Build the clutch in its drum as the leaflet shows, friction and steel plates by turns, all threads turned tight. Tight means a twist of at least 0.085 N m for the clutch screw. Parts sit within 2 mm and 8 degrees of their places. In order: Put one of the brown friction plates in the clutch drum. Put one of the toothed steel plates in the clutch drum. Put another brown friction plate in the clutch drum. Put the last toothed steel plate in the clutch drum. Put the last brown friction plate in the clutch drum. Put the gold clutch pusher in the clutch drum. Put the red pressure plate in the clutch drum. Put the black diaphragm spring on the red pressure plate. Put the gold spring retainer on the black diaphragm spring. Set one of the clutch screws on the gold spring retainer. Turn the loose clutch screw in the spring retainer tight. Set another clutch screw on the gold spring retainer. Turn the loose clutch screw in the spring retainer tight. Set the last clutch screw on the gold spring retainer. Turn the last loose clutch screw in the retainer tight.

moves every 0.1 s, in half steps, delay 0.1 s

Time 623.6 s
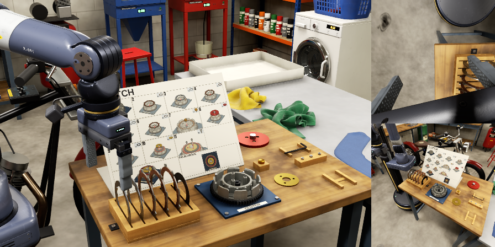C524 R461607440500600500433500574110e387529477

hold
E490499
E467498
E442497
E431496
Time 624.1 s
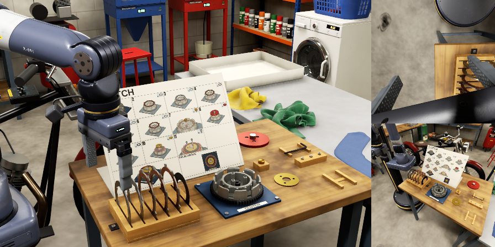C524 R461607440500600500433500574110e387529477

E443497
hold
hold
hold
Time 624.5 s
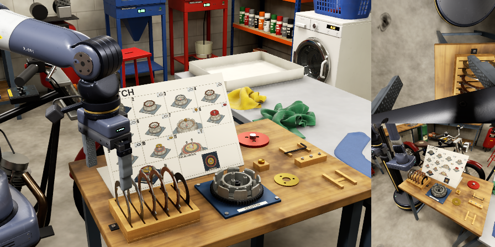C524 R461607440500600500433500574110e387529477

hold
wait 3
R500494500
R500480500e500482500
R500464500e500464500
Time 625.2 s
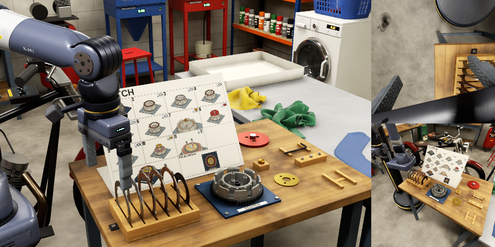C524 R461606440500600500433500574110e387528477

R500456500e500456500
R498460502e500458500
R498470502e500464500
hold
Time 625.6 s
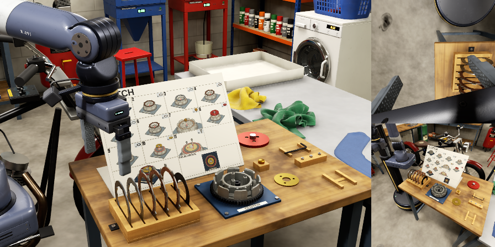C524 R460597440500600500433500574110e387519477

R500498500
hold
hold
hold
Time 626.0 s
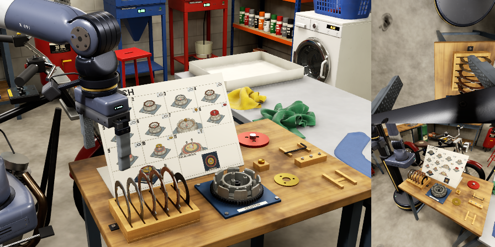C524 R461597440500600500433500574110e387519477

hold
B497496505
B493491512
B488484520
B484478528
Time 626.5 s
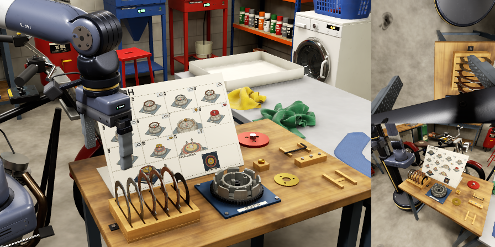C524 R462596439500600500431501572110e388519473

B481472536
B477466543
B473461549
B470456556
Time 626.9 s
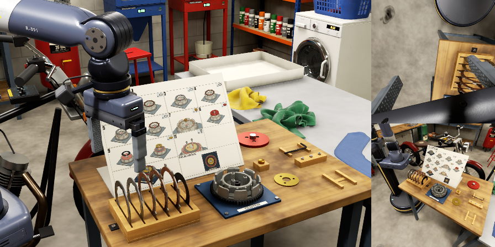C524 R469596434500600500421500561110e390519460

B468452561
B466448566
B464445569
B462442572
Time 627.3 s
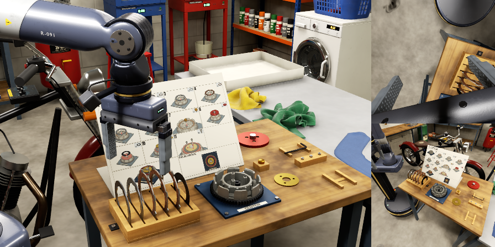C524 R479596431500600500411500546110e398519440

B462441574
B462441575
B462441575
B461440575
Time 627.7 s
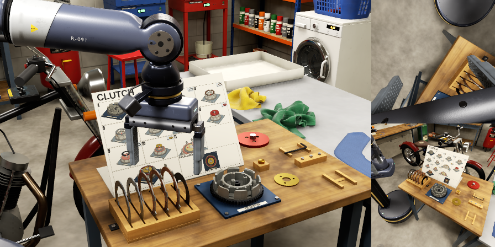C524 R492596429500600500403500525110e411519420

B461441573
B463444570
B465447568
B467451563
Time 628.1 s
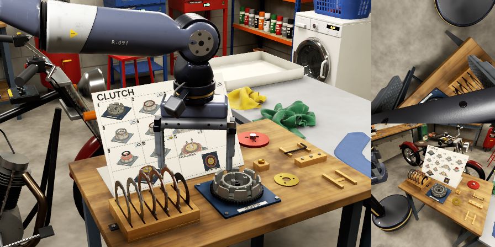C524 R505597429500600500400500504110e427519403

B469454559
B472458553
B475463547
B479469539
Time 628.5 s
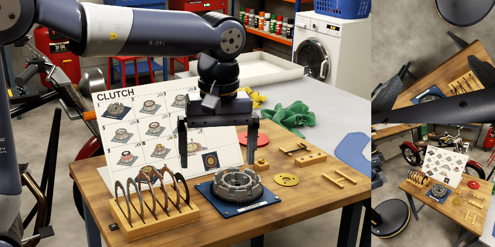C524 R515597432500600500401500488110e442519394

B482475532
B486481524
B491488516
B496494509
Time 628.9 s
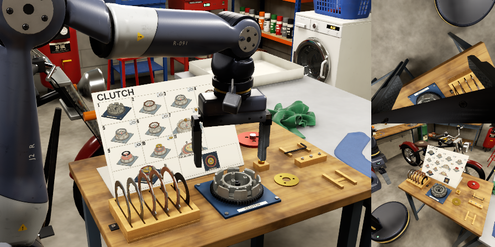C524 R519597434500600500402500480110e450519390

B498497504
B498494505
B496488511
B494481517
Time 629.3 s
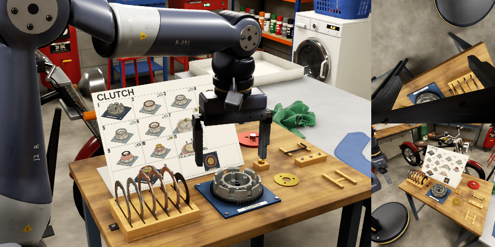C524 R520596436500600500403501477110e452519390

B492475522
B490468527
B489463532
B488458537
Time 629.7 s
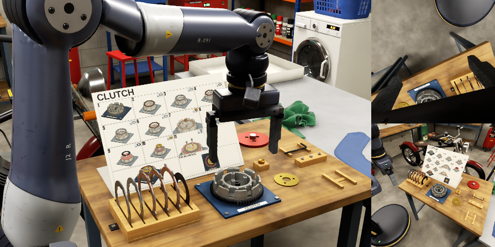C524 R529596442500600500405500469110e464519390

B486454541
B485449545
B484444550
B483440553
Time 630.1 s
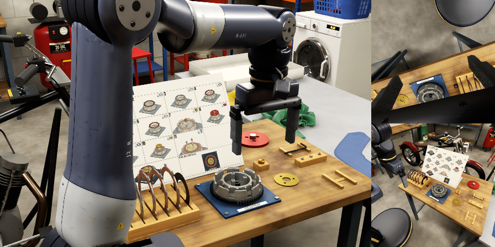C524 R539596451500600500409500458110e483519392

B482437555
B482435557
B481432559
B481430561
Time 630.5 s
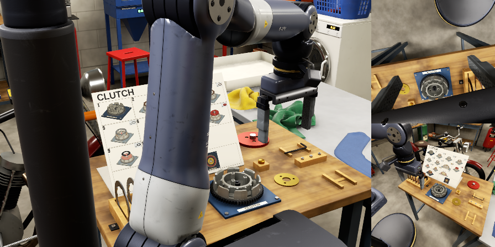C524 R552596467500600500418500443110e507519399

B481430562
B481429563
B481430561
B481430561
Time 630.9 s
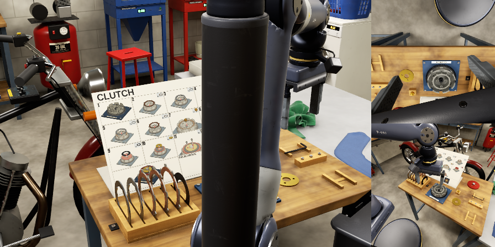C524 R564596488500600500432500427110e531519410

B481432560
B481434559
B482437556
B483439554
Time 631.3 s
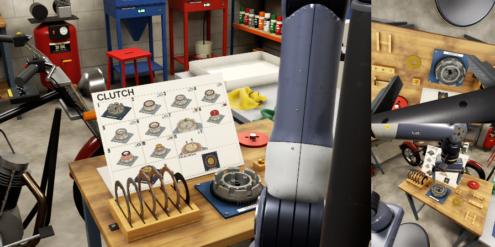C524 R570596505500600500444500417110e551519425

B484442550
B485447547
B486451543
B487456540
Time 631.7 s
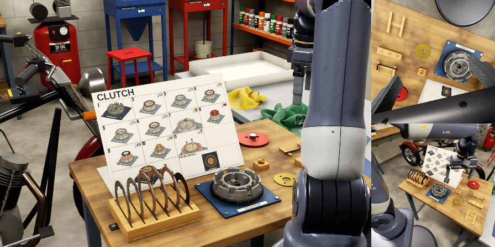C524 R572597522500600500457500410110e566519440

B488462534
B489467529
B491473524
B493478519
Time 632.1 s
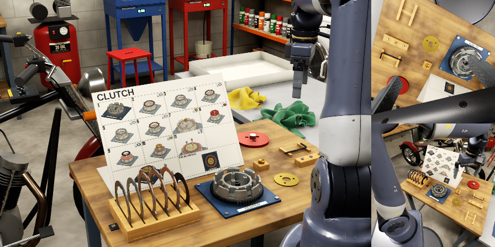C524 R573597533500600500465500406110e574519451

B495485514
B498491508
hold
hold
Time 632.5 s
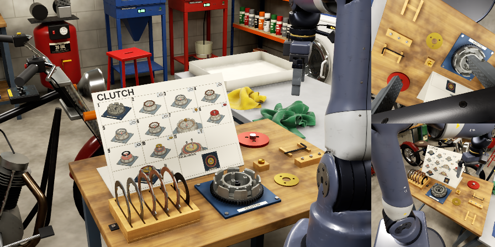C524 R573597536500600500468500405110e576519454

hold
hold
hold
R489508483492496486495
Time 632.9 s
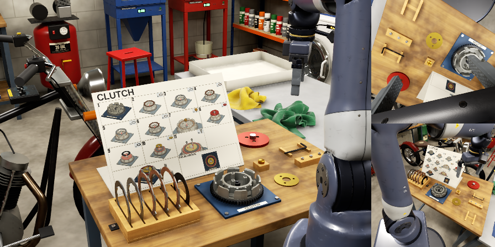C524 R572597536501600500468500405110e576519454

R476516461481490472487
R462524445475484459500
R458526436473478449491
R454530434480474441500
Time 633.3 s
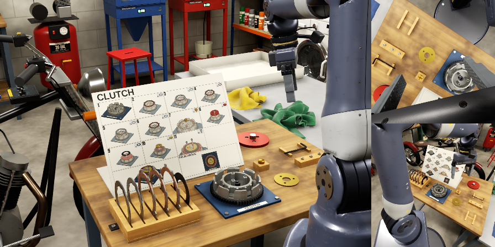C524 R565601525529595486477493403089e570520457

R457530437485470439492
R457530442494466440500
R456530446501462444492
R455532450508458448500
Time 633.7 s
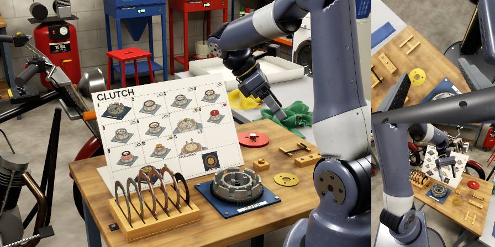C524 R556608513570571495499494400073e558522459

R454532454513456452493
R454532459517452457500
R453532461519448460493
R451534461521446466500
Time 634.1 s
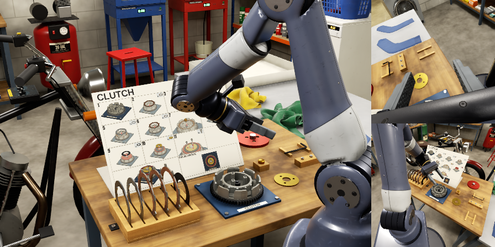C524 R545615504585542531534502406059e541527456

R448536462521444470493
R447536464522442476500
R447536464522438480494
R445538463519438483500
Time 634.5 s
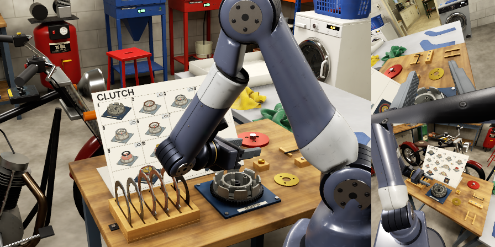C524 R532624494564514576576506435046e523535447

R442540464517436486493
R442542464515434490500
R442544461514434492494
R440546460510434494500
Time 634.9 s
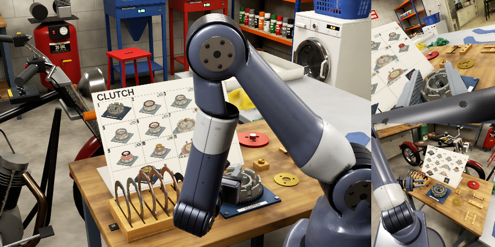C524 R520632486526501597596505474033e508548430

R439548457505432496493
R438552455501432494500
R441552454498434495496
R450546459497442496500
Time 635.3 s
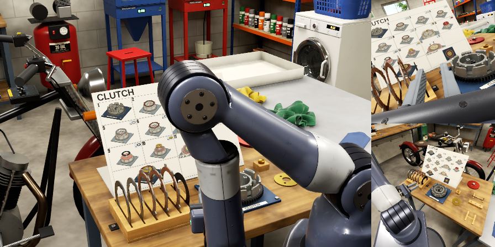C524 R506644476476499597597501524022e500563414

R463536468497454496500
R479520484498474499500
R493506496
hold
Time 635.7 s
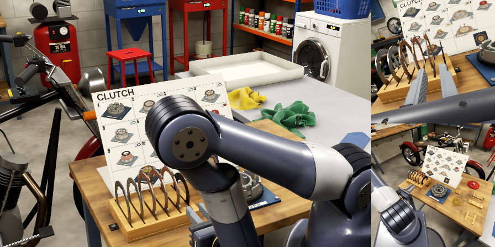C524 R501649471455500589589500545022e497571410

hold
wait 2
R504498502
R503496504
hold
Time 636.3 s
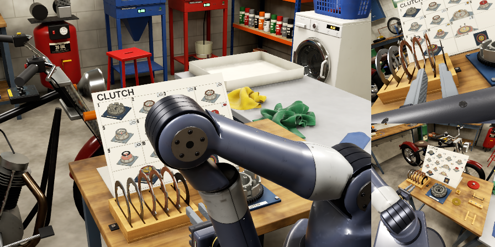C524 R501648472455500590590500545022e497571410

hold
hold
R490496518486500492500
R477492538469500485500
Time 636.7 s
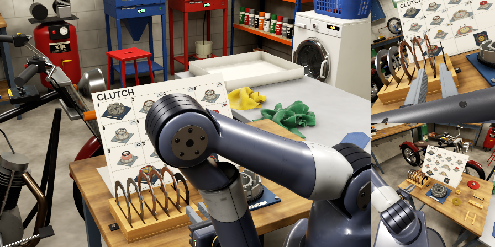C524 R500648473456504589590500545022e498567413

R471488553457500479500
R467488555455500478500
R469494552467498484500
R476504544482498492478
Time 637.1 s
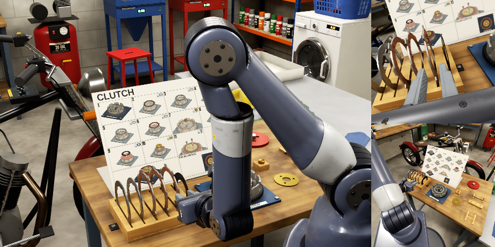C524 R493646485458535584589500545022e514541435

R486506525
hold
hold
R502500501
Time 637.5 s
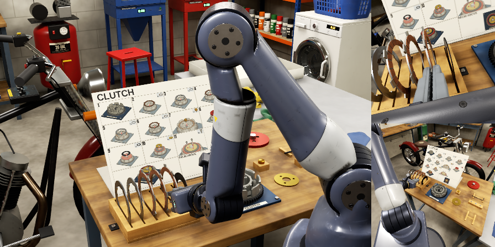C524 R491646488459538583589500545003e516540439

hold
R502500501
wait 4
R501502498
hold
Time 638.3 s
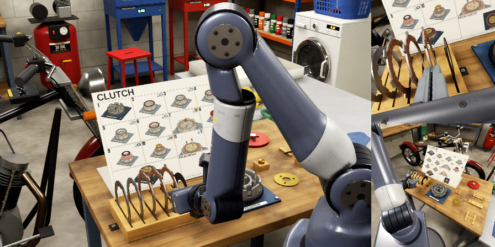C524 R491647488458538583589500545003e515540439

hold
hold
R502480501
R502452501
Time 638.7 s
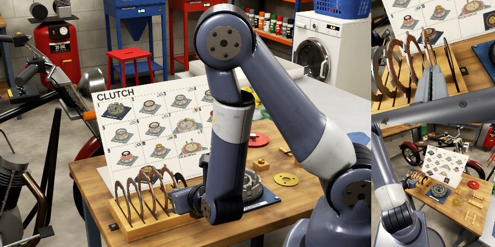C524 R491645487459538583589500545003e517539439

R502420501
R500400500
R500392500
R505398503501500494500
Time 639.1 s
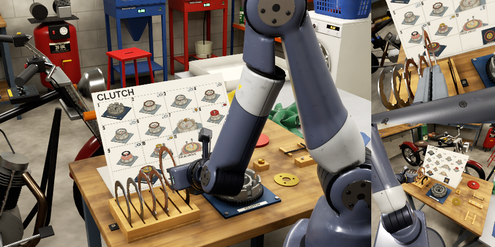C524 R491625487459538583589500545003e542523437

R521430512505502475500
R539468521508504456500
R548506529510506444500
R556530531510506437500
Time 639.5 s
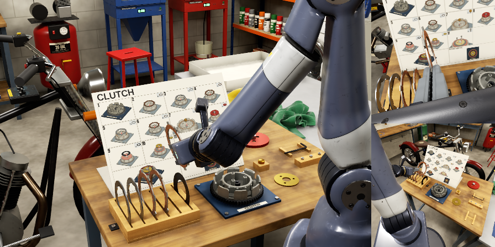C524 R500618492476545586585467540003e557519437

R558540532511506435500
R559538530511506435500
R557538529511506435500
R557536529510506437500
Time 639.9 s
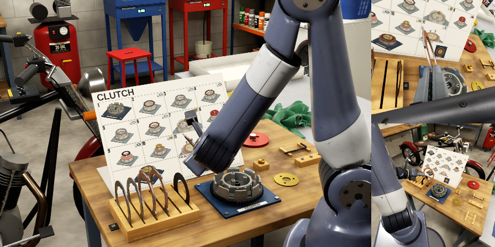C524 R512627499503543590561428533003e544523440

R557536529510506437500
R557538529510506437500
R552550526509506441500
R546560521507506449500
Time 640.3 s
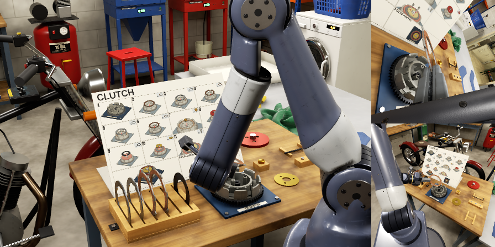C524 R522635504522532592528407525003e525534447

R535556515506504460500
R524546511505504471500
R515528506503502486500
hold
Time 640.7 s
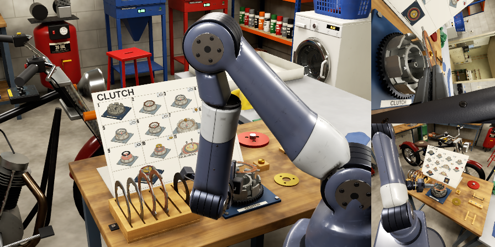C524 R527645507531522592507403521003e510548452

R503498499500500500500
hold
hold
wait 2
R502512501502502501500
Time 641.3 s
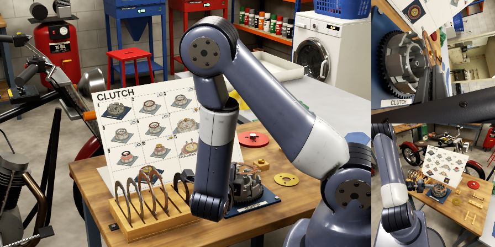C524 R527645507531522592507403521003e510548452

R502524501504504502500
R501526503
R502520501
R502518501
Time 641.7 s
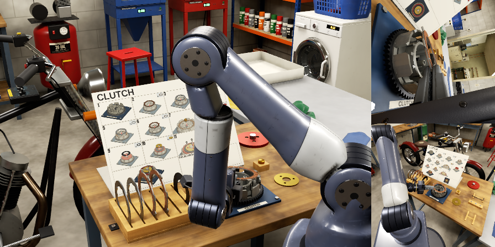C524 R527650507533521592508402520003e506554454

R502518501500500500510
R502512501499500502506
hold
hold
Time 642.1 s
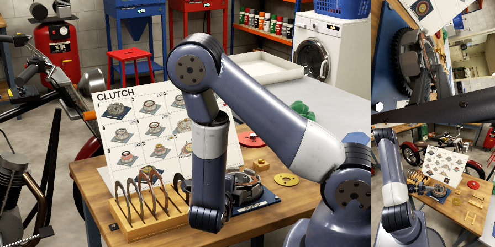C524 R527653507533522592509402520008e504556454

hold
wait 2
R497496489
R493492476
R488488464
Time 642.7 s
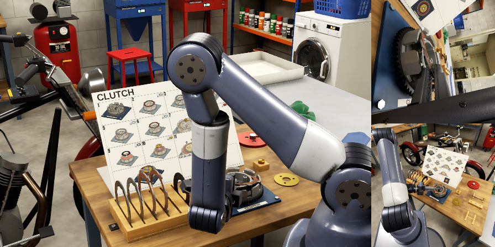C524 R526652503532522592508402520008e504555451

R484484459501500507505
R472486455500496525500
R463490452498492540504
R456494451498490549500
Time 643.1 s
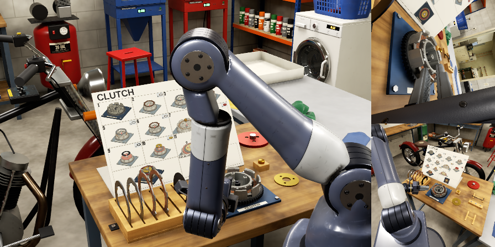C524 R520649494525527593524405521016e507549440

R454494452496490553503
R452494455496490553500
R450496459499490552500
R445498463499488552500
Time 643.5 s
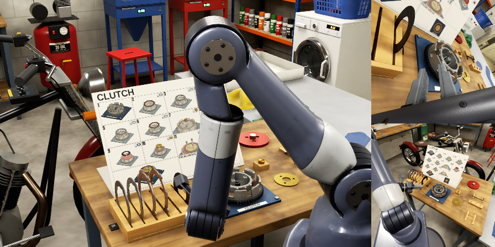C524 R510648484505535594556422526019e512544430

R441498465497488551503
R438498468497490551500
R434500471498490554500
R432502474498488554500
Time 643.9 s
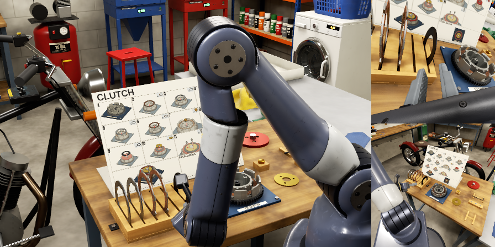C524 R494648476481534592582453534022e512544424

R430502478497488551500
R428502477497488551500
R430502478497490551500
R436500479499490547500
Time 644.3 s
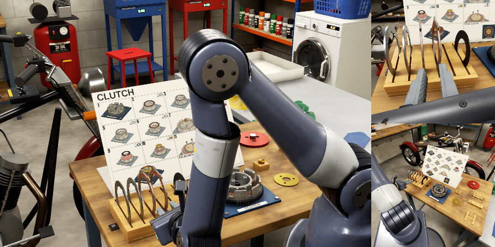C524 R479649470462525589590487542022e508549420

R448498483499492538500
R471500491499494522500
hold
hold
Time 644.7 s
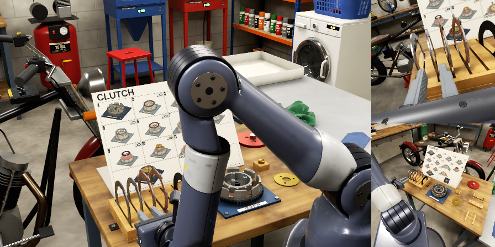C524 R473649468456519588589500545022e505553419

R504498502
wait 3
R504498502
hold
R502498501499500502500
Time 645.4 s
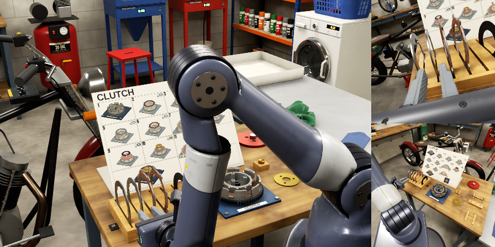C524 R473648469456519588589500545022e505553419

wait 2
R494502519
R487504536
R484506541
R485506535
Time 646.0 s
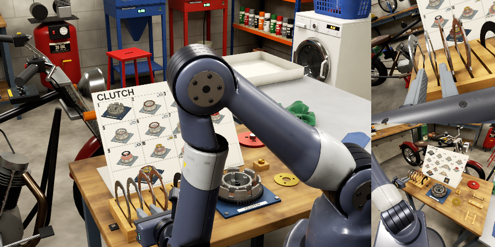C524 R471649473456519588589500545022e504554424

R492504523
hold
hold
R503500499500500500478
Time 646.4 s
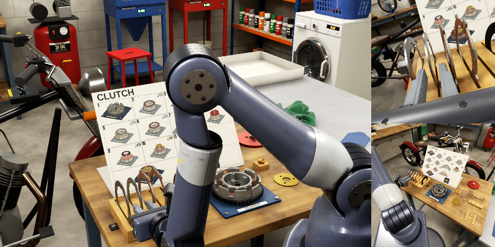C524 R469650477456519588589500545022e503555427

R502500501
hold
R502498501
hold
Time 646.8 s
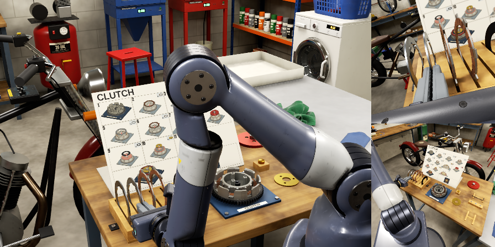C524 R469650477456519588589500545002e503555427

hold
R502476501
R502450501
R502420501
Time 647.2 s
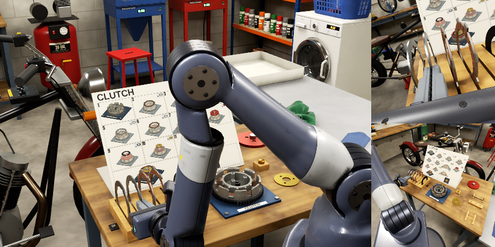C524 R469645477456520588589500545002e506550427

R502398501
R502384501
R504380502501500498500
R518382510502500492500
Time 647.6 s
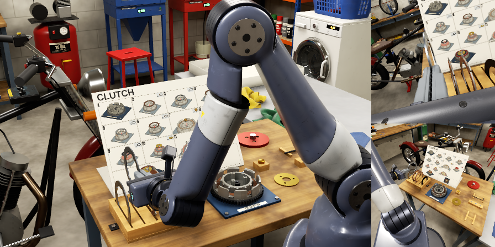C524 R470621477456520588589499545002e527532429

R540396519504500484500
R572436535509498471500
R601478549511498458500
R613506555513500448500
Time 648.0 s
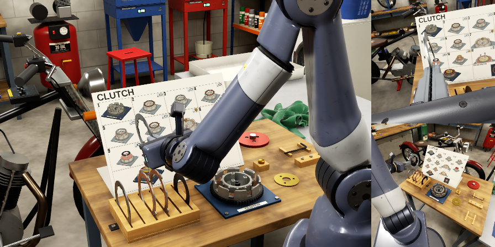C524 R484607484460524589587478545002e550521434

R614522554513500443500
R604538548514498441500
R595550543516498438500
R585560540515500435500
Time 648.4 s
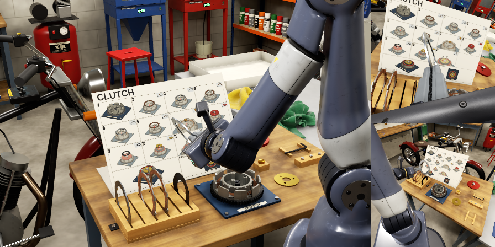C524 R507615495471530591567438541002e555519437

R578564536514500437500
R577568533514500437500
R576570533515498440500
R566574529513498443500
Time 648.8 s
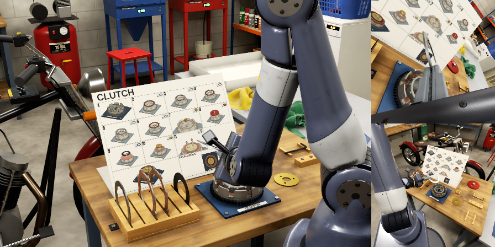C524 R525632503486529595526409531002e534528447

R551576523512500449500
R537566516509500459500
R525552512507500470500
R515528506504500484500
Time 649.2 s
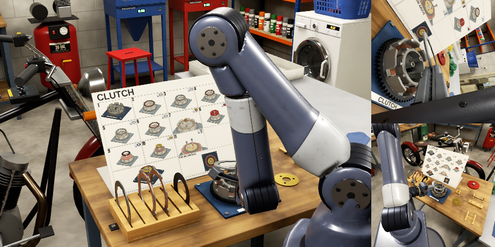C524 R532645507494525597499403525002e511549459

hold
hold
hold
hold
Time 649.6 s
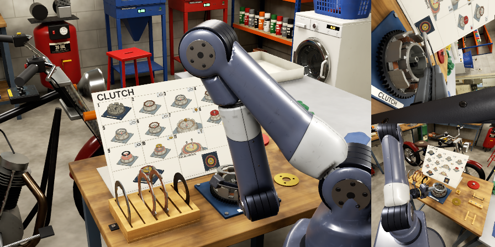C524 R532645507494525597499403525002e510551460

hold
R500498500
R498498499
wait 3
R501512503502500501500
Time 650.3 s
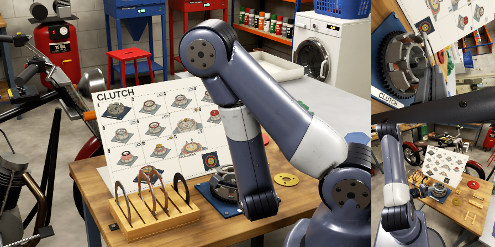C524 R532645507494525597499403525002e510551460

R501524503
R501526503502500501500
R502520501
R502518501
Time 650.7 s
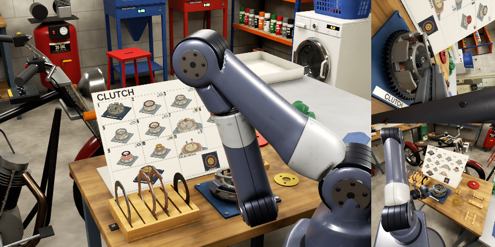C524 R531650507494524597499403524002e505558462

R502518501500500500510
R502512501500500500507
hold
hold
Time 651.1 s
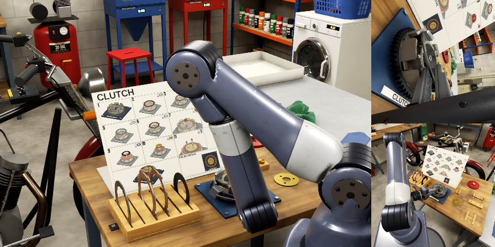C524 R531653507494524597499403524008e503562463

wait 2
R502494488
R502490471499500502500
R498484458501500507500
R490482451499500515505
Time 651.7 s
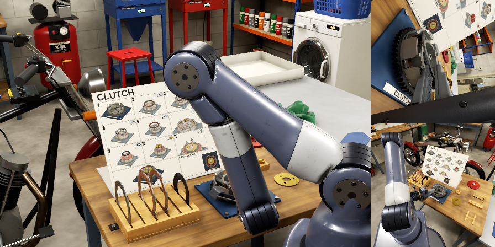C524 R531652503493524597501403525008e501561454

R476486452496498532500
R463492459494498549508
R456494464493496558500
R451494464492496560503
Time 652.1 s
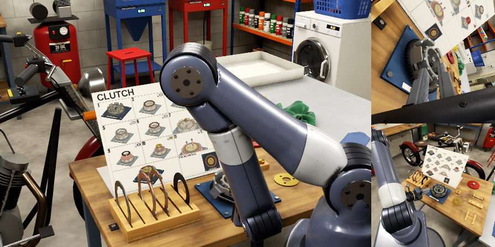C524 R524649492483525595532410529018e501557438

R450496466493496558500
R448498469493496558500
R443500471493496558500
R439502473493494558500
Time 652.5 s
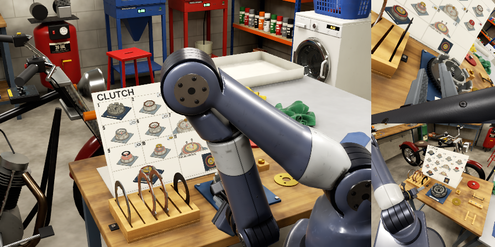C524 R512648485470520593566433535021e500558427

R437506477492494560500
R436506479491494559500
R435506478491496557500
R436506479494496556500
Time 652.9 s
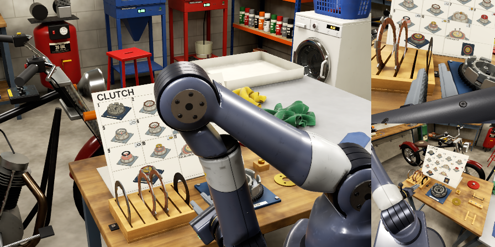C524 R500649480460512591584465541021e498563422

R442506482493496553500
R451504485494496545500
R474502490497496526500
R492500498500498509500
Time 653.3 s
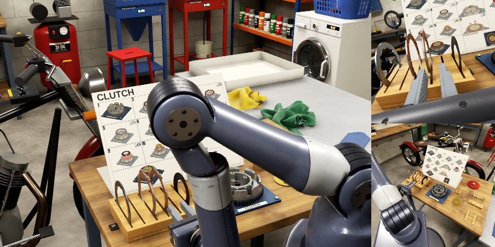C524 R488651476456500590590499544021e495569420

hold
hold
hold
hold
hold
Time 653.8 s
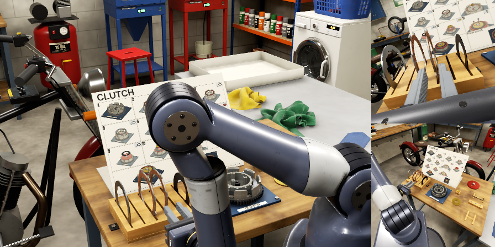C524 R488650476455500590590500545021e495569420

R504500502
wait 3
R494502515499500502500
R485504531
R483502539
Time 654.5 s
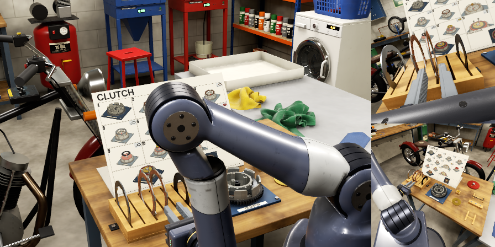C524 R487651478456500590590500544021e494569424

R485500535
R491500520
hold
hold
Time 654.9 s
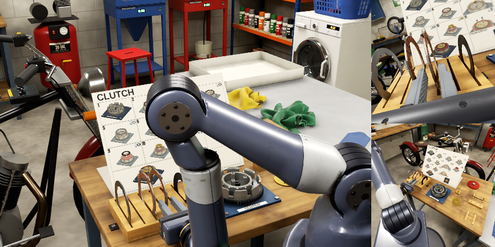C524 R484651484456500590590500544021e494569430

R502498501498500499479
hold
hold
hold
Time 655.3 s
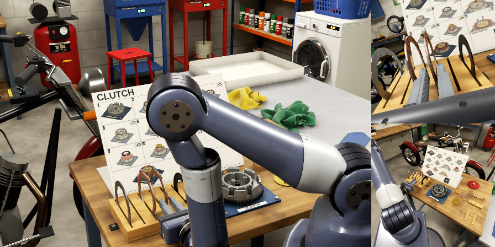C524 R484651484456500590590500544007e494568431

hold
hold
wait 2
R502476501
R502448501
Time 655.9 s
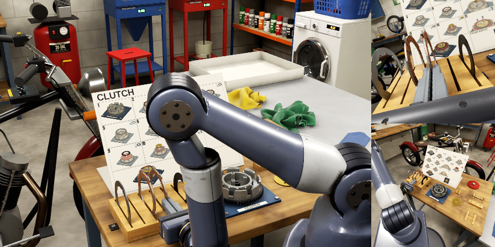C524 R484651484456501590590500544003e495566431

R502418501
R502398501
R505384503501500498500
R513384505502500492500
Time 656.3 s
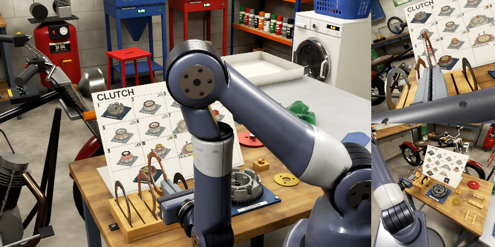C524 R484632484456501590590500544003e512544431

R536418518505502471500
R560456528509504450500
R570488534510504440500
R572508535510504437500
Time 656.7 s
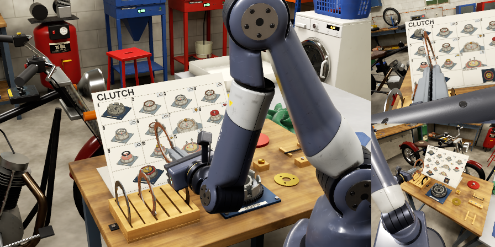C524 R493617488459508591587474542003e532528435

R574524536510506437500
R575534534508506436500
R575538534509506434500
R576542535509506434500
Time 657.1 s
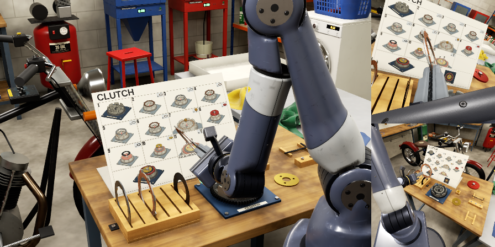C524 R509623496469519593566434536003e534528441

R575544534511506435500
R573544533510504437500
R563554530508504440500
R554564525508506445500
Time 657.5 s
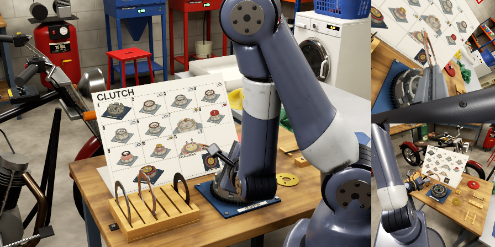C524 R526634504485524596523406527003e521537452

R539562517506504455500
R526552510504502468500
R513530505501502485500
R506510501
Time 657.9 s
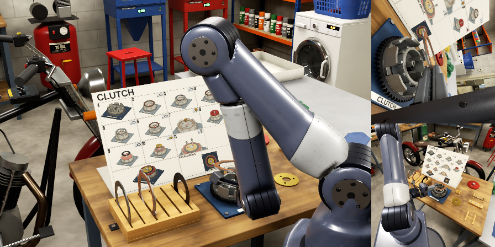C524 R532645507493523597500403523003e508553460

hold
hold
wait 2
R500498500
R498498499
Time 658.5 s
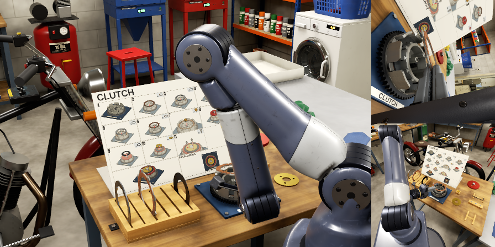C524 R532645507494523597500403523003e508553460

hold
hold
hold
R501512503503502499500
R503522504504502500500
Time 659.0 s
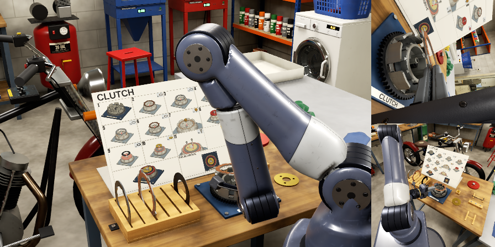C524 R532646507494523597500403523003e507554460

R502524501
R503520499
R502520501
R502518501500502500510
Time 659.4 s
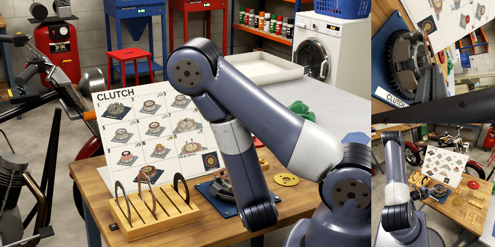C524 R532651507495521598500402521003e502562462

R502510501500500500506
hold
hold
hold
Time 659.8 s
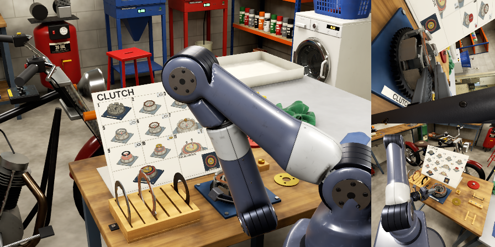C524 R532653507495521598500402521008e501564462

hold
R502496488
R502492471
R496486457500500504500
R485482448497502514506
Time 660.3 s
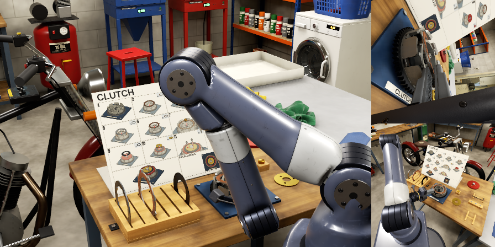C524 R531651501494521598501402521008e499563453

R460484448493502533500
R438490450489500549510
R429494452485500556500
R424494451484500558500
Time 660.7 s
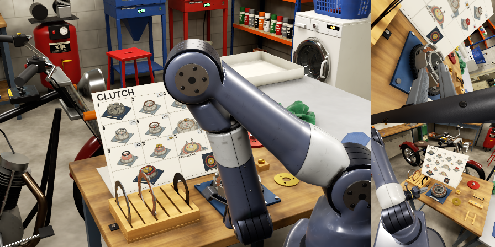C524 R520649490487526596531410529018e504552434

R419494453486500559500
R415496455487500557504
R411498458487500557500
R409500459486498559500
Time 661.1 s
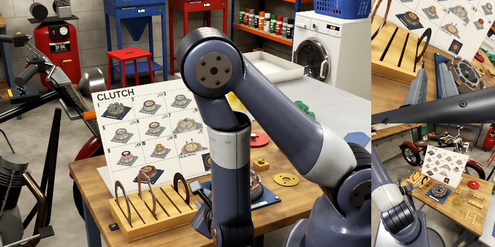C524 R501648480475528593566435537022e509547424

R403502460486498559500
R400504461487498557500
R399504463487500557500
R403504465485500556500
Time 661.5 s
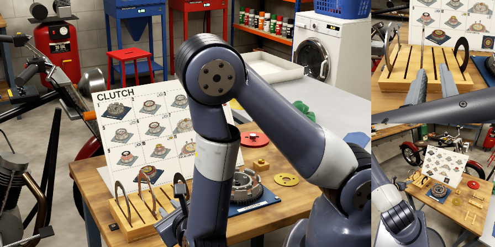C524 R480648471463524590586472543022e507550419

R419504469487498548500
R437502477491498536500
R467500489497498519500
hold
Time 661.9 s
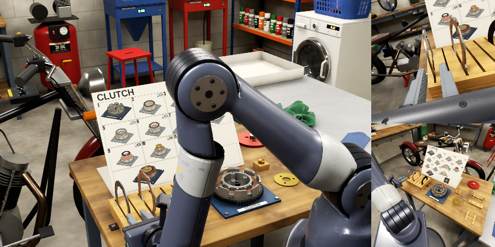C524 R466649465457519588590499544022e504555417

R502498501
hold
hold
R502500501499500502500
R499500511497500501500
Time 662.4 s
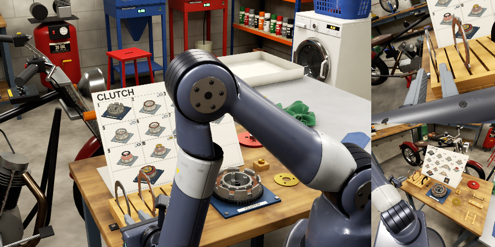C524 R466649465456519588589500545022e504555417

R493502526
R487502536497500501500
R485506540
R488506530
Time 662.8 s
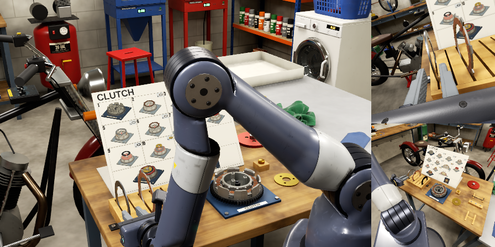C524 R463650473456520588589501545022e503555423

hold
R501498503
R502498501500500500478
R502498501
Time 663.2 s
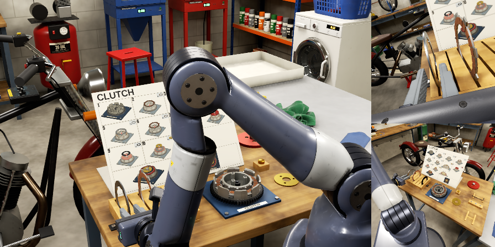C524 R462650474456520588589500545019e503555424

hold
hold
hold
hold
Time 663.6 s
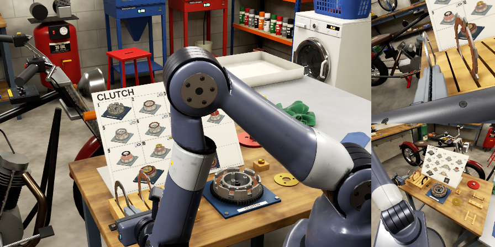C524 R462650474456520587589501545002e503555424

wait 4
R504498502
hold
hold
R504474502
R504446502
R504414502
R502392501
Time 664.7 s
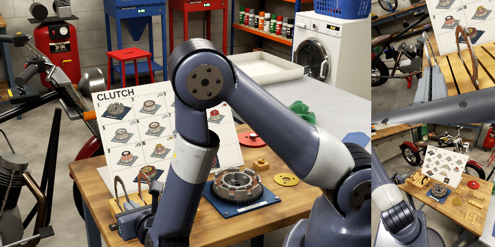C524 R462642474456521588589500545002e510546426

R502376501
R505372503
R528386515504500493500
R557408529508500482500
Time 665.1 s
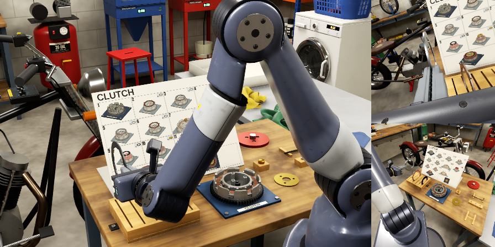C524 R465614475457521588590498544002e532528429

R588446544509500471500
R610482554511500463500
R619506557512500457500
R620516557513500452500
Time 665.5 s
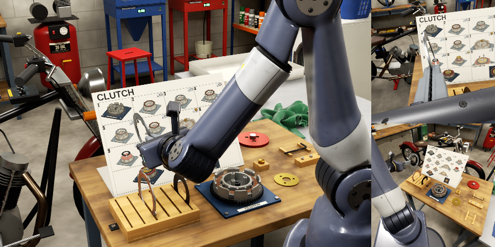C524 R486608486463525589585471544002e551520434

R616532555514502446500
R609546551517502441500
R595560543517500436500
R586568538518500434500
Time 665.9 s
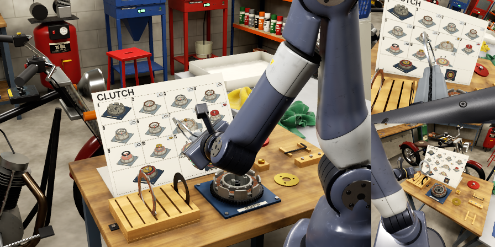C524 R507615496473528592568437539002e550521438

R581572535518500434500
R576572535518502434500
R568576530518502439500
R557580525515500444500
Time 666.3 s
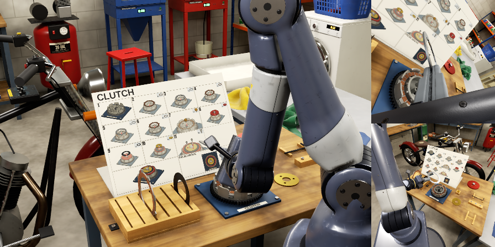C524 R524631503487524596529408527002e523536451

R540570518510500457500
R527556513507500470500
R515530506504500484500
R506510501
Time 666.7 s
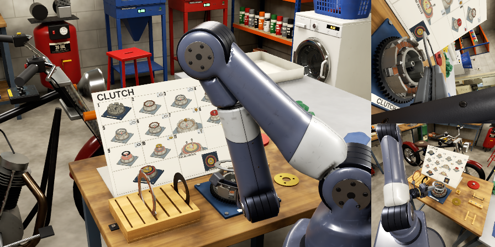C524 R532645507493520598501402520002e506556461

hold
hold
hold
hold
R500508500503502499500
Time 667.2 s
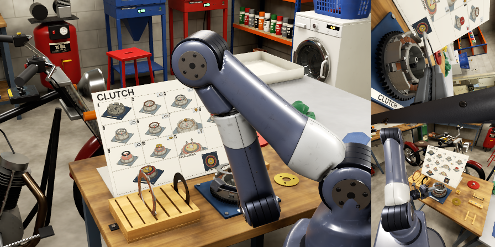C524 R532646507493520598500402520002e506556461

R497520501503504499500
R497522501
R500518500502502501500
R502518501
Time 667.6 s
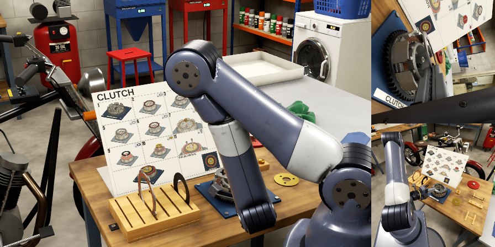C524 R531650507496519598500402519002e502562461

R502518501500500500510
R502510501500500500507
hold
hold
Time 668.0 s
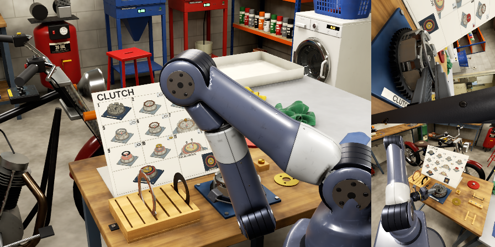C524 R531653507496518598501402518008e500566462

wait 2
R502496488
R502494476
R500488463499500502500
R496484457499500506504
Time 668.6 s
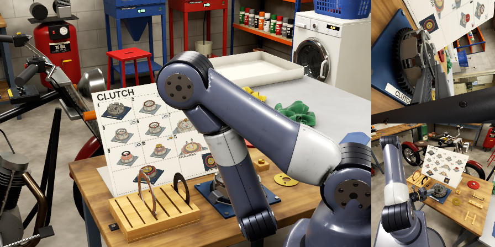C524 R531651501495519598502402519008e498565454

R480486457498498524500
R461492458495496543506
R452494462493494551500
R450494463492494552503
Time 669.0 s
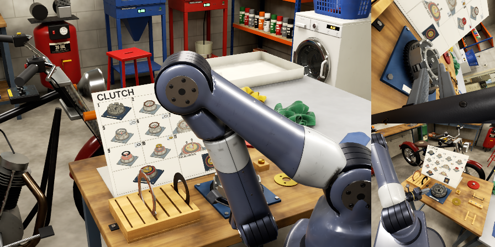C524 R524649493487520597526406523017e499560437

R449496465492494552500
R448496467492494552500
R444498469492494552500
R441500470493494553500
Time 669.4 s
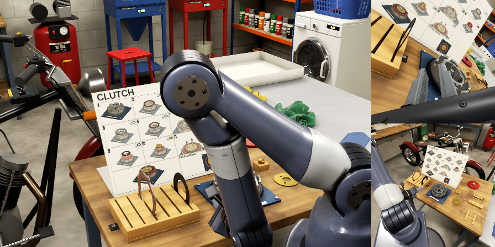C524 R513649485475519595559425531020e501557427

R439502471493494553500
R437504474493494551503
R434506475493492551500
R431506476492492552500
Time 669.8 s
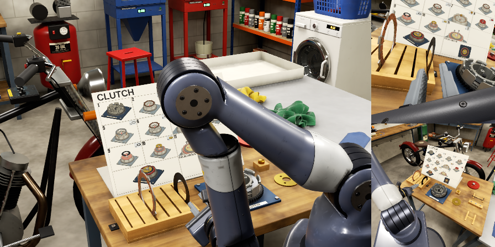C524 R499649479464512592581455537023e500561421

R431506476492494552500
R435506478493494551500
R440504481493494546500
R451504485495494538500
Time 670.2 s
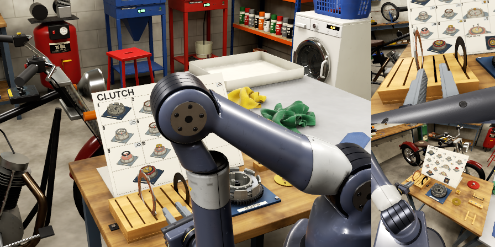C524 R483650473457502590590494543023e497566418

R474502490497496521500
hold
R502498501499500502500
hold
R502500505
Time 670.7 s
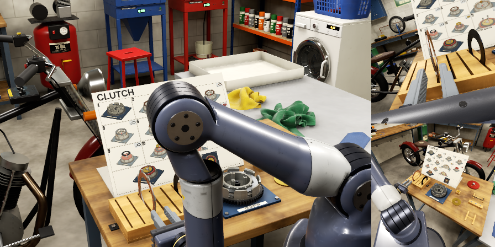C524 R480651472456500590590500544023e496568418

R495500518
R490500531498500499500
R486500538
R485500535
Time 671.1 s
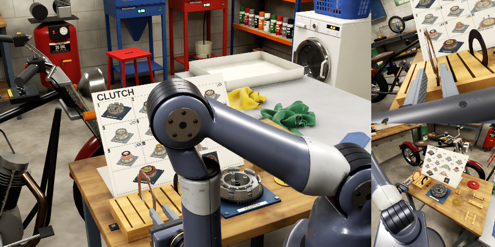C524 R479651477456500590590500544023e495567424

R493500521
hold
R502500501
R502500501499500502477
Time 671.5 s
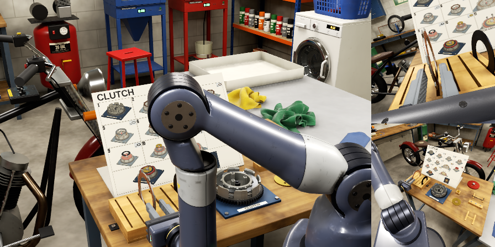C524 R477651480456500590590500544023e495567427

hold
R502498501500500500500
hold
hold
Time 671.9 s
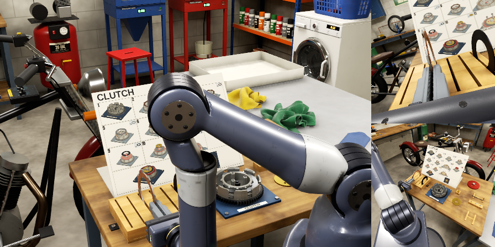C524 R477651480455500590590500545003e495567427

hold
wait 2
R502476501
R502450501
R504420502
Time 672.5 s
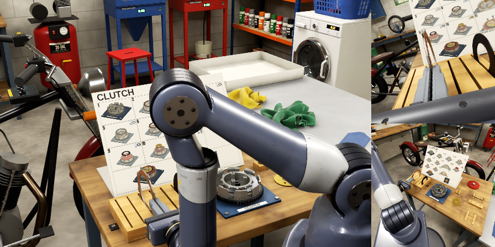C524 R477646480456501590590500544003e498562427

R504400502
R509384505502500496500
R522386510502500488500
R554414525506504469500
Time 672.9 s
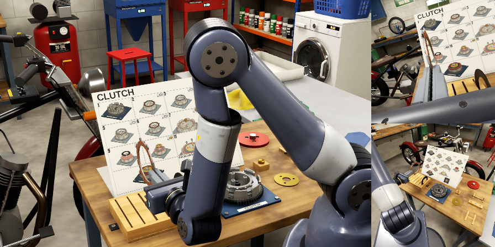C524 R479623481456502590590496544003e518538430

R585450540509506450500
R598486547512506441500
R596510546511506438500
R589526542511508438500
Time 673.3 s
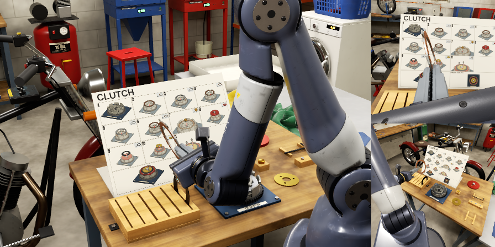C524 R500619492464513592579451537003e533528436

R585532540511508438500
R580538537511508435500
R576540535511508435500
R573542533512508436500
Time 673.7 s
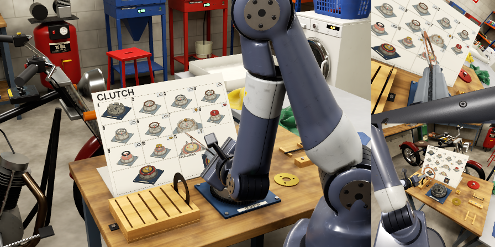C524 R515626499476518595553420529003e528531443

R571544532511508438500
R563556530509508441500
R553564524508506448500
R540562518508504456500
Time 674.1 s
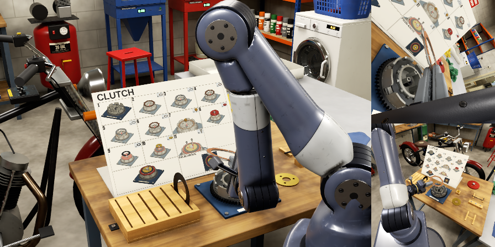C524 R529638505489518598514403520003e512547456

R526550510506504469500
R513530505502502483500
hold
hold
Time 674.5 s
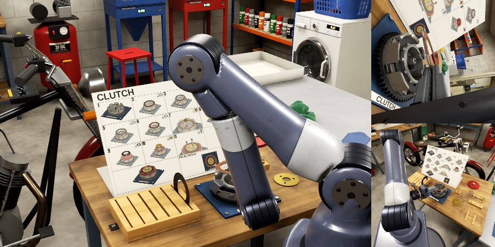C524 R532645507494517598500401517003e505558461

R503498499
R503500499
R500510500499502502500
R500522500
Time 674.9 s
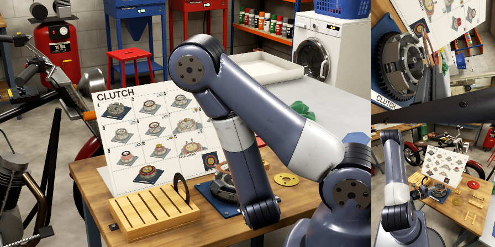C524 R532646507494517598500401517003e504559460

R500524500
R500520500
R502518501
R502516501500502500510
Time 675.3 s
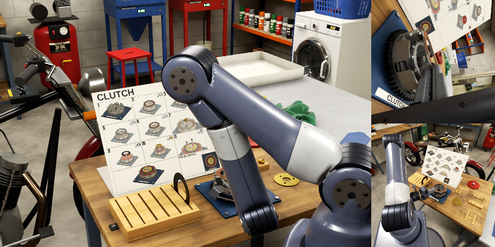C524 R532651507494517598501402517003e501565462

R502510501500502500506
hold
hold
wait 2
R502496488
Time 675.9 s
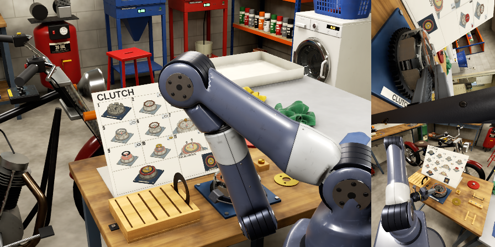C524 R532652507495517598501402517008e500567462

R503492474
R505484466502506505500
R511474472503516511503
R517464498506534522500
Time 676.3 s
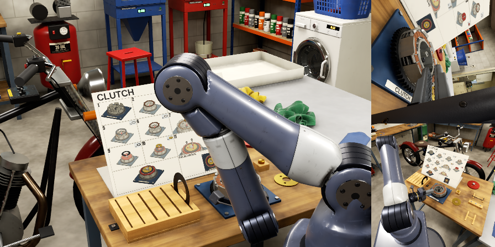C524 R533649501499516599506402516011e498563450

R525462525508552532500
R527462538508560539500
R527464538510560540504
R525468537513558539500
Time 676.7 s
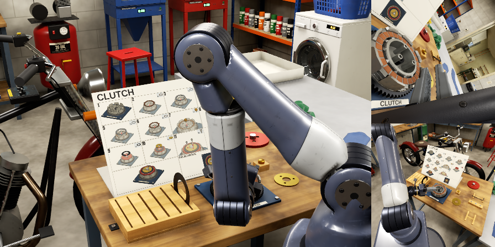C524 R539640508540516590539408499015e511548455

R525474534514558537500
R523478533514558537500
R522480530515558538503
R522484530517558539500
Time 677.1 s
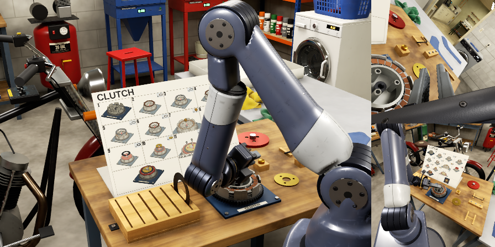C524 R543636515567522571556422472018e522541464

R520488529518558537500
R518490530518558537500
R516494529518558537504
R517498528521556537500
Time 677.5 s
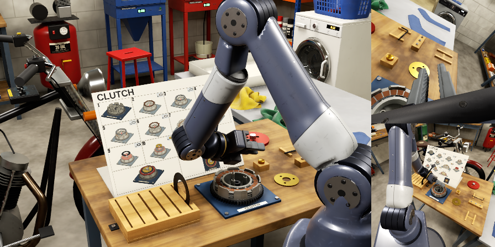C524 R548634522584539537554447434022e530538471

R514500528522556535500
R511502529522558535500
R511506529524558536504
R511510529525558534500
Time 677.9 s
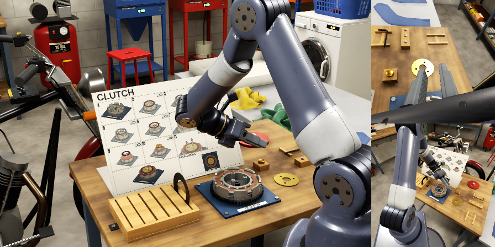C524 R550635528581558509529473408026e538538479

R509512530525558534500
R506514531523556533500
R505516532526558532503
R507520533526558532500
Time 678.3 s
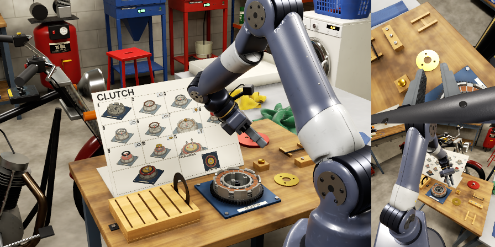C524 R551637535566575491496491400029e546539485

R506522535526558532500
R503524536527558533500
R502524538527558533504
R504528539527558533500
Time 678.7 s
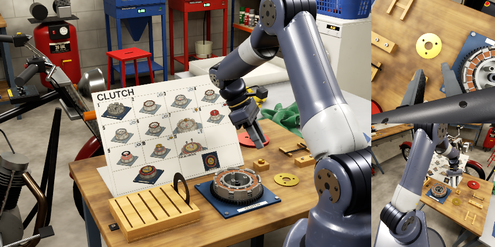C524 R552643543539591484454504411033e554539490

R504530539527558531500
R503534540527558531500
R502534542527556531503
R503530536524550527500
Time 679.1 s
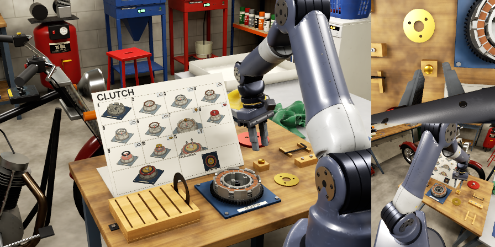C524 R552650552511599491420504440036e562540493

R502524529520540522500
R502512517511522513500
hold
hold
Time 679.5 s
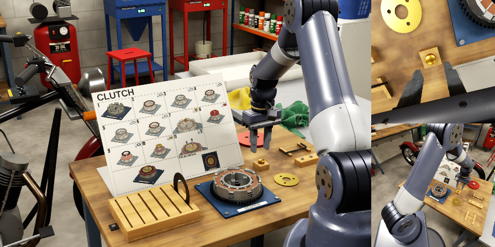C524 R553653556499600499410499456036e565540494

R499500497
R501504498503500499495
R504520497503498499500
R504538497
R504544497
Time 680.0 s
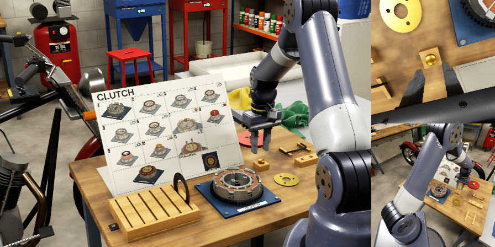C524 R553658556500600500411500455031e565541496

R502538496
R501520498
hold
hold
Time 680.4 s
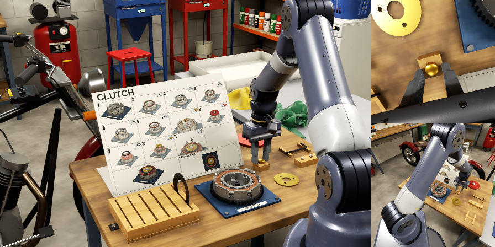C524 R554663556500600500411500455031e565544498

R501498498501500498469
hold
R499500497500500500500
hold
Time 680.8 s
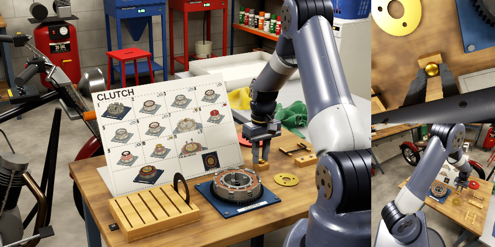C524 R554663556501600501411501455019e564544498

hold
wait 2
R500476500
R497452494
R480440466
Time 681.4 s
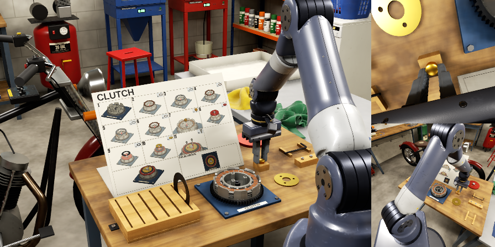C524 R553660556500600501411501455018e565541496

R459442434
R440456410
R433474394
R432490392
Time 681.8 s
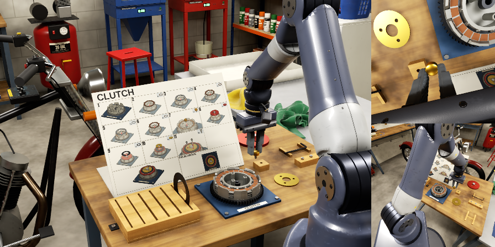C524 R544650541501600501411501455018e561531481

R438500402
R451504423
R465504444
R481502472
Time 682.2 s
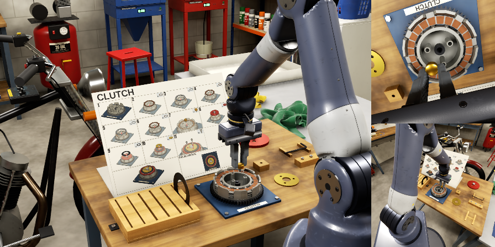C524 R531650520501600501410501455018e557527472

hold
hold
hold
R504514500
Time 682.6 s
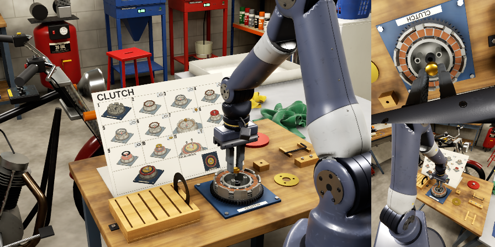C524 R530650519500600501411500455018e556527471

R506528501
R506530501500502500500
R503524499
R500520500
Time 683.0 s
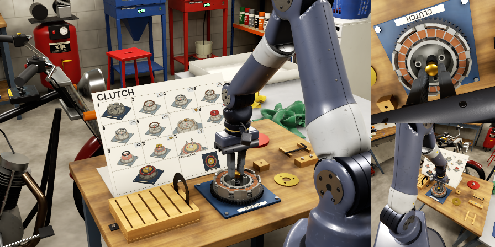C524 R531656520500600500410500456018e555529475

R500518500
R500512500
hold
hold
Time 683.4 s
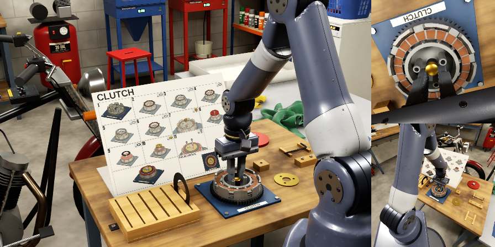C524 R531658520500600500410500456018e554531477

hold
hold
R501500498
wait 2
R501500498499500502510
R501500498499500502509
R500500500500500500500
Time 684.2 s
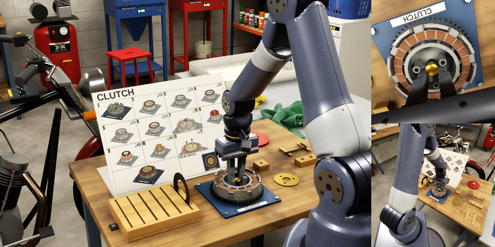C524 R531658520499600500410500456027e554531477

hold
R500488500
R500466500
R513454514500502500503
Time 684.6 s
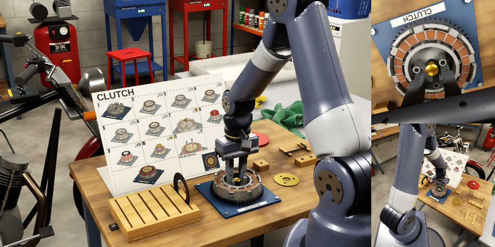C524 R531655520500600500410500456027e555529475

R534456537502504501500
R557470563504508502508
R575486584504510500500
R583496594504512500504
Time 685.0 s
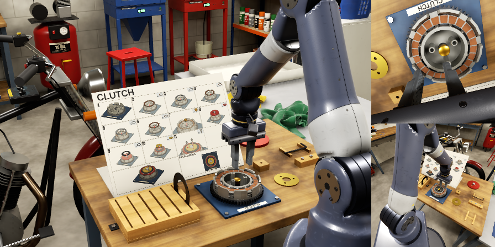C524 R539649530499600502408500460035e562529477

R583500598504512500500
R571502603506512501503
R559506612506514501500
R542510619506514501500
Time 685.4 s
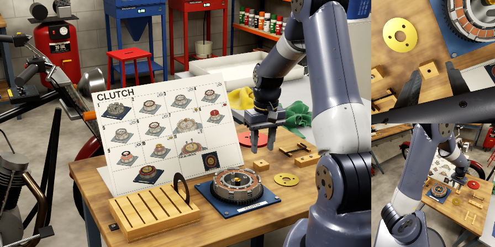C524 R556649552498600505405500469042e568535489

R524514623506514501500
R504518625507514499500
R487522623507512499500
R476524619506512501503
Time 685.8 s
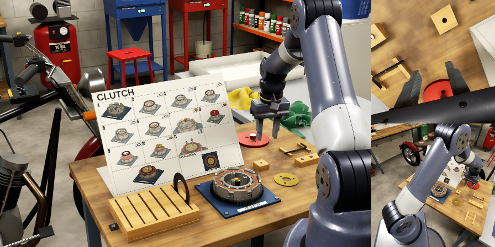C524 R559653582498600510402500480042e569550505

R473522611506512501500
R477518592506510501500
R482512570506508501500
R488508543
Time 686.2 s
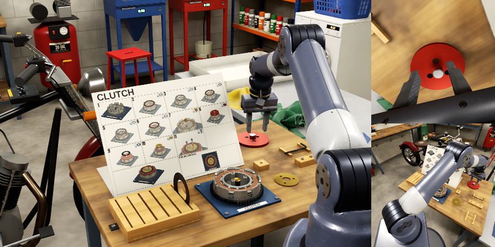C524 R555656601498599512401500487045e566569516

hold
R496498503
hold
hold
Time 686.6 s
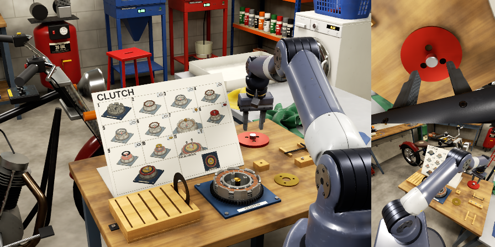C524 R554657605498599514401500488045e566572517

R502514496500500500489
R500528496500500500488
R500534496
R499526497502500501500
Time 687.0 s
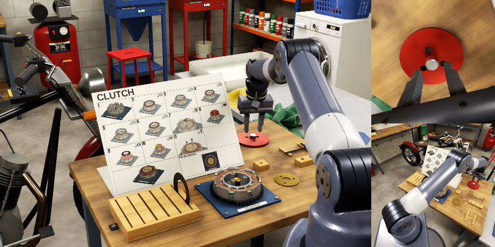C524 R554662605498599514401500488033e566574518

R501514498
hold
hold
R499498497500500500467
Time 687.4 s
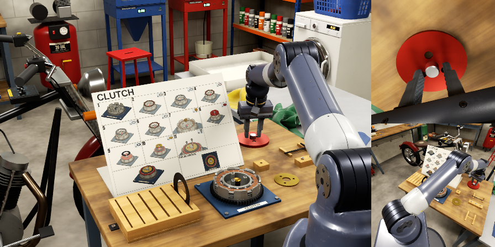C524 R554664605498599514401500488033e566574519

hold
hold
hold
hold
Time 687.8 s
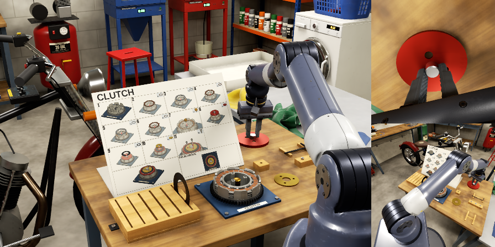C524 R554664605498599514401500488021e566574519

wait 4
R500496496
hold
hold
hold
R501476498
R502454492500502500500
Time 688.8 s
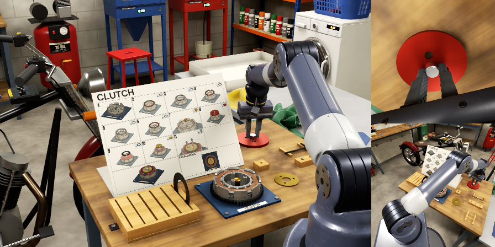C524 R554663604498599514401500488021e566573518

R509448459500508500500
R517454423500516500500
R525460393500520500500
R527466380500524500500
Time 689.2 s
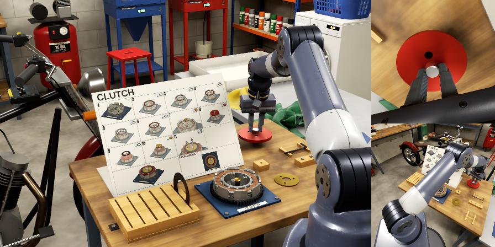C524 R557654593499599515400500496021e567555508

R521470375498526499500
R512474374498526499500
R496478375498526499500
R480482375497526501500
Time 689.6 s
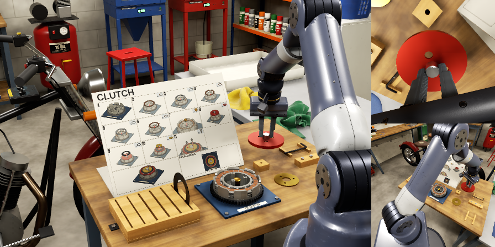C524 R561649567502599515401500515021e568537491

R461488380497526501500
R444494387500526500500
R429498392500524500500
R424500401498522499500
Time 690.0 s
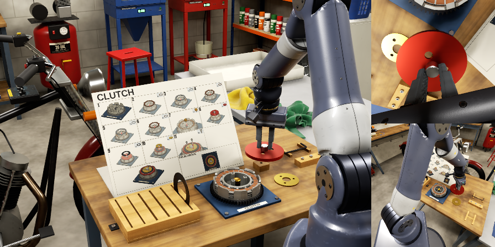C524 R549647539505599514407499536021e564528476

R424502410497522501500
R430502420499520502500
R445500438499516502500
R461500455498510499500
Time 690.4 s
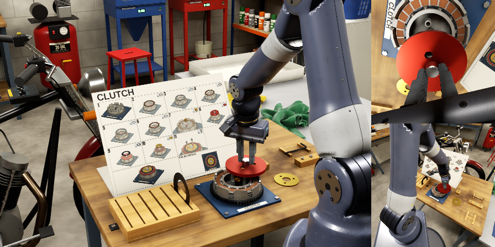C524 R536647523506599513412499548021e558525467

R479500477498506499500
hold
hold
hold
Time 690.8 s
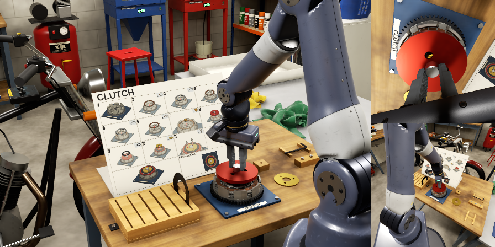C524 R532647519507599512414500551021e556525466

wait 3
R500500500
hold
hold
R502498501
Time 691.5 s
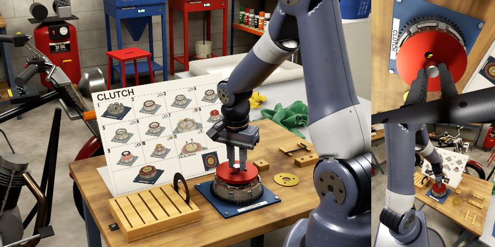C524 R532648519507599512414500551021e556525466

hold
R502506501502500501500
R503518499503500504500
R503526499
R503526499
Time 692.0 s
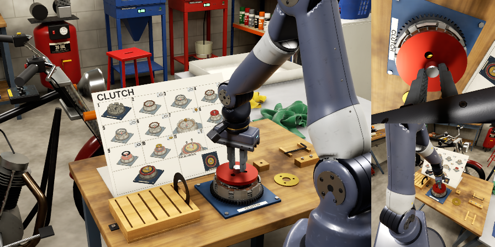C524 R532651519506599513414498551021e556526469

R500518500
hold
hold
R500502500502500501511
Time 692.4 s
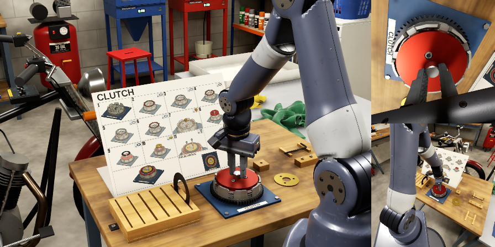C524 R532653519506599513414499551021e554527470

hold
hold
hold
R501496498
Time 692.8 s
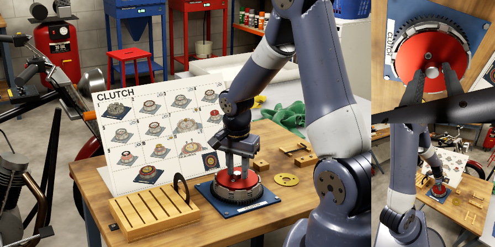C524 R532654519506599514414498551032e554527470

R501480498
R496464498496502503522
R479464488483512518500
R460474478468522533540
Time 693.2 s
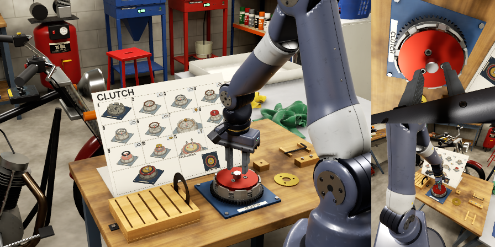C524 R529647517497600505418495557047e557525467

R446484473461528542534
R439492473456530547540
R434500471455532548533
R430506470455532548535
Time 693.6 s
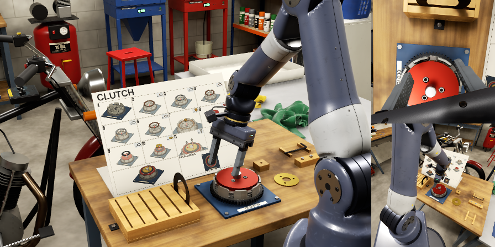C524 R518646512467592481432491573079e559528474

R426514468456530547500
R427520471459530546522
R437520477465526538500
R452516483473520528500
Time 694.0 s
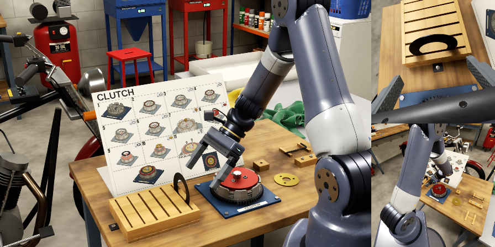C524 R502649506435569467451497587110e556536487

R476510489484510516500
R494504494494504506500
R501500498
hold
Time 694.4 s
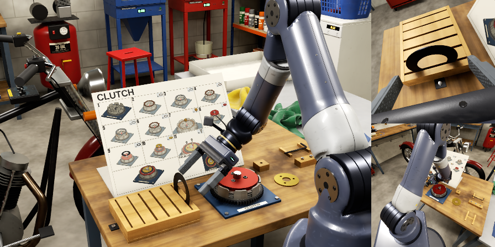C524 R499651505429562465456499590110e555539490

hold
hold
R501500498
R500500496
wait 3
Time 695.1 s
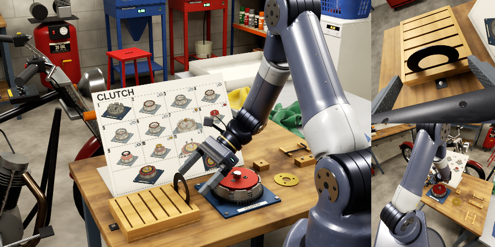C524 R499651505429562465456500590110e555539490

R490512497
R479526493
R475528491
R479520488
R488512493
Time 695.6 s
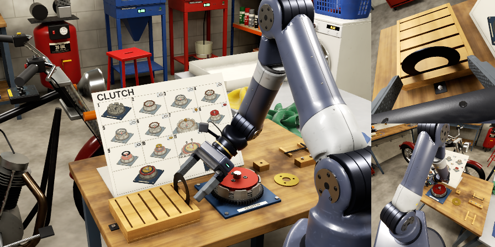C524 R495656503429562465456500590110e550543493

hold
hold
R501498498500500500470
hold
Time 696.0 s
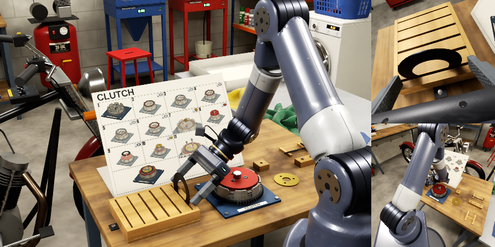C524 R494657503429562465456499590109e550543493

hold
hold
hold
hold
R501474498
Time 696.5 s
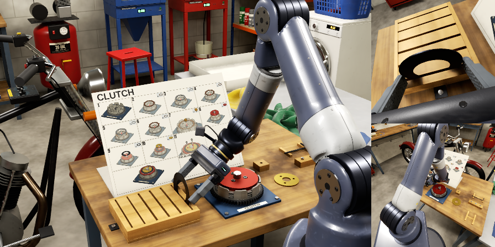C524 R494657503429562465456499590093e549543493

R504448500501500498500
R513430505509500484500
R526430510516500467500
R542456514524498447500
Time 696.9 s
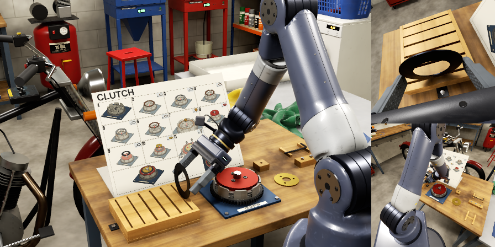C524 R496645503435569468456500590093e554532479

R555488521532498433500
R561500527536500426500
R566500529537500424500
R569504531537498424500
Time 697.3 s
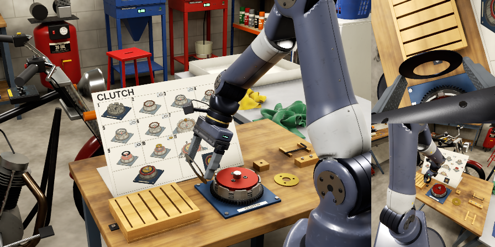C524 R508642508476596488456500590093e554525466

R574510532538498423500
R579516534538500423500
R581520535537500424500
R570518530530498437500
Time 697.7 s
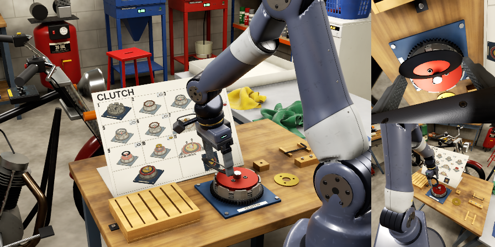C524 R524644515531594515456500590093e544529466

R554512523524498452500
R531506510514500471500
hold
R503500499
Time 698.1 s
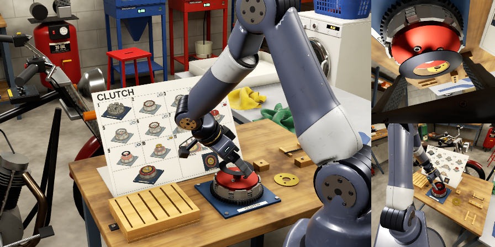C524 R533646520557577528456499590093e537534470

R503500499
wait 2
R503500499
hold
R503500499
R503500499
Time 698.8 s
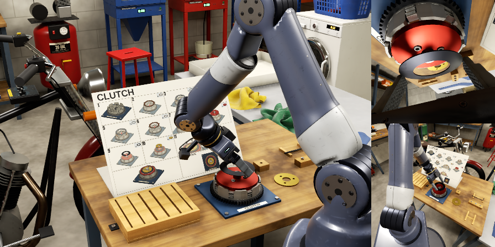C524 R533647519557577528456500590093e537534470

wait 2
R501514498503498499500
R502528496
R502530496
R501522498
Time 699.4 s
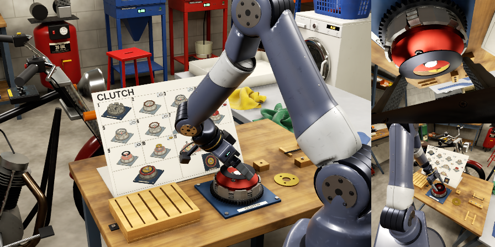C524 R533651519557577530455499589093e534536471

hold
hold
R502500501
hold
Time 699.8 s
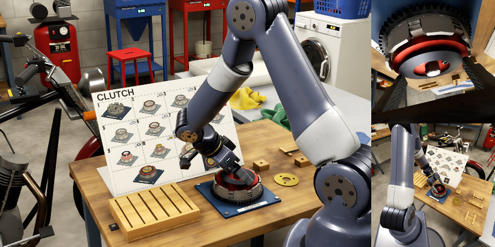C524 R533653519557577530455499589093e534537472

R501500498501500498511
R501498498
hold
hold
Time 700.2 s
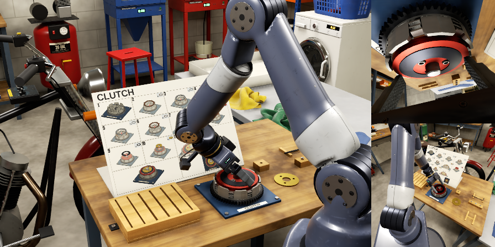C524 R533653519558576530455499589104e533537472

R500496500
R502480501
R508464502498500504496
R532466513492498514500
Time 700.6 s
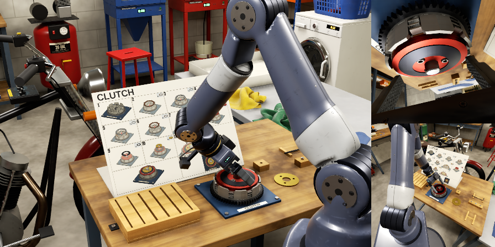C524 R533650519557576530455499589104e536535470

R556478526485496528491
R578492536479494539500
R590502540475492541497
R591516541474492543500
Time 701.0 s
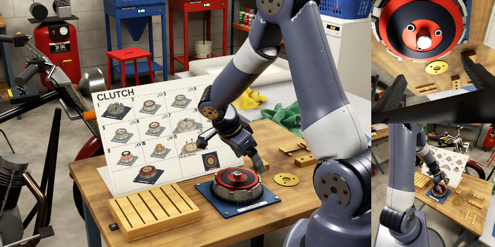C524 R547647525538590521452500588091e555527471

R588532539477492542500
R576546535480492537500
R564552529484494530500
R546546521488496521500
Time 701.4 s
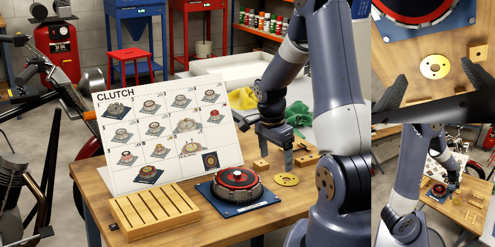C524 R565654534509599505447500585090e570530482

R532534513492496514500
R515518506495498509500
hold
hold
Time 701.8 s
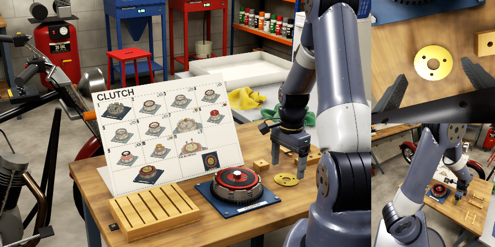C524 R570661537499600500446499584090e574534487

hold
hold
hold
R498498499
hold
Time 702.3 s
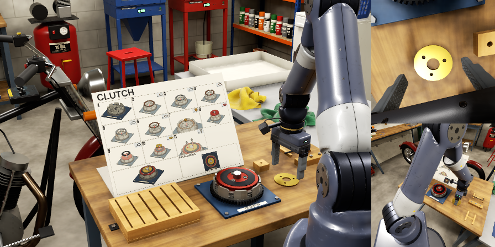C524 R570661536499600500446500584090e573534487

R498498499
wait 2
R482488492500500500495
R463476484500500500487
R442464473
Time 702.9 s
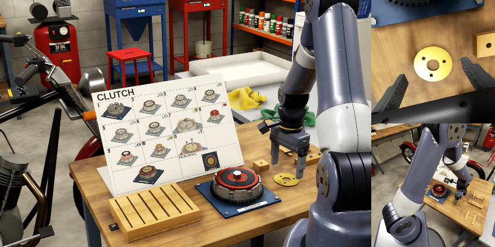C524 R566658535499600500446500584078e571532485

R426460464500500500493
R415468460
R408482456498500499494
R409494454
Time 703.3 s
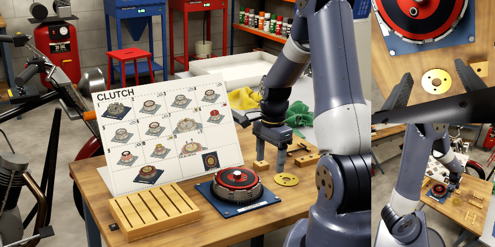C524 R551652528500600500446500584066e564528476

R414500457
R430502466
R448504474
R474502486
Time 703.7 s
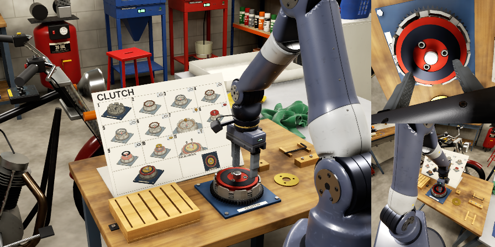C524 R534652519501600500446501584065e557527472

R491500495501500503497
hold
R503500499500498500500
hold
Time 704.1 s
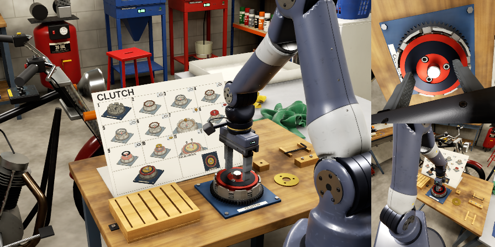C524 R532652518500600500445500584065e557527472

hold
hold
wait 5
R502506501
R502514501
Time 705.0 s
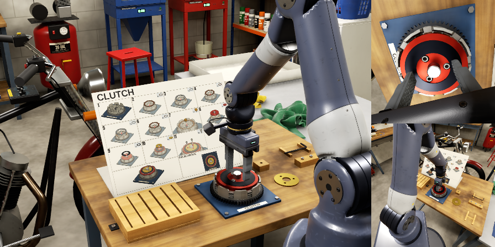C524 R532653518500600500445500584062e556528473

R500514500
R498508499
hold
R496504498
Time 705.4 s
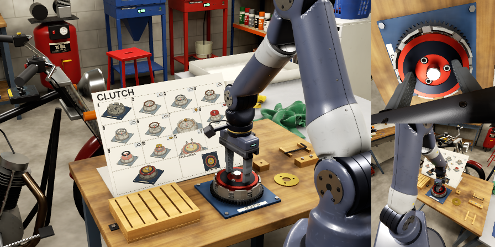C524 R532654518500600500445500584062e556528474

hold
R498504499
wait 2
R504482502500500500503
R516464509500500500514
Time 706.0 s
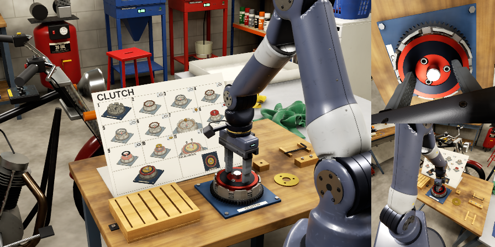C524 R532652519500600500445500584067e556528473

R551468523
R586486538500500500517
R607502550
R612512553500500500506
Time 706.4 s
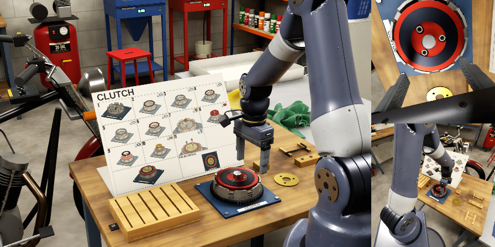C524 R548649526500600500445500584088e564527474

R606532547
R588550539
R566552529
R546540521
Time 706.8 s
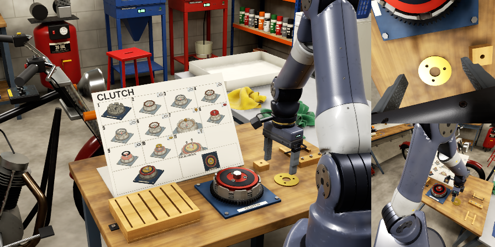C524 R567658535499600500445500584090e572532485

R524520511
R508506502
R501500498501500498500
hold
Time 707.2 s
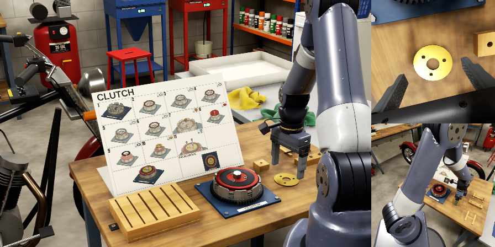C524 R570661536500600500445500584090e573534487

hold
R498516499500500500494
R498532499
R500536500
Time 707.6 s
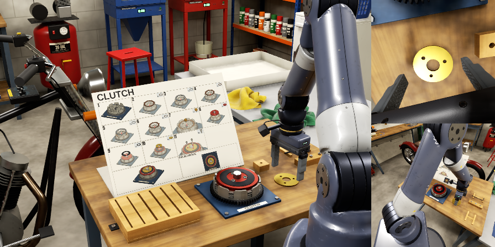C524 R570664537500600500445500584090e573536490

R501530498
R501516498
hold
hold
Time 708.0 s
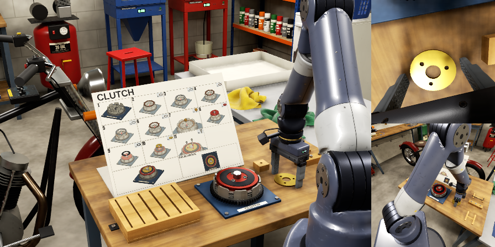C524 R570668537500600500445500584084e573538493

R500500500500500500471
hold
hold
R499498497
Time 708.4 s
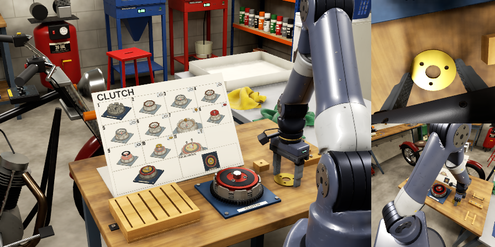C524 R570668537500600500445500584071e573538493

hold
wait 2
R498474499
R493446496500502500500
R469424485500506500500
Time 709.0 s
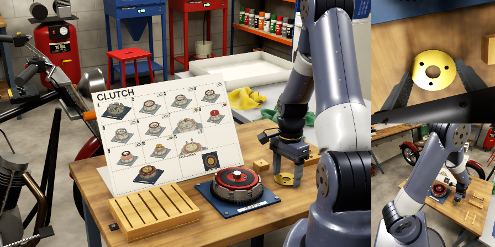C524 R570663536500600500445500584071e573535489

R439418473500510500500
R409432459500512500500
R389458448498514499500
R386484446497516501500
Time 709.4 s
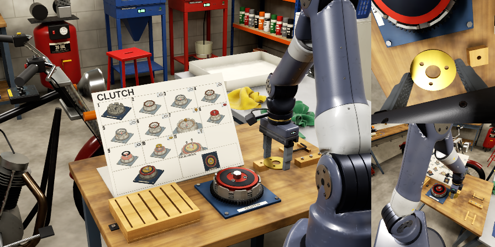C524 R552649528501600500453500588071e566527475

R391498449499516502500
R411504458499512502500
R437504470500508500500
R467504486500506500500
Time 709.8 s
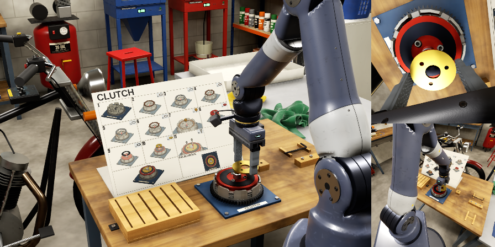C524 R534649520501600500461501592071e558527471

hold
hold
hold
R504508497503498504500
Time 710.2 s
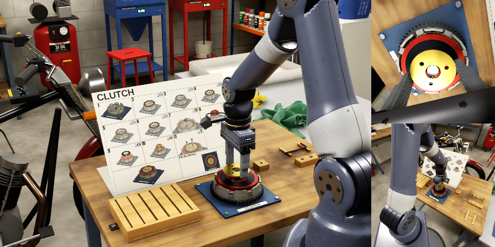C524 R531650519501600500463501593071e557527471

R506516497
R504518497503500504500
R501516498
R500510500
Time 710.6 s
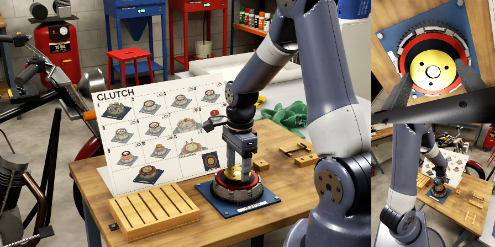C524 R532653518498600501462498593071e557528473

hold
hold
R500500500500500500510
R500500500500500500509
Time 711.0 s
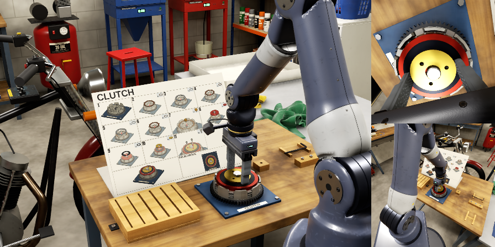C524 R532654518498600501462498593075e556528473

hold
hold
R503488499
R504466502
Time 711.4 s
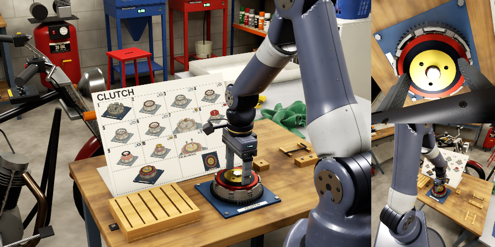C524 R532654518498600501462499593080e557527472

R524458515500498500476
R556470540500494500500
R581486560500492500461
R597496572500490500500
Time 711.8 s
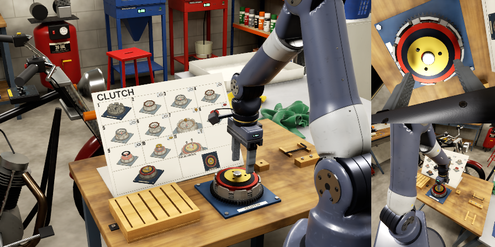C524 R540647524498600501460498591058e563526472

R603504575499490497469
R604514576499490497500
R603522575501490498500
R603530575501490498500
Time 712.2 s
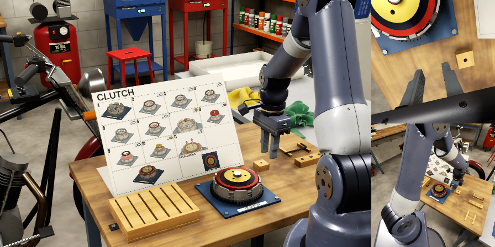C524 R562648540499600500453499588023e571531483

R597532572501490498500
R591532566500492500500
R577526556501494498500
R558520543501494498500
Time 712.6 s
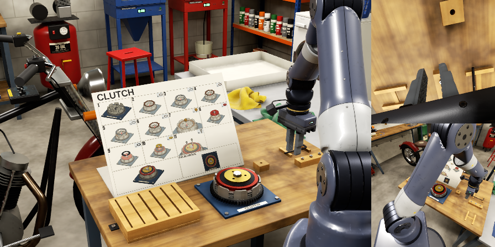C524 R584656557499600500447500585022e581540495

R536510526
R515504510
hold
hold
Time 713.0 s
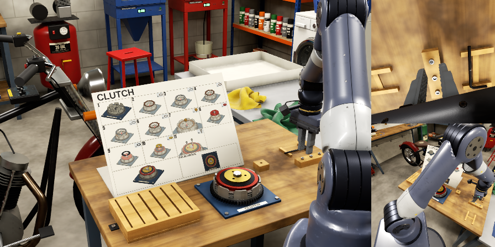C524 R589657561499600500445500584022e583543498

hold
hold
hold
R496498498
hold
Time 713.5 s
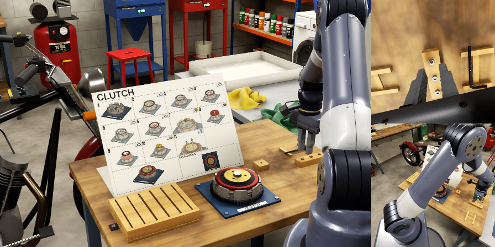C524 R589657561499600500445500584022e583543498

hold
hold
R501512498500500500496
R503524499501500498495
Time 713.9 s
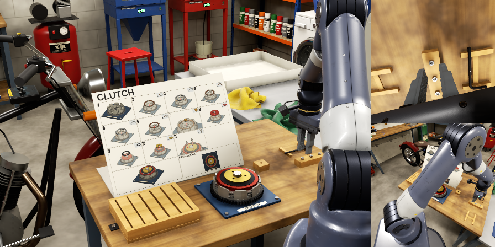C524 R589659560500600500445500584017e583543498

R503528499
R501524498
R501514498
hold
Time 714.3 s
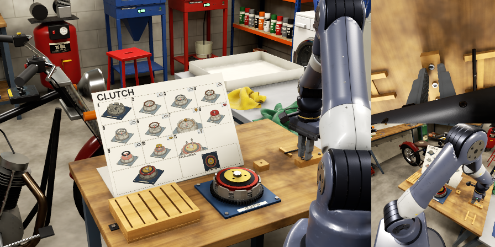C524 R589663561500600500445500584017e583545501

hold
R499498497500500500483
hold
hold
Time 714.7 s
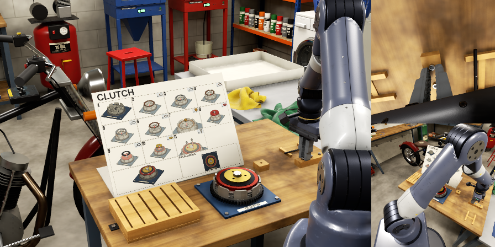C524 R589663560500600500445500584009e583545500

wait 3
R498478499
R496456495
R473446478500498500500
R448450458500494500500
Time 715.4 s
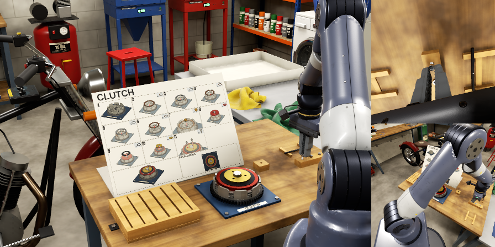C524 R588657560500600501445500584009e582541496

R425460438500492500500
R412468427498490499500
R407472424497490501500
R405476423499490502500
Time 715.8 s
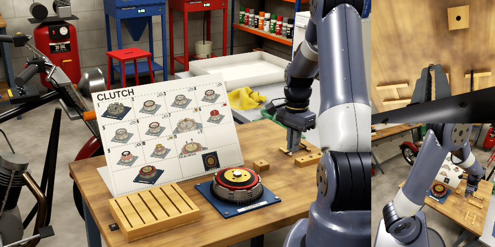C524 R571649546501600500440500580009e573531484

R405482420499490502500
R405488420500488500500
R410496428500490500500
R419502435499492502500
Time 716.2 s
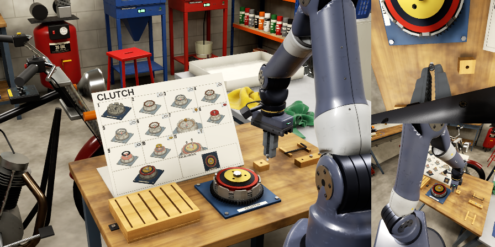C524 R551646529501600501434500575009e565526472

R438504447499492502500
R455504462
R477502480499498502500
hold
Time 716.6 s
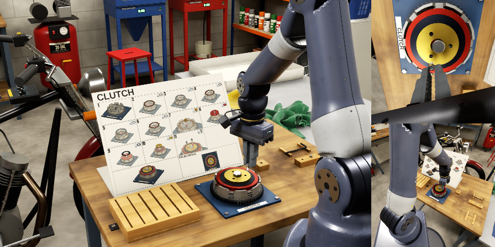C524 R539647519500600500431500572009e561525468

hold
hold
hold
R502500501
hold
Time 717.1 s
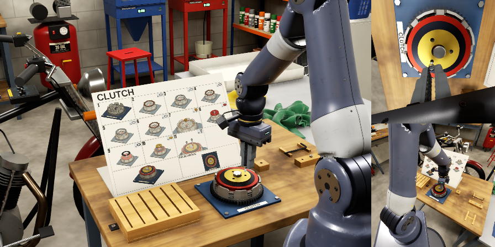C524 R539647519500600500430500572009e561525469

hold
R500500500
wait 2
R500512500
R500522500501500498500
R500526500
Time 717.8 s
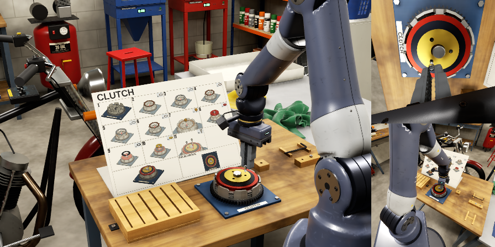C524 R539650519500600500430500572009e560526471

R501522498
R501512498
hold
hold
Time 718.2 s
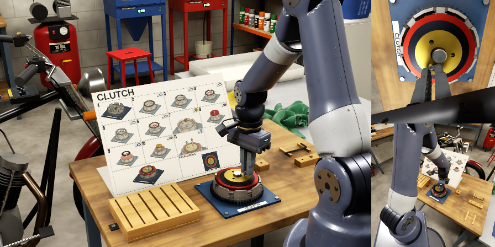C524 R539652519500600500430500572009e559527472

R502504496500548500500
R504504493500596500500
R502504492500614500500
R502504492500616500500
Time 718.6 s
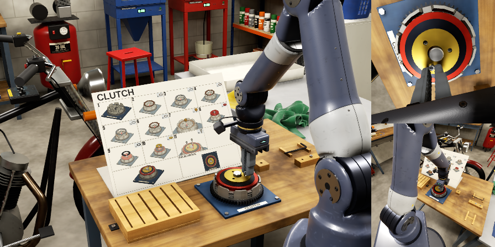C524 R539652518500600500479500598009e560526472

R500504491500618500500
R498504492500618500500
R497504494501616498500
R496504495501600498510
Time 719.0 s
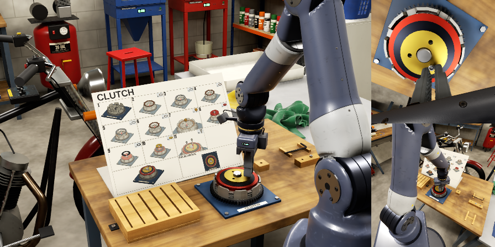C524 R539652517500600500552500586009e560526471

R500504500500520500504
R503506504500432500500
R503502506500390500500
R502498505500382500500
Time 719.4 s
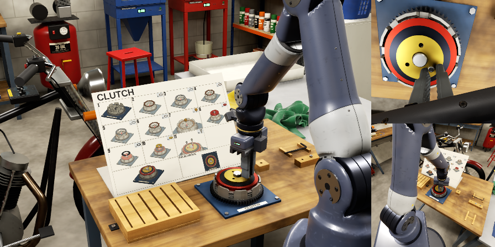C524 R539653517500600500537500593013e559527472

R502498505500380500500
R501500507500380500500
R499500506498380499500
R497500505498396499494
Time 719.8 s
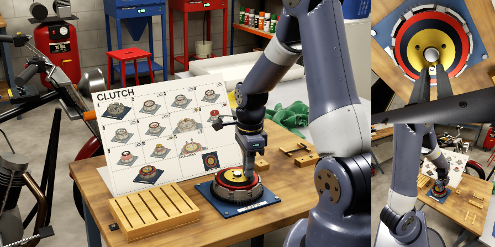C524 R539653519500600501461500592013e559527473

R500500500500478500500
R503500495500570500500
R502500492500612500500
R502498492502618501497
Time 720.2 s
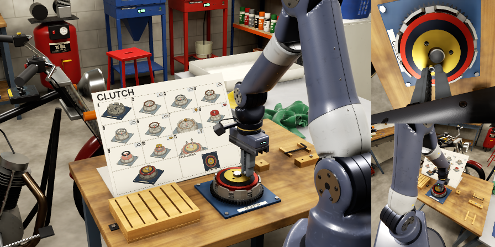C524 R539653519501600500465500594009e559527472

R500498491502620501500
R498498492500622500500
R497498494500620500500
R497498494500604500504
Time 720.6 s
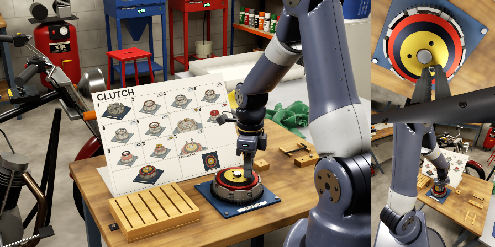C524 R539653517500600500551500586009e559526472

R500498500500520500500
R504500502500432500500
R504500505500390500500
R503500506500380500500
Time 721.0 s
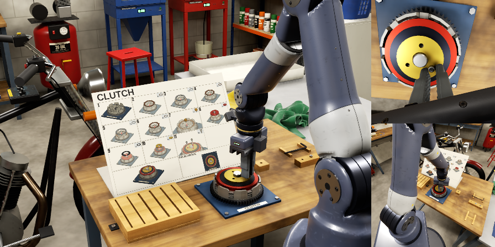C524 R539653517500600500547500588013e559526472

R501500507500380500500
R499500506500380500500
R499500506498380499500
R497500505498398499495
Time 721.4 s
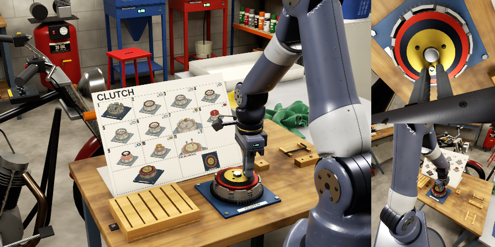C524 R539653519501600500451500587013e559527473

R500498500499478502500
R503498495502568501500
R504498493500612500497
R502498492500620500497
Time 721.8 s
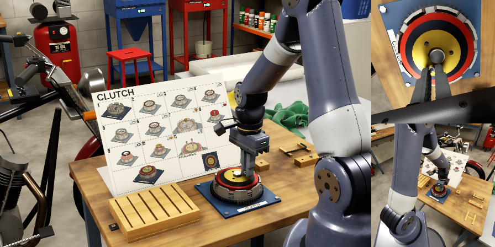C524 R539653518500600500475500597009e559527472

R500498491500622500497
R499498493500620500497
R497498494500620500500
R497498494501604498504
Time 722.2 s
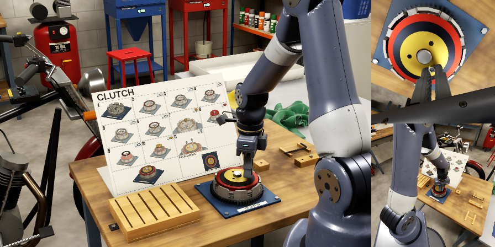C524 R539653517500600500551500586009e559526472

R501498498500520500500
R504498502500432500500
R503500506500390500500
R503500506500380500500
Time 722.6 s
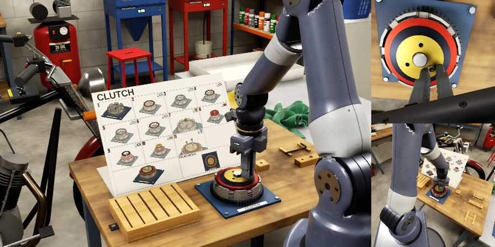C524 R539653517501600500548499588013e559526472

R503500506500380500500
R499500506499378502500
R496500507497380501500
R497500505500398500494
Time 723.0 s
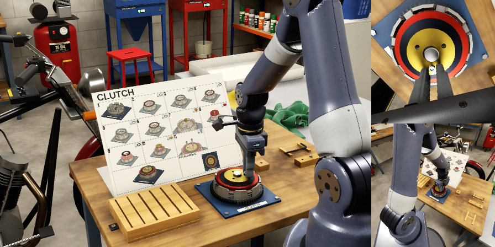C524 R539653519500600500461500592013e559527473

R500498500500478500500
R503498495500566500500
R504498493500612500500
R502498492501620498500
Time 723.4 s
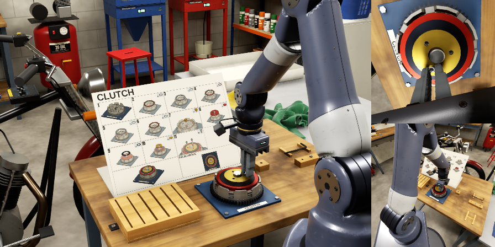C524 R539653519500600500464500593009e559527473

R500498491501620498497
R499498493500620500500
R497498494502620501500
R497498494500606500504
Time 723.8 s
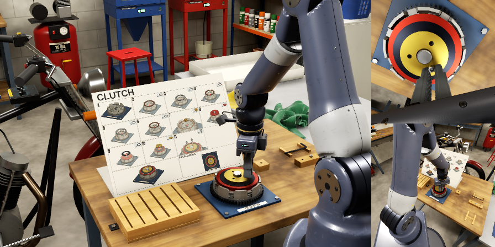C524 R539653517500600500550500586009e559526472

R501498498500522500500
R504498502500430500500
R504498505500388500500
R503500506500380500500
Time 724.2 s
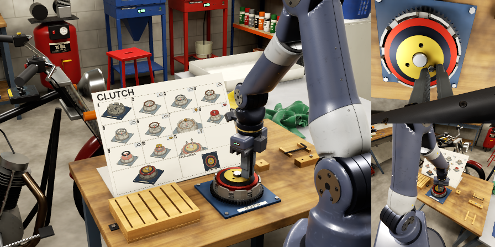C524 R539653517500600500547500588013e560526472

R501500507500382500500
R499500506500380500500
R499500506500378500500
R497500505498396499494
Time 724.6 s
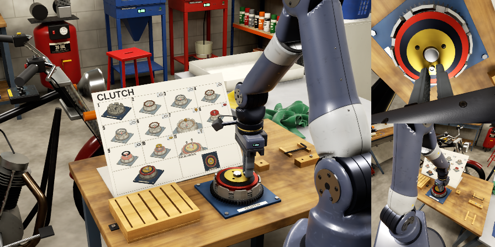C524 R539653519500600501450500587013e559527472

R499498502498480499500
R502498496500570500500
R504498493502612501500
R502498492502618501500
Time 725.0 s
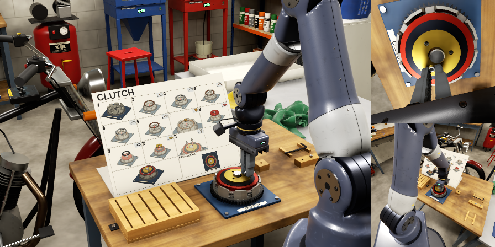C524 R539653519501600500465500594009e559527472

R500498491500620500497
R499498493500620500500
R497498494500620500500
R497498494500604500504
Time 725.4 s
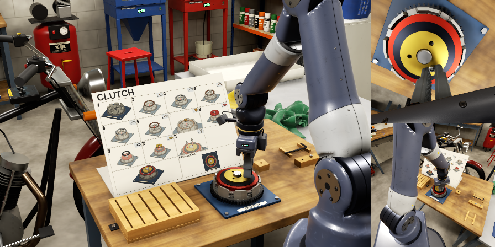C524 R539653517500600500551500586009e559526472

R501498498500524500500
R504498502500434500500
R504500505500392500500
R503500506500384500500
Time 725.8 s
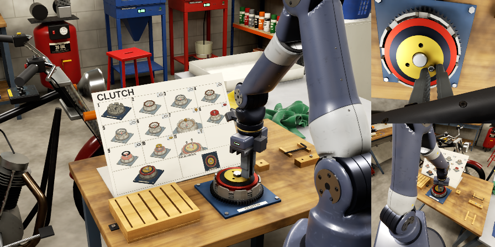C524 R539653517500600500548500588013e559526472

R501500507500384500500
R499500506500384500500
R499500506500384500500
R497500505500390500500
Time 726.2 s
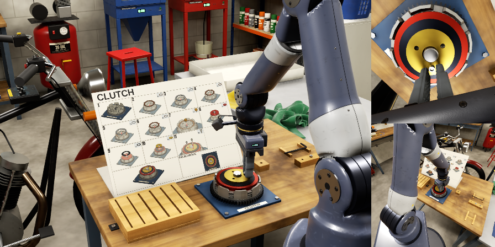C524 R539653519500600501455500589013e559527472

R498500504498432499500
R500498500498476499500
hold
hold
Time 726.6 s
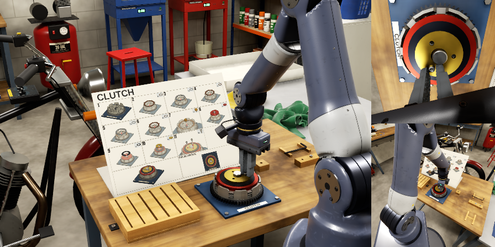C524 R538653519501600500430501572013e559527473

hold
R500500500
R501500498502526501494
R502500496502572501500
R504500493500604500500
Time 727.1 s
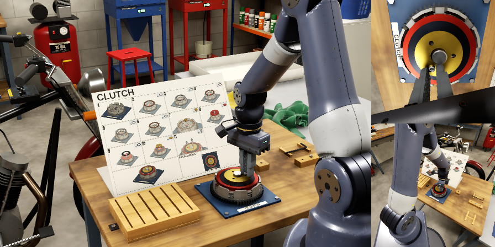C524 R539653519500600501450500586009e559527473

R502498492500614500500
R502498492500616500497
R499498493500618500497
R498498492500616500500
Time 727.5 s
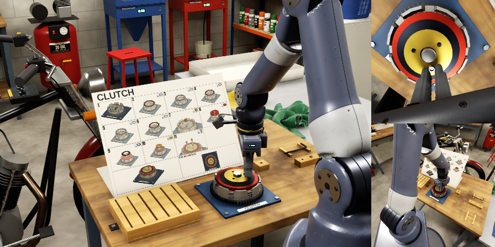C524 R539653517500600500532500595009e559527472

R497498494500616500500
R497498496500564500504
R502498501500470500500
R504498505500404500500
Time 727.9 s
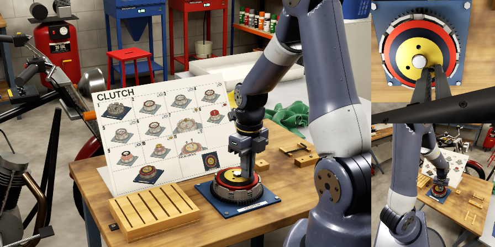C524 R538653517500600500571500570013e559526471

R504500505500382500500
R503500506500380500500
R501500507500380500500
R499500506500380500500
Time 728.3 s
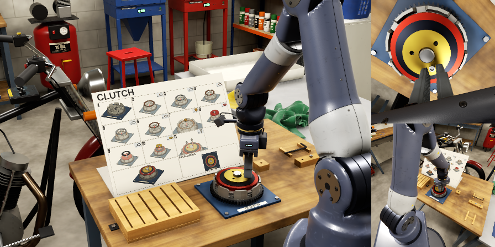C524 R539653518500600500494500600013e559527472

R497500505500380500500
R498500504500432500494
R501500498500528500500
R503498495500596500500
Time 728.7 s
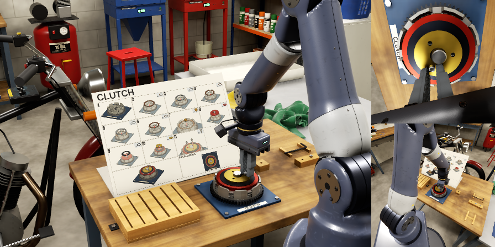C524 R539653519501600501445500584009e559527473

R502498492500618500500
R502498492500620500500
R500498491500620500497
R498498492500622500500
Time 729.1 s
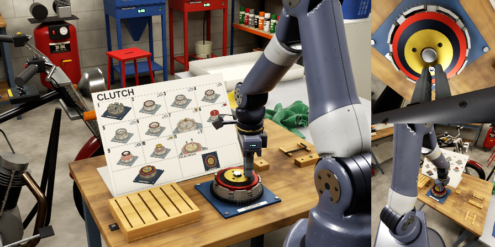C524 R539653517500600500530500595009e559527472

R497498494500620500500
R497498496500566500504
R502498501500472500500
R504498505500404500500
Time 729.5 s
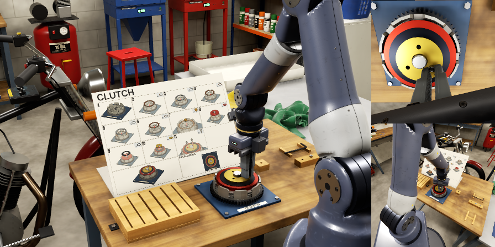C524 R538653517500600500565500576013e559526472

R504500505500382500500
R503500506500380500500
R501500507500380500500
R499500506500380500500
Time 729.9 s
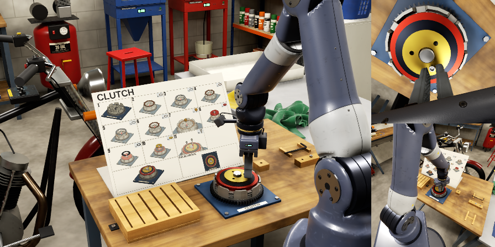C524 R539653518501600500493500600013e559527472

R497500505499380502500
R498498504499434502494
R501498498500528500500
R503500495501596498500
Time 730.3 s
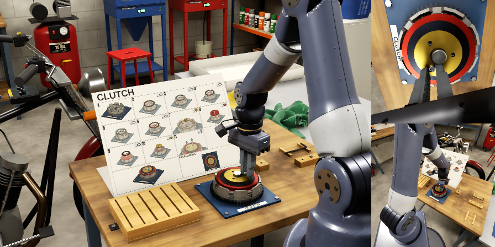C524 R539653519500600500445500584009e559527473

R502500492500618500500
R500500491500620500500
R500500491500620500497
R498500492500622500497
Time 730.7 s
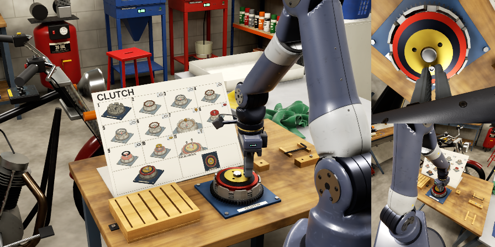C524 R539653518500600500520500598009e560526472

R497500494500620500497
R497500496500566500504
R502500501500472500500
R504500505500404500500
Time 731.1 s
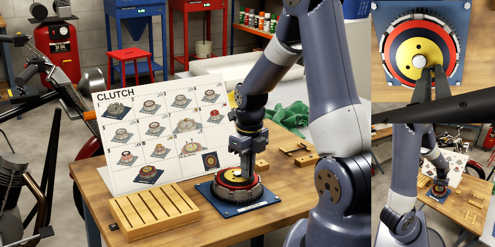C524 R538653517500600500565500576013e559526471

R503498506500382500500
R503498506500380500500
R501500507500380500500
R499500506500380500500
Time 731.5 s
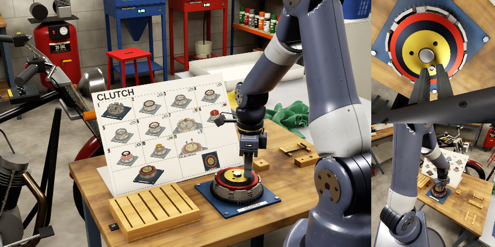C524 R539653518500600500494500600013e560527472

R497500505500378500500
R498498504500432500494
R501498498500528500500
R503500495500596500500
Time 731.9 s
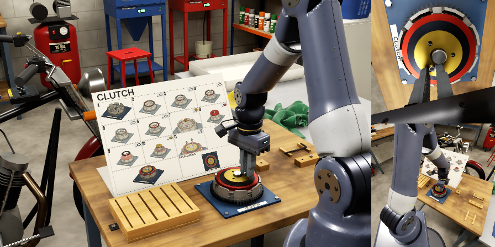C524 R539653519500600500438500579010e559527473

R502500492500618500500
R502500492500620500500
R500500491500622500497
R498500492500620500500
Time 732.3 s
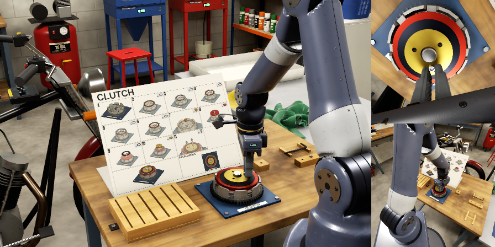C524 R539653518500600500520500598009e560527472

R497500494501620498500
R497500496501568498504
R502500501500472500500
R504500505499404502500
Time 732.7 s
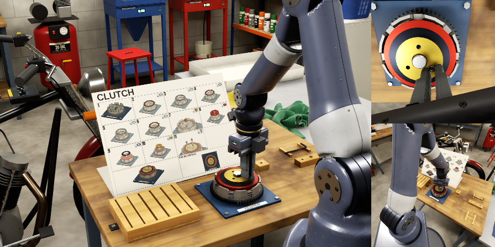C524 R538653517501600500572499570013e559526471

R503498506500382500500
R503498506500380500500
R501500507500380500500
R499500506500380500500
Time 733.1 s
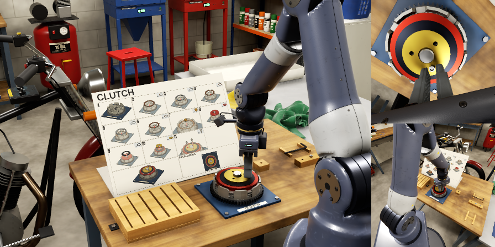C524 R539653518500600500493500600013e559527472

R497500505500380500500
R498500504500432500495
R501500498500528500500
R504498493500596500500
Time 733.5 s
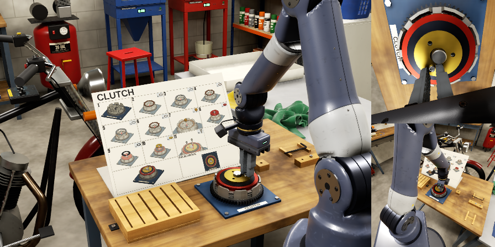C524 R539653519500600501439500579010e559527473

R502498492500616500496
R502498492500620500500
R500498491500622500500
R498498492500620500500
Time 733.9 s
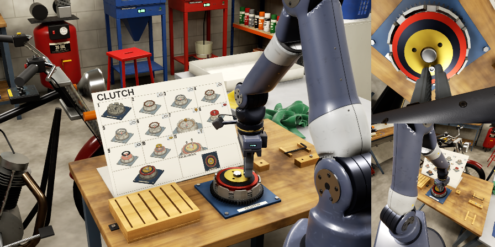C524 R539653518500600500520500598009e559527472

R497498494500620500500
R497498496500568500510
R502498501500474500504
R504498505500408500500
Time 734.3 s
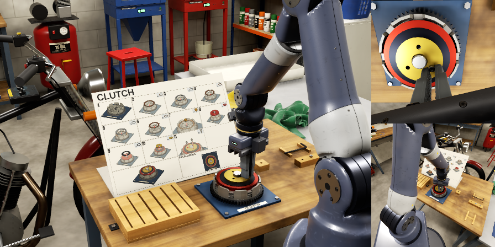C524 R538653517500600500566500576015e559526472

R504500505500386500500
R503500506500382500500
R501500507500384500500
R499500506500386500500
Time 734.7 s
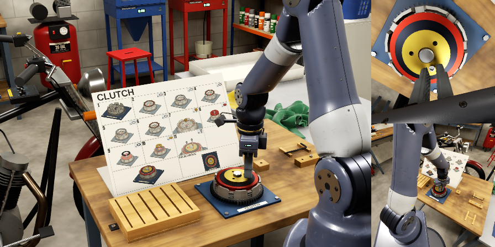C524 R539653518501600500486500599013e559527472

R497500505499384502500
R498498504499410502500
R499498502500454500500
hold
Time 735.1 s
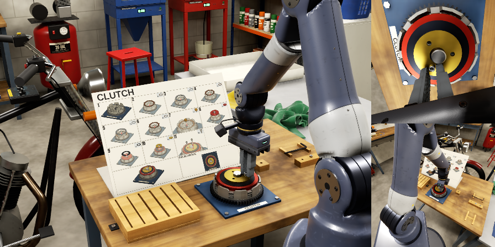C524 R539653519500600500431500573013e559527473

hold
hold
R502500496500548500494
R503500495500596500500
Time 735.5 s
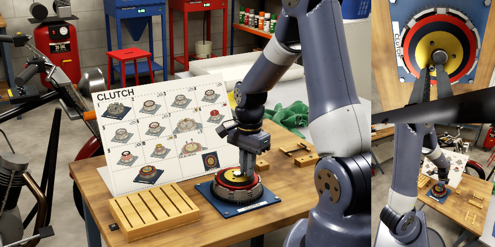C524 R538653519500600500433500574013e559527473

R504500493500616500500
R502500492500616500500
R500500491500616500500
R499500493501616498497
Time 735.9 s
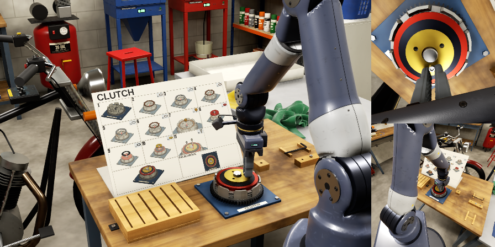C524 R539653518500600500522500597009e560527472

R498500492501616498500
R497500494500602500504
R501498498500520500500
R504498502500430500500
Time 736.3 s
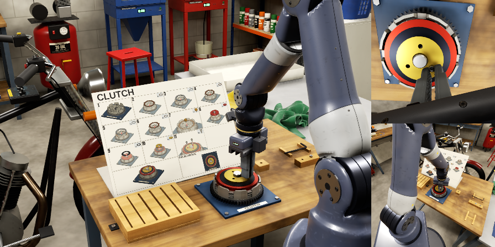C524 R538653516500600500575500566013e559526471

R503500506500388500500
R503500506500380500500
R502500508500380500500
R501498507497378501500
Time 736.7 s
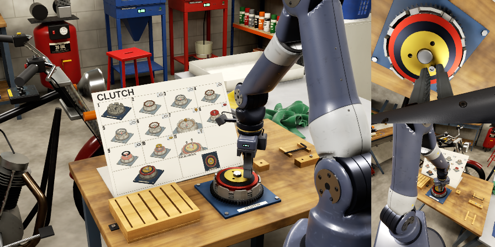C524 R539653518500600501505499600013e559527472

R497500505498380499500
R497500505500396500494
R499500502500478500500
R503498495500568500500
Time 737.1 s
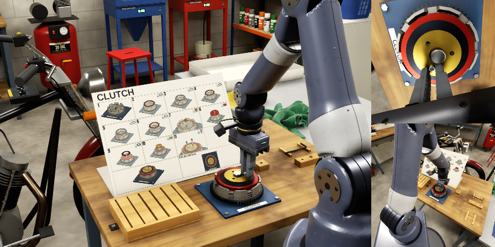C524 R538653519501600500439500579009e559527473

R504498493500612500500
R502498492500620500497
R500498491500620500500
R499498493501620498500
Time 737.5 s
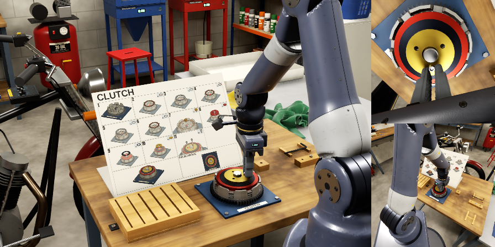C524 R539653518500600500508500600009e559527472

R498498492501622498500
R497498494502604501504
R501498498502520501500
R504498502500432500500
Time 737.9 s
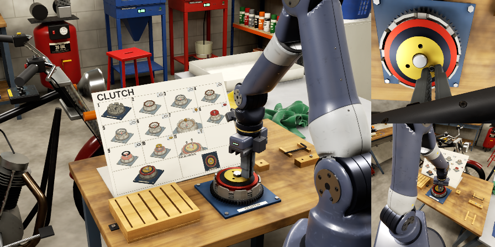C524 R538653517500600500575500566013e559526471

R504500505498388499500
R503500506498380499500
R501500507500380500500
R501500507499380502500
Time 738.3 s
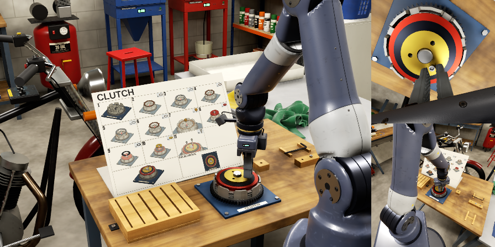C524 R539653518501600500505500600013e559527472

R499500506499378502500
R497498505500394500494
R499498502500478500500
R503500495500568500500
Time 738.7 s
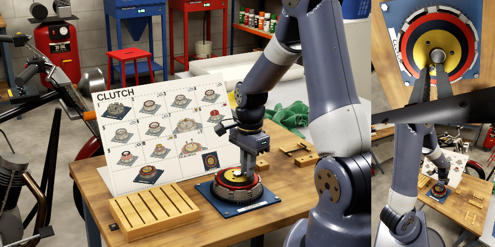C524 R539653519500600500434500575010e559527473

R502500492500612500500
R502500492500620500500
R500500491500620500497
R498500492500620500497
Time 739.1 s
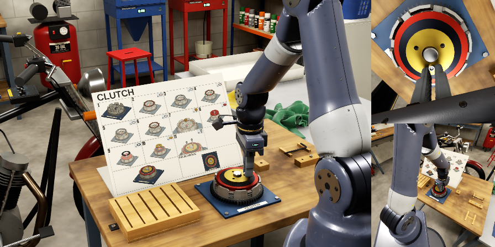C524 R539653518500600500509500600009e560527472

R497500494501620498500
R497500494501604498504
R500500500500520500500
R503500504500432500500
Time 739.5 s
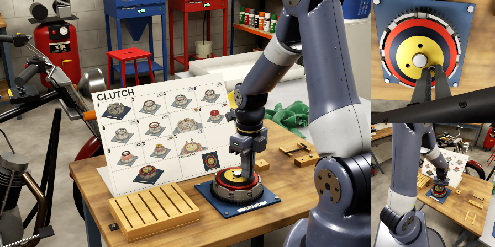C524 R538653517501600500571500570013e559526471

R504498505500388500500
R503498506499380502500
R502500508499380502500
R501500507500380500500
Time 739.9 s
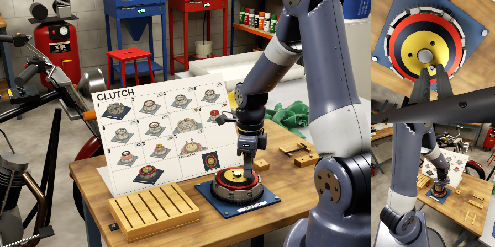C524 R539653518500600500494500600013e560527472

R497500505500378500500
R495500504500396500494
R500500500500480500500
R503498495500568500500
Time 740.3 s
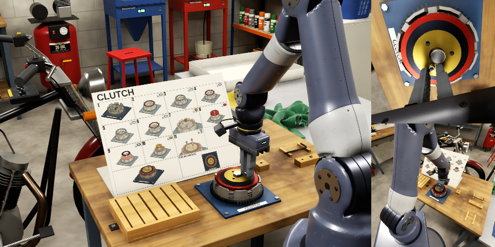C524 R538653519500600500435500576009e559527473

R504498493500610500500
R502498492500620500497
R500498491500620500500
R499498493500622500500
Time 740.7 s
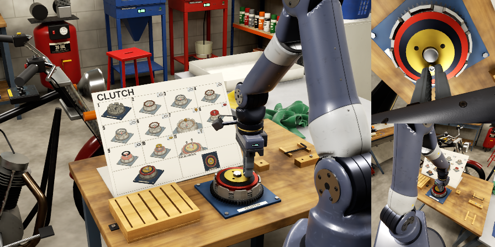C524 R539653518500600500509500600009e560527472

R498498492501620498500
R497498494501604498504
R501498498500520500500
R504498502500430500500
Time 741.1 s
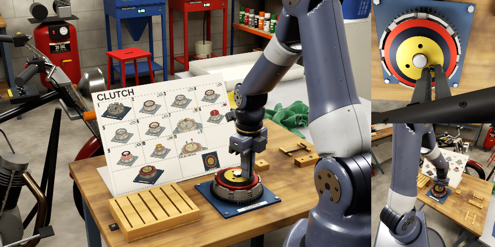C524 R538653517501600500575499566009e559526471

R504498505500388500500
R503498506500380500500
R502500508499380502500
R501500507498380499500
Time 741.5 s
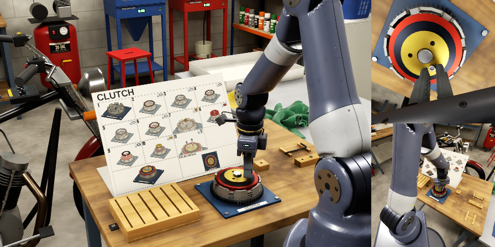C524 R539653518500600500493500600013e560527472

R497500505500382500500
R495500504500396500495
R500498500500478500500
R503498495500568500500
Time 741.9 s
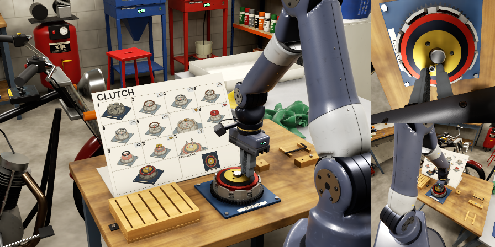C524 R538653519501600500435500576009e559527473

R504498493500610500497
R502498492500620500497
R500498491500622500497
R499498493500622500500
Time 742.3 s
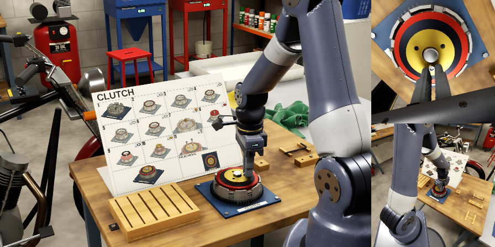C524 R539653518500600500508500600009e559527472

R498498492500620500500
R497498494500602500504
R501498498500524500500
R504498502500434500500
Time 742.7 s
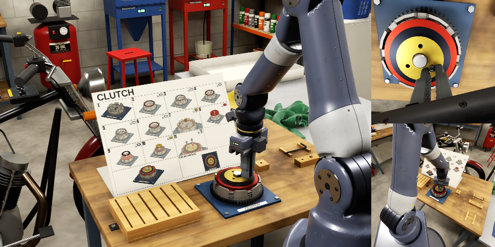C524 R538653517500600500571500570013e559526471

R504500505500392500500
R503500506500384500500
R501500507500384500500
R499500506500384500500
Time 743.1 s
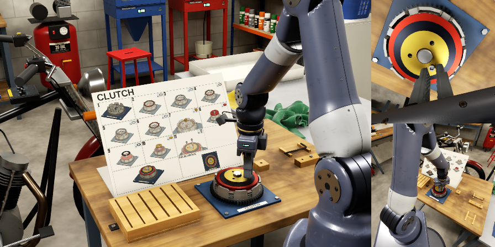C524 R539653518500600500508500600013e559527472

R499500506500384500500
R499498506500392500500
R498498504500432500500
hold
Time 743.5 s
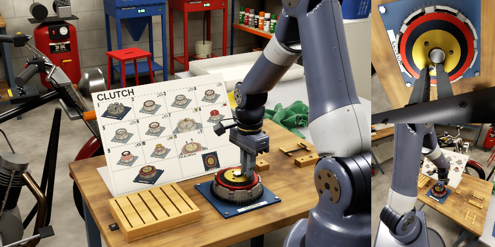C524 R539653519500600501434500575013e559527473

hold
R501500498500500500500
hold
R501500498500508500494
R502500496500548500500
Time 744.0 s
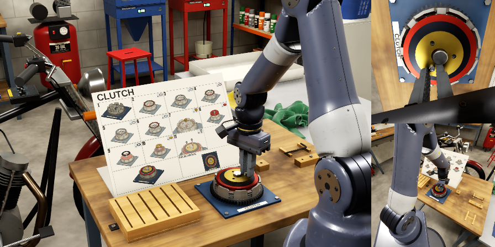C524 R538653519500600501435500576009e559527473

R503500495500592500500
R504500493500614500500
R502498492500616500500
R500498491500616500497
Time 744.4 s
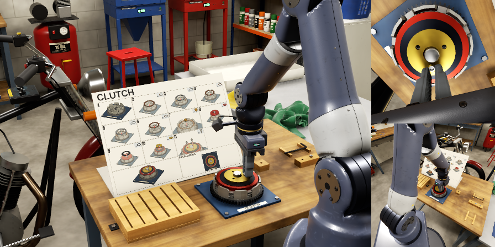C524 R539653518500600500501500600009e559527472

R499498493500616500500
R498498492500616500500
R497498494500600500504
R501498498500518500500
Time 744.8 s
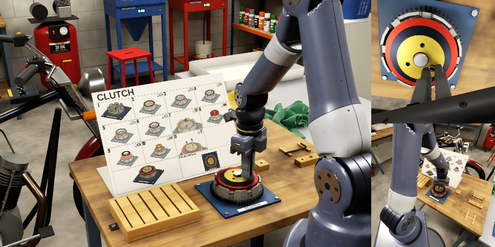C524 R538653517500600500574500568012e559526471

R504498502500430500500
R503500506500388500500
R503500506500380500500
R502500508500380500500
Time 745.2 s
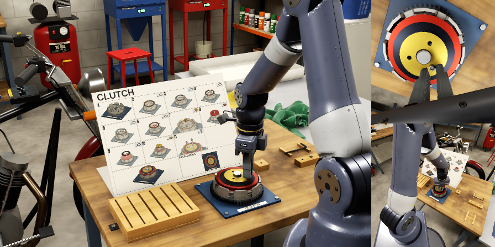C524 R539653518500600500504500600013e559527472

R501500507500380500500
R497500505500380500500
R497500505500396500494
R500498500500480500500
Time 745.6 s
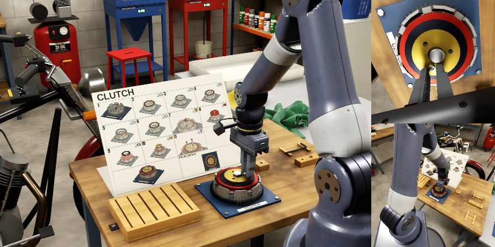C524 R538653519500600501434500575009e559527473

R503498495500570500500
R504498493500612500500
R502498492500618500497
R500498491500620500500
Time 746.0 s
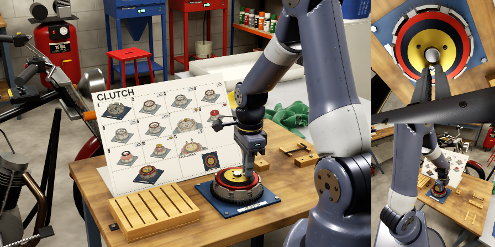C524 R539653518500600500497500600009e559527472

R499498493500620500500
R498498492500622500500
R497498494500606500504
R501498498500526500500
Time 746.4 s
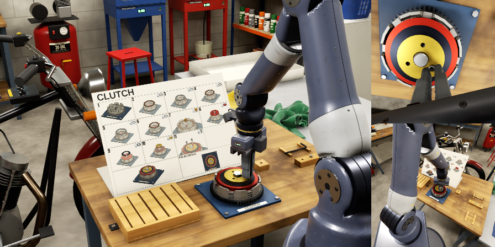C524 R538653517500600500573500568010e559526471

R504498502500440500500
R504500505500400500500
R503500506500392500500
R501500507500392500500
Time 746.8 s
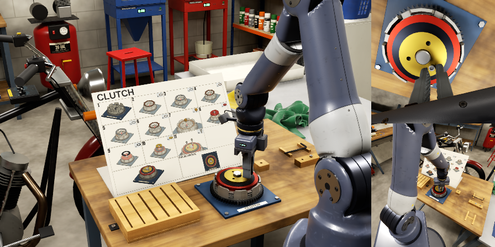C524 R539653517500600500523500597012e560527472

R497500505500390500500
R497500505500390500500
R498498504500398500488
R499498502500436500500
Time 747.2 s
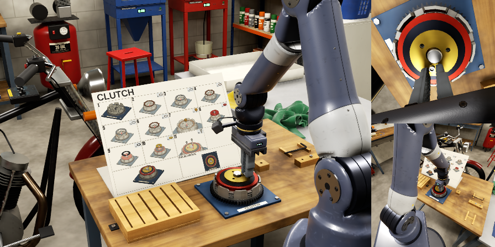C524 R538653519500600501447500585010e559527472

hold
R501500498500496500500
R501500498500506500500
R502500496500536500500
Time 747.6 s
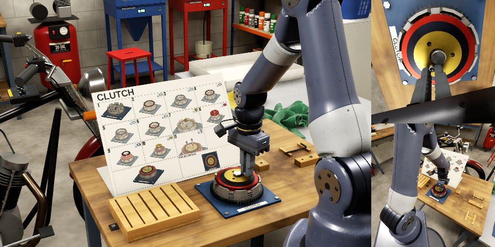C524 R538653519501600501439500580009e559527473

R503500495500570500500
R503500495500584500500
R501500494500588500500
R501500494500588500500
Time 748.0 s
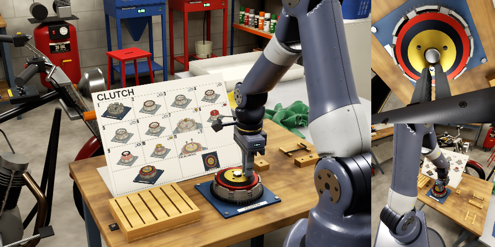C524 R539653518500600501500499600008e559527472

R500498496500582500500
R500498496500550500500
R499498497500520500500
hold
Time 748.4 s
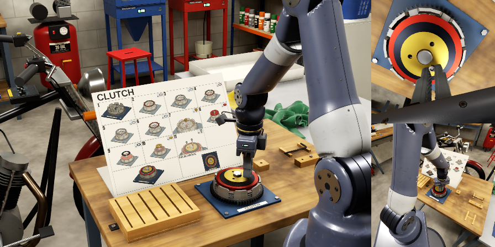C524 R539653517501600500531499595009e559527472

hold
R501498498500528500500
R499498497500554500500
R497498496500564500500
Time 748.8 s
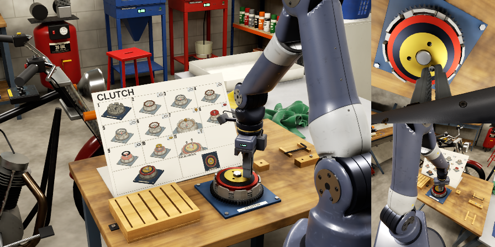C524 R539653517501600500548500588009e559527472

R499500497500562500500
R499500497500540500500
hold
hold
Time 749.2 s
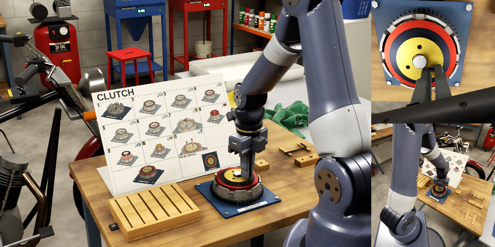C524 R538653517501600500572499570009e559526472

hold
R500498500500500500510
R500498500500500500505
hold
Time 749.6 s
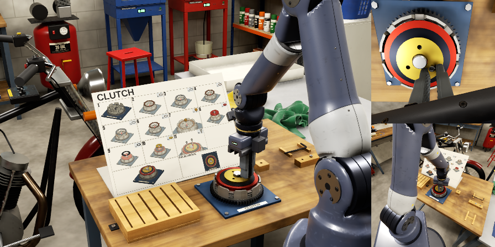C524 R538653517501600500572499570017e559526471

hold
R502488501
R504464502500498500500
R524456518500478500504
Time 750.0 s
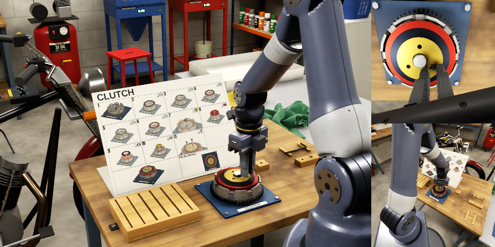C524 R538649517501600500571499570014e560525469

R558470548500446500500
R585488570499424502507
R597498581499412502500
R601506583500408500500
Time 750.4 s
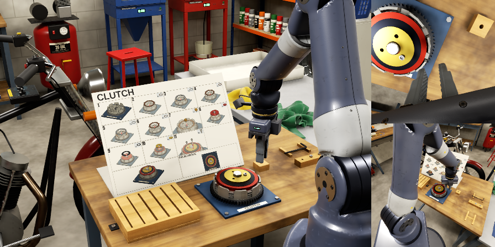C524 R557645533500600500520500598021e568526474

R601516583501406498500
R602524584500406500500
R602530584500406500500
R599534582503410499500
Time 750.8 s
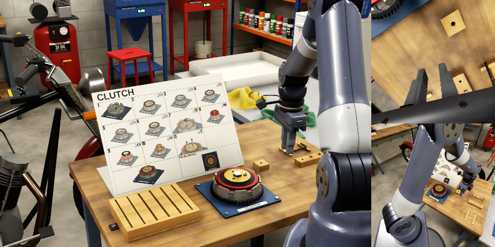C524 R579651551500600500453500588021e577534488

R593534576503412499500
R581528565501424498500
R560520549501442498500
R537512532500464500500
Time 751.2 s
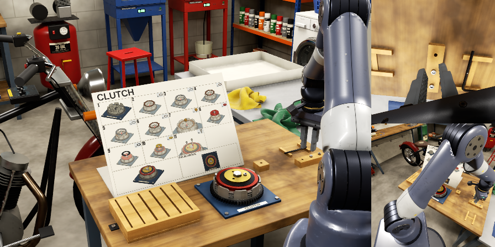C524 R594656563500600500418500557021e585544498

R516504513500484500500
hold
hold
hold
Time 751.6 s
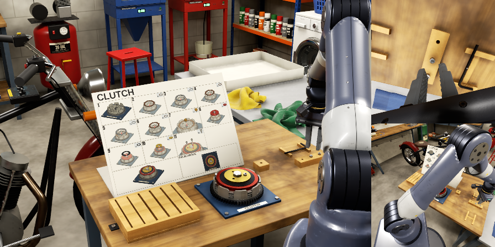C524 R596657565500600500414500551021e586545500

R498500499
hold
R496500498
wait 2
R499498497
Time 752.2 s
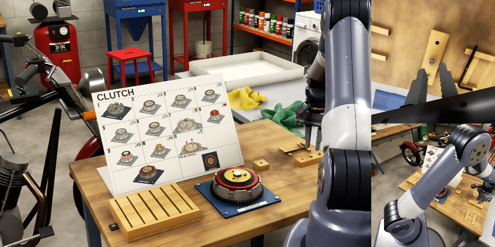C524 R596657565500600500414500551021e586545500

hold
R499502497500500500497
R501514498
R500526500500502500500
R500528500
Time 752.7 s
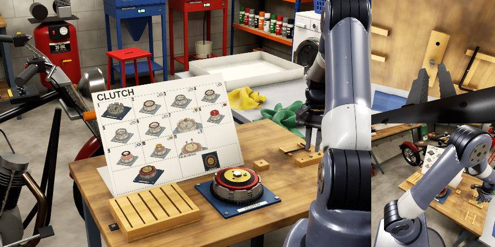C524 R596660565500600500415500552018e586547501

R500524500
R499514497
R499504497
hold
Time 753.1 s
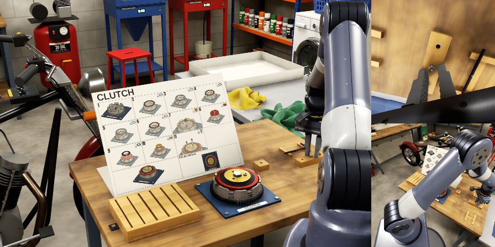C524 R596663565500600500415500552018e587548503

R500498500502500501482
hold
hold
hold
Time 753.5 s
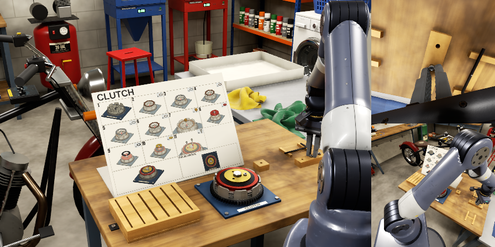C524 R596663565500600500415500552009e587548503

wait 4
R501498498
hold
hold
hold
R499476497
R494456494500496500500
R469450481500478500500
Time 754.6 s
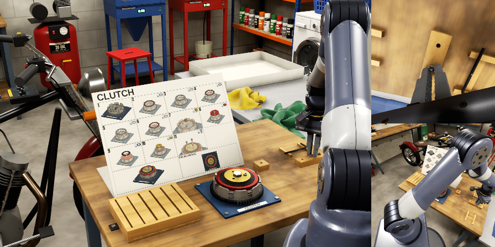C524 R596660565500600501415499552008e586546500

R440454464500454500500
R414464448500434500500
R401474439500424500500
R393478434500418500500
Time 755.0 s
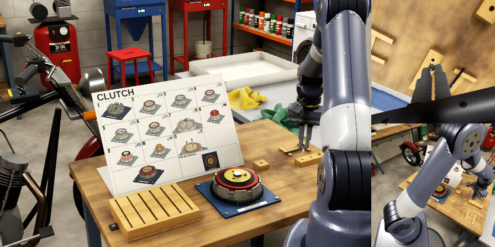C524 R582652556500600501401500517008e578536491

R392478436500418500500
R393480437498418499500
R394482435498418499500
R394486435499418502500
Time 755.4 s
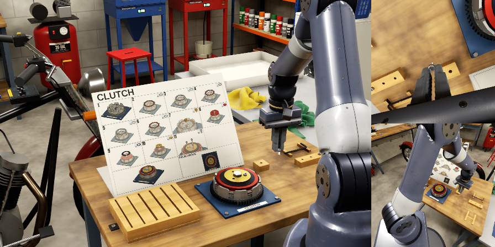C524 R556647541501600501414501449008e567530481

R395492438499420502500
R402500442499424502500
R409504445499430502500
R428504456499444502500
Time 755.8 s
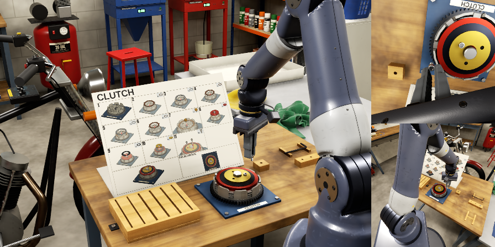C524 R534646528500600501455501411008e559528474

R450502470500462500500
R475500486500480500500
R491500495
hold
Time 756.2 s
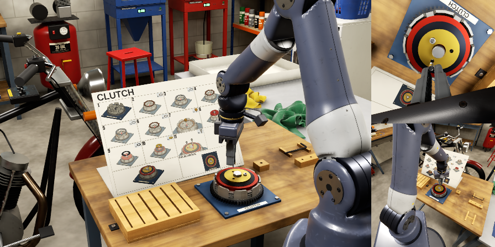C524 R527647524500600501473501404008e556528472

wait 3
R502500501
R504500502
hold
hold
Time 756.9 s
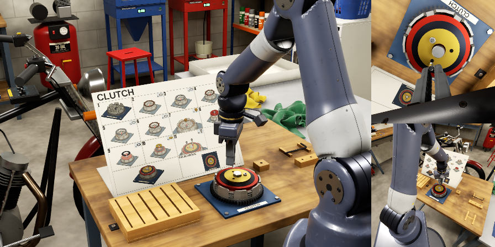C524 R528647524500600501472501404008e556528472

hold
R499508497
R497518496
R499520497497500501500
R501516498
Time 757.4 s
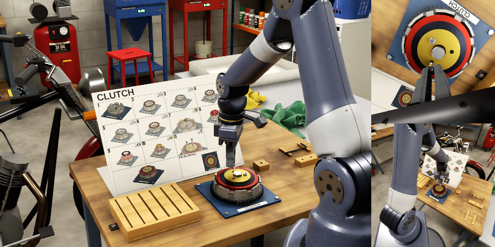C524 R527649523500600500472500404008e555529474

R500514500
R501514498
R501508498
hold
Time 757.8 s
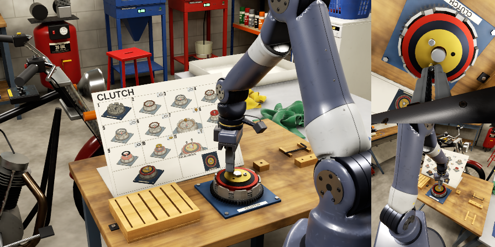C524 R527652524500600500472500404008e554530476

hold
R502504501500548500500
R505504503500596500500
R505504503500616500500
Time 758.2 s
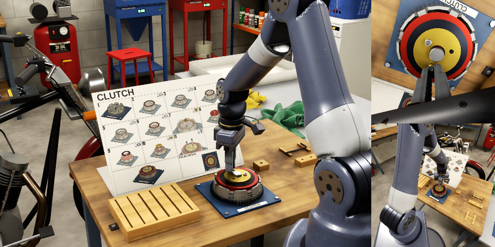C524 R528652525500600500433500426008e554530476

R505504503500616500500
R506504501498616499500
R507504499498618499500
R507504499501618498500
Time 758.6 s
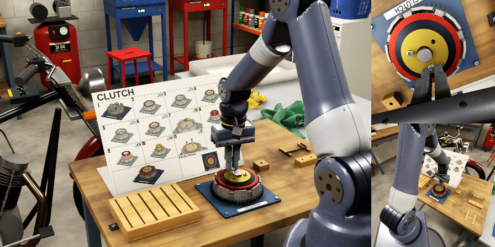C524 R529652525500600500400500503008e555530476

R506504497501602498510
R501504498500520500504
R496504500500432500500
R494500499500388500500
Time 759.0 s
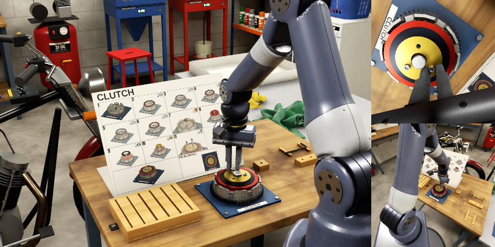C524 R529653525500600500400500509012e555530477

R493500496499380502500
R493498496499380502500
R496498495500380500500
R497498494502380501500
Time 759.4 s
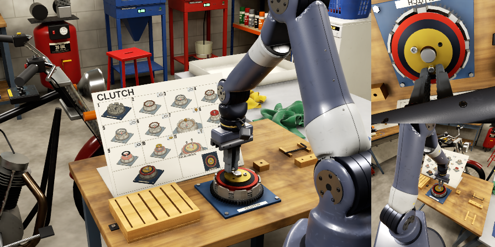C524 R528653524500600500439500420012e554530476

R497500494500396500495
R501500498500478500500
R503500504500568500500
R504500505500612500497
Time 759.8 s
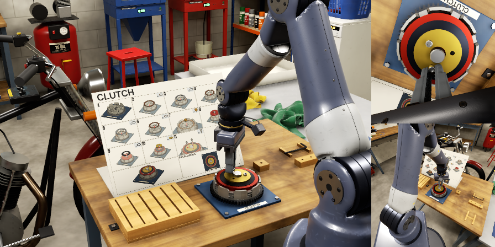C524 R528653524500600500445500416009e554530476

R507500504500620500497
R508500502500620500497
R508500502500620500497
R507500499500620500500
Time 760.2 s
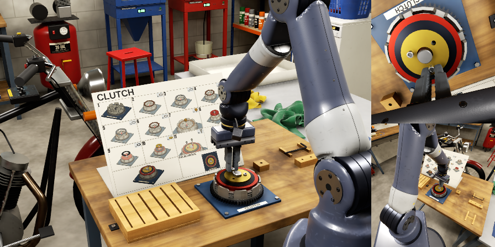C524 R529653525500600500400500491009e555530477

R505500498500604500504
R501500498500522500500
R496500500500430500500
R494500499500388500500
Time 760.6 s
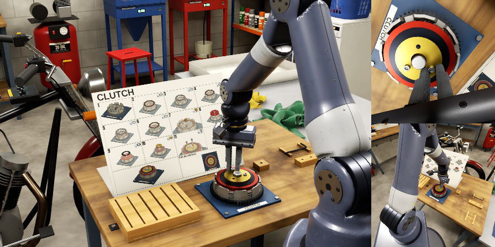C524 R529653525500600500400500508013e555530477

R494498499500380500500
R495498497500380500500
R496500495500380500500
R497500494500378500500
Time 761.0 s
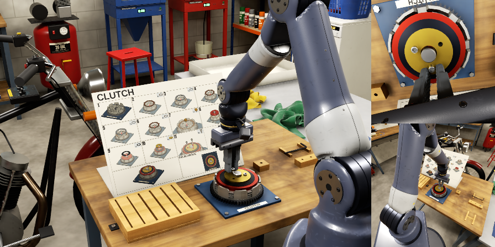C524 R528653524500600500440500420013e554530476

R497500494500396500494
R499498497500480500500
R503498504500568500500
R504498505500612500500
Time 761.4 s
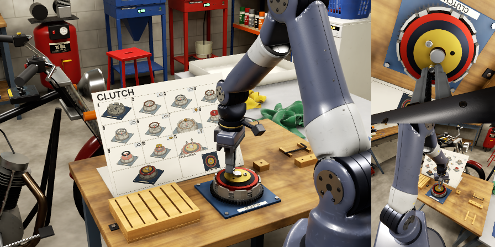C524 R528653524500600500437500423009e554530476

R507498504500620500500
R507498504500622500497
R508498502500622500500
R507498499501620498500
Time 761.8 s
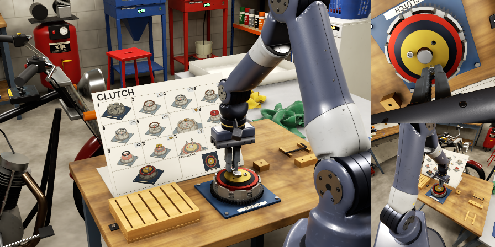C524 R529653525500600500400500502009e554530477

R505498498501604498504
R501498498500520500500
R496498500499432502500
R494500499500388500500
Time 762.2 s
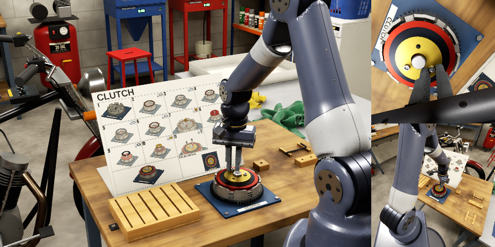C524 R529653525500600500400500509013e555530477

R494500499500380500500
R495500497500380500500
R496500495499380502500
R495498493499380502500
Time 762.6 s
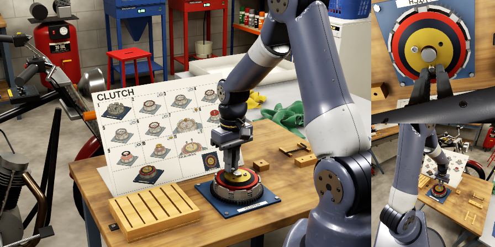C524 R528653524500600500431500427013e554530477

R497498494500398500494
R501500498500480500500
R504500502500568500500
R506500506500612500500
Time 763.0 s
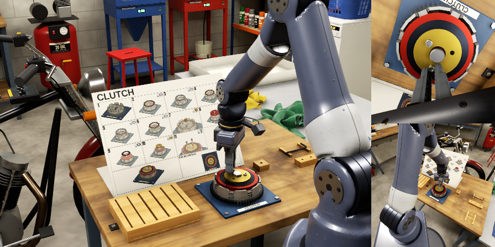C524 R528653524500600500445500416009e554530476

R507500504500620500497
R508500502501620498500
R509500500501622498500
R508500498500620500500
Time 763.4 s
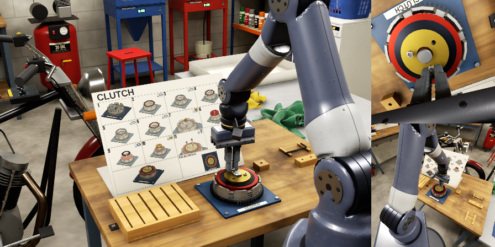C524 R529653525500600500400500491009e554530477

R506500497500602500504
R501500498500520500500
R496500500500432500500
R494498499500388500500
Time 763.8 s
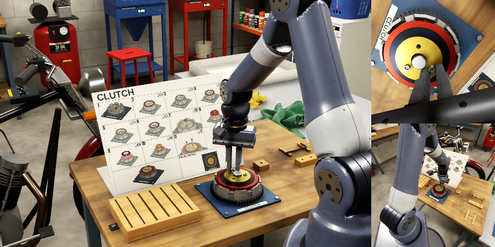C524 R529653525500600500400500498013e555530477

R494498499500380500500
R493498496500380500500
R494500494500378500500
R497500494500380500500
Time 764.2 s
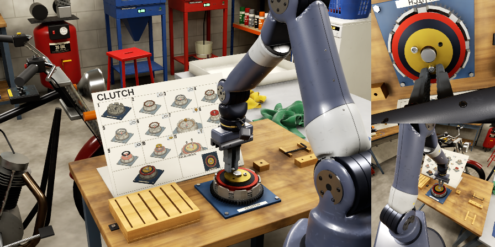C524 R528653524500600500440500420013e554530476

R498500495499396502494
R500498500500480500500
R503498504500568500500
R504498505500612500500
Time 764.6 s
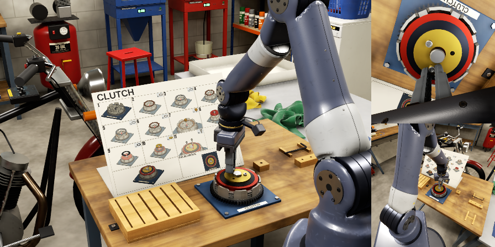C524 R528653524500600500446500416009e554530476

R507498504500622500500
R508498502500620500497
R508498502501620498500
R507498499499620497500
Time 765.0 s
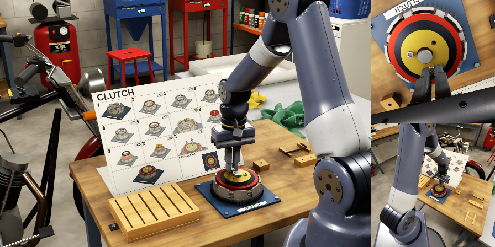C524 R529653525500600500400500491009e554530477

R505498498500604500504
R501498498500522500500
R498498499500434500500
R494500499500392500500
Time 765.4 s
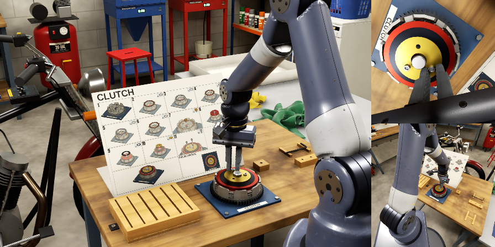C524 R529653525500600500400500509013e555530477

R494500499500384500500
R495500497500384500500
R496500495499384502500
R494500494499384502500
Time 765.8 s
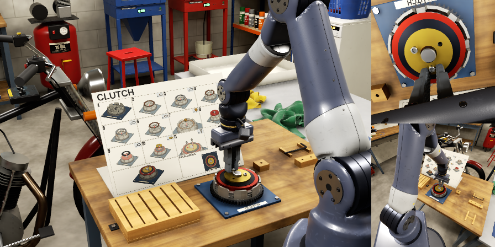C524 R528653524500600500428500430013e554530476

R497498494500392500500
R498498495500432500500
R501500498500476500500
hold
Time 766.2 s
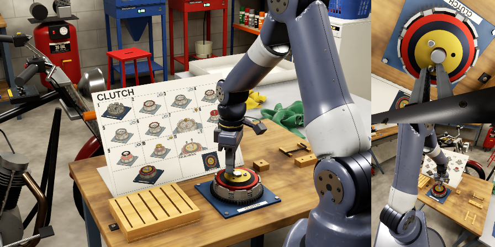C524 R527653524500600500473500404013e554530476

hold
R502498501500548500494
R503498504500596500500
R506498506500616500500
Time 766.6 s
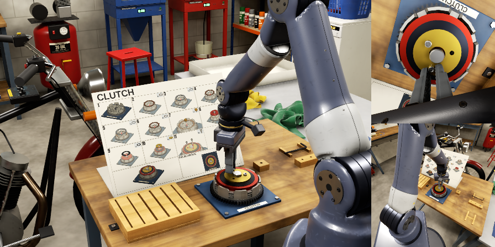C524 R528653524500600500433500426009e554530476

R507500504500618500500
R508498502501616498500
R506498501501614498497
R507498499500616500500
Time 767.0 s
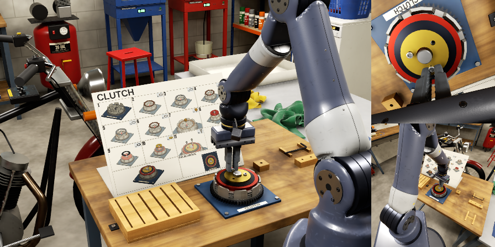C524 R529653525500600500400500492009e554530477

R505498498500602500504
R501498498500520500500
R496500500500430500500
R494500499500388500500
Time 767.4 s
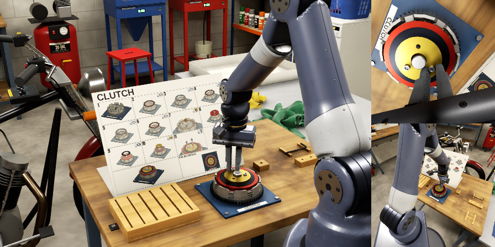C524 R529653525500600500400500497013e555530477

R495500497500382500500
R495498497500380500500
R494498494499378502500
R494500494499380502500
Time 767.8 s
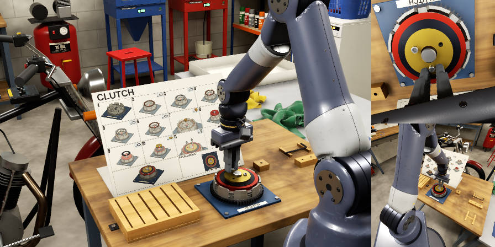C524 R528653524500600500431500427013e554530476

R498500495500398500495
R501500498500480500500
R504498502500568500500
R504498505500612500497
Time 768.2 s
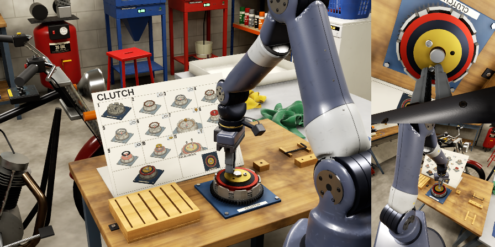C524 R528653524500600500445500416009e554530476

R507498504501620498497
R508498502501622498497
R509498500500620500497
R507498499500620500500
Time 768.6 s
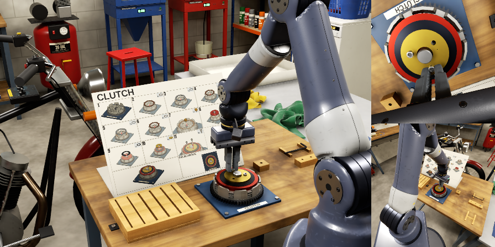C524 R529653525500600500400500490009e554530477

R506498497500604500504
R501498498500522500500
R496498500500432500500
R494500499500388500500
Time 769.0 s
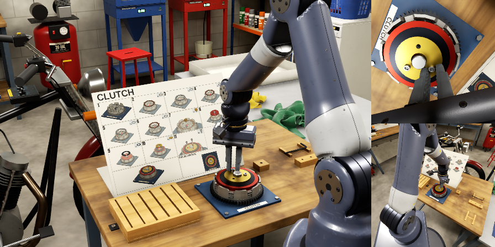C524 R529653525500600500400500509013e555530477

R494500499500380500500
R493500496500378500500
R494500494500380500500
R497498494499380502500
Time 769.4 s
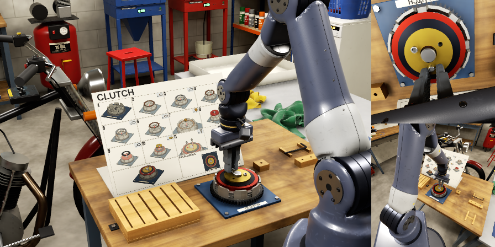C524 R528653524500600500431500427013e554530476

R498498495499398502494
R501500498500478500500
R503500504501568498500
R504500505500612500500
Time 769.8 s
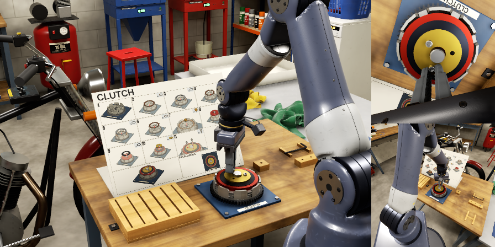C524 R528653524500600500445500417009e554530476

R507500504500620500497
R507500504500620500500
R508500502501620498500
R507500499501622498500
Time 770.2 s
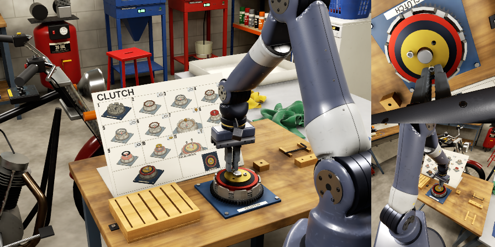C524 R529653525500600500400500502009e554530477

R505500498500604500504
R501500498500520500500
R496500500500432500500
R494500499500388500500
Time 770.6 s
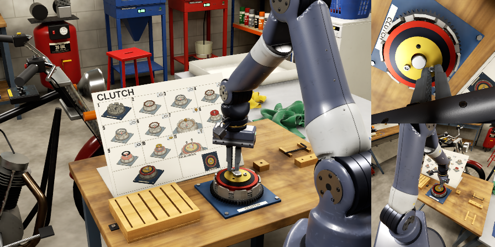C524 R529653525500600500400500509009e555530477

R494500499500380500500
R493498496499380502500
R494498494499380502500
R496498495500378500500
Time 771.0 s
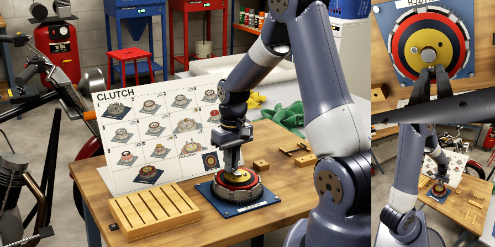C524 R528653524500600500439500420013e554530476

R498500495500396500494
R501500498500480500500
R503500504500570500500
R504500505500612500500
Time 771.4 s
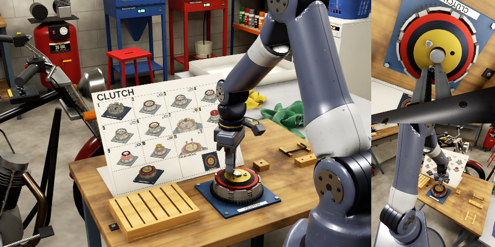C524 R528653524500600499445500416009e554530476

R507498504500620500500
R508498502501618498497
R508498502501620498500
R507498499500620500500
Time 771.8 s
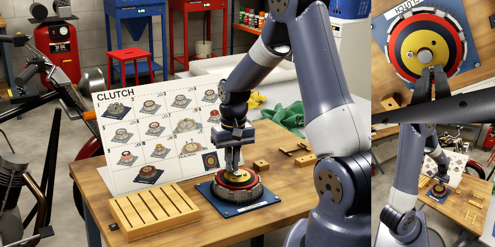C524 R529653525500600500400500502009e554530477

R505498498500604500504
R501498498500520500500
R498500499500432500500
R494500499500388500500
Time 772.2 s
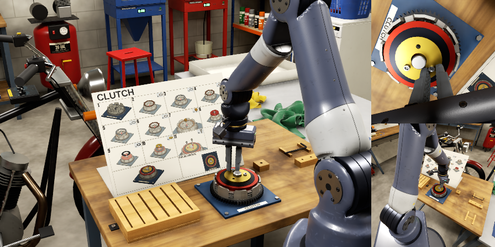C524 R529653525500600500400500497013e555530477

R494500499500380500500
R493500496500380500500
R494498494500380500500
R497498494499380502500
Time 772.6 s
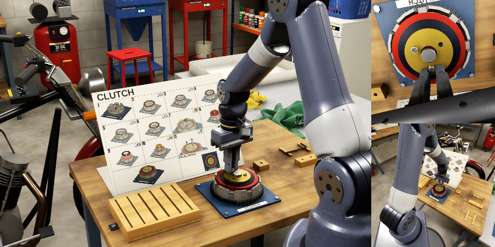C524 R528653524500600500440500420013e554530476

R498500495499398502495
R500500500502480501500
R503500504500568500500
R504500505500610500497
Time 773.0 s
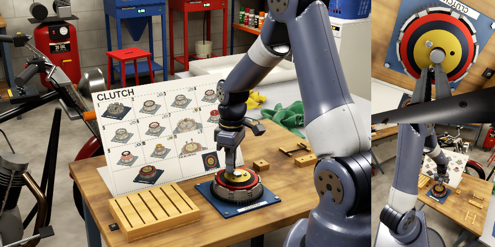C524 R528653524500600499436499423009e554530476

R504500505500620500497
R507500504501620498497
R508500502501620498500
R507500499500620500500
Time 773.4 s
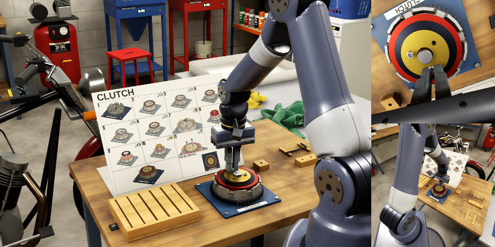C524 R529653525500600500400500490009e554530477

R507498499500604500504
R503498499500524500500
R496500500500434500500
R494500499500392500500
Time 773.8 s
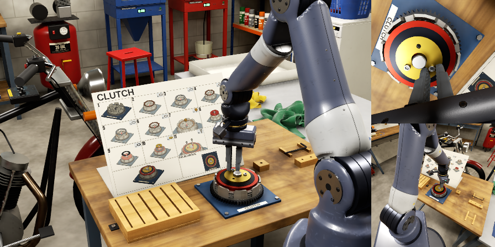C524 R529653525500600500400500509013e555530477

R494500499500384500500
R493498496501384503500
R494498494499384502500
R497498494500384500500
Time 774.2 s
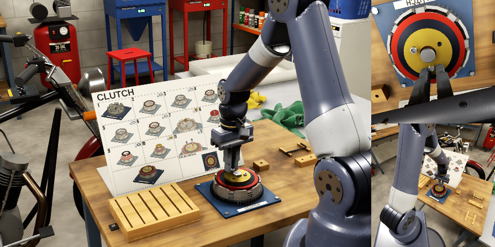C524 R528653524500600499436499423013e554530476

R498500495500390500500
R499500497500432500500
R499500497500476500500
hold
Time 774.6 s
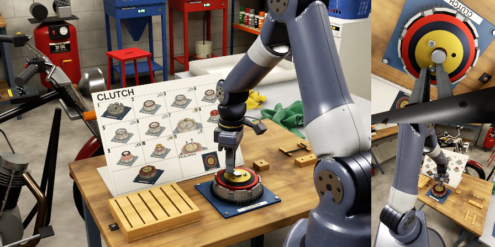C524 R527653524500600500473500404013e554530476

hold
R503498504500548500494
R504500505500596500500
R504500505500616500500
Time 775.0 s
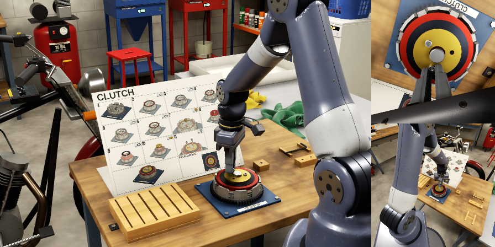C524 R528653524500600500433500426009e554530476

R507500504500616500500
R508500502501616498497
R507500499501616498497
R508500498500616500500
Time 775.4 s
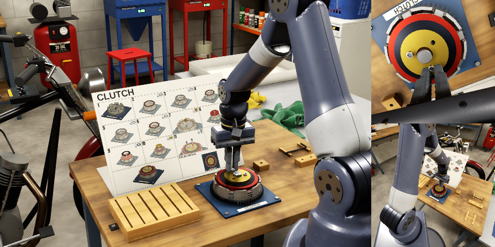C524 R529653525500600500400500503009e554530477

R506500497500600500504
R501500498500518500500
R496500500500432500500
R494498499500388500500
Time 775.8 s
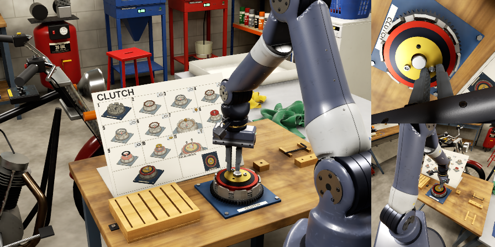C524 R529653525500600500400500509013e555530477

R494498499500380500500
R493498496500380500500
R494500494500380500500
R497500494499380502500
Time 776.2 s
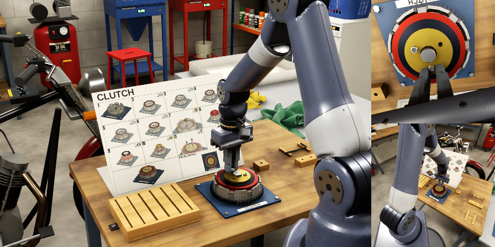C524 R528653524500600500439500421013e554530476

R498500495499396502494
R501498498500478500500
R503498504501568498500
R504498505500612500500
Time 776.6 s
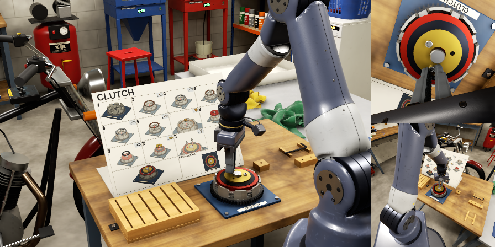C524 R528653524500600500445500416009e554530476

R506498506500620500497
R507498504500620500500
R508498502501620498500
R507498499501620498500
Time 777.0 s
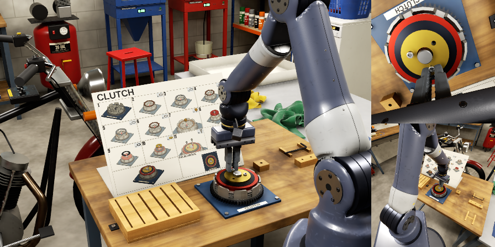C524 R529653525500600500400500491009e554530477

R505498498500604500504
R501498498500522500500
R498498499500430500500
R494500499500388500500
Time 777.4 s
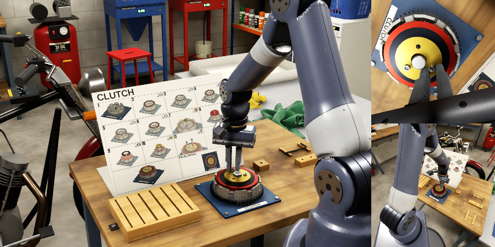C524 R529653525500600500400500498013e555530477

R494500499500380500500
R493500496500378500500
R494500494499380502500
R497500494499382502500
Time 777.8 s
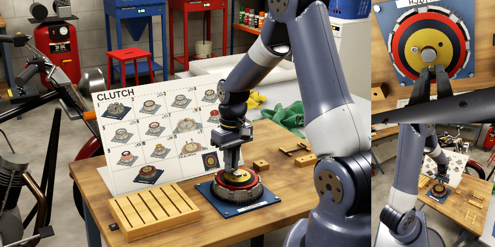C524 R528653524500600500439500420013e554530476

R498498495500396500494
R500498500500480500500
R503500504500568500500
R504500505500612500500
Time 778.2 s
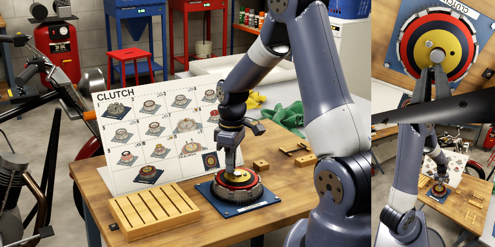C524 R528653524500600500445500417009e554530476

R506498506500620500497
R507498504501620498497
R508498502501620498497
R507498499500620500497
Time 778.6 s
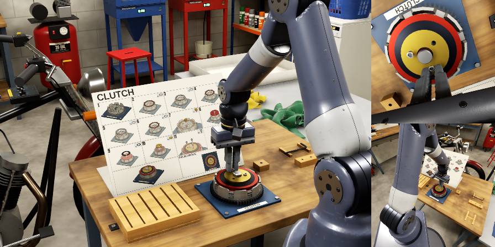C524 R529653525500600500400500490009e554530477

R505498498500604500504
R501498498500520500500
R496498500500432500500
R494498499500388500500
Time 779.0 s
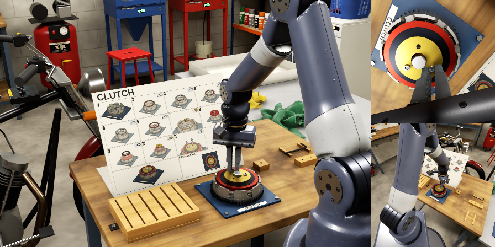C524 R529653525500600500400500508009e555530477

R494498499502382501500
R493500496501380503500
R494500494500380500500
R497500494500380500500
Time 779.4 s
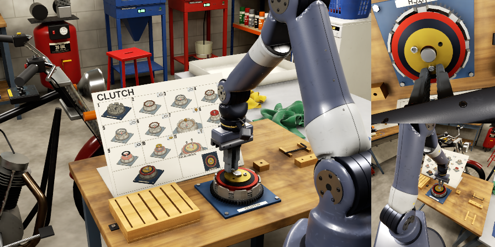C524 R528653524500600500431500428013e554530476

R498498495500396500494
R501498498500480500500
R504500502500568500500
R504500505500612500500
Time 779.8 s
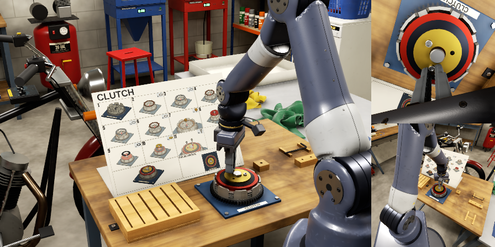C524 R528653524500600500445500416009e554530476

R507500504500620500497
R508500502500620500497
R509498500498620499497
R507498499498620499500
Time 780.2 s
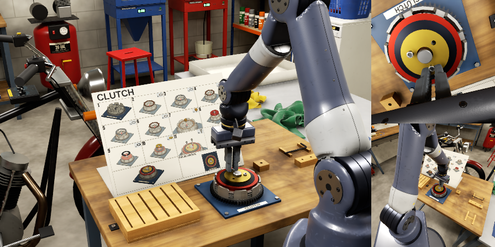C524 R529653525500600500400500491009e555530477

R506498497501604498504
R501498498500522500500
R496498500500432500500
R494498499500388500500
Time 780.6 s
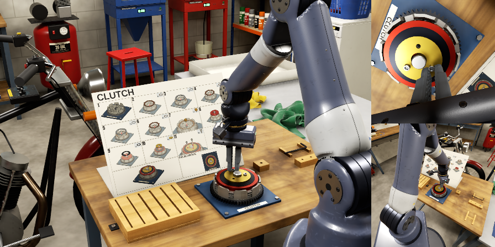C524 R529653525500600500400500509009e555530477

R492498498500378500500
R493500496499380502500
R494500494499380502500
R497500494500380500500
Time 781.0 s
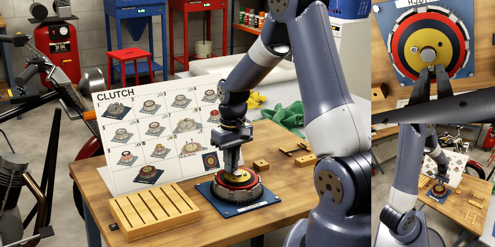C524 R528653524500600500440500420013e554530476

R498498495500396500494
R501498498500480500500
R503500504500568500500
R504500505500612500500
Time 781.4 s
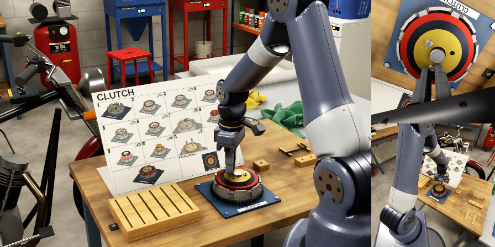C524 R528653524500600500437500423009e554530476

R507500504500620500500
R508500502501622498497
R508500502501620498500
R507500499500620500500
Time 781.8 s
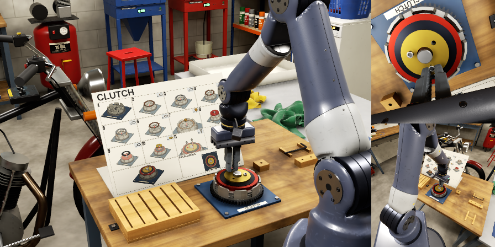C524 R529653525500600500400500491009e554530477

R505500498500604500504
R501500498500522500500
R496498500500434500500
R494498499500392500500
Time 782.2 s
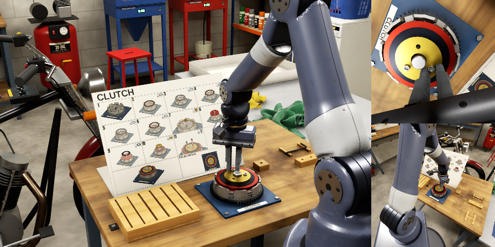C524 R529653525500600500400500509013e555530477

R494500499500384500500
R495500497500384500500
R496498495499386502500
R497498494499382502500
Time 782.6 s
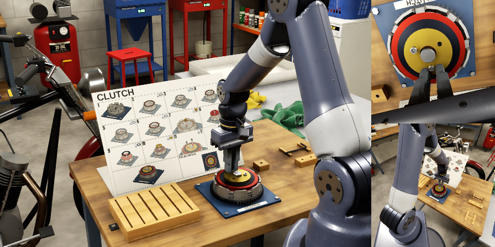C524 R528653524500600499436500423013e554530476

R497500494502390501500
R497500496502432501500
R501498498500476500500
hold
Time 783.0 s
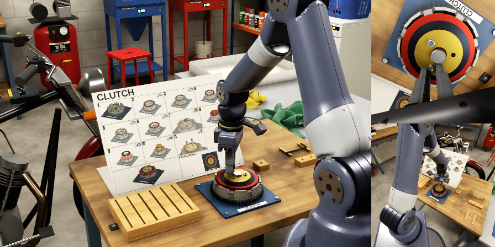C524 R527653524500600500472500404013e554530476

hold
R502500501500548500494
R503500504500596500500
R504500505500614500500
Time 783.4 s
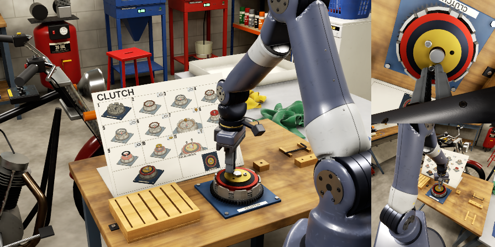C524 R528653524500600500441500419009e554530476

R505500503500616500500
R508500502500616500497
R506500501500616500500
R507500499500616500500
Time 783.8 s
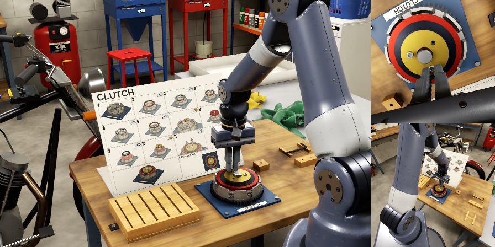C524 R529653525500600500400500503009e555530477

R505500498500602500504
R501500498500518500500
R496500500500430500500
R494500499500388500500
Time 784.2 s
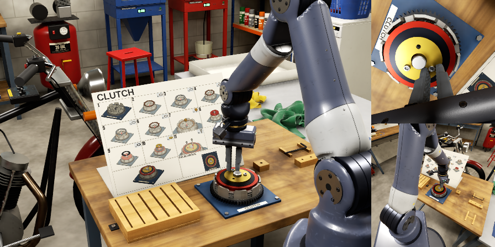C524 R529653525500600500400500498013e555530477

R494498499500380500500
R495498497500380500500
R496500495500380500500
R497500494500378500500
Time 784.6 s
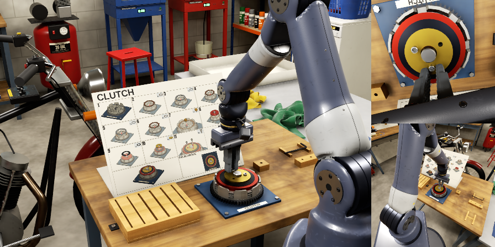C524 R528653524500600500439500420013e554530476

R497500494500396500494
R498498499500480500500
R503498504500570500500
R504498505500612500500
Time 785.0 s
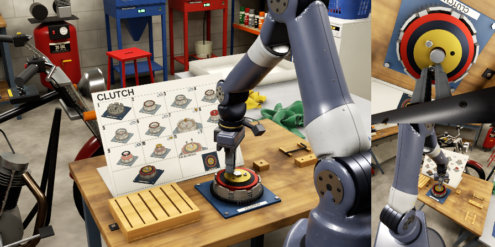C524 R528653524500600500445500417009e554530476

R507498504500618500500
R507498504500622500497
R508498502500620500500
R507498499500620500500
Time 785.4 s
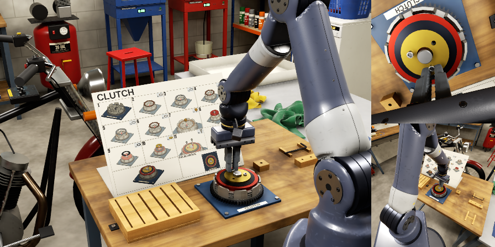C524 R529653525500600500400500490009e554530477

R505498498500604500504
R501498498500520500500
R498498499500432500500
R494500499500388500500
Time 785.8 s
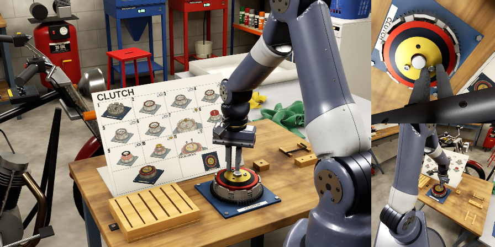C524 R529653525500600500400500498013e555530477

R494500499500380500500
R493500496500380500500
R494500494500380500500
R497500494500380500500
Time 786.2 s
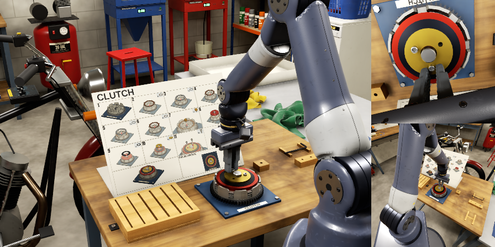C524 R528653524500600500431500428013e554530476

R498498495499396502494
R501498498499480502500
R503498504500568500500
R504498505501610498500
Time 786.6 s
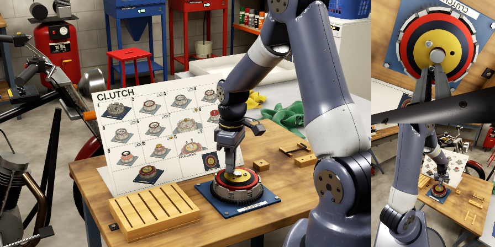C524 R528653524500600499437499423009e554530476

R507498504501622498497
R507498504500622500500
R508498502500620500500
R507498499501620498500
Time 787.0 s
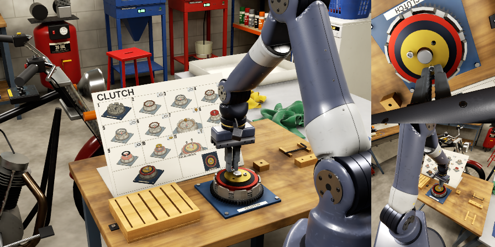C524 R529653525500600500400500502009e554530477

R507498499501606498504
R501498498500526500500
R496498498499440502500
R494500499500400500500
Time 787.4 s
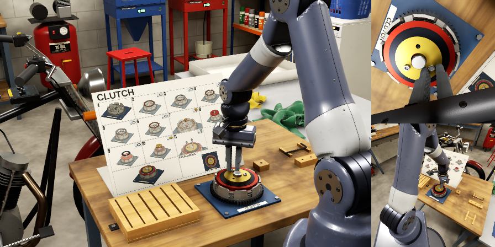C524 R529653525500600500401500512013e555530477

R494500499500392500500
R495500497500390500500
R497500494499390502500
R497500494499392502500
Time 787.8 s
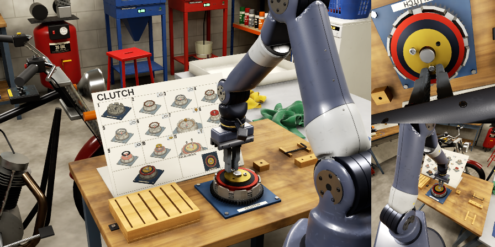C524 R528653524500600500423500436013e554530476

R498498495500400500488
R499498497502436501500
hold
R501500498500496500500
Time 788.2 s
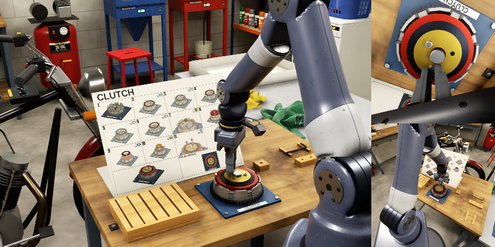C524 R528653524500600500462500407008e554530476

R500500500500506500500
R502500501500536500500
R504500502500570500500
R504500502500586500500
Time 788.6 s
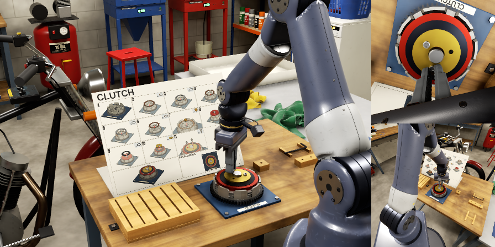C524 R528653524500600500440500420009e554530476

R504500502500588500500
R504500502498588499500
R504500500498582499500
R503500499500552500500
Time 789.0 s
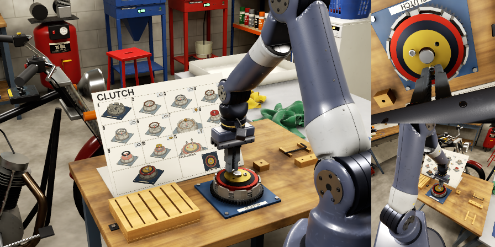C524 R529653525500600499404500471009e554530477

hold
hold
hold
R503500499500528500500
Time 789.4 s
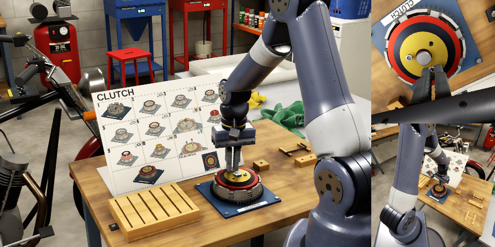C524 R529653525500600500402500479009e554530477

R503500499500554500500
R503498499501564498500
R503498499501562498500
R503498499500540500500
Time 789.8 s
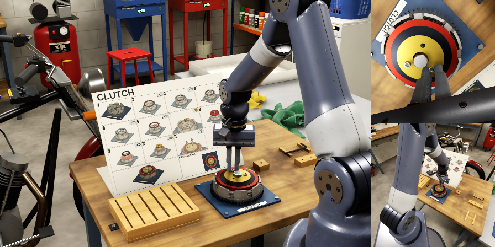C524 R529653525500600500402501521009e555530476

hold
hold
R500500500500500500510
R500500500500500500505
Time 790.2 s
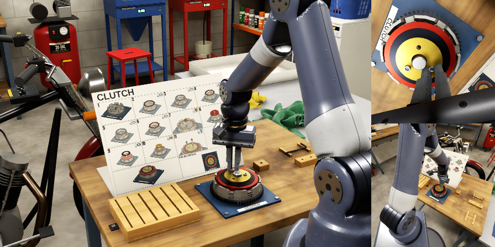C524 R529653525500600500404500527014e555530476

R500496500
R503476499
R508460502500496500504
R539464521500472500500
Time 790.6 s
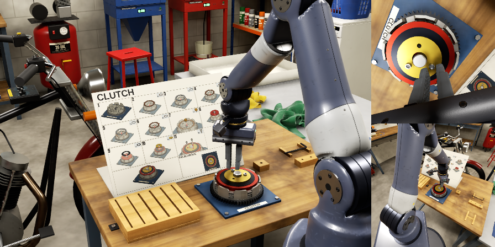C524 R530648525500600500404500526017e556528474

R572478544500448500504
R596490558499430502500
R606498561500422500500
R609506563502420501500
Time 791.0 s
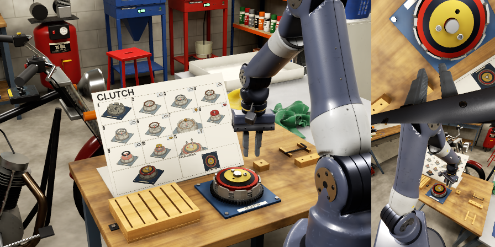C524 R549646536500600499402499480021e565529478

R609514563500418500500
R609522563501418498500
R608526564501418498500
R607528563502420501500
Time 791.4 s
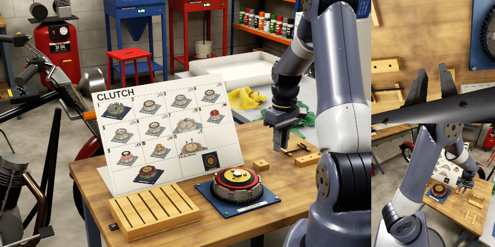C524 R572650550500600499431499428021e575534488

R607528563502420501500
R599526557501426498500
R590524552501432498500
R571520541503444499500
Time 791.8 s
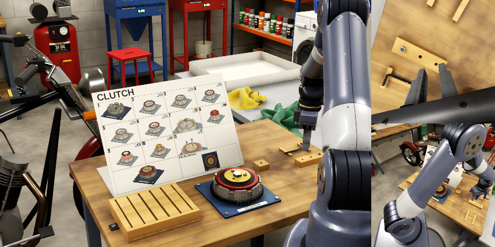C524 R596656564499600499484499401021e585544498

R550514530503462499500
R525506514501480498500
R507500504
hold
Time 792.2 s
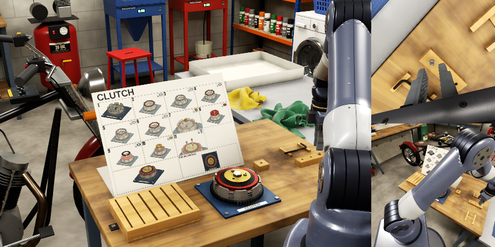C524 R601657567500600499498499400021e589547501

hold
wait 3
R496498498
hold
hold
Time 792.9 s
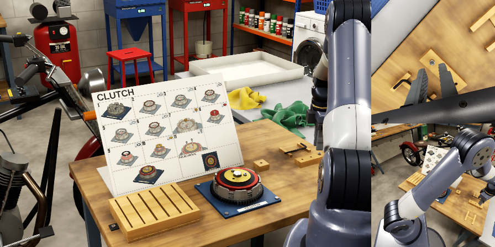C524 R601657567500600500497500400021e589547501

R499500497
hold
R499506497500500500497
R498518499
R498528499502502501497
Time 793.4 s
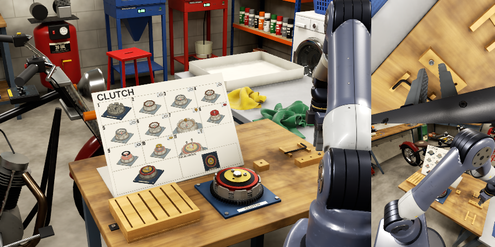C524 R600660567500600500497500400017e589548502

R500528500
R501518498
R499508497
hold
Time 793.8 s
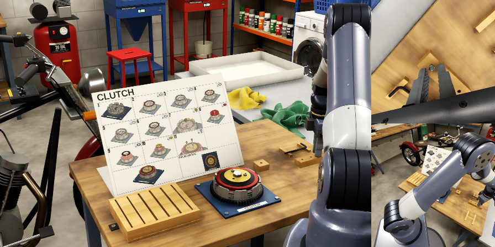C524 R601663567500600500496500400017e589550504

hold
R498500499500500500483
hold
hold
hold
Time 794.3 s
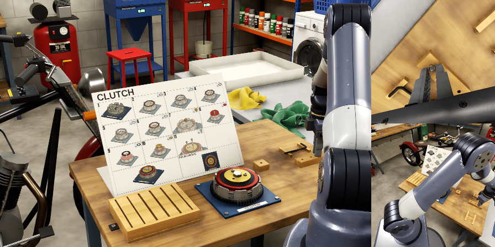C524 R600663567500600500496500400009e589550504

hold
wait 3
R499476497
R494452494500494500500
R465446472500474500500
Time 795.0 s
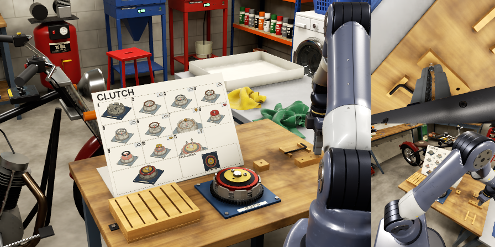C524 R599657566500600500501500400008e589547501

R430456445500450500500
R405466427500432500500
R396476420500424500500
R391480415500420500500
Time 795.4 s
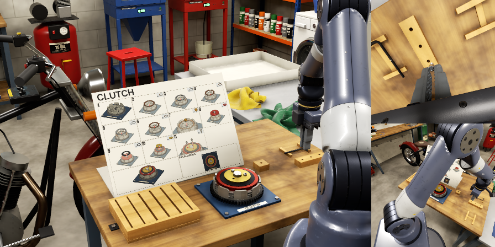C524 R579651550500600501550501413008e579536490

R390480414500418500500
R392480418499420502500
R392482418497420501500
R393486416498420499500
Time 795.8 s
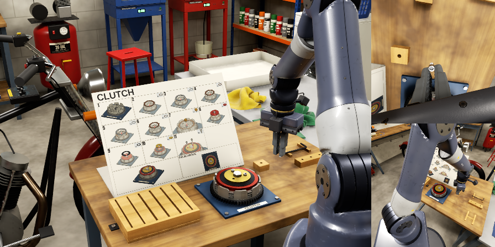C524 R558647535500600500587500450008e569528477

R391490415500420500500
R396496420499424502500
R405502427499430502500
R423504444499444502500
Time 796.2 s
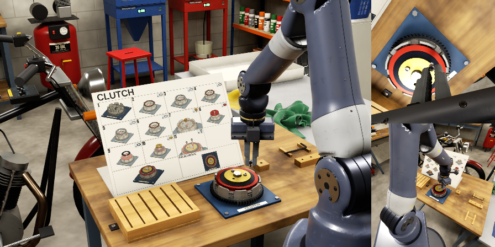C524 R536647517501600501600499506008e560524467

R446504461499460502500
R472502480499480502500
R490500492499494502500
hold
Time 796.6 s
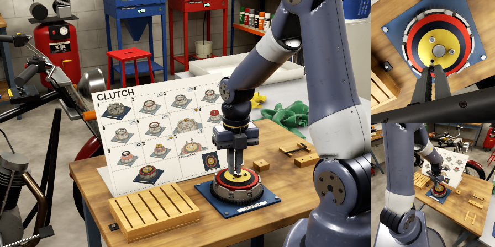C524 R529647511500600500597500524008e558524465

hold
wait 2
R502500501
hold
R502500501
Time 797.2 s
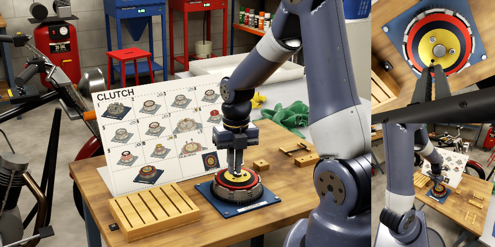C524 R529647512500600500597500524008e558524465

R502500501
hold
R500500500
R500506500
R500516500
R503524499
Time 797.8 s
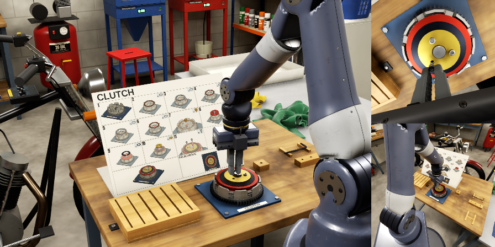C524 R529649512500600500597500524008e557525467

R502524501
R500516500
R500508500
hold
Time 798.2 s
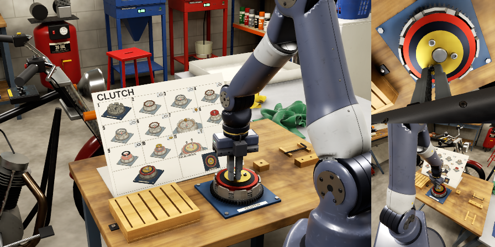C524 R529652512500600500597500524008e555526469

hold
R498504499498548499500
R496504500499596497500
R495504502501616498500
R496504503500616500500
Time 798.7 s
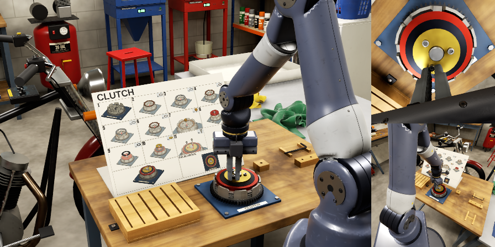C524 R528652512500600500598500479008e555526469

R496502503500616500500
R498502504500618500500
R500502504500618500500
R500502504498600499510
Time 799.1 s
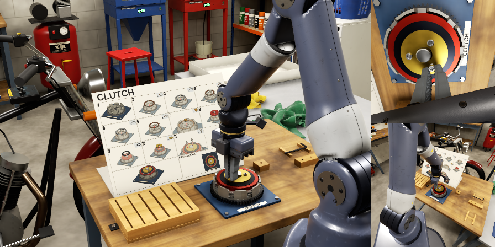C524 R527652513500600500548500412008e554527470

R502504501498520499504
R502504496500432500500
R504500493502390501500
R506498494500380500500
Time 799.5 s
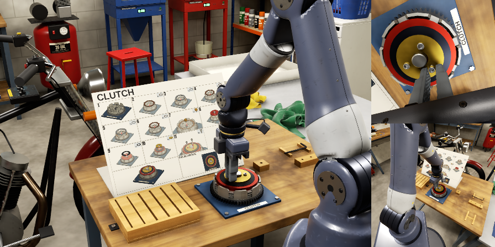C524 R527653513500600500552500415012e554527470

R507498495500380500500
R506500497499382502500
R508500498499382502500
R507500499500396500495
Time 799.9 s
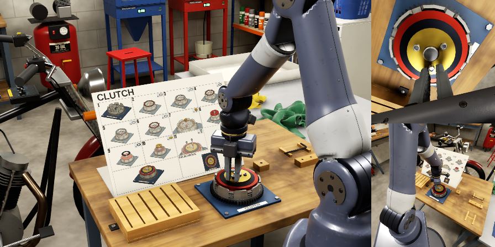C524 R528653512500600500599500487012e555527470

R502500501500478500500
R496500500500568500500
R493500501500612500497
R495500502501620498497
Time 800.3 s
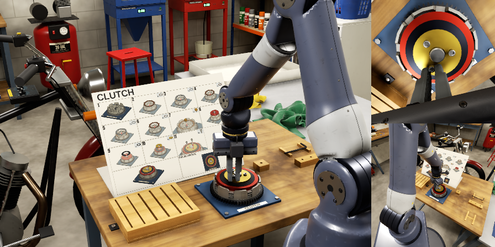C524 R528653512500600500599500484009e555527470

R494500503501622498497
R495500504500622500497
R497498505500620500500
R499498506500602500504
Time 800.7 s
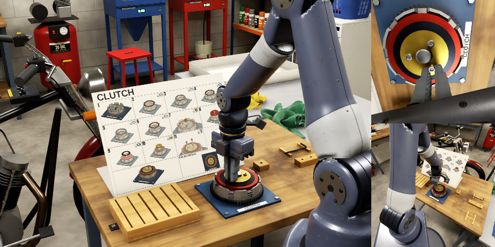C524 R527653513500600500539500408009e554527470

R500498500500522500500
R503498495500432500500
R504500493500388500500
R506500494500380500500
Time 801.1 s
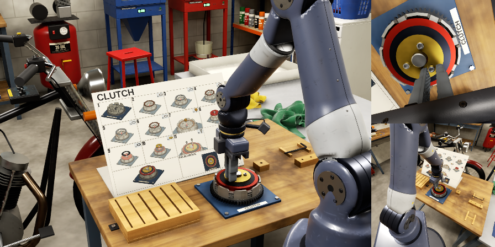C524 R527653512500600500561500421013e554527470

R507500495500380500500
R506500497499380502500
R507500499499380502500
R507498499500396500494
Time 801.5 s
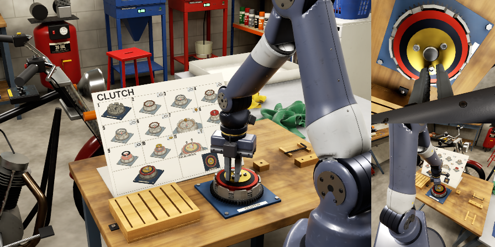C524 R528653512500600500599500487013e555527470

R503498499500478500500
R496500498500570500500
R493500501500612500500
R495500502500618500500
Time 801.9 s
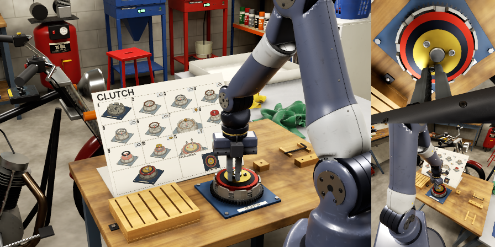C524 R528653512500600500599500483009e555527470

R494500503500620500497
R495500504501622498500
R497500505501622498500
R499500506500604500504
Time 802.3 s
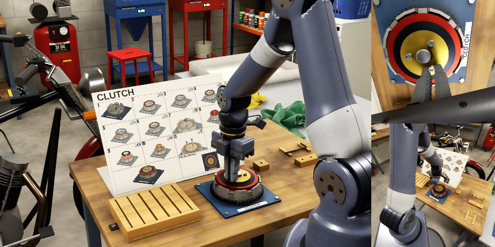C524 R527653513500600500539500408009e554527470

R500500500500522500500
R503500495500432500500
R504500493500388500500
R506500494499378502500
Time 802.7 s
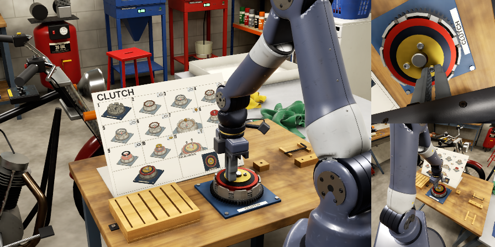C524 R527653513500600500552500414012e554527470

R507498495499378502500
R508498498500380500500
R508500498500380500500
R505500498499396502494
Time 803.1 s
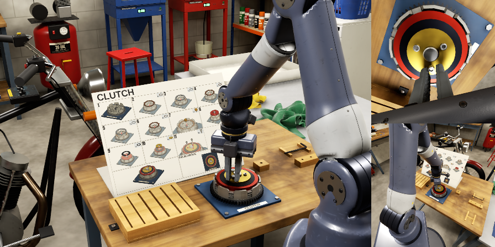C524 R528653512501600500599499487013e555527470

R500500500500480500500
R496498500500568500500
R493498501500612500500
R495498502501618498497
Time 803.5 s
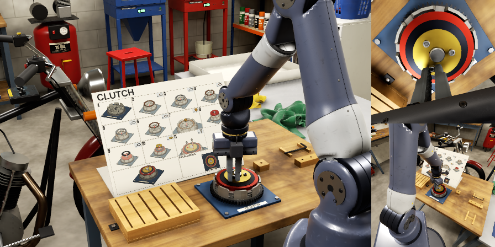C524 R528653512500600499599500483009e555527470

R495498504501620498500
R495498504502620501500
R497498505502620501500
R499498506500604500504
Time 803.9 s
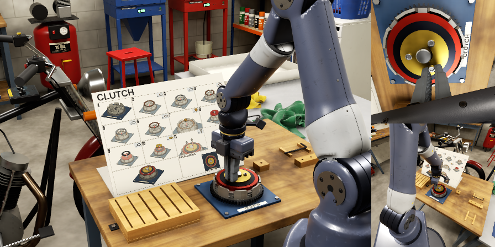C524 R527653513500600500549500413009e554527470

R502498501500522500500
R503498495500432500500
R504500493500388500500
R506500494500380500500
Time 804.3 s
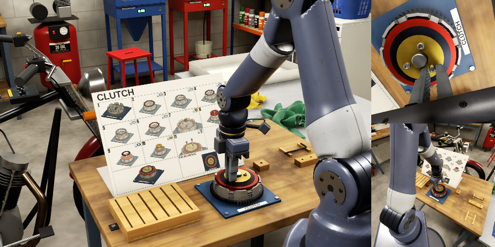C524 R527653513500600500552500415013e554527470

R507500495500380500500
R507500495500380500500
R508500498500378500500
R507498499499394502495
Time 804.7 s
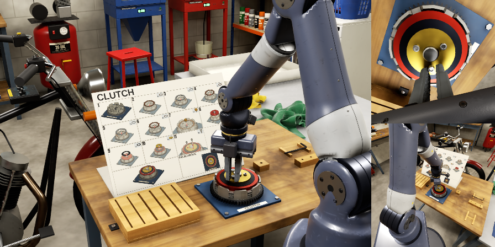C524 R528653512500600500599500487013e555527469

R500498500500480500500
R496500500500570500500
R493500501500612500496
R495500502500620500500
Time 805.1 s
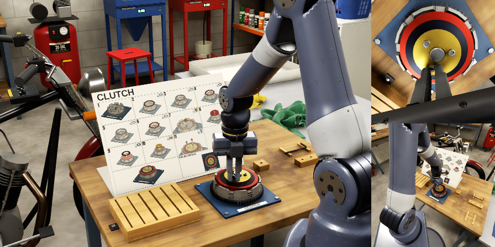C524 R528653512500600500599500483009e555527469

R495500504500618500500
R495500504501620498500
R497500505501622498500
R499500506500604500510
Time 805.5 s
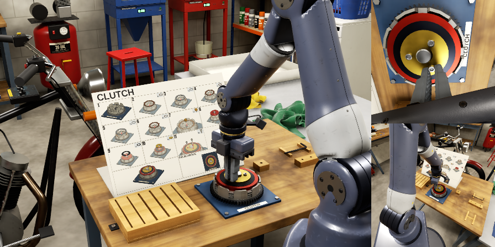C524 R527653513500600500548500412009e554527470

R502500501500522500504
R503500495500434500500
R504498493500392500500
R504498493499384502500
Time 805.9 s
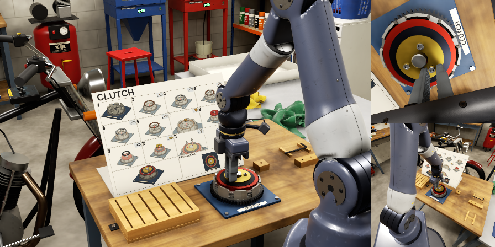C524 R527653513500600500551500414013e554527470

R505500496499384502500
R506500497500384500500
R508498498500382500500
R507498499500390500500
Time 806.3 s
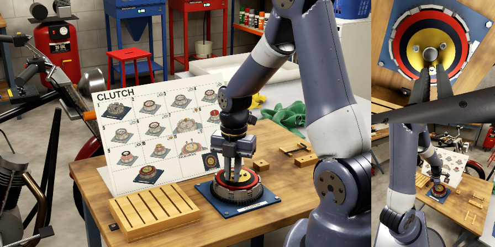C524 R528653512500600500599500483013e555527469

R504500500500432500500
R503500499500476500500
hold
hold
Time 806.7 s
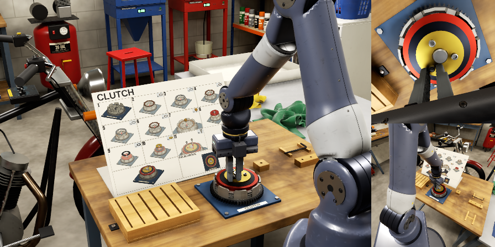C524 R529653512501600500597499524013e555526469

R497500501500548500494
R494500499500596500500
R493500501500614500500
R495500502500616500500
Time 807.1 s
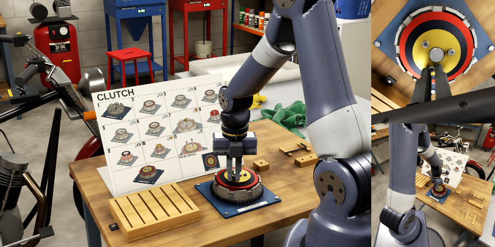C524 R528653512500600500598500479009e554527470

R494500503500618500500
R495500504500616500497
R497500505501616498500
R500500504501600498504
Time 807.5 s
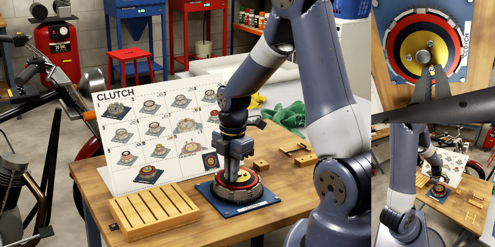C524 R527653513500600500547500412009e554527470

R500500500500518500500
R502498496499430502500
R504498493499388502500
R506498494500382500500
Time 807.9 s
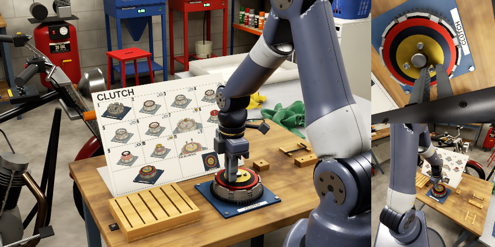C524 R527653513500600499552499415013e554527470

R507500495502380501500
R506500497499380502500
R508500498500380500500
R507500499500396500494
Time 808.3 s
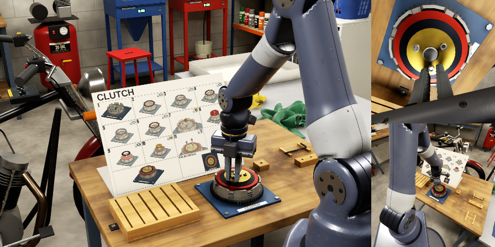C524 R528653512500600500600500498013e555527469

R503498499500478500500
R496498500500568500500
R493498501500612500500
R494498503500620500500
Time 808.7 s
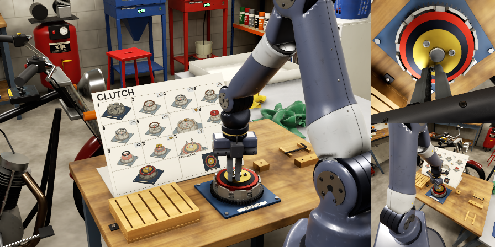C524 R528653512500600500599500483009e554527470

R495498504500620500497
R495498504501618498500
R497498505501620498500
R499498506500604500504
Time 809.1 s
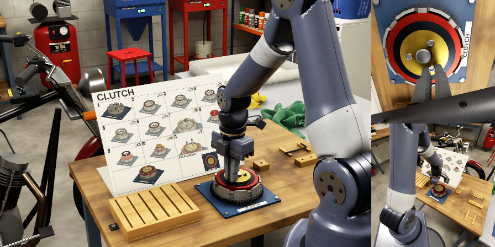C524 R527653513500600500549500413009e554527470

R502498501500522500500
R503498495500432500500
R504500493500390500500
R506500494500380500500
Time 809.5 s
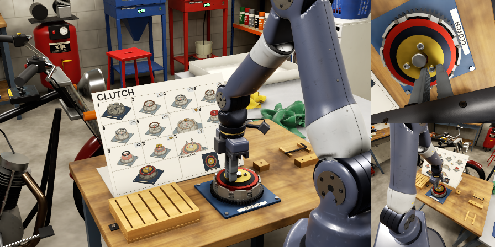C524 R527653513500600500552500415013e554527470

R507500495499378502500
R507500495499380502500
R508500498500382500500
R507498499500396500494
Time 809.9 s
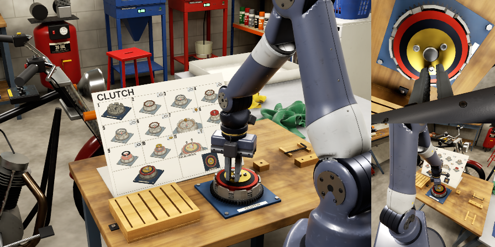C524 R528653512500600500599500488013e555527469

R500498500500480500500
R496500500500570500500
R493500501500612500500
R494500503500620500500
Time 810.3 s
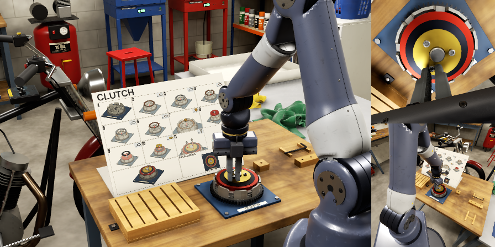C524 R528653512500600500596500473009e554527470

R495500504501620498497
R495500504501622498497
R497500505502620501500
R499500506502604501504
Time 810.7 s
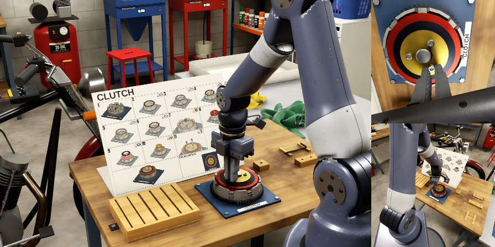C524 R527653513500600500548500412009e554527470

R502500501500520500500
R503500495500432500500
R504498493500388500500
R506498494500380500500
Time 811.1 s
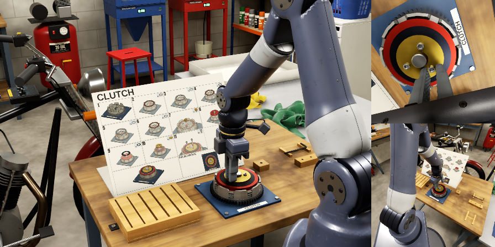C524 R527653513500600500552500415013e554527470

R507500495500380500500
R506500497500380500500
R507498499500380500500
R507498499499396502494
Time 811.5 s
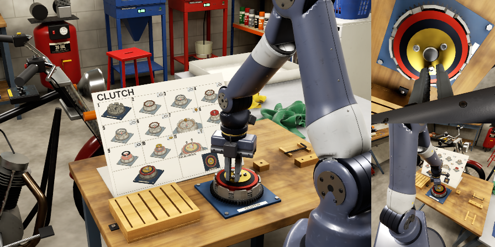C524 R528653512500600500599500487013e555527469

R503500499500480500500
R496500498500568500500
R494500499500610500500
R493500501500620500500
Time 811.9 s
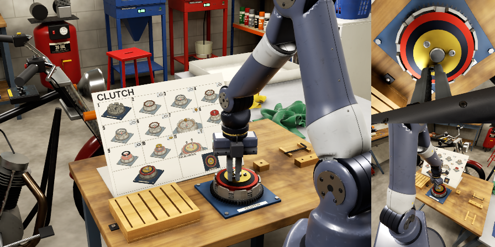C524 R528653512500600500599500484009e555527469

R494500503500622500497
R495500504500622500500
R497500505500620500500
R497500505500604500504
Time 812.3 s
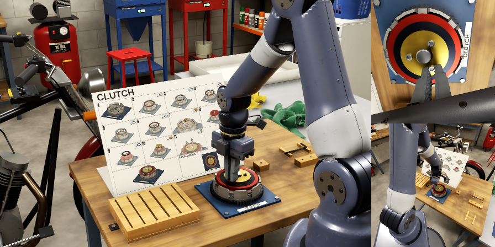C524 R527653513500600500548500412009e554527470

R500500500500520500500
R503500495500430500500
R504498493500388500500
R506498494500380500500
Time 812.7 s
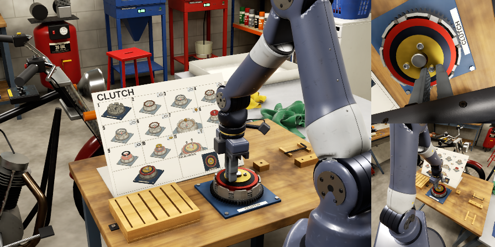C524 R527653513500600500552500415013e554527470

R507500495500380500500
R506500497499380502500
R507500499499378502500
R507500499500394500495
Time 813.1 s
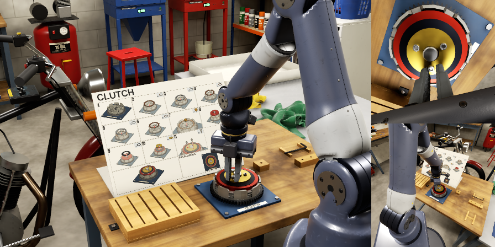C524 R528653512500600500599500487013e555527469

R503498499500478500500
R496498498500570500500
R494498499501612498496
R495498502501620498500
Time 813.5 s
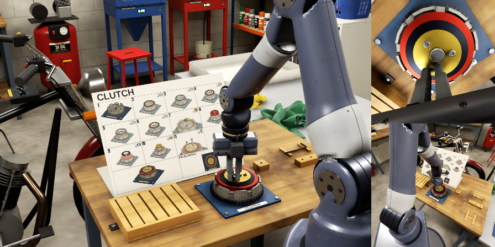C524 R528653512500600500599500484009e555527469

R494498503500622500500
R495498504500620500500
R497498505500620500500
R497498505500604500510
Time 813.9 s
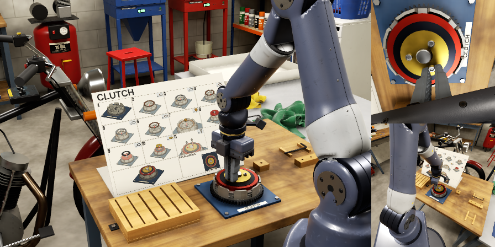C524 R527653513500600500549500413009e554527470

R500498500500522500504
R503498495500434500500
R504500493500392500500
R506500494500384500500
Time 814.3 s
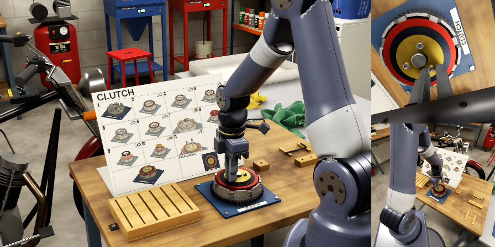C524 R527653513500600500551500414013e554527470

R506500497499384502500
R506498497499384502500
R508498498500384500500
R508500498500392500500
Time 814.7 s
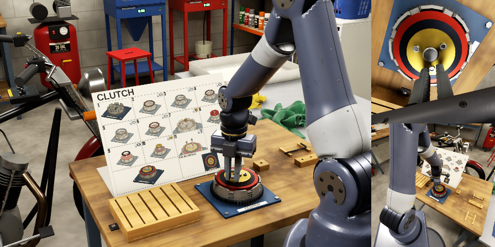C524 R528653512500600500599500483013e555527469

R504500500500432500500
R502500501500474500500
hold
hold
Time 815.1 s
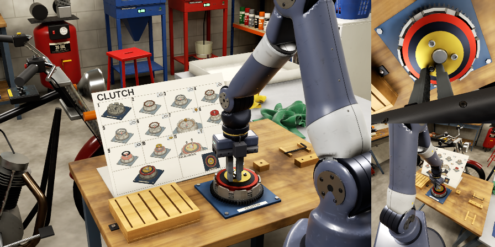C524 R529653512500600500597500524013e555527469

R496498498500548500494
R494500499500596500500
R493500501500616500500
R495500502500616500500
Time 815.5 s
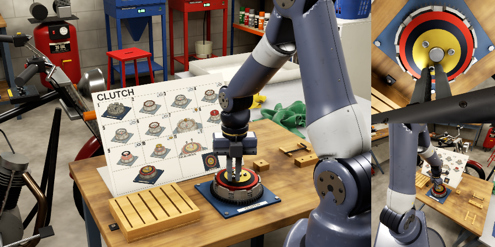C524 R528653512500600500598500479009e554527470

R495500504500616500500
R495500504501616498497
R497500505501616498500
R500500504500600500504
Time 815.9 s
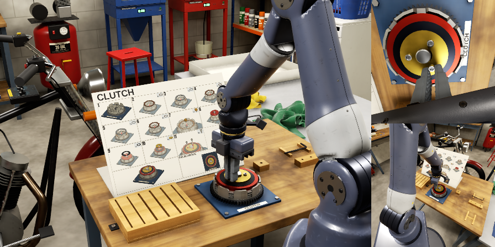C524 R527653513501600500547500412009e554527470

R502500501500518500500
R503500495500430500500
R504498493500388500500
R506498494499380502500
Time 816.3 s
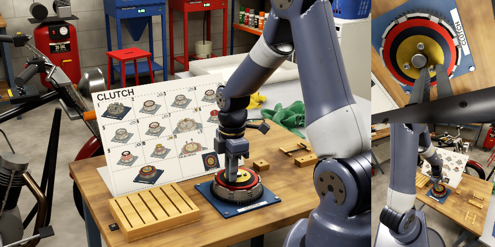C524 R527653513501600500553500415013e554527470

R505500496499380502500
R506500497500382500500
R508498498500382500500
R507498499499396502494
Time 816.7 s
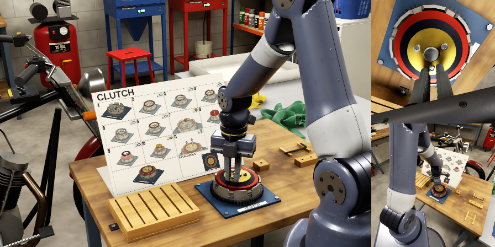C524 R528653512501600500599499487013e555527469

R503500499499478502500
R496500500500568500500
R493500501501612498500
R495500502501620498497
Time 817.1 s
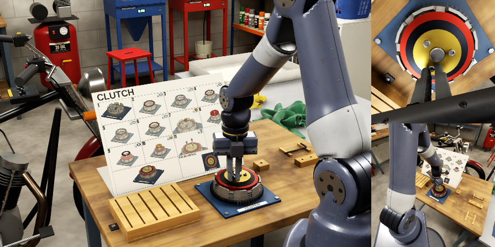C524 R528653512500600500599500484009e555527469

R494500503500622500500
R495500504500620500500
R497500505501620498500
R499500506501604498504
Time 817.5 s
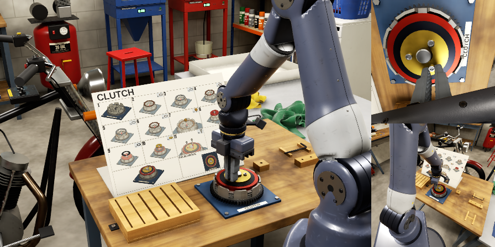C524 R527653513500600500539500408009e554527470

R502500501500520500500
R503500495499432502500
R504498493499388502500
R506498494500380500500
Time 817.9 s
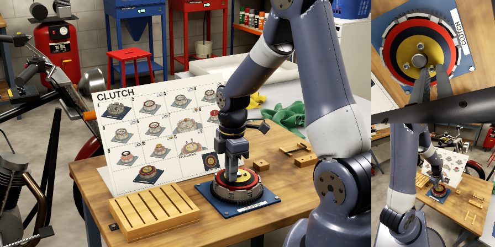C524 R527653513500600499552499415013e554527470

R507500495500380500500
R506500497499380502500
R507500499499380502500
R507500499500396500494
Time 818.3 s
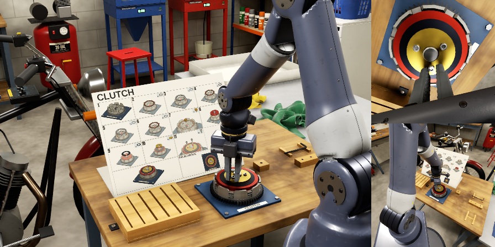C524 R528653512500600499599500488013e555527470

R501500498500480500500
R496498500502568501500
R494498499500612500500
R495498502500620500500
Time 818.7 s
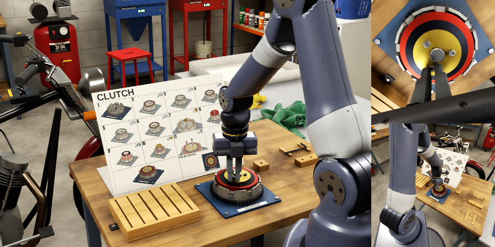C524 R528653512500600500599500484009e555527470

R494498503500620500497
R495498504501622498500
R497498505501622498500
R499498506500604500504
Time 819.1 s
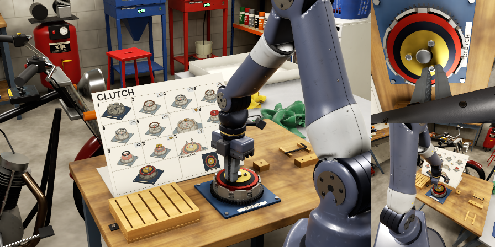C524 R527653513501600500548500413009e554527470

R500498500500520500500
R503498495500432500500
R504500493500388500500
R506500494499380502500
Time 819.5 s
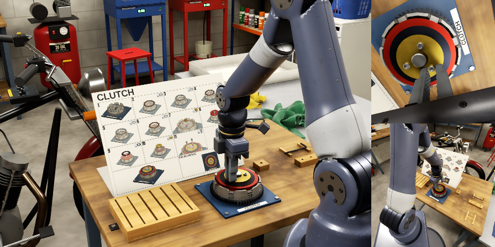C524 R527653513501600500552500415013e554527470

R506500494499380502500
R506498497500380500500
R508498498500380500500
R507500499499398502494
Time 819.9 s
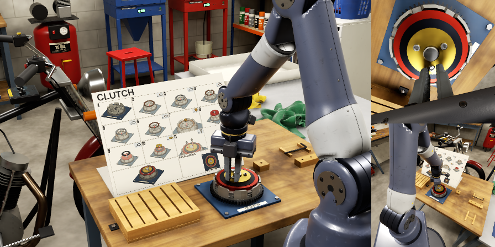C524 R528653512501600500600499499013e555527469

R502500501500480500500
R496500500500568500500
R493500501500612500500
R494500503500620500497
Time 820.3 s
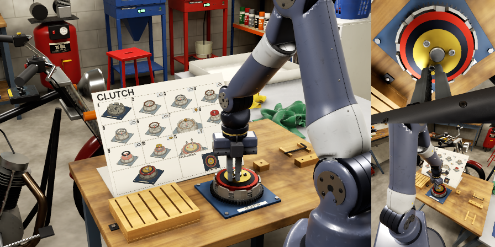C524 R528653512500600500599500484009e555527470

R495500504501620498500
R495500504501622498500
R497500505501622498500
R499500506500602500504
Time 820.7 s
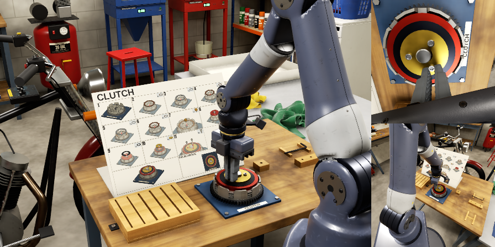C524 R527653513500600500548500412008e554527470

R502500501500520500500
R503500495500432500500
R504498493500388500500
R506498494499380502500
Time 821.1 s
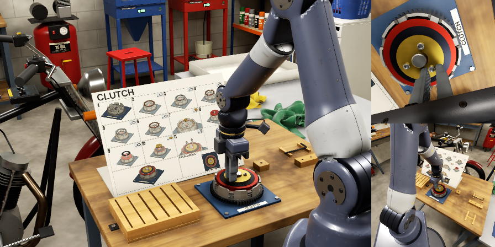C524 R527653513501600500552499415012e554527470

R507500495499380502500
R506500497500382500500
R507498499500382500500
R507498499499396502495
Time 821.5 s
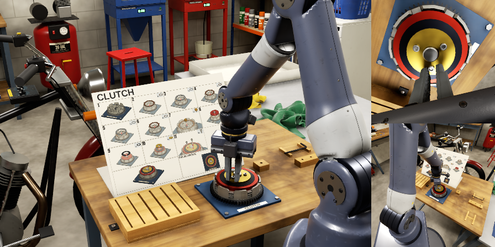C524 R528653512501600500600499498012e555527469

R503500499499478502500
R496500498500568500500
R494500499501612498497
R493500501501620498497
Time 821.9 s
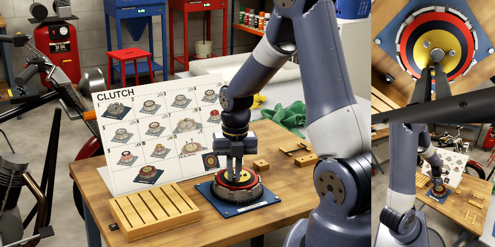C524 R528653512500600500599500484009e555527469

R494500503500620500497
R495500504500622500500
R497500505500620500500
R497500505500604500504
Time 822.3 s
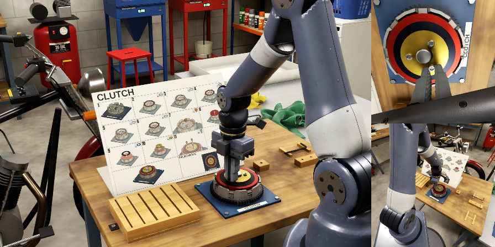C524 R527653513500600500539500408009e554527470

R500500500500524500500
R502500496500436500500
R504498493500392500500
R506498494500384500500
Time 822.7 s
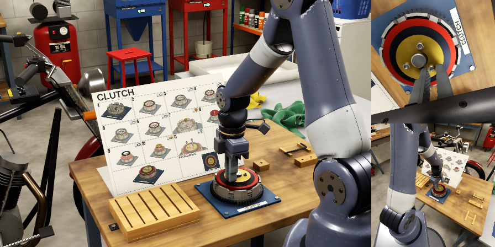C524 R527653513500600500551500414013e554527470

R507500495499382502500
R506500497499384502500
R508500498500384500500
R507498499500392500500
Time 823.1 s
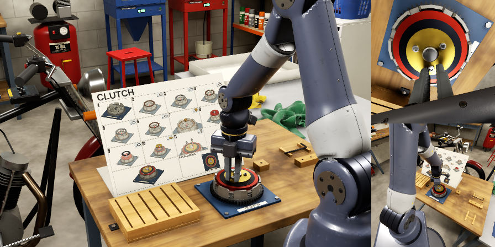C524 R528653512500600500599500483013e555527470

R504498500500432500500
R502500501500476500500
hold
hold
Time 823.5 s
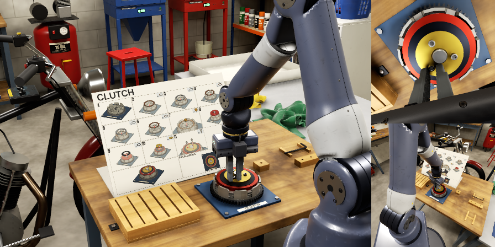C524 R529653512501600500597499524013e555527470

R496498498500548500494
R494498499502596501500
R493500501502614501500
R495500502500616500500
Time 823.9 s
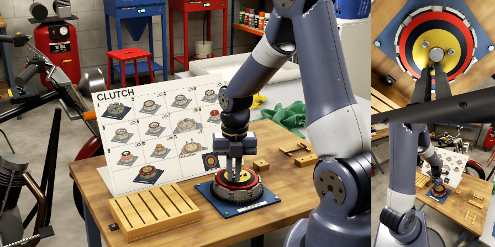C524 R528653512500600500598500480009e555527469

R495500504500618500500
R495500504500618500497
R497500505500616500497
R500500504500598500504
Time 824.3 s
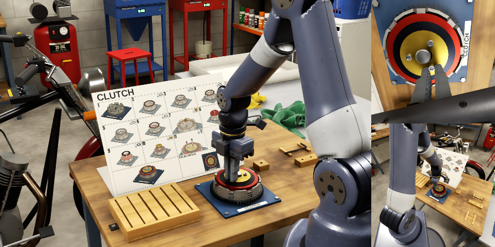C524 R527653513500600500547500412009e554527470

R502500501500518500500
R502498496500430500500
R504498493500388500500
R504500493500382500500
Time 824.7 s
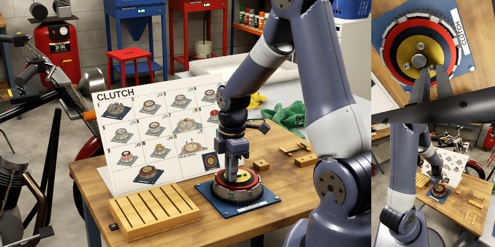C524 R527653513500600500552500415013e554527470

R506500494500380500500
R506500497499378502500
R510498499499380502500
R507498499500398500494
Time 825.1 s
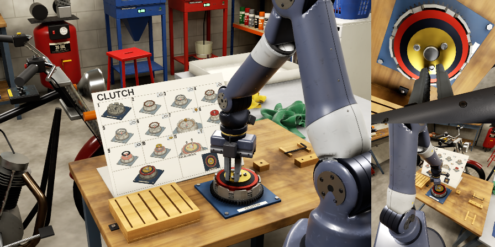C524 R528653512500600500600500499013e555527469

R501500498500480500500
R496500498500568500500
R493500501500612500500
R495500502500620500497
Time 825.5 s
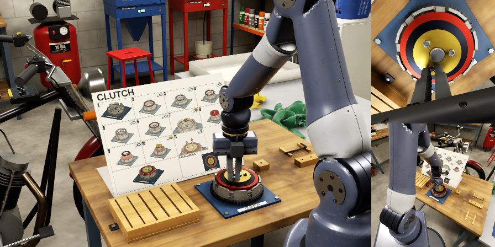C524 R528653512500600500599500483009e555527469

R494500503500620500500
R495500504500620500500
R497500505501620498500
R499500506501604498504
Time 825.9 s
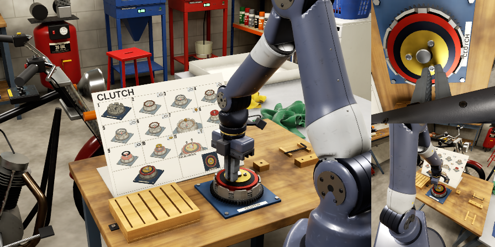C524 R527653513500600500538500408009e554527470

R500500500500524500500
R502500496499440502500
R504498493499398502500
R506498494500392500500
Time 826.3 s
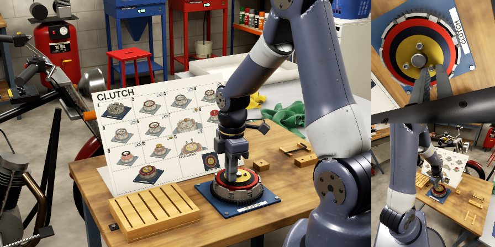C524 R527653513500600500557500418013e554527470

R506500497500390500500
R505500498500392500500
R507500499499390502500
R507498499499398502488
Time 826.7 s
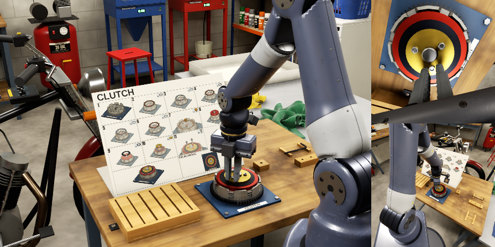C524 R528653512500600500597500475013e555527470

R504498500500436500500
R501500498
hold
R501500498500506500500
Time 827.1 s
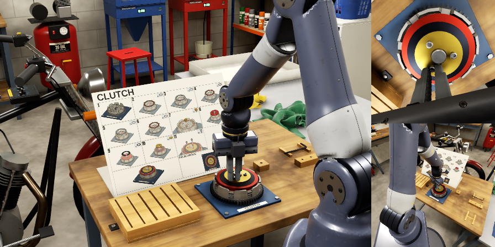C524 R529653512500600500599500514009e555527470

R498500499500536500500
R496500498500568500500
R496500500500584500500
R496500500500586500500
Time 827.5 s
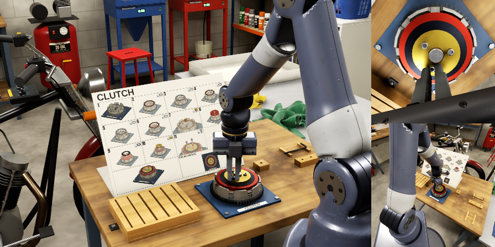C524 R528653512500600500596500472009e555527470

R497500501500588500500
R497500501500582500500
R499500502500552500500
hold
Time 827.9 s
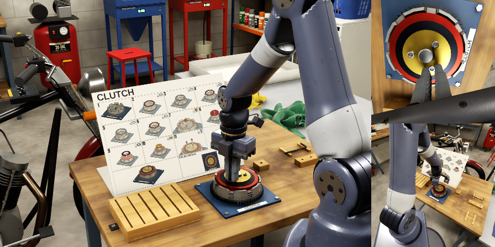C524 R527653513500600500568500427008e554527470

hold
hold
R500500500500528500500
R499500502500554500500
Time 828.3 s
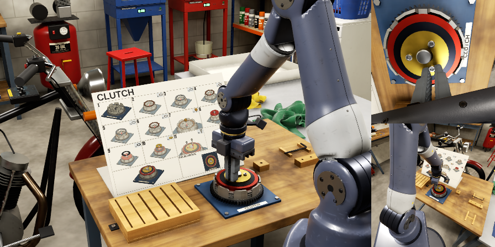C524 R527653513500600500566500424008e554527470

R499500502500566500500
R501500503500562500500
R502500501500538500500
R500500500500514500500
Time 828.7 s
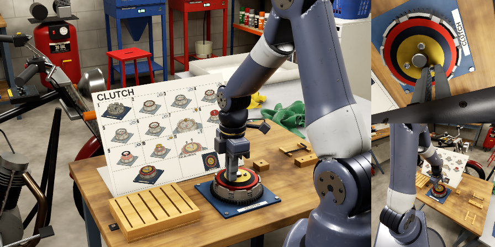C524 R527653513500600500526500403009e554527470

hold
hold
R501500498500500500510
R501500498500500500505
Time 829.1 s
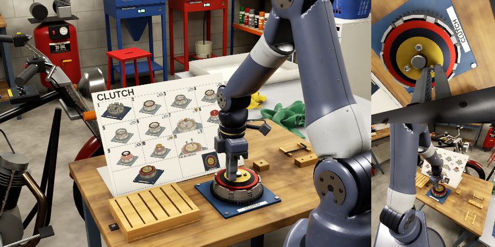C524 R527653513500600500525500403010e554527470

hold
hold
R500496500
R502476501
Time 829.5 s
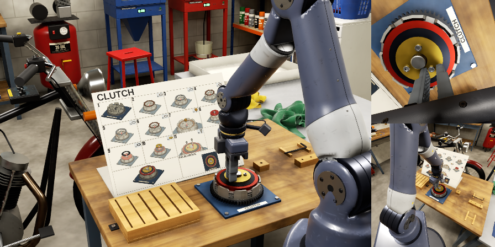C524 R527652513500600500525500403014e554527470

R506458506500500500494
R532462529501496507500
R558476557503492515500
R575488575506492519500
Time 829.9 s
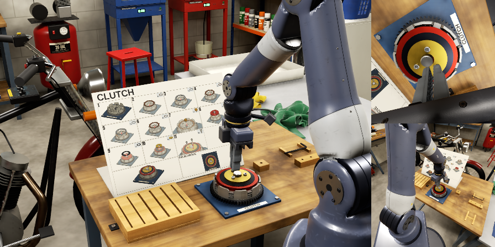C524 R533646519494600501527502404005e561525468

R581496581509490521500
R585504581513490518500
R586510584516492516504
R584514583520492513500
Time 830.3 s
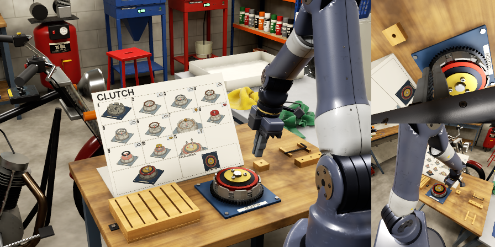C524 R551646537480598508532515406008e571527476

R586516584522494510503
R586520584524494506500
R586524584525496505500
R585530581525498500500
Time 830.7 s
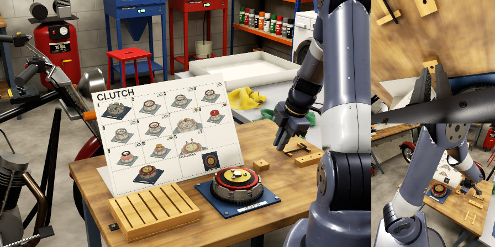C524 R572651558472593525535534413011e581533486

R585532581527498497504
R581534577524498493500
R573534570523500492500
R558530557518502492500
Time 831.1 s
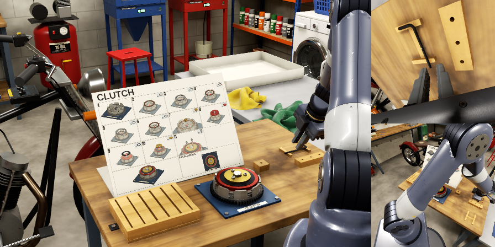C524 R589659574476588541537547420015e590542496

R542522539513502493500
R519510520507500495500
R506502506
hold
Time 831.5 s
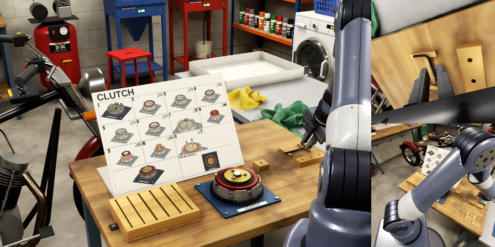C524 R594661579478587545538550422015e593546499

hold
hold
R496500498
R495498497
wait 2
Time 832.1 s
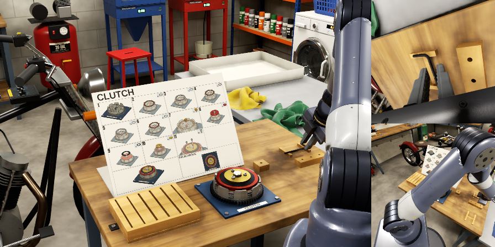C524 R593661578478587545538549422015e593546499

hold
R496512507502500501497
R491522516502498501497
R490526518
R492522514
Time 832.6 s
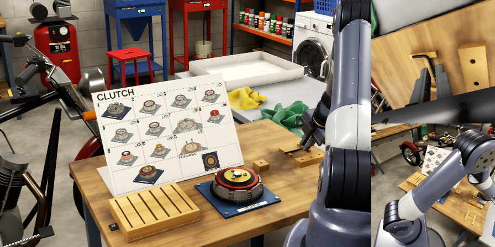C524 R592664581478587545539550423012e593549502

R496512507
hold
hold
R499498497500500500488
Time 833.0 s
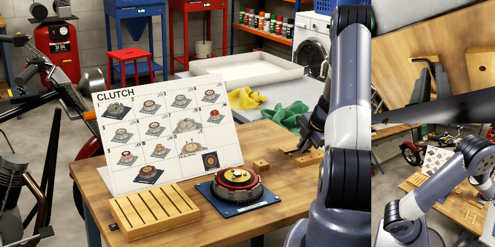C524 R591666582478587545539550423012e593551503

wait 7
R500498500
hold
hold
hold
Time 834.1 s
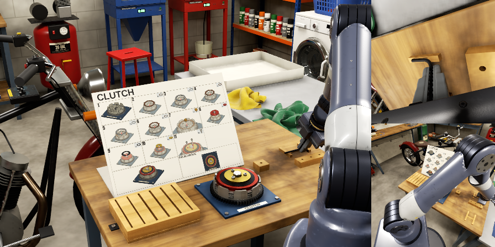C524 R591666582478587545539550422004e593550503

R501476498
R496454495497502501500
R479442477483514506500
R459446455465526515500
R447456439451536519500
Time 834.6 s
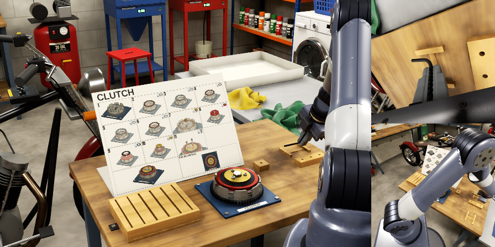C524 R587656577477591536528541413004e589543497

R438466430443544521500
R434470425440546522500
R431470423439546524500
R430470425439546524500
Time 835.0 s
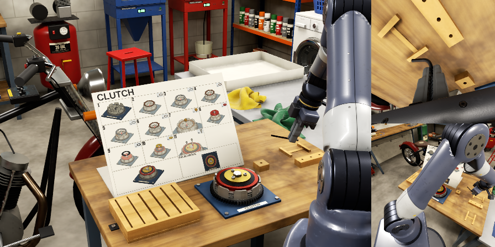C524 R576650564471595508497507400004e584540495

R426472423437546523500
R424476422439546524500
R421478420439546524500
R419482419438546525500
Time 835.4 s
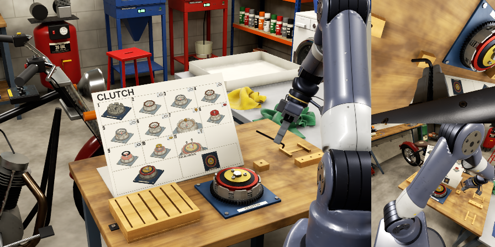C524 R558643545451584477463456418004e582540495

R416488420439546524500
R415490421441546525500
R418492425444544524500
R435494439454536518500
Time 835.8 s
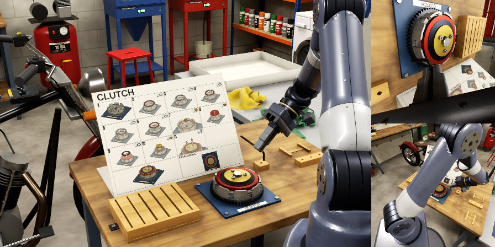C524 R541641528429561465453421460004e580541496

R452496455465526513500
R472496476482514508500
hold
hold
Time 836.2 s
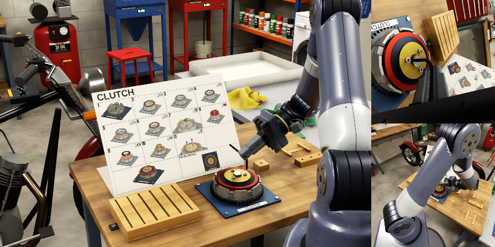C524 R534641522421550465454414479004e579541496

hold
hold
hold
R501502498
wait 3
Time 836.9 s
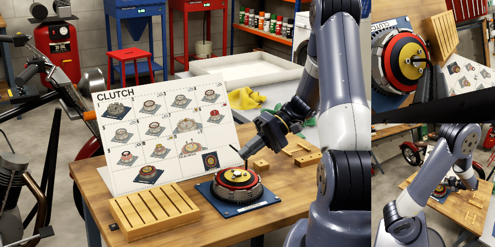C524 R534641523421550465454414479004e579541497

R498510499499502502500
R496518500498504504500
R496520500498504504500
R498514499
R501508498
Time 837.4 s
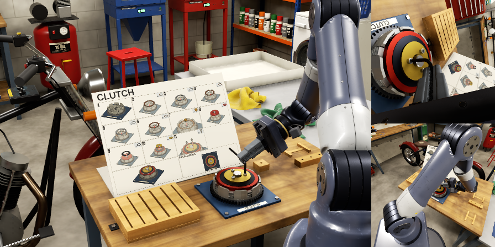C524 R534645523419548466456412481004e579544500

hold
hold
R503500499501514498500
R504500500501526498500
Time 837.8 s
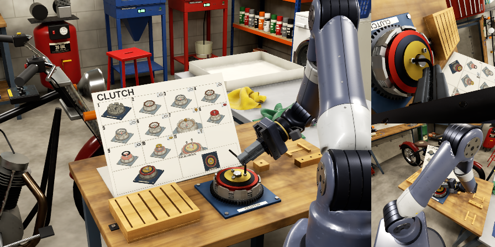C524 R534645523418548469455412483004e580544499

R506500501501532498500
R506500501498532499500
R504500500498532499500
R505500498498530499500
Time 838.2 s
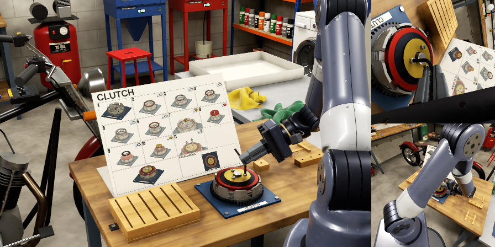C524 R535645524413548490452412494004e583540495

R504500497498520499500
hold
hold
R497496496498490499500
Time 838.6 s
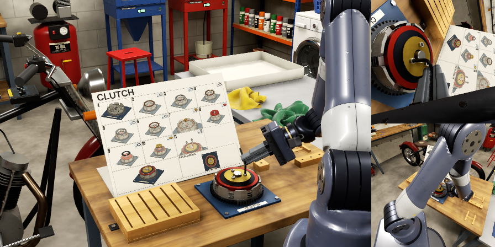C524 R536645524412548497452412498004e584539494

R495492497500484500500
R488482505500494500500
R478474515500512500500
R469480524500524500500
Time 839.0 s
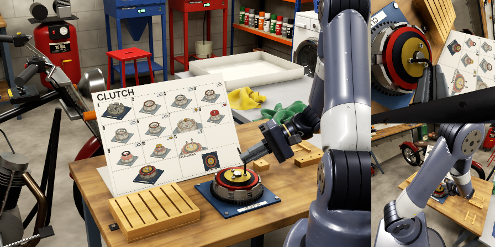C524 R534643525413549493452413496004e581537492

R467494527500528500500
R478500520500518500500
hold
R500498500
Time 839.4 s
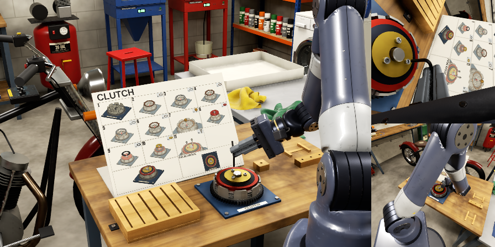C524 R528641529413549506451413503004e578536491

hold
R501500498502502501500
R501510498503504504500
R501518498503506504500
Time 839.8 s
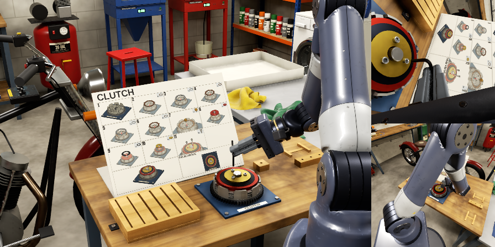C524 R528642529412548508453412503004e579537491

R500518500501506503500
R501514498
hold
R499502497
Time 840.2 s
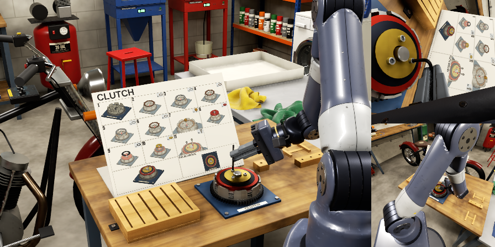C524 R529645529412546510454411504004e579539494

hold
hold
R501500498500512500500
R504500497500526500500
R505500498500532500500
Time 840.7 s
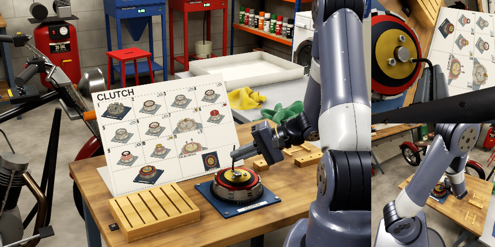C524 R529645529414546522455411509004e579538492

R506500497500532500500
R506500497498532499500
R505500496498530499500
R505500496498518499500
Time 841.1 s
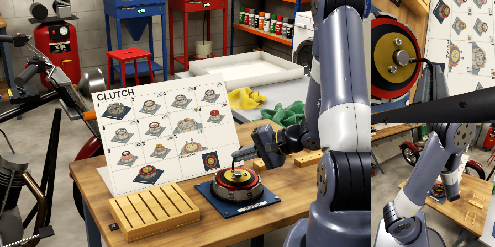C524 R530645529420546539458411518004e577535490

hold
R500500496497502501500
hold
hold
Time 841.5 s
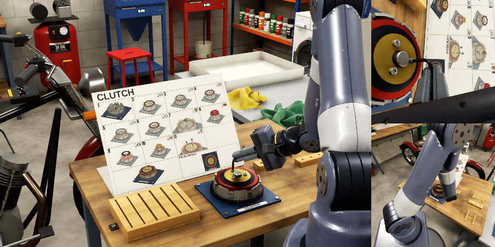C524 R531645529421546541458411519004e577535489

R497494496500490500500
R496488495500480500500
R492478482499470502500
R489478466499462502500
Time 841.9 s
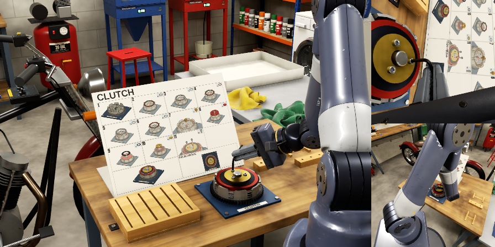C524 R530643527417546531456411514004e578534488

R488486459499456502500
R489494457500456500500
R492498473500472500500
hold
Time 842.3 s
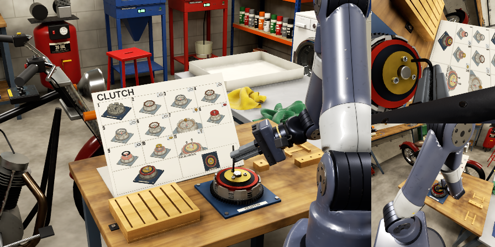C524 R528641520412546506454411501004e579534488

hold
hold
R501500498
R501502498
R500510500501502498500
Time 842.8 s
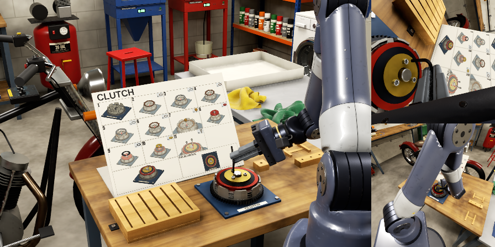C524 R528641519411546506454411501004e579535489

R500518500502504496500
R500520500
R500516500
R500508500
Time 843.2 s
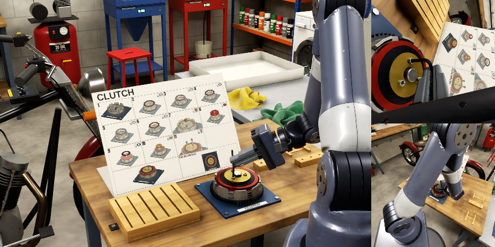C524 R528645520412547507453412502004e578537491

hold
hold
R501502498500514500500
R504502500501528498500
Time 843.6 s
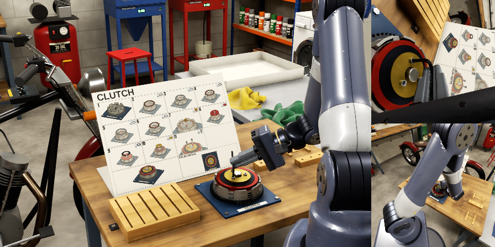C524 R528645520412547511454412504004e579536491

R505502498501532498500
R505502498498532499500
R505502498498532499500
R506502497499530497500
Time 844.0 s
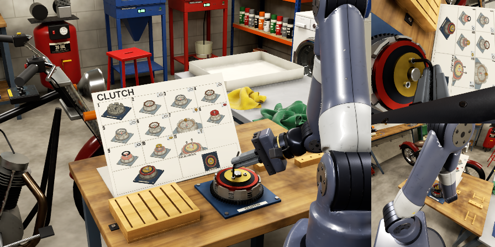C524 R529645520418547534456412515004e578534488

R504502497498520499500
R502502496498508499500
hold
hold
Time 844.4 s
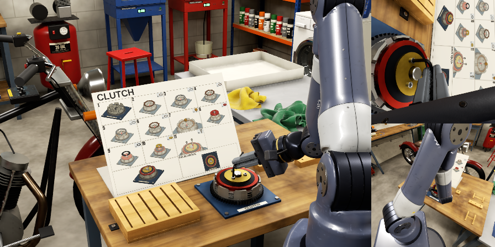C524 R530645520420547539457412517004e576534488

R498498499498492499500
R496494498498484499500
R498480499500488500500
R499470497499496502500
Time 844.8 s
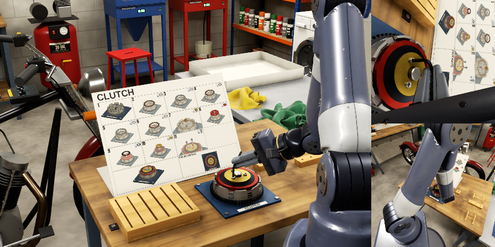C524 R529643520418547532455412515004e577533486

R499478497
hold
hold
R500500500
R503500504503498499500
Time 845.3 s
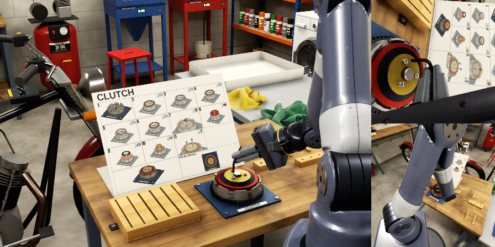C524 R529640520418547532455412515004e577531483

R516500516512486491500
R535500533521474482500
R553500552532460472500
R563502564540452465500
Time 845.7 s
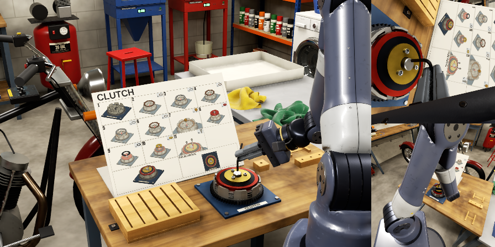C524 R534641524418551526446416498004e581531482

R569504570545448463500
R572506572546446462500
R573510570545446461500
R570512568545446461500
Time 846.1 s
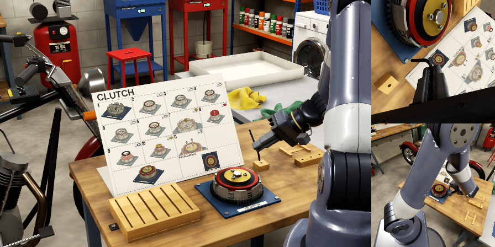C524 R550642540427567515436442450004e585533485

R566518566546446462500
R566522563546446462500
R566524563545446461500
R563526564545446461500
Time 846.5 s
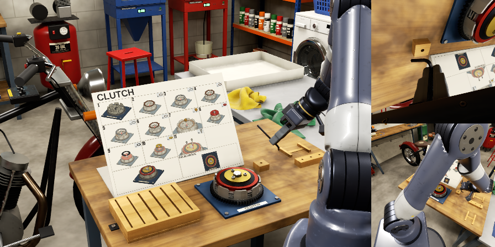C524 R566646556445582514458487410004e587537491

R563528564546446462500
R563530564546446462500
R561528563546448462500
R561528563547446460500
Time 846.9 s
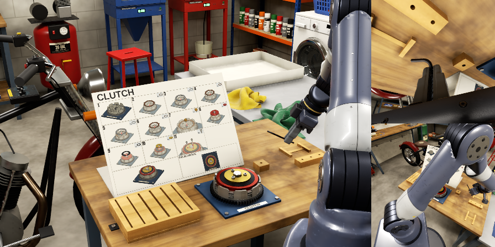C524 R580653571462589525499527404004e590542496

R558528561545448461500
R551530556539454467500
R533538536528470479500
R514546512512488491500
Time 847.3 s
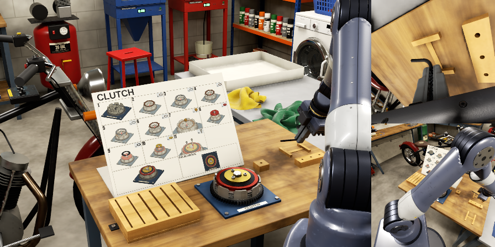C524 R590659582472588538536547419004e593548502

R502540501
R498528499
R498512499
hold
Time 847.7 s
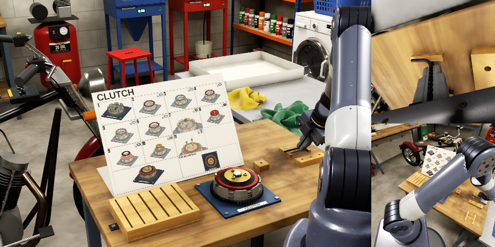C524 R591666583473588540539548422004e594552505

hold
R499500497500500500510
R499500497500500500508
hold
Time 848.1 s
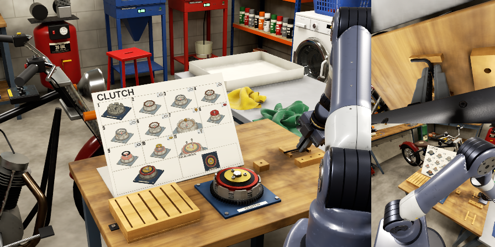C524 R591666583473587541539548422012e594552505

hold
R502490492
R507472483
R512448475495502497516
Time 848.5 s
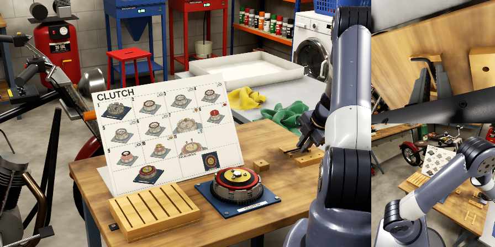C524 R592664582473587540539548422012e594550503

R514430462488504493500
R513416455481508489535
R512410449477510487500
R513416452477510487528
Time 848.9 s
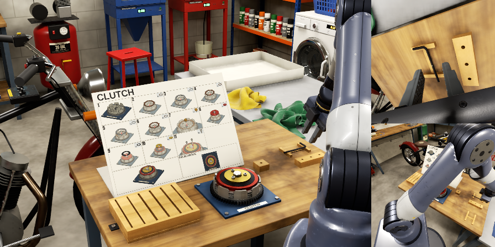C524 R595645571483594529537533413046e590538492

R511432460481508489500
R505456475487504495500
hold
R499498497498500499500
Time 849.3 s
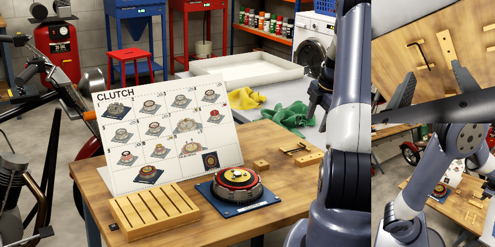C524 R596637567487597522536525410060e588534486

R500500500
hold
hold
hold
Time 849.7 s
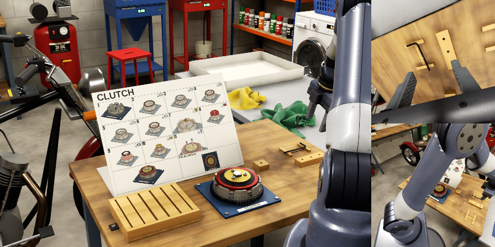C524 R597637567487597522536525410060e588534486

hold
hold
hold
hold
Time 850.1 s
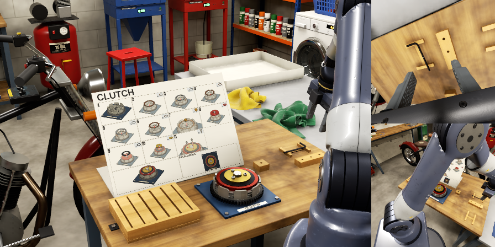C524 R597637567487597522536525410060e588534486

hold
hold
hold
hold
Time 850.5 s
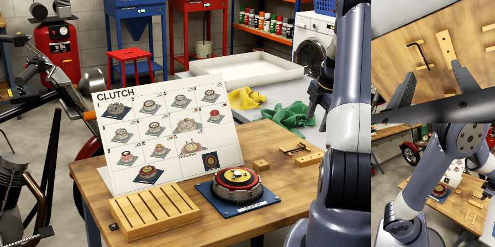C524 R597637567487597522536525410060e588534486

done
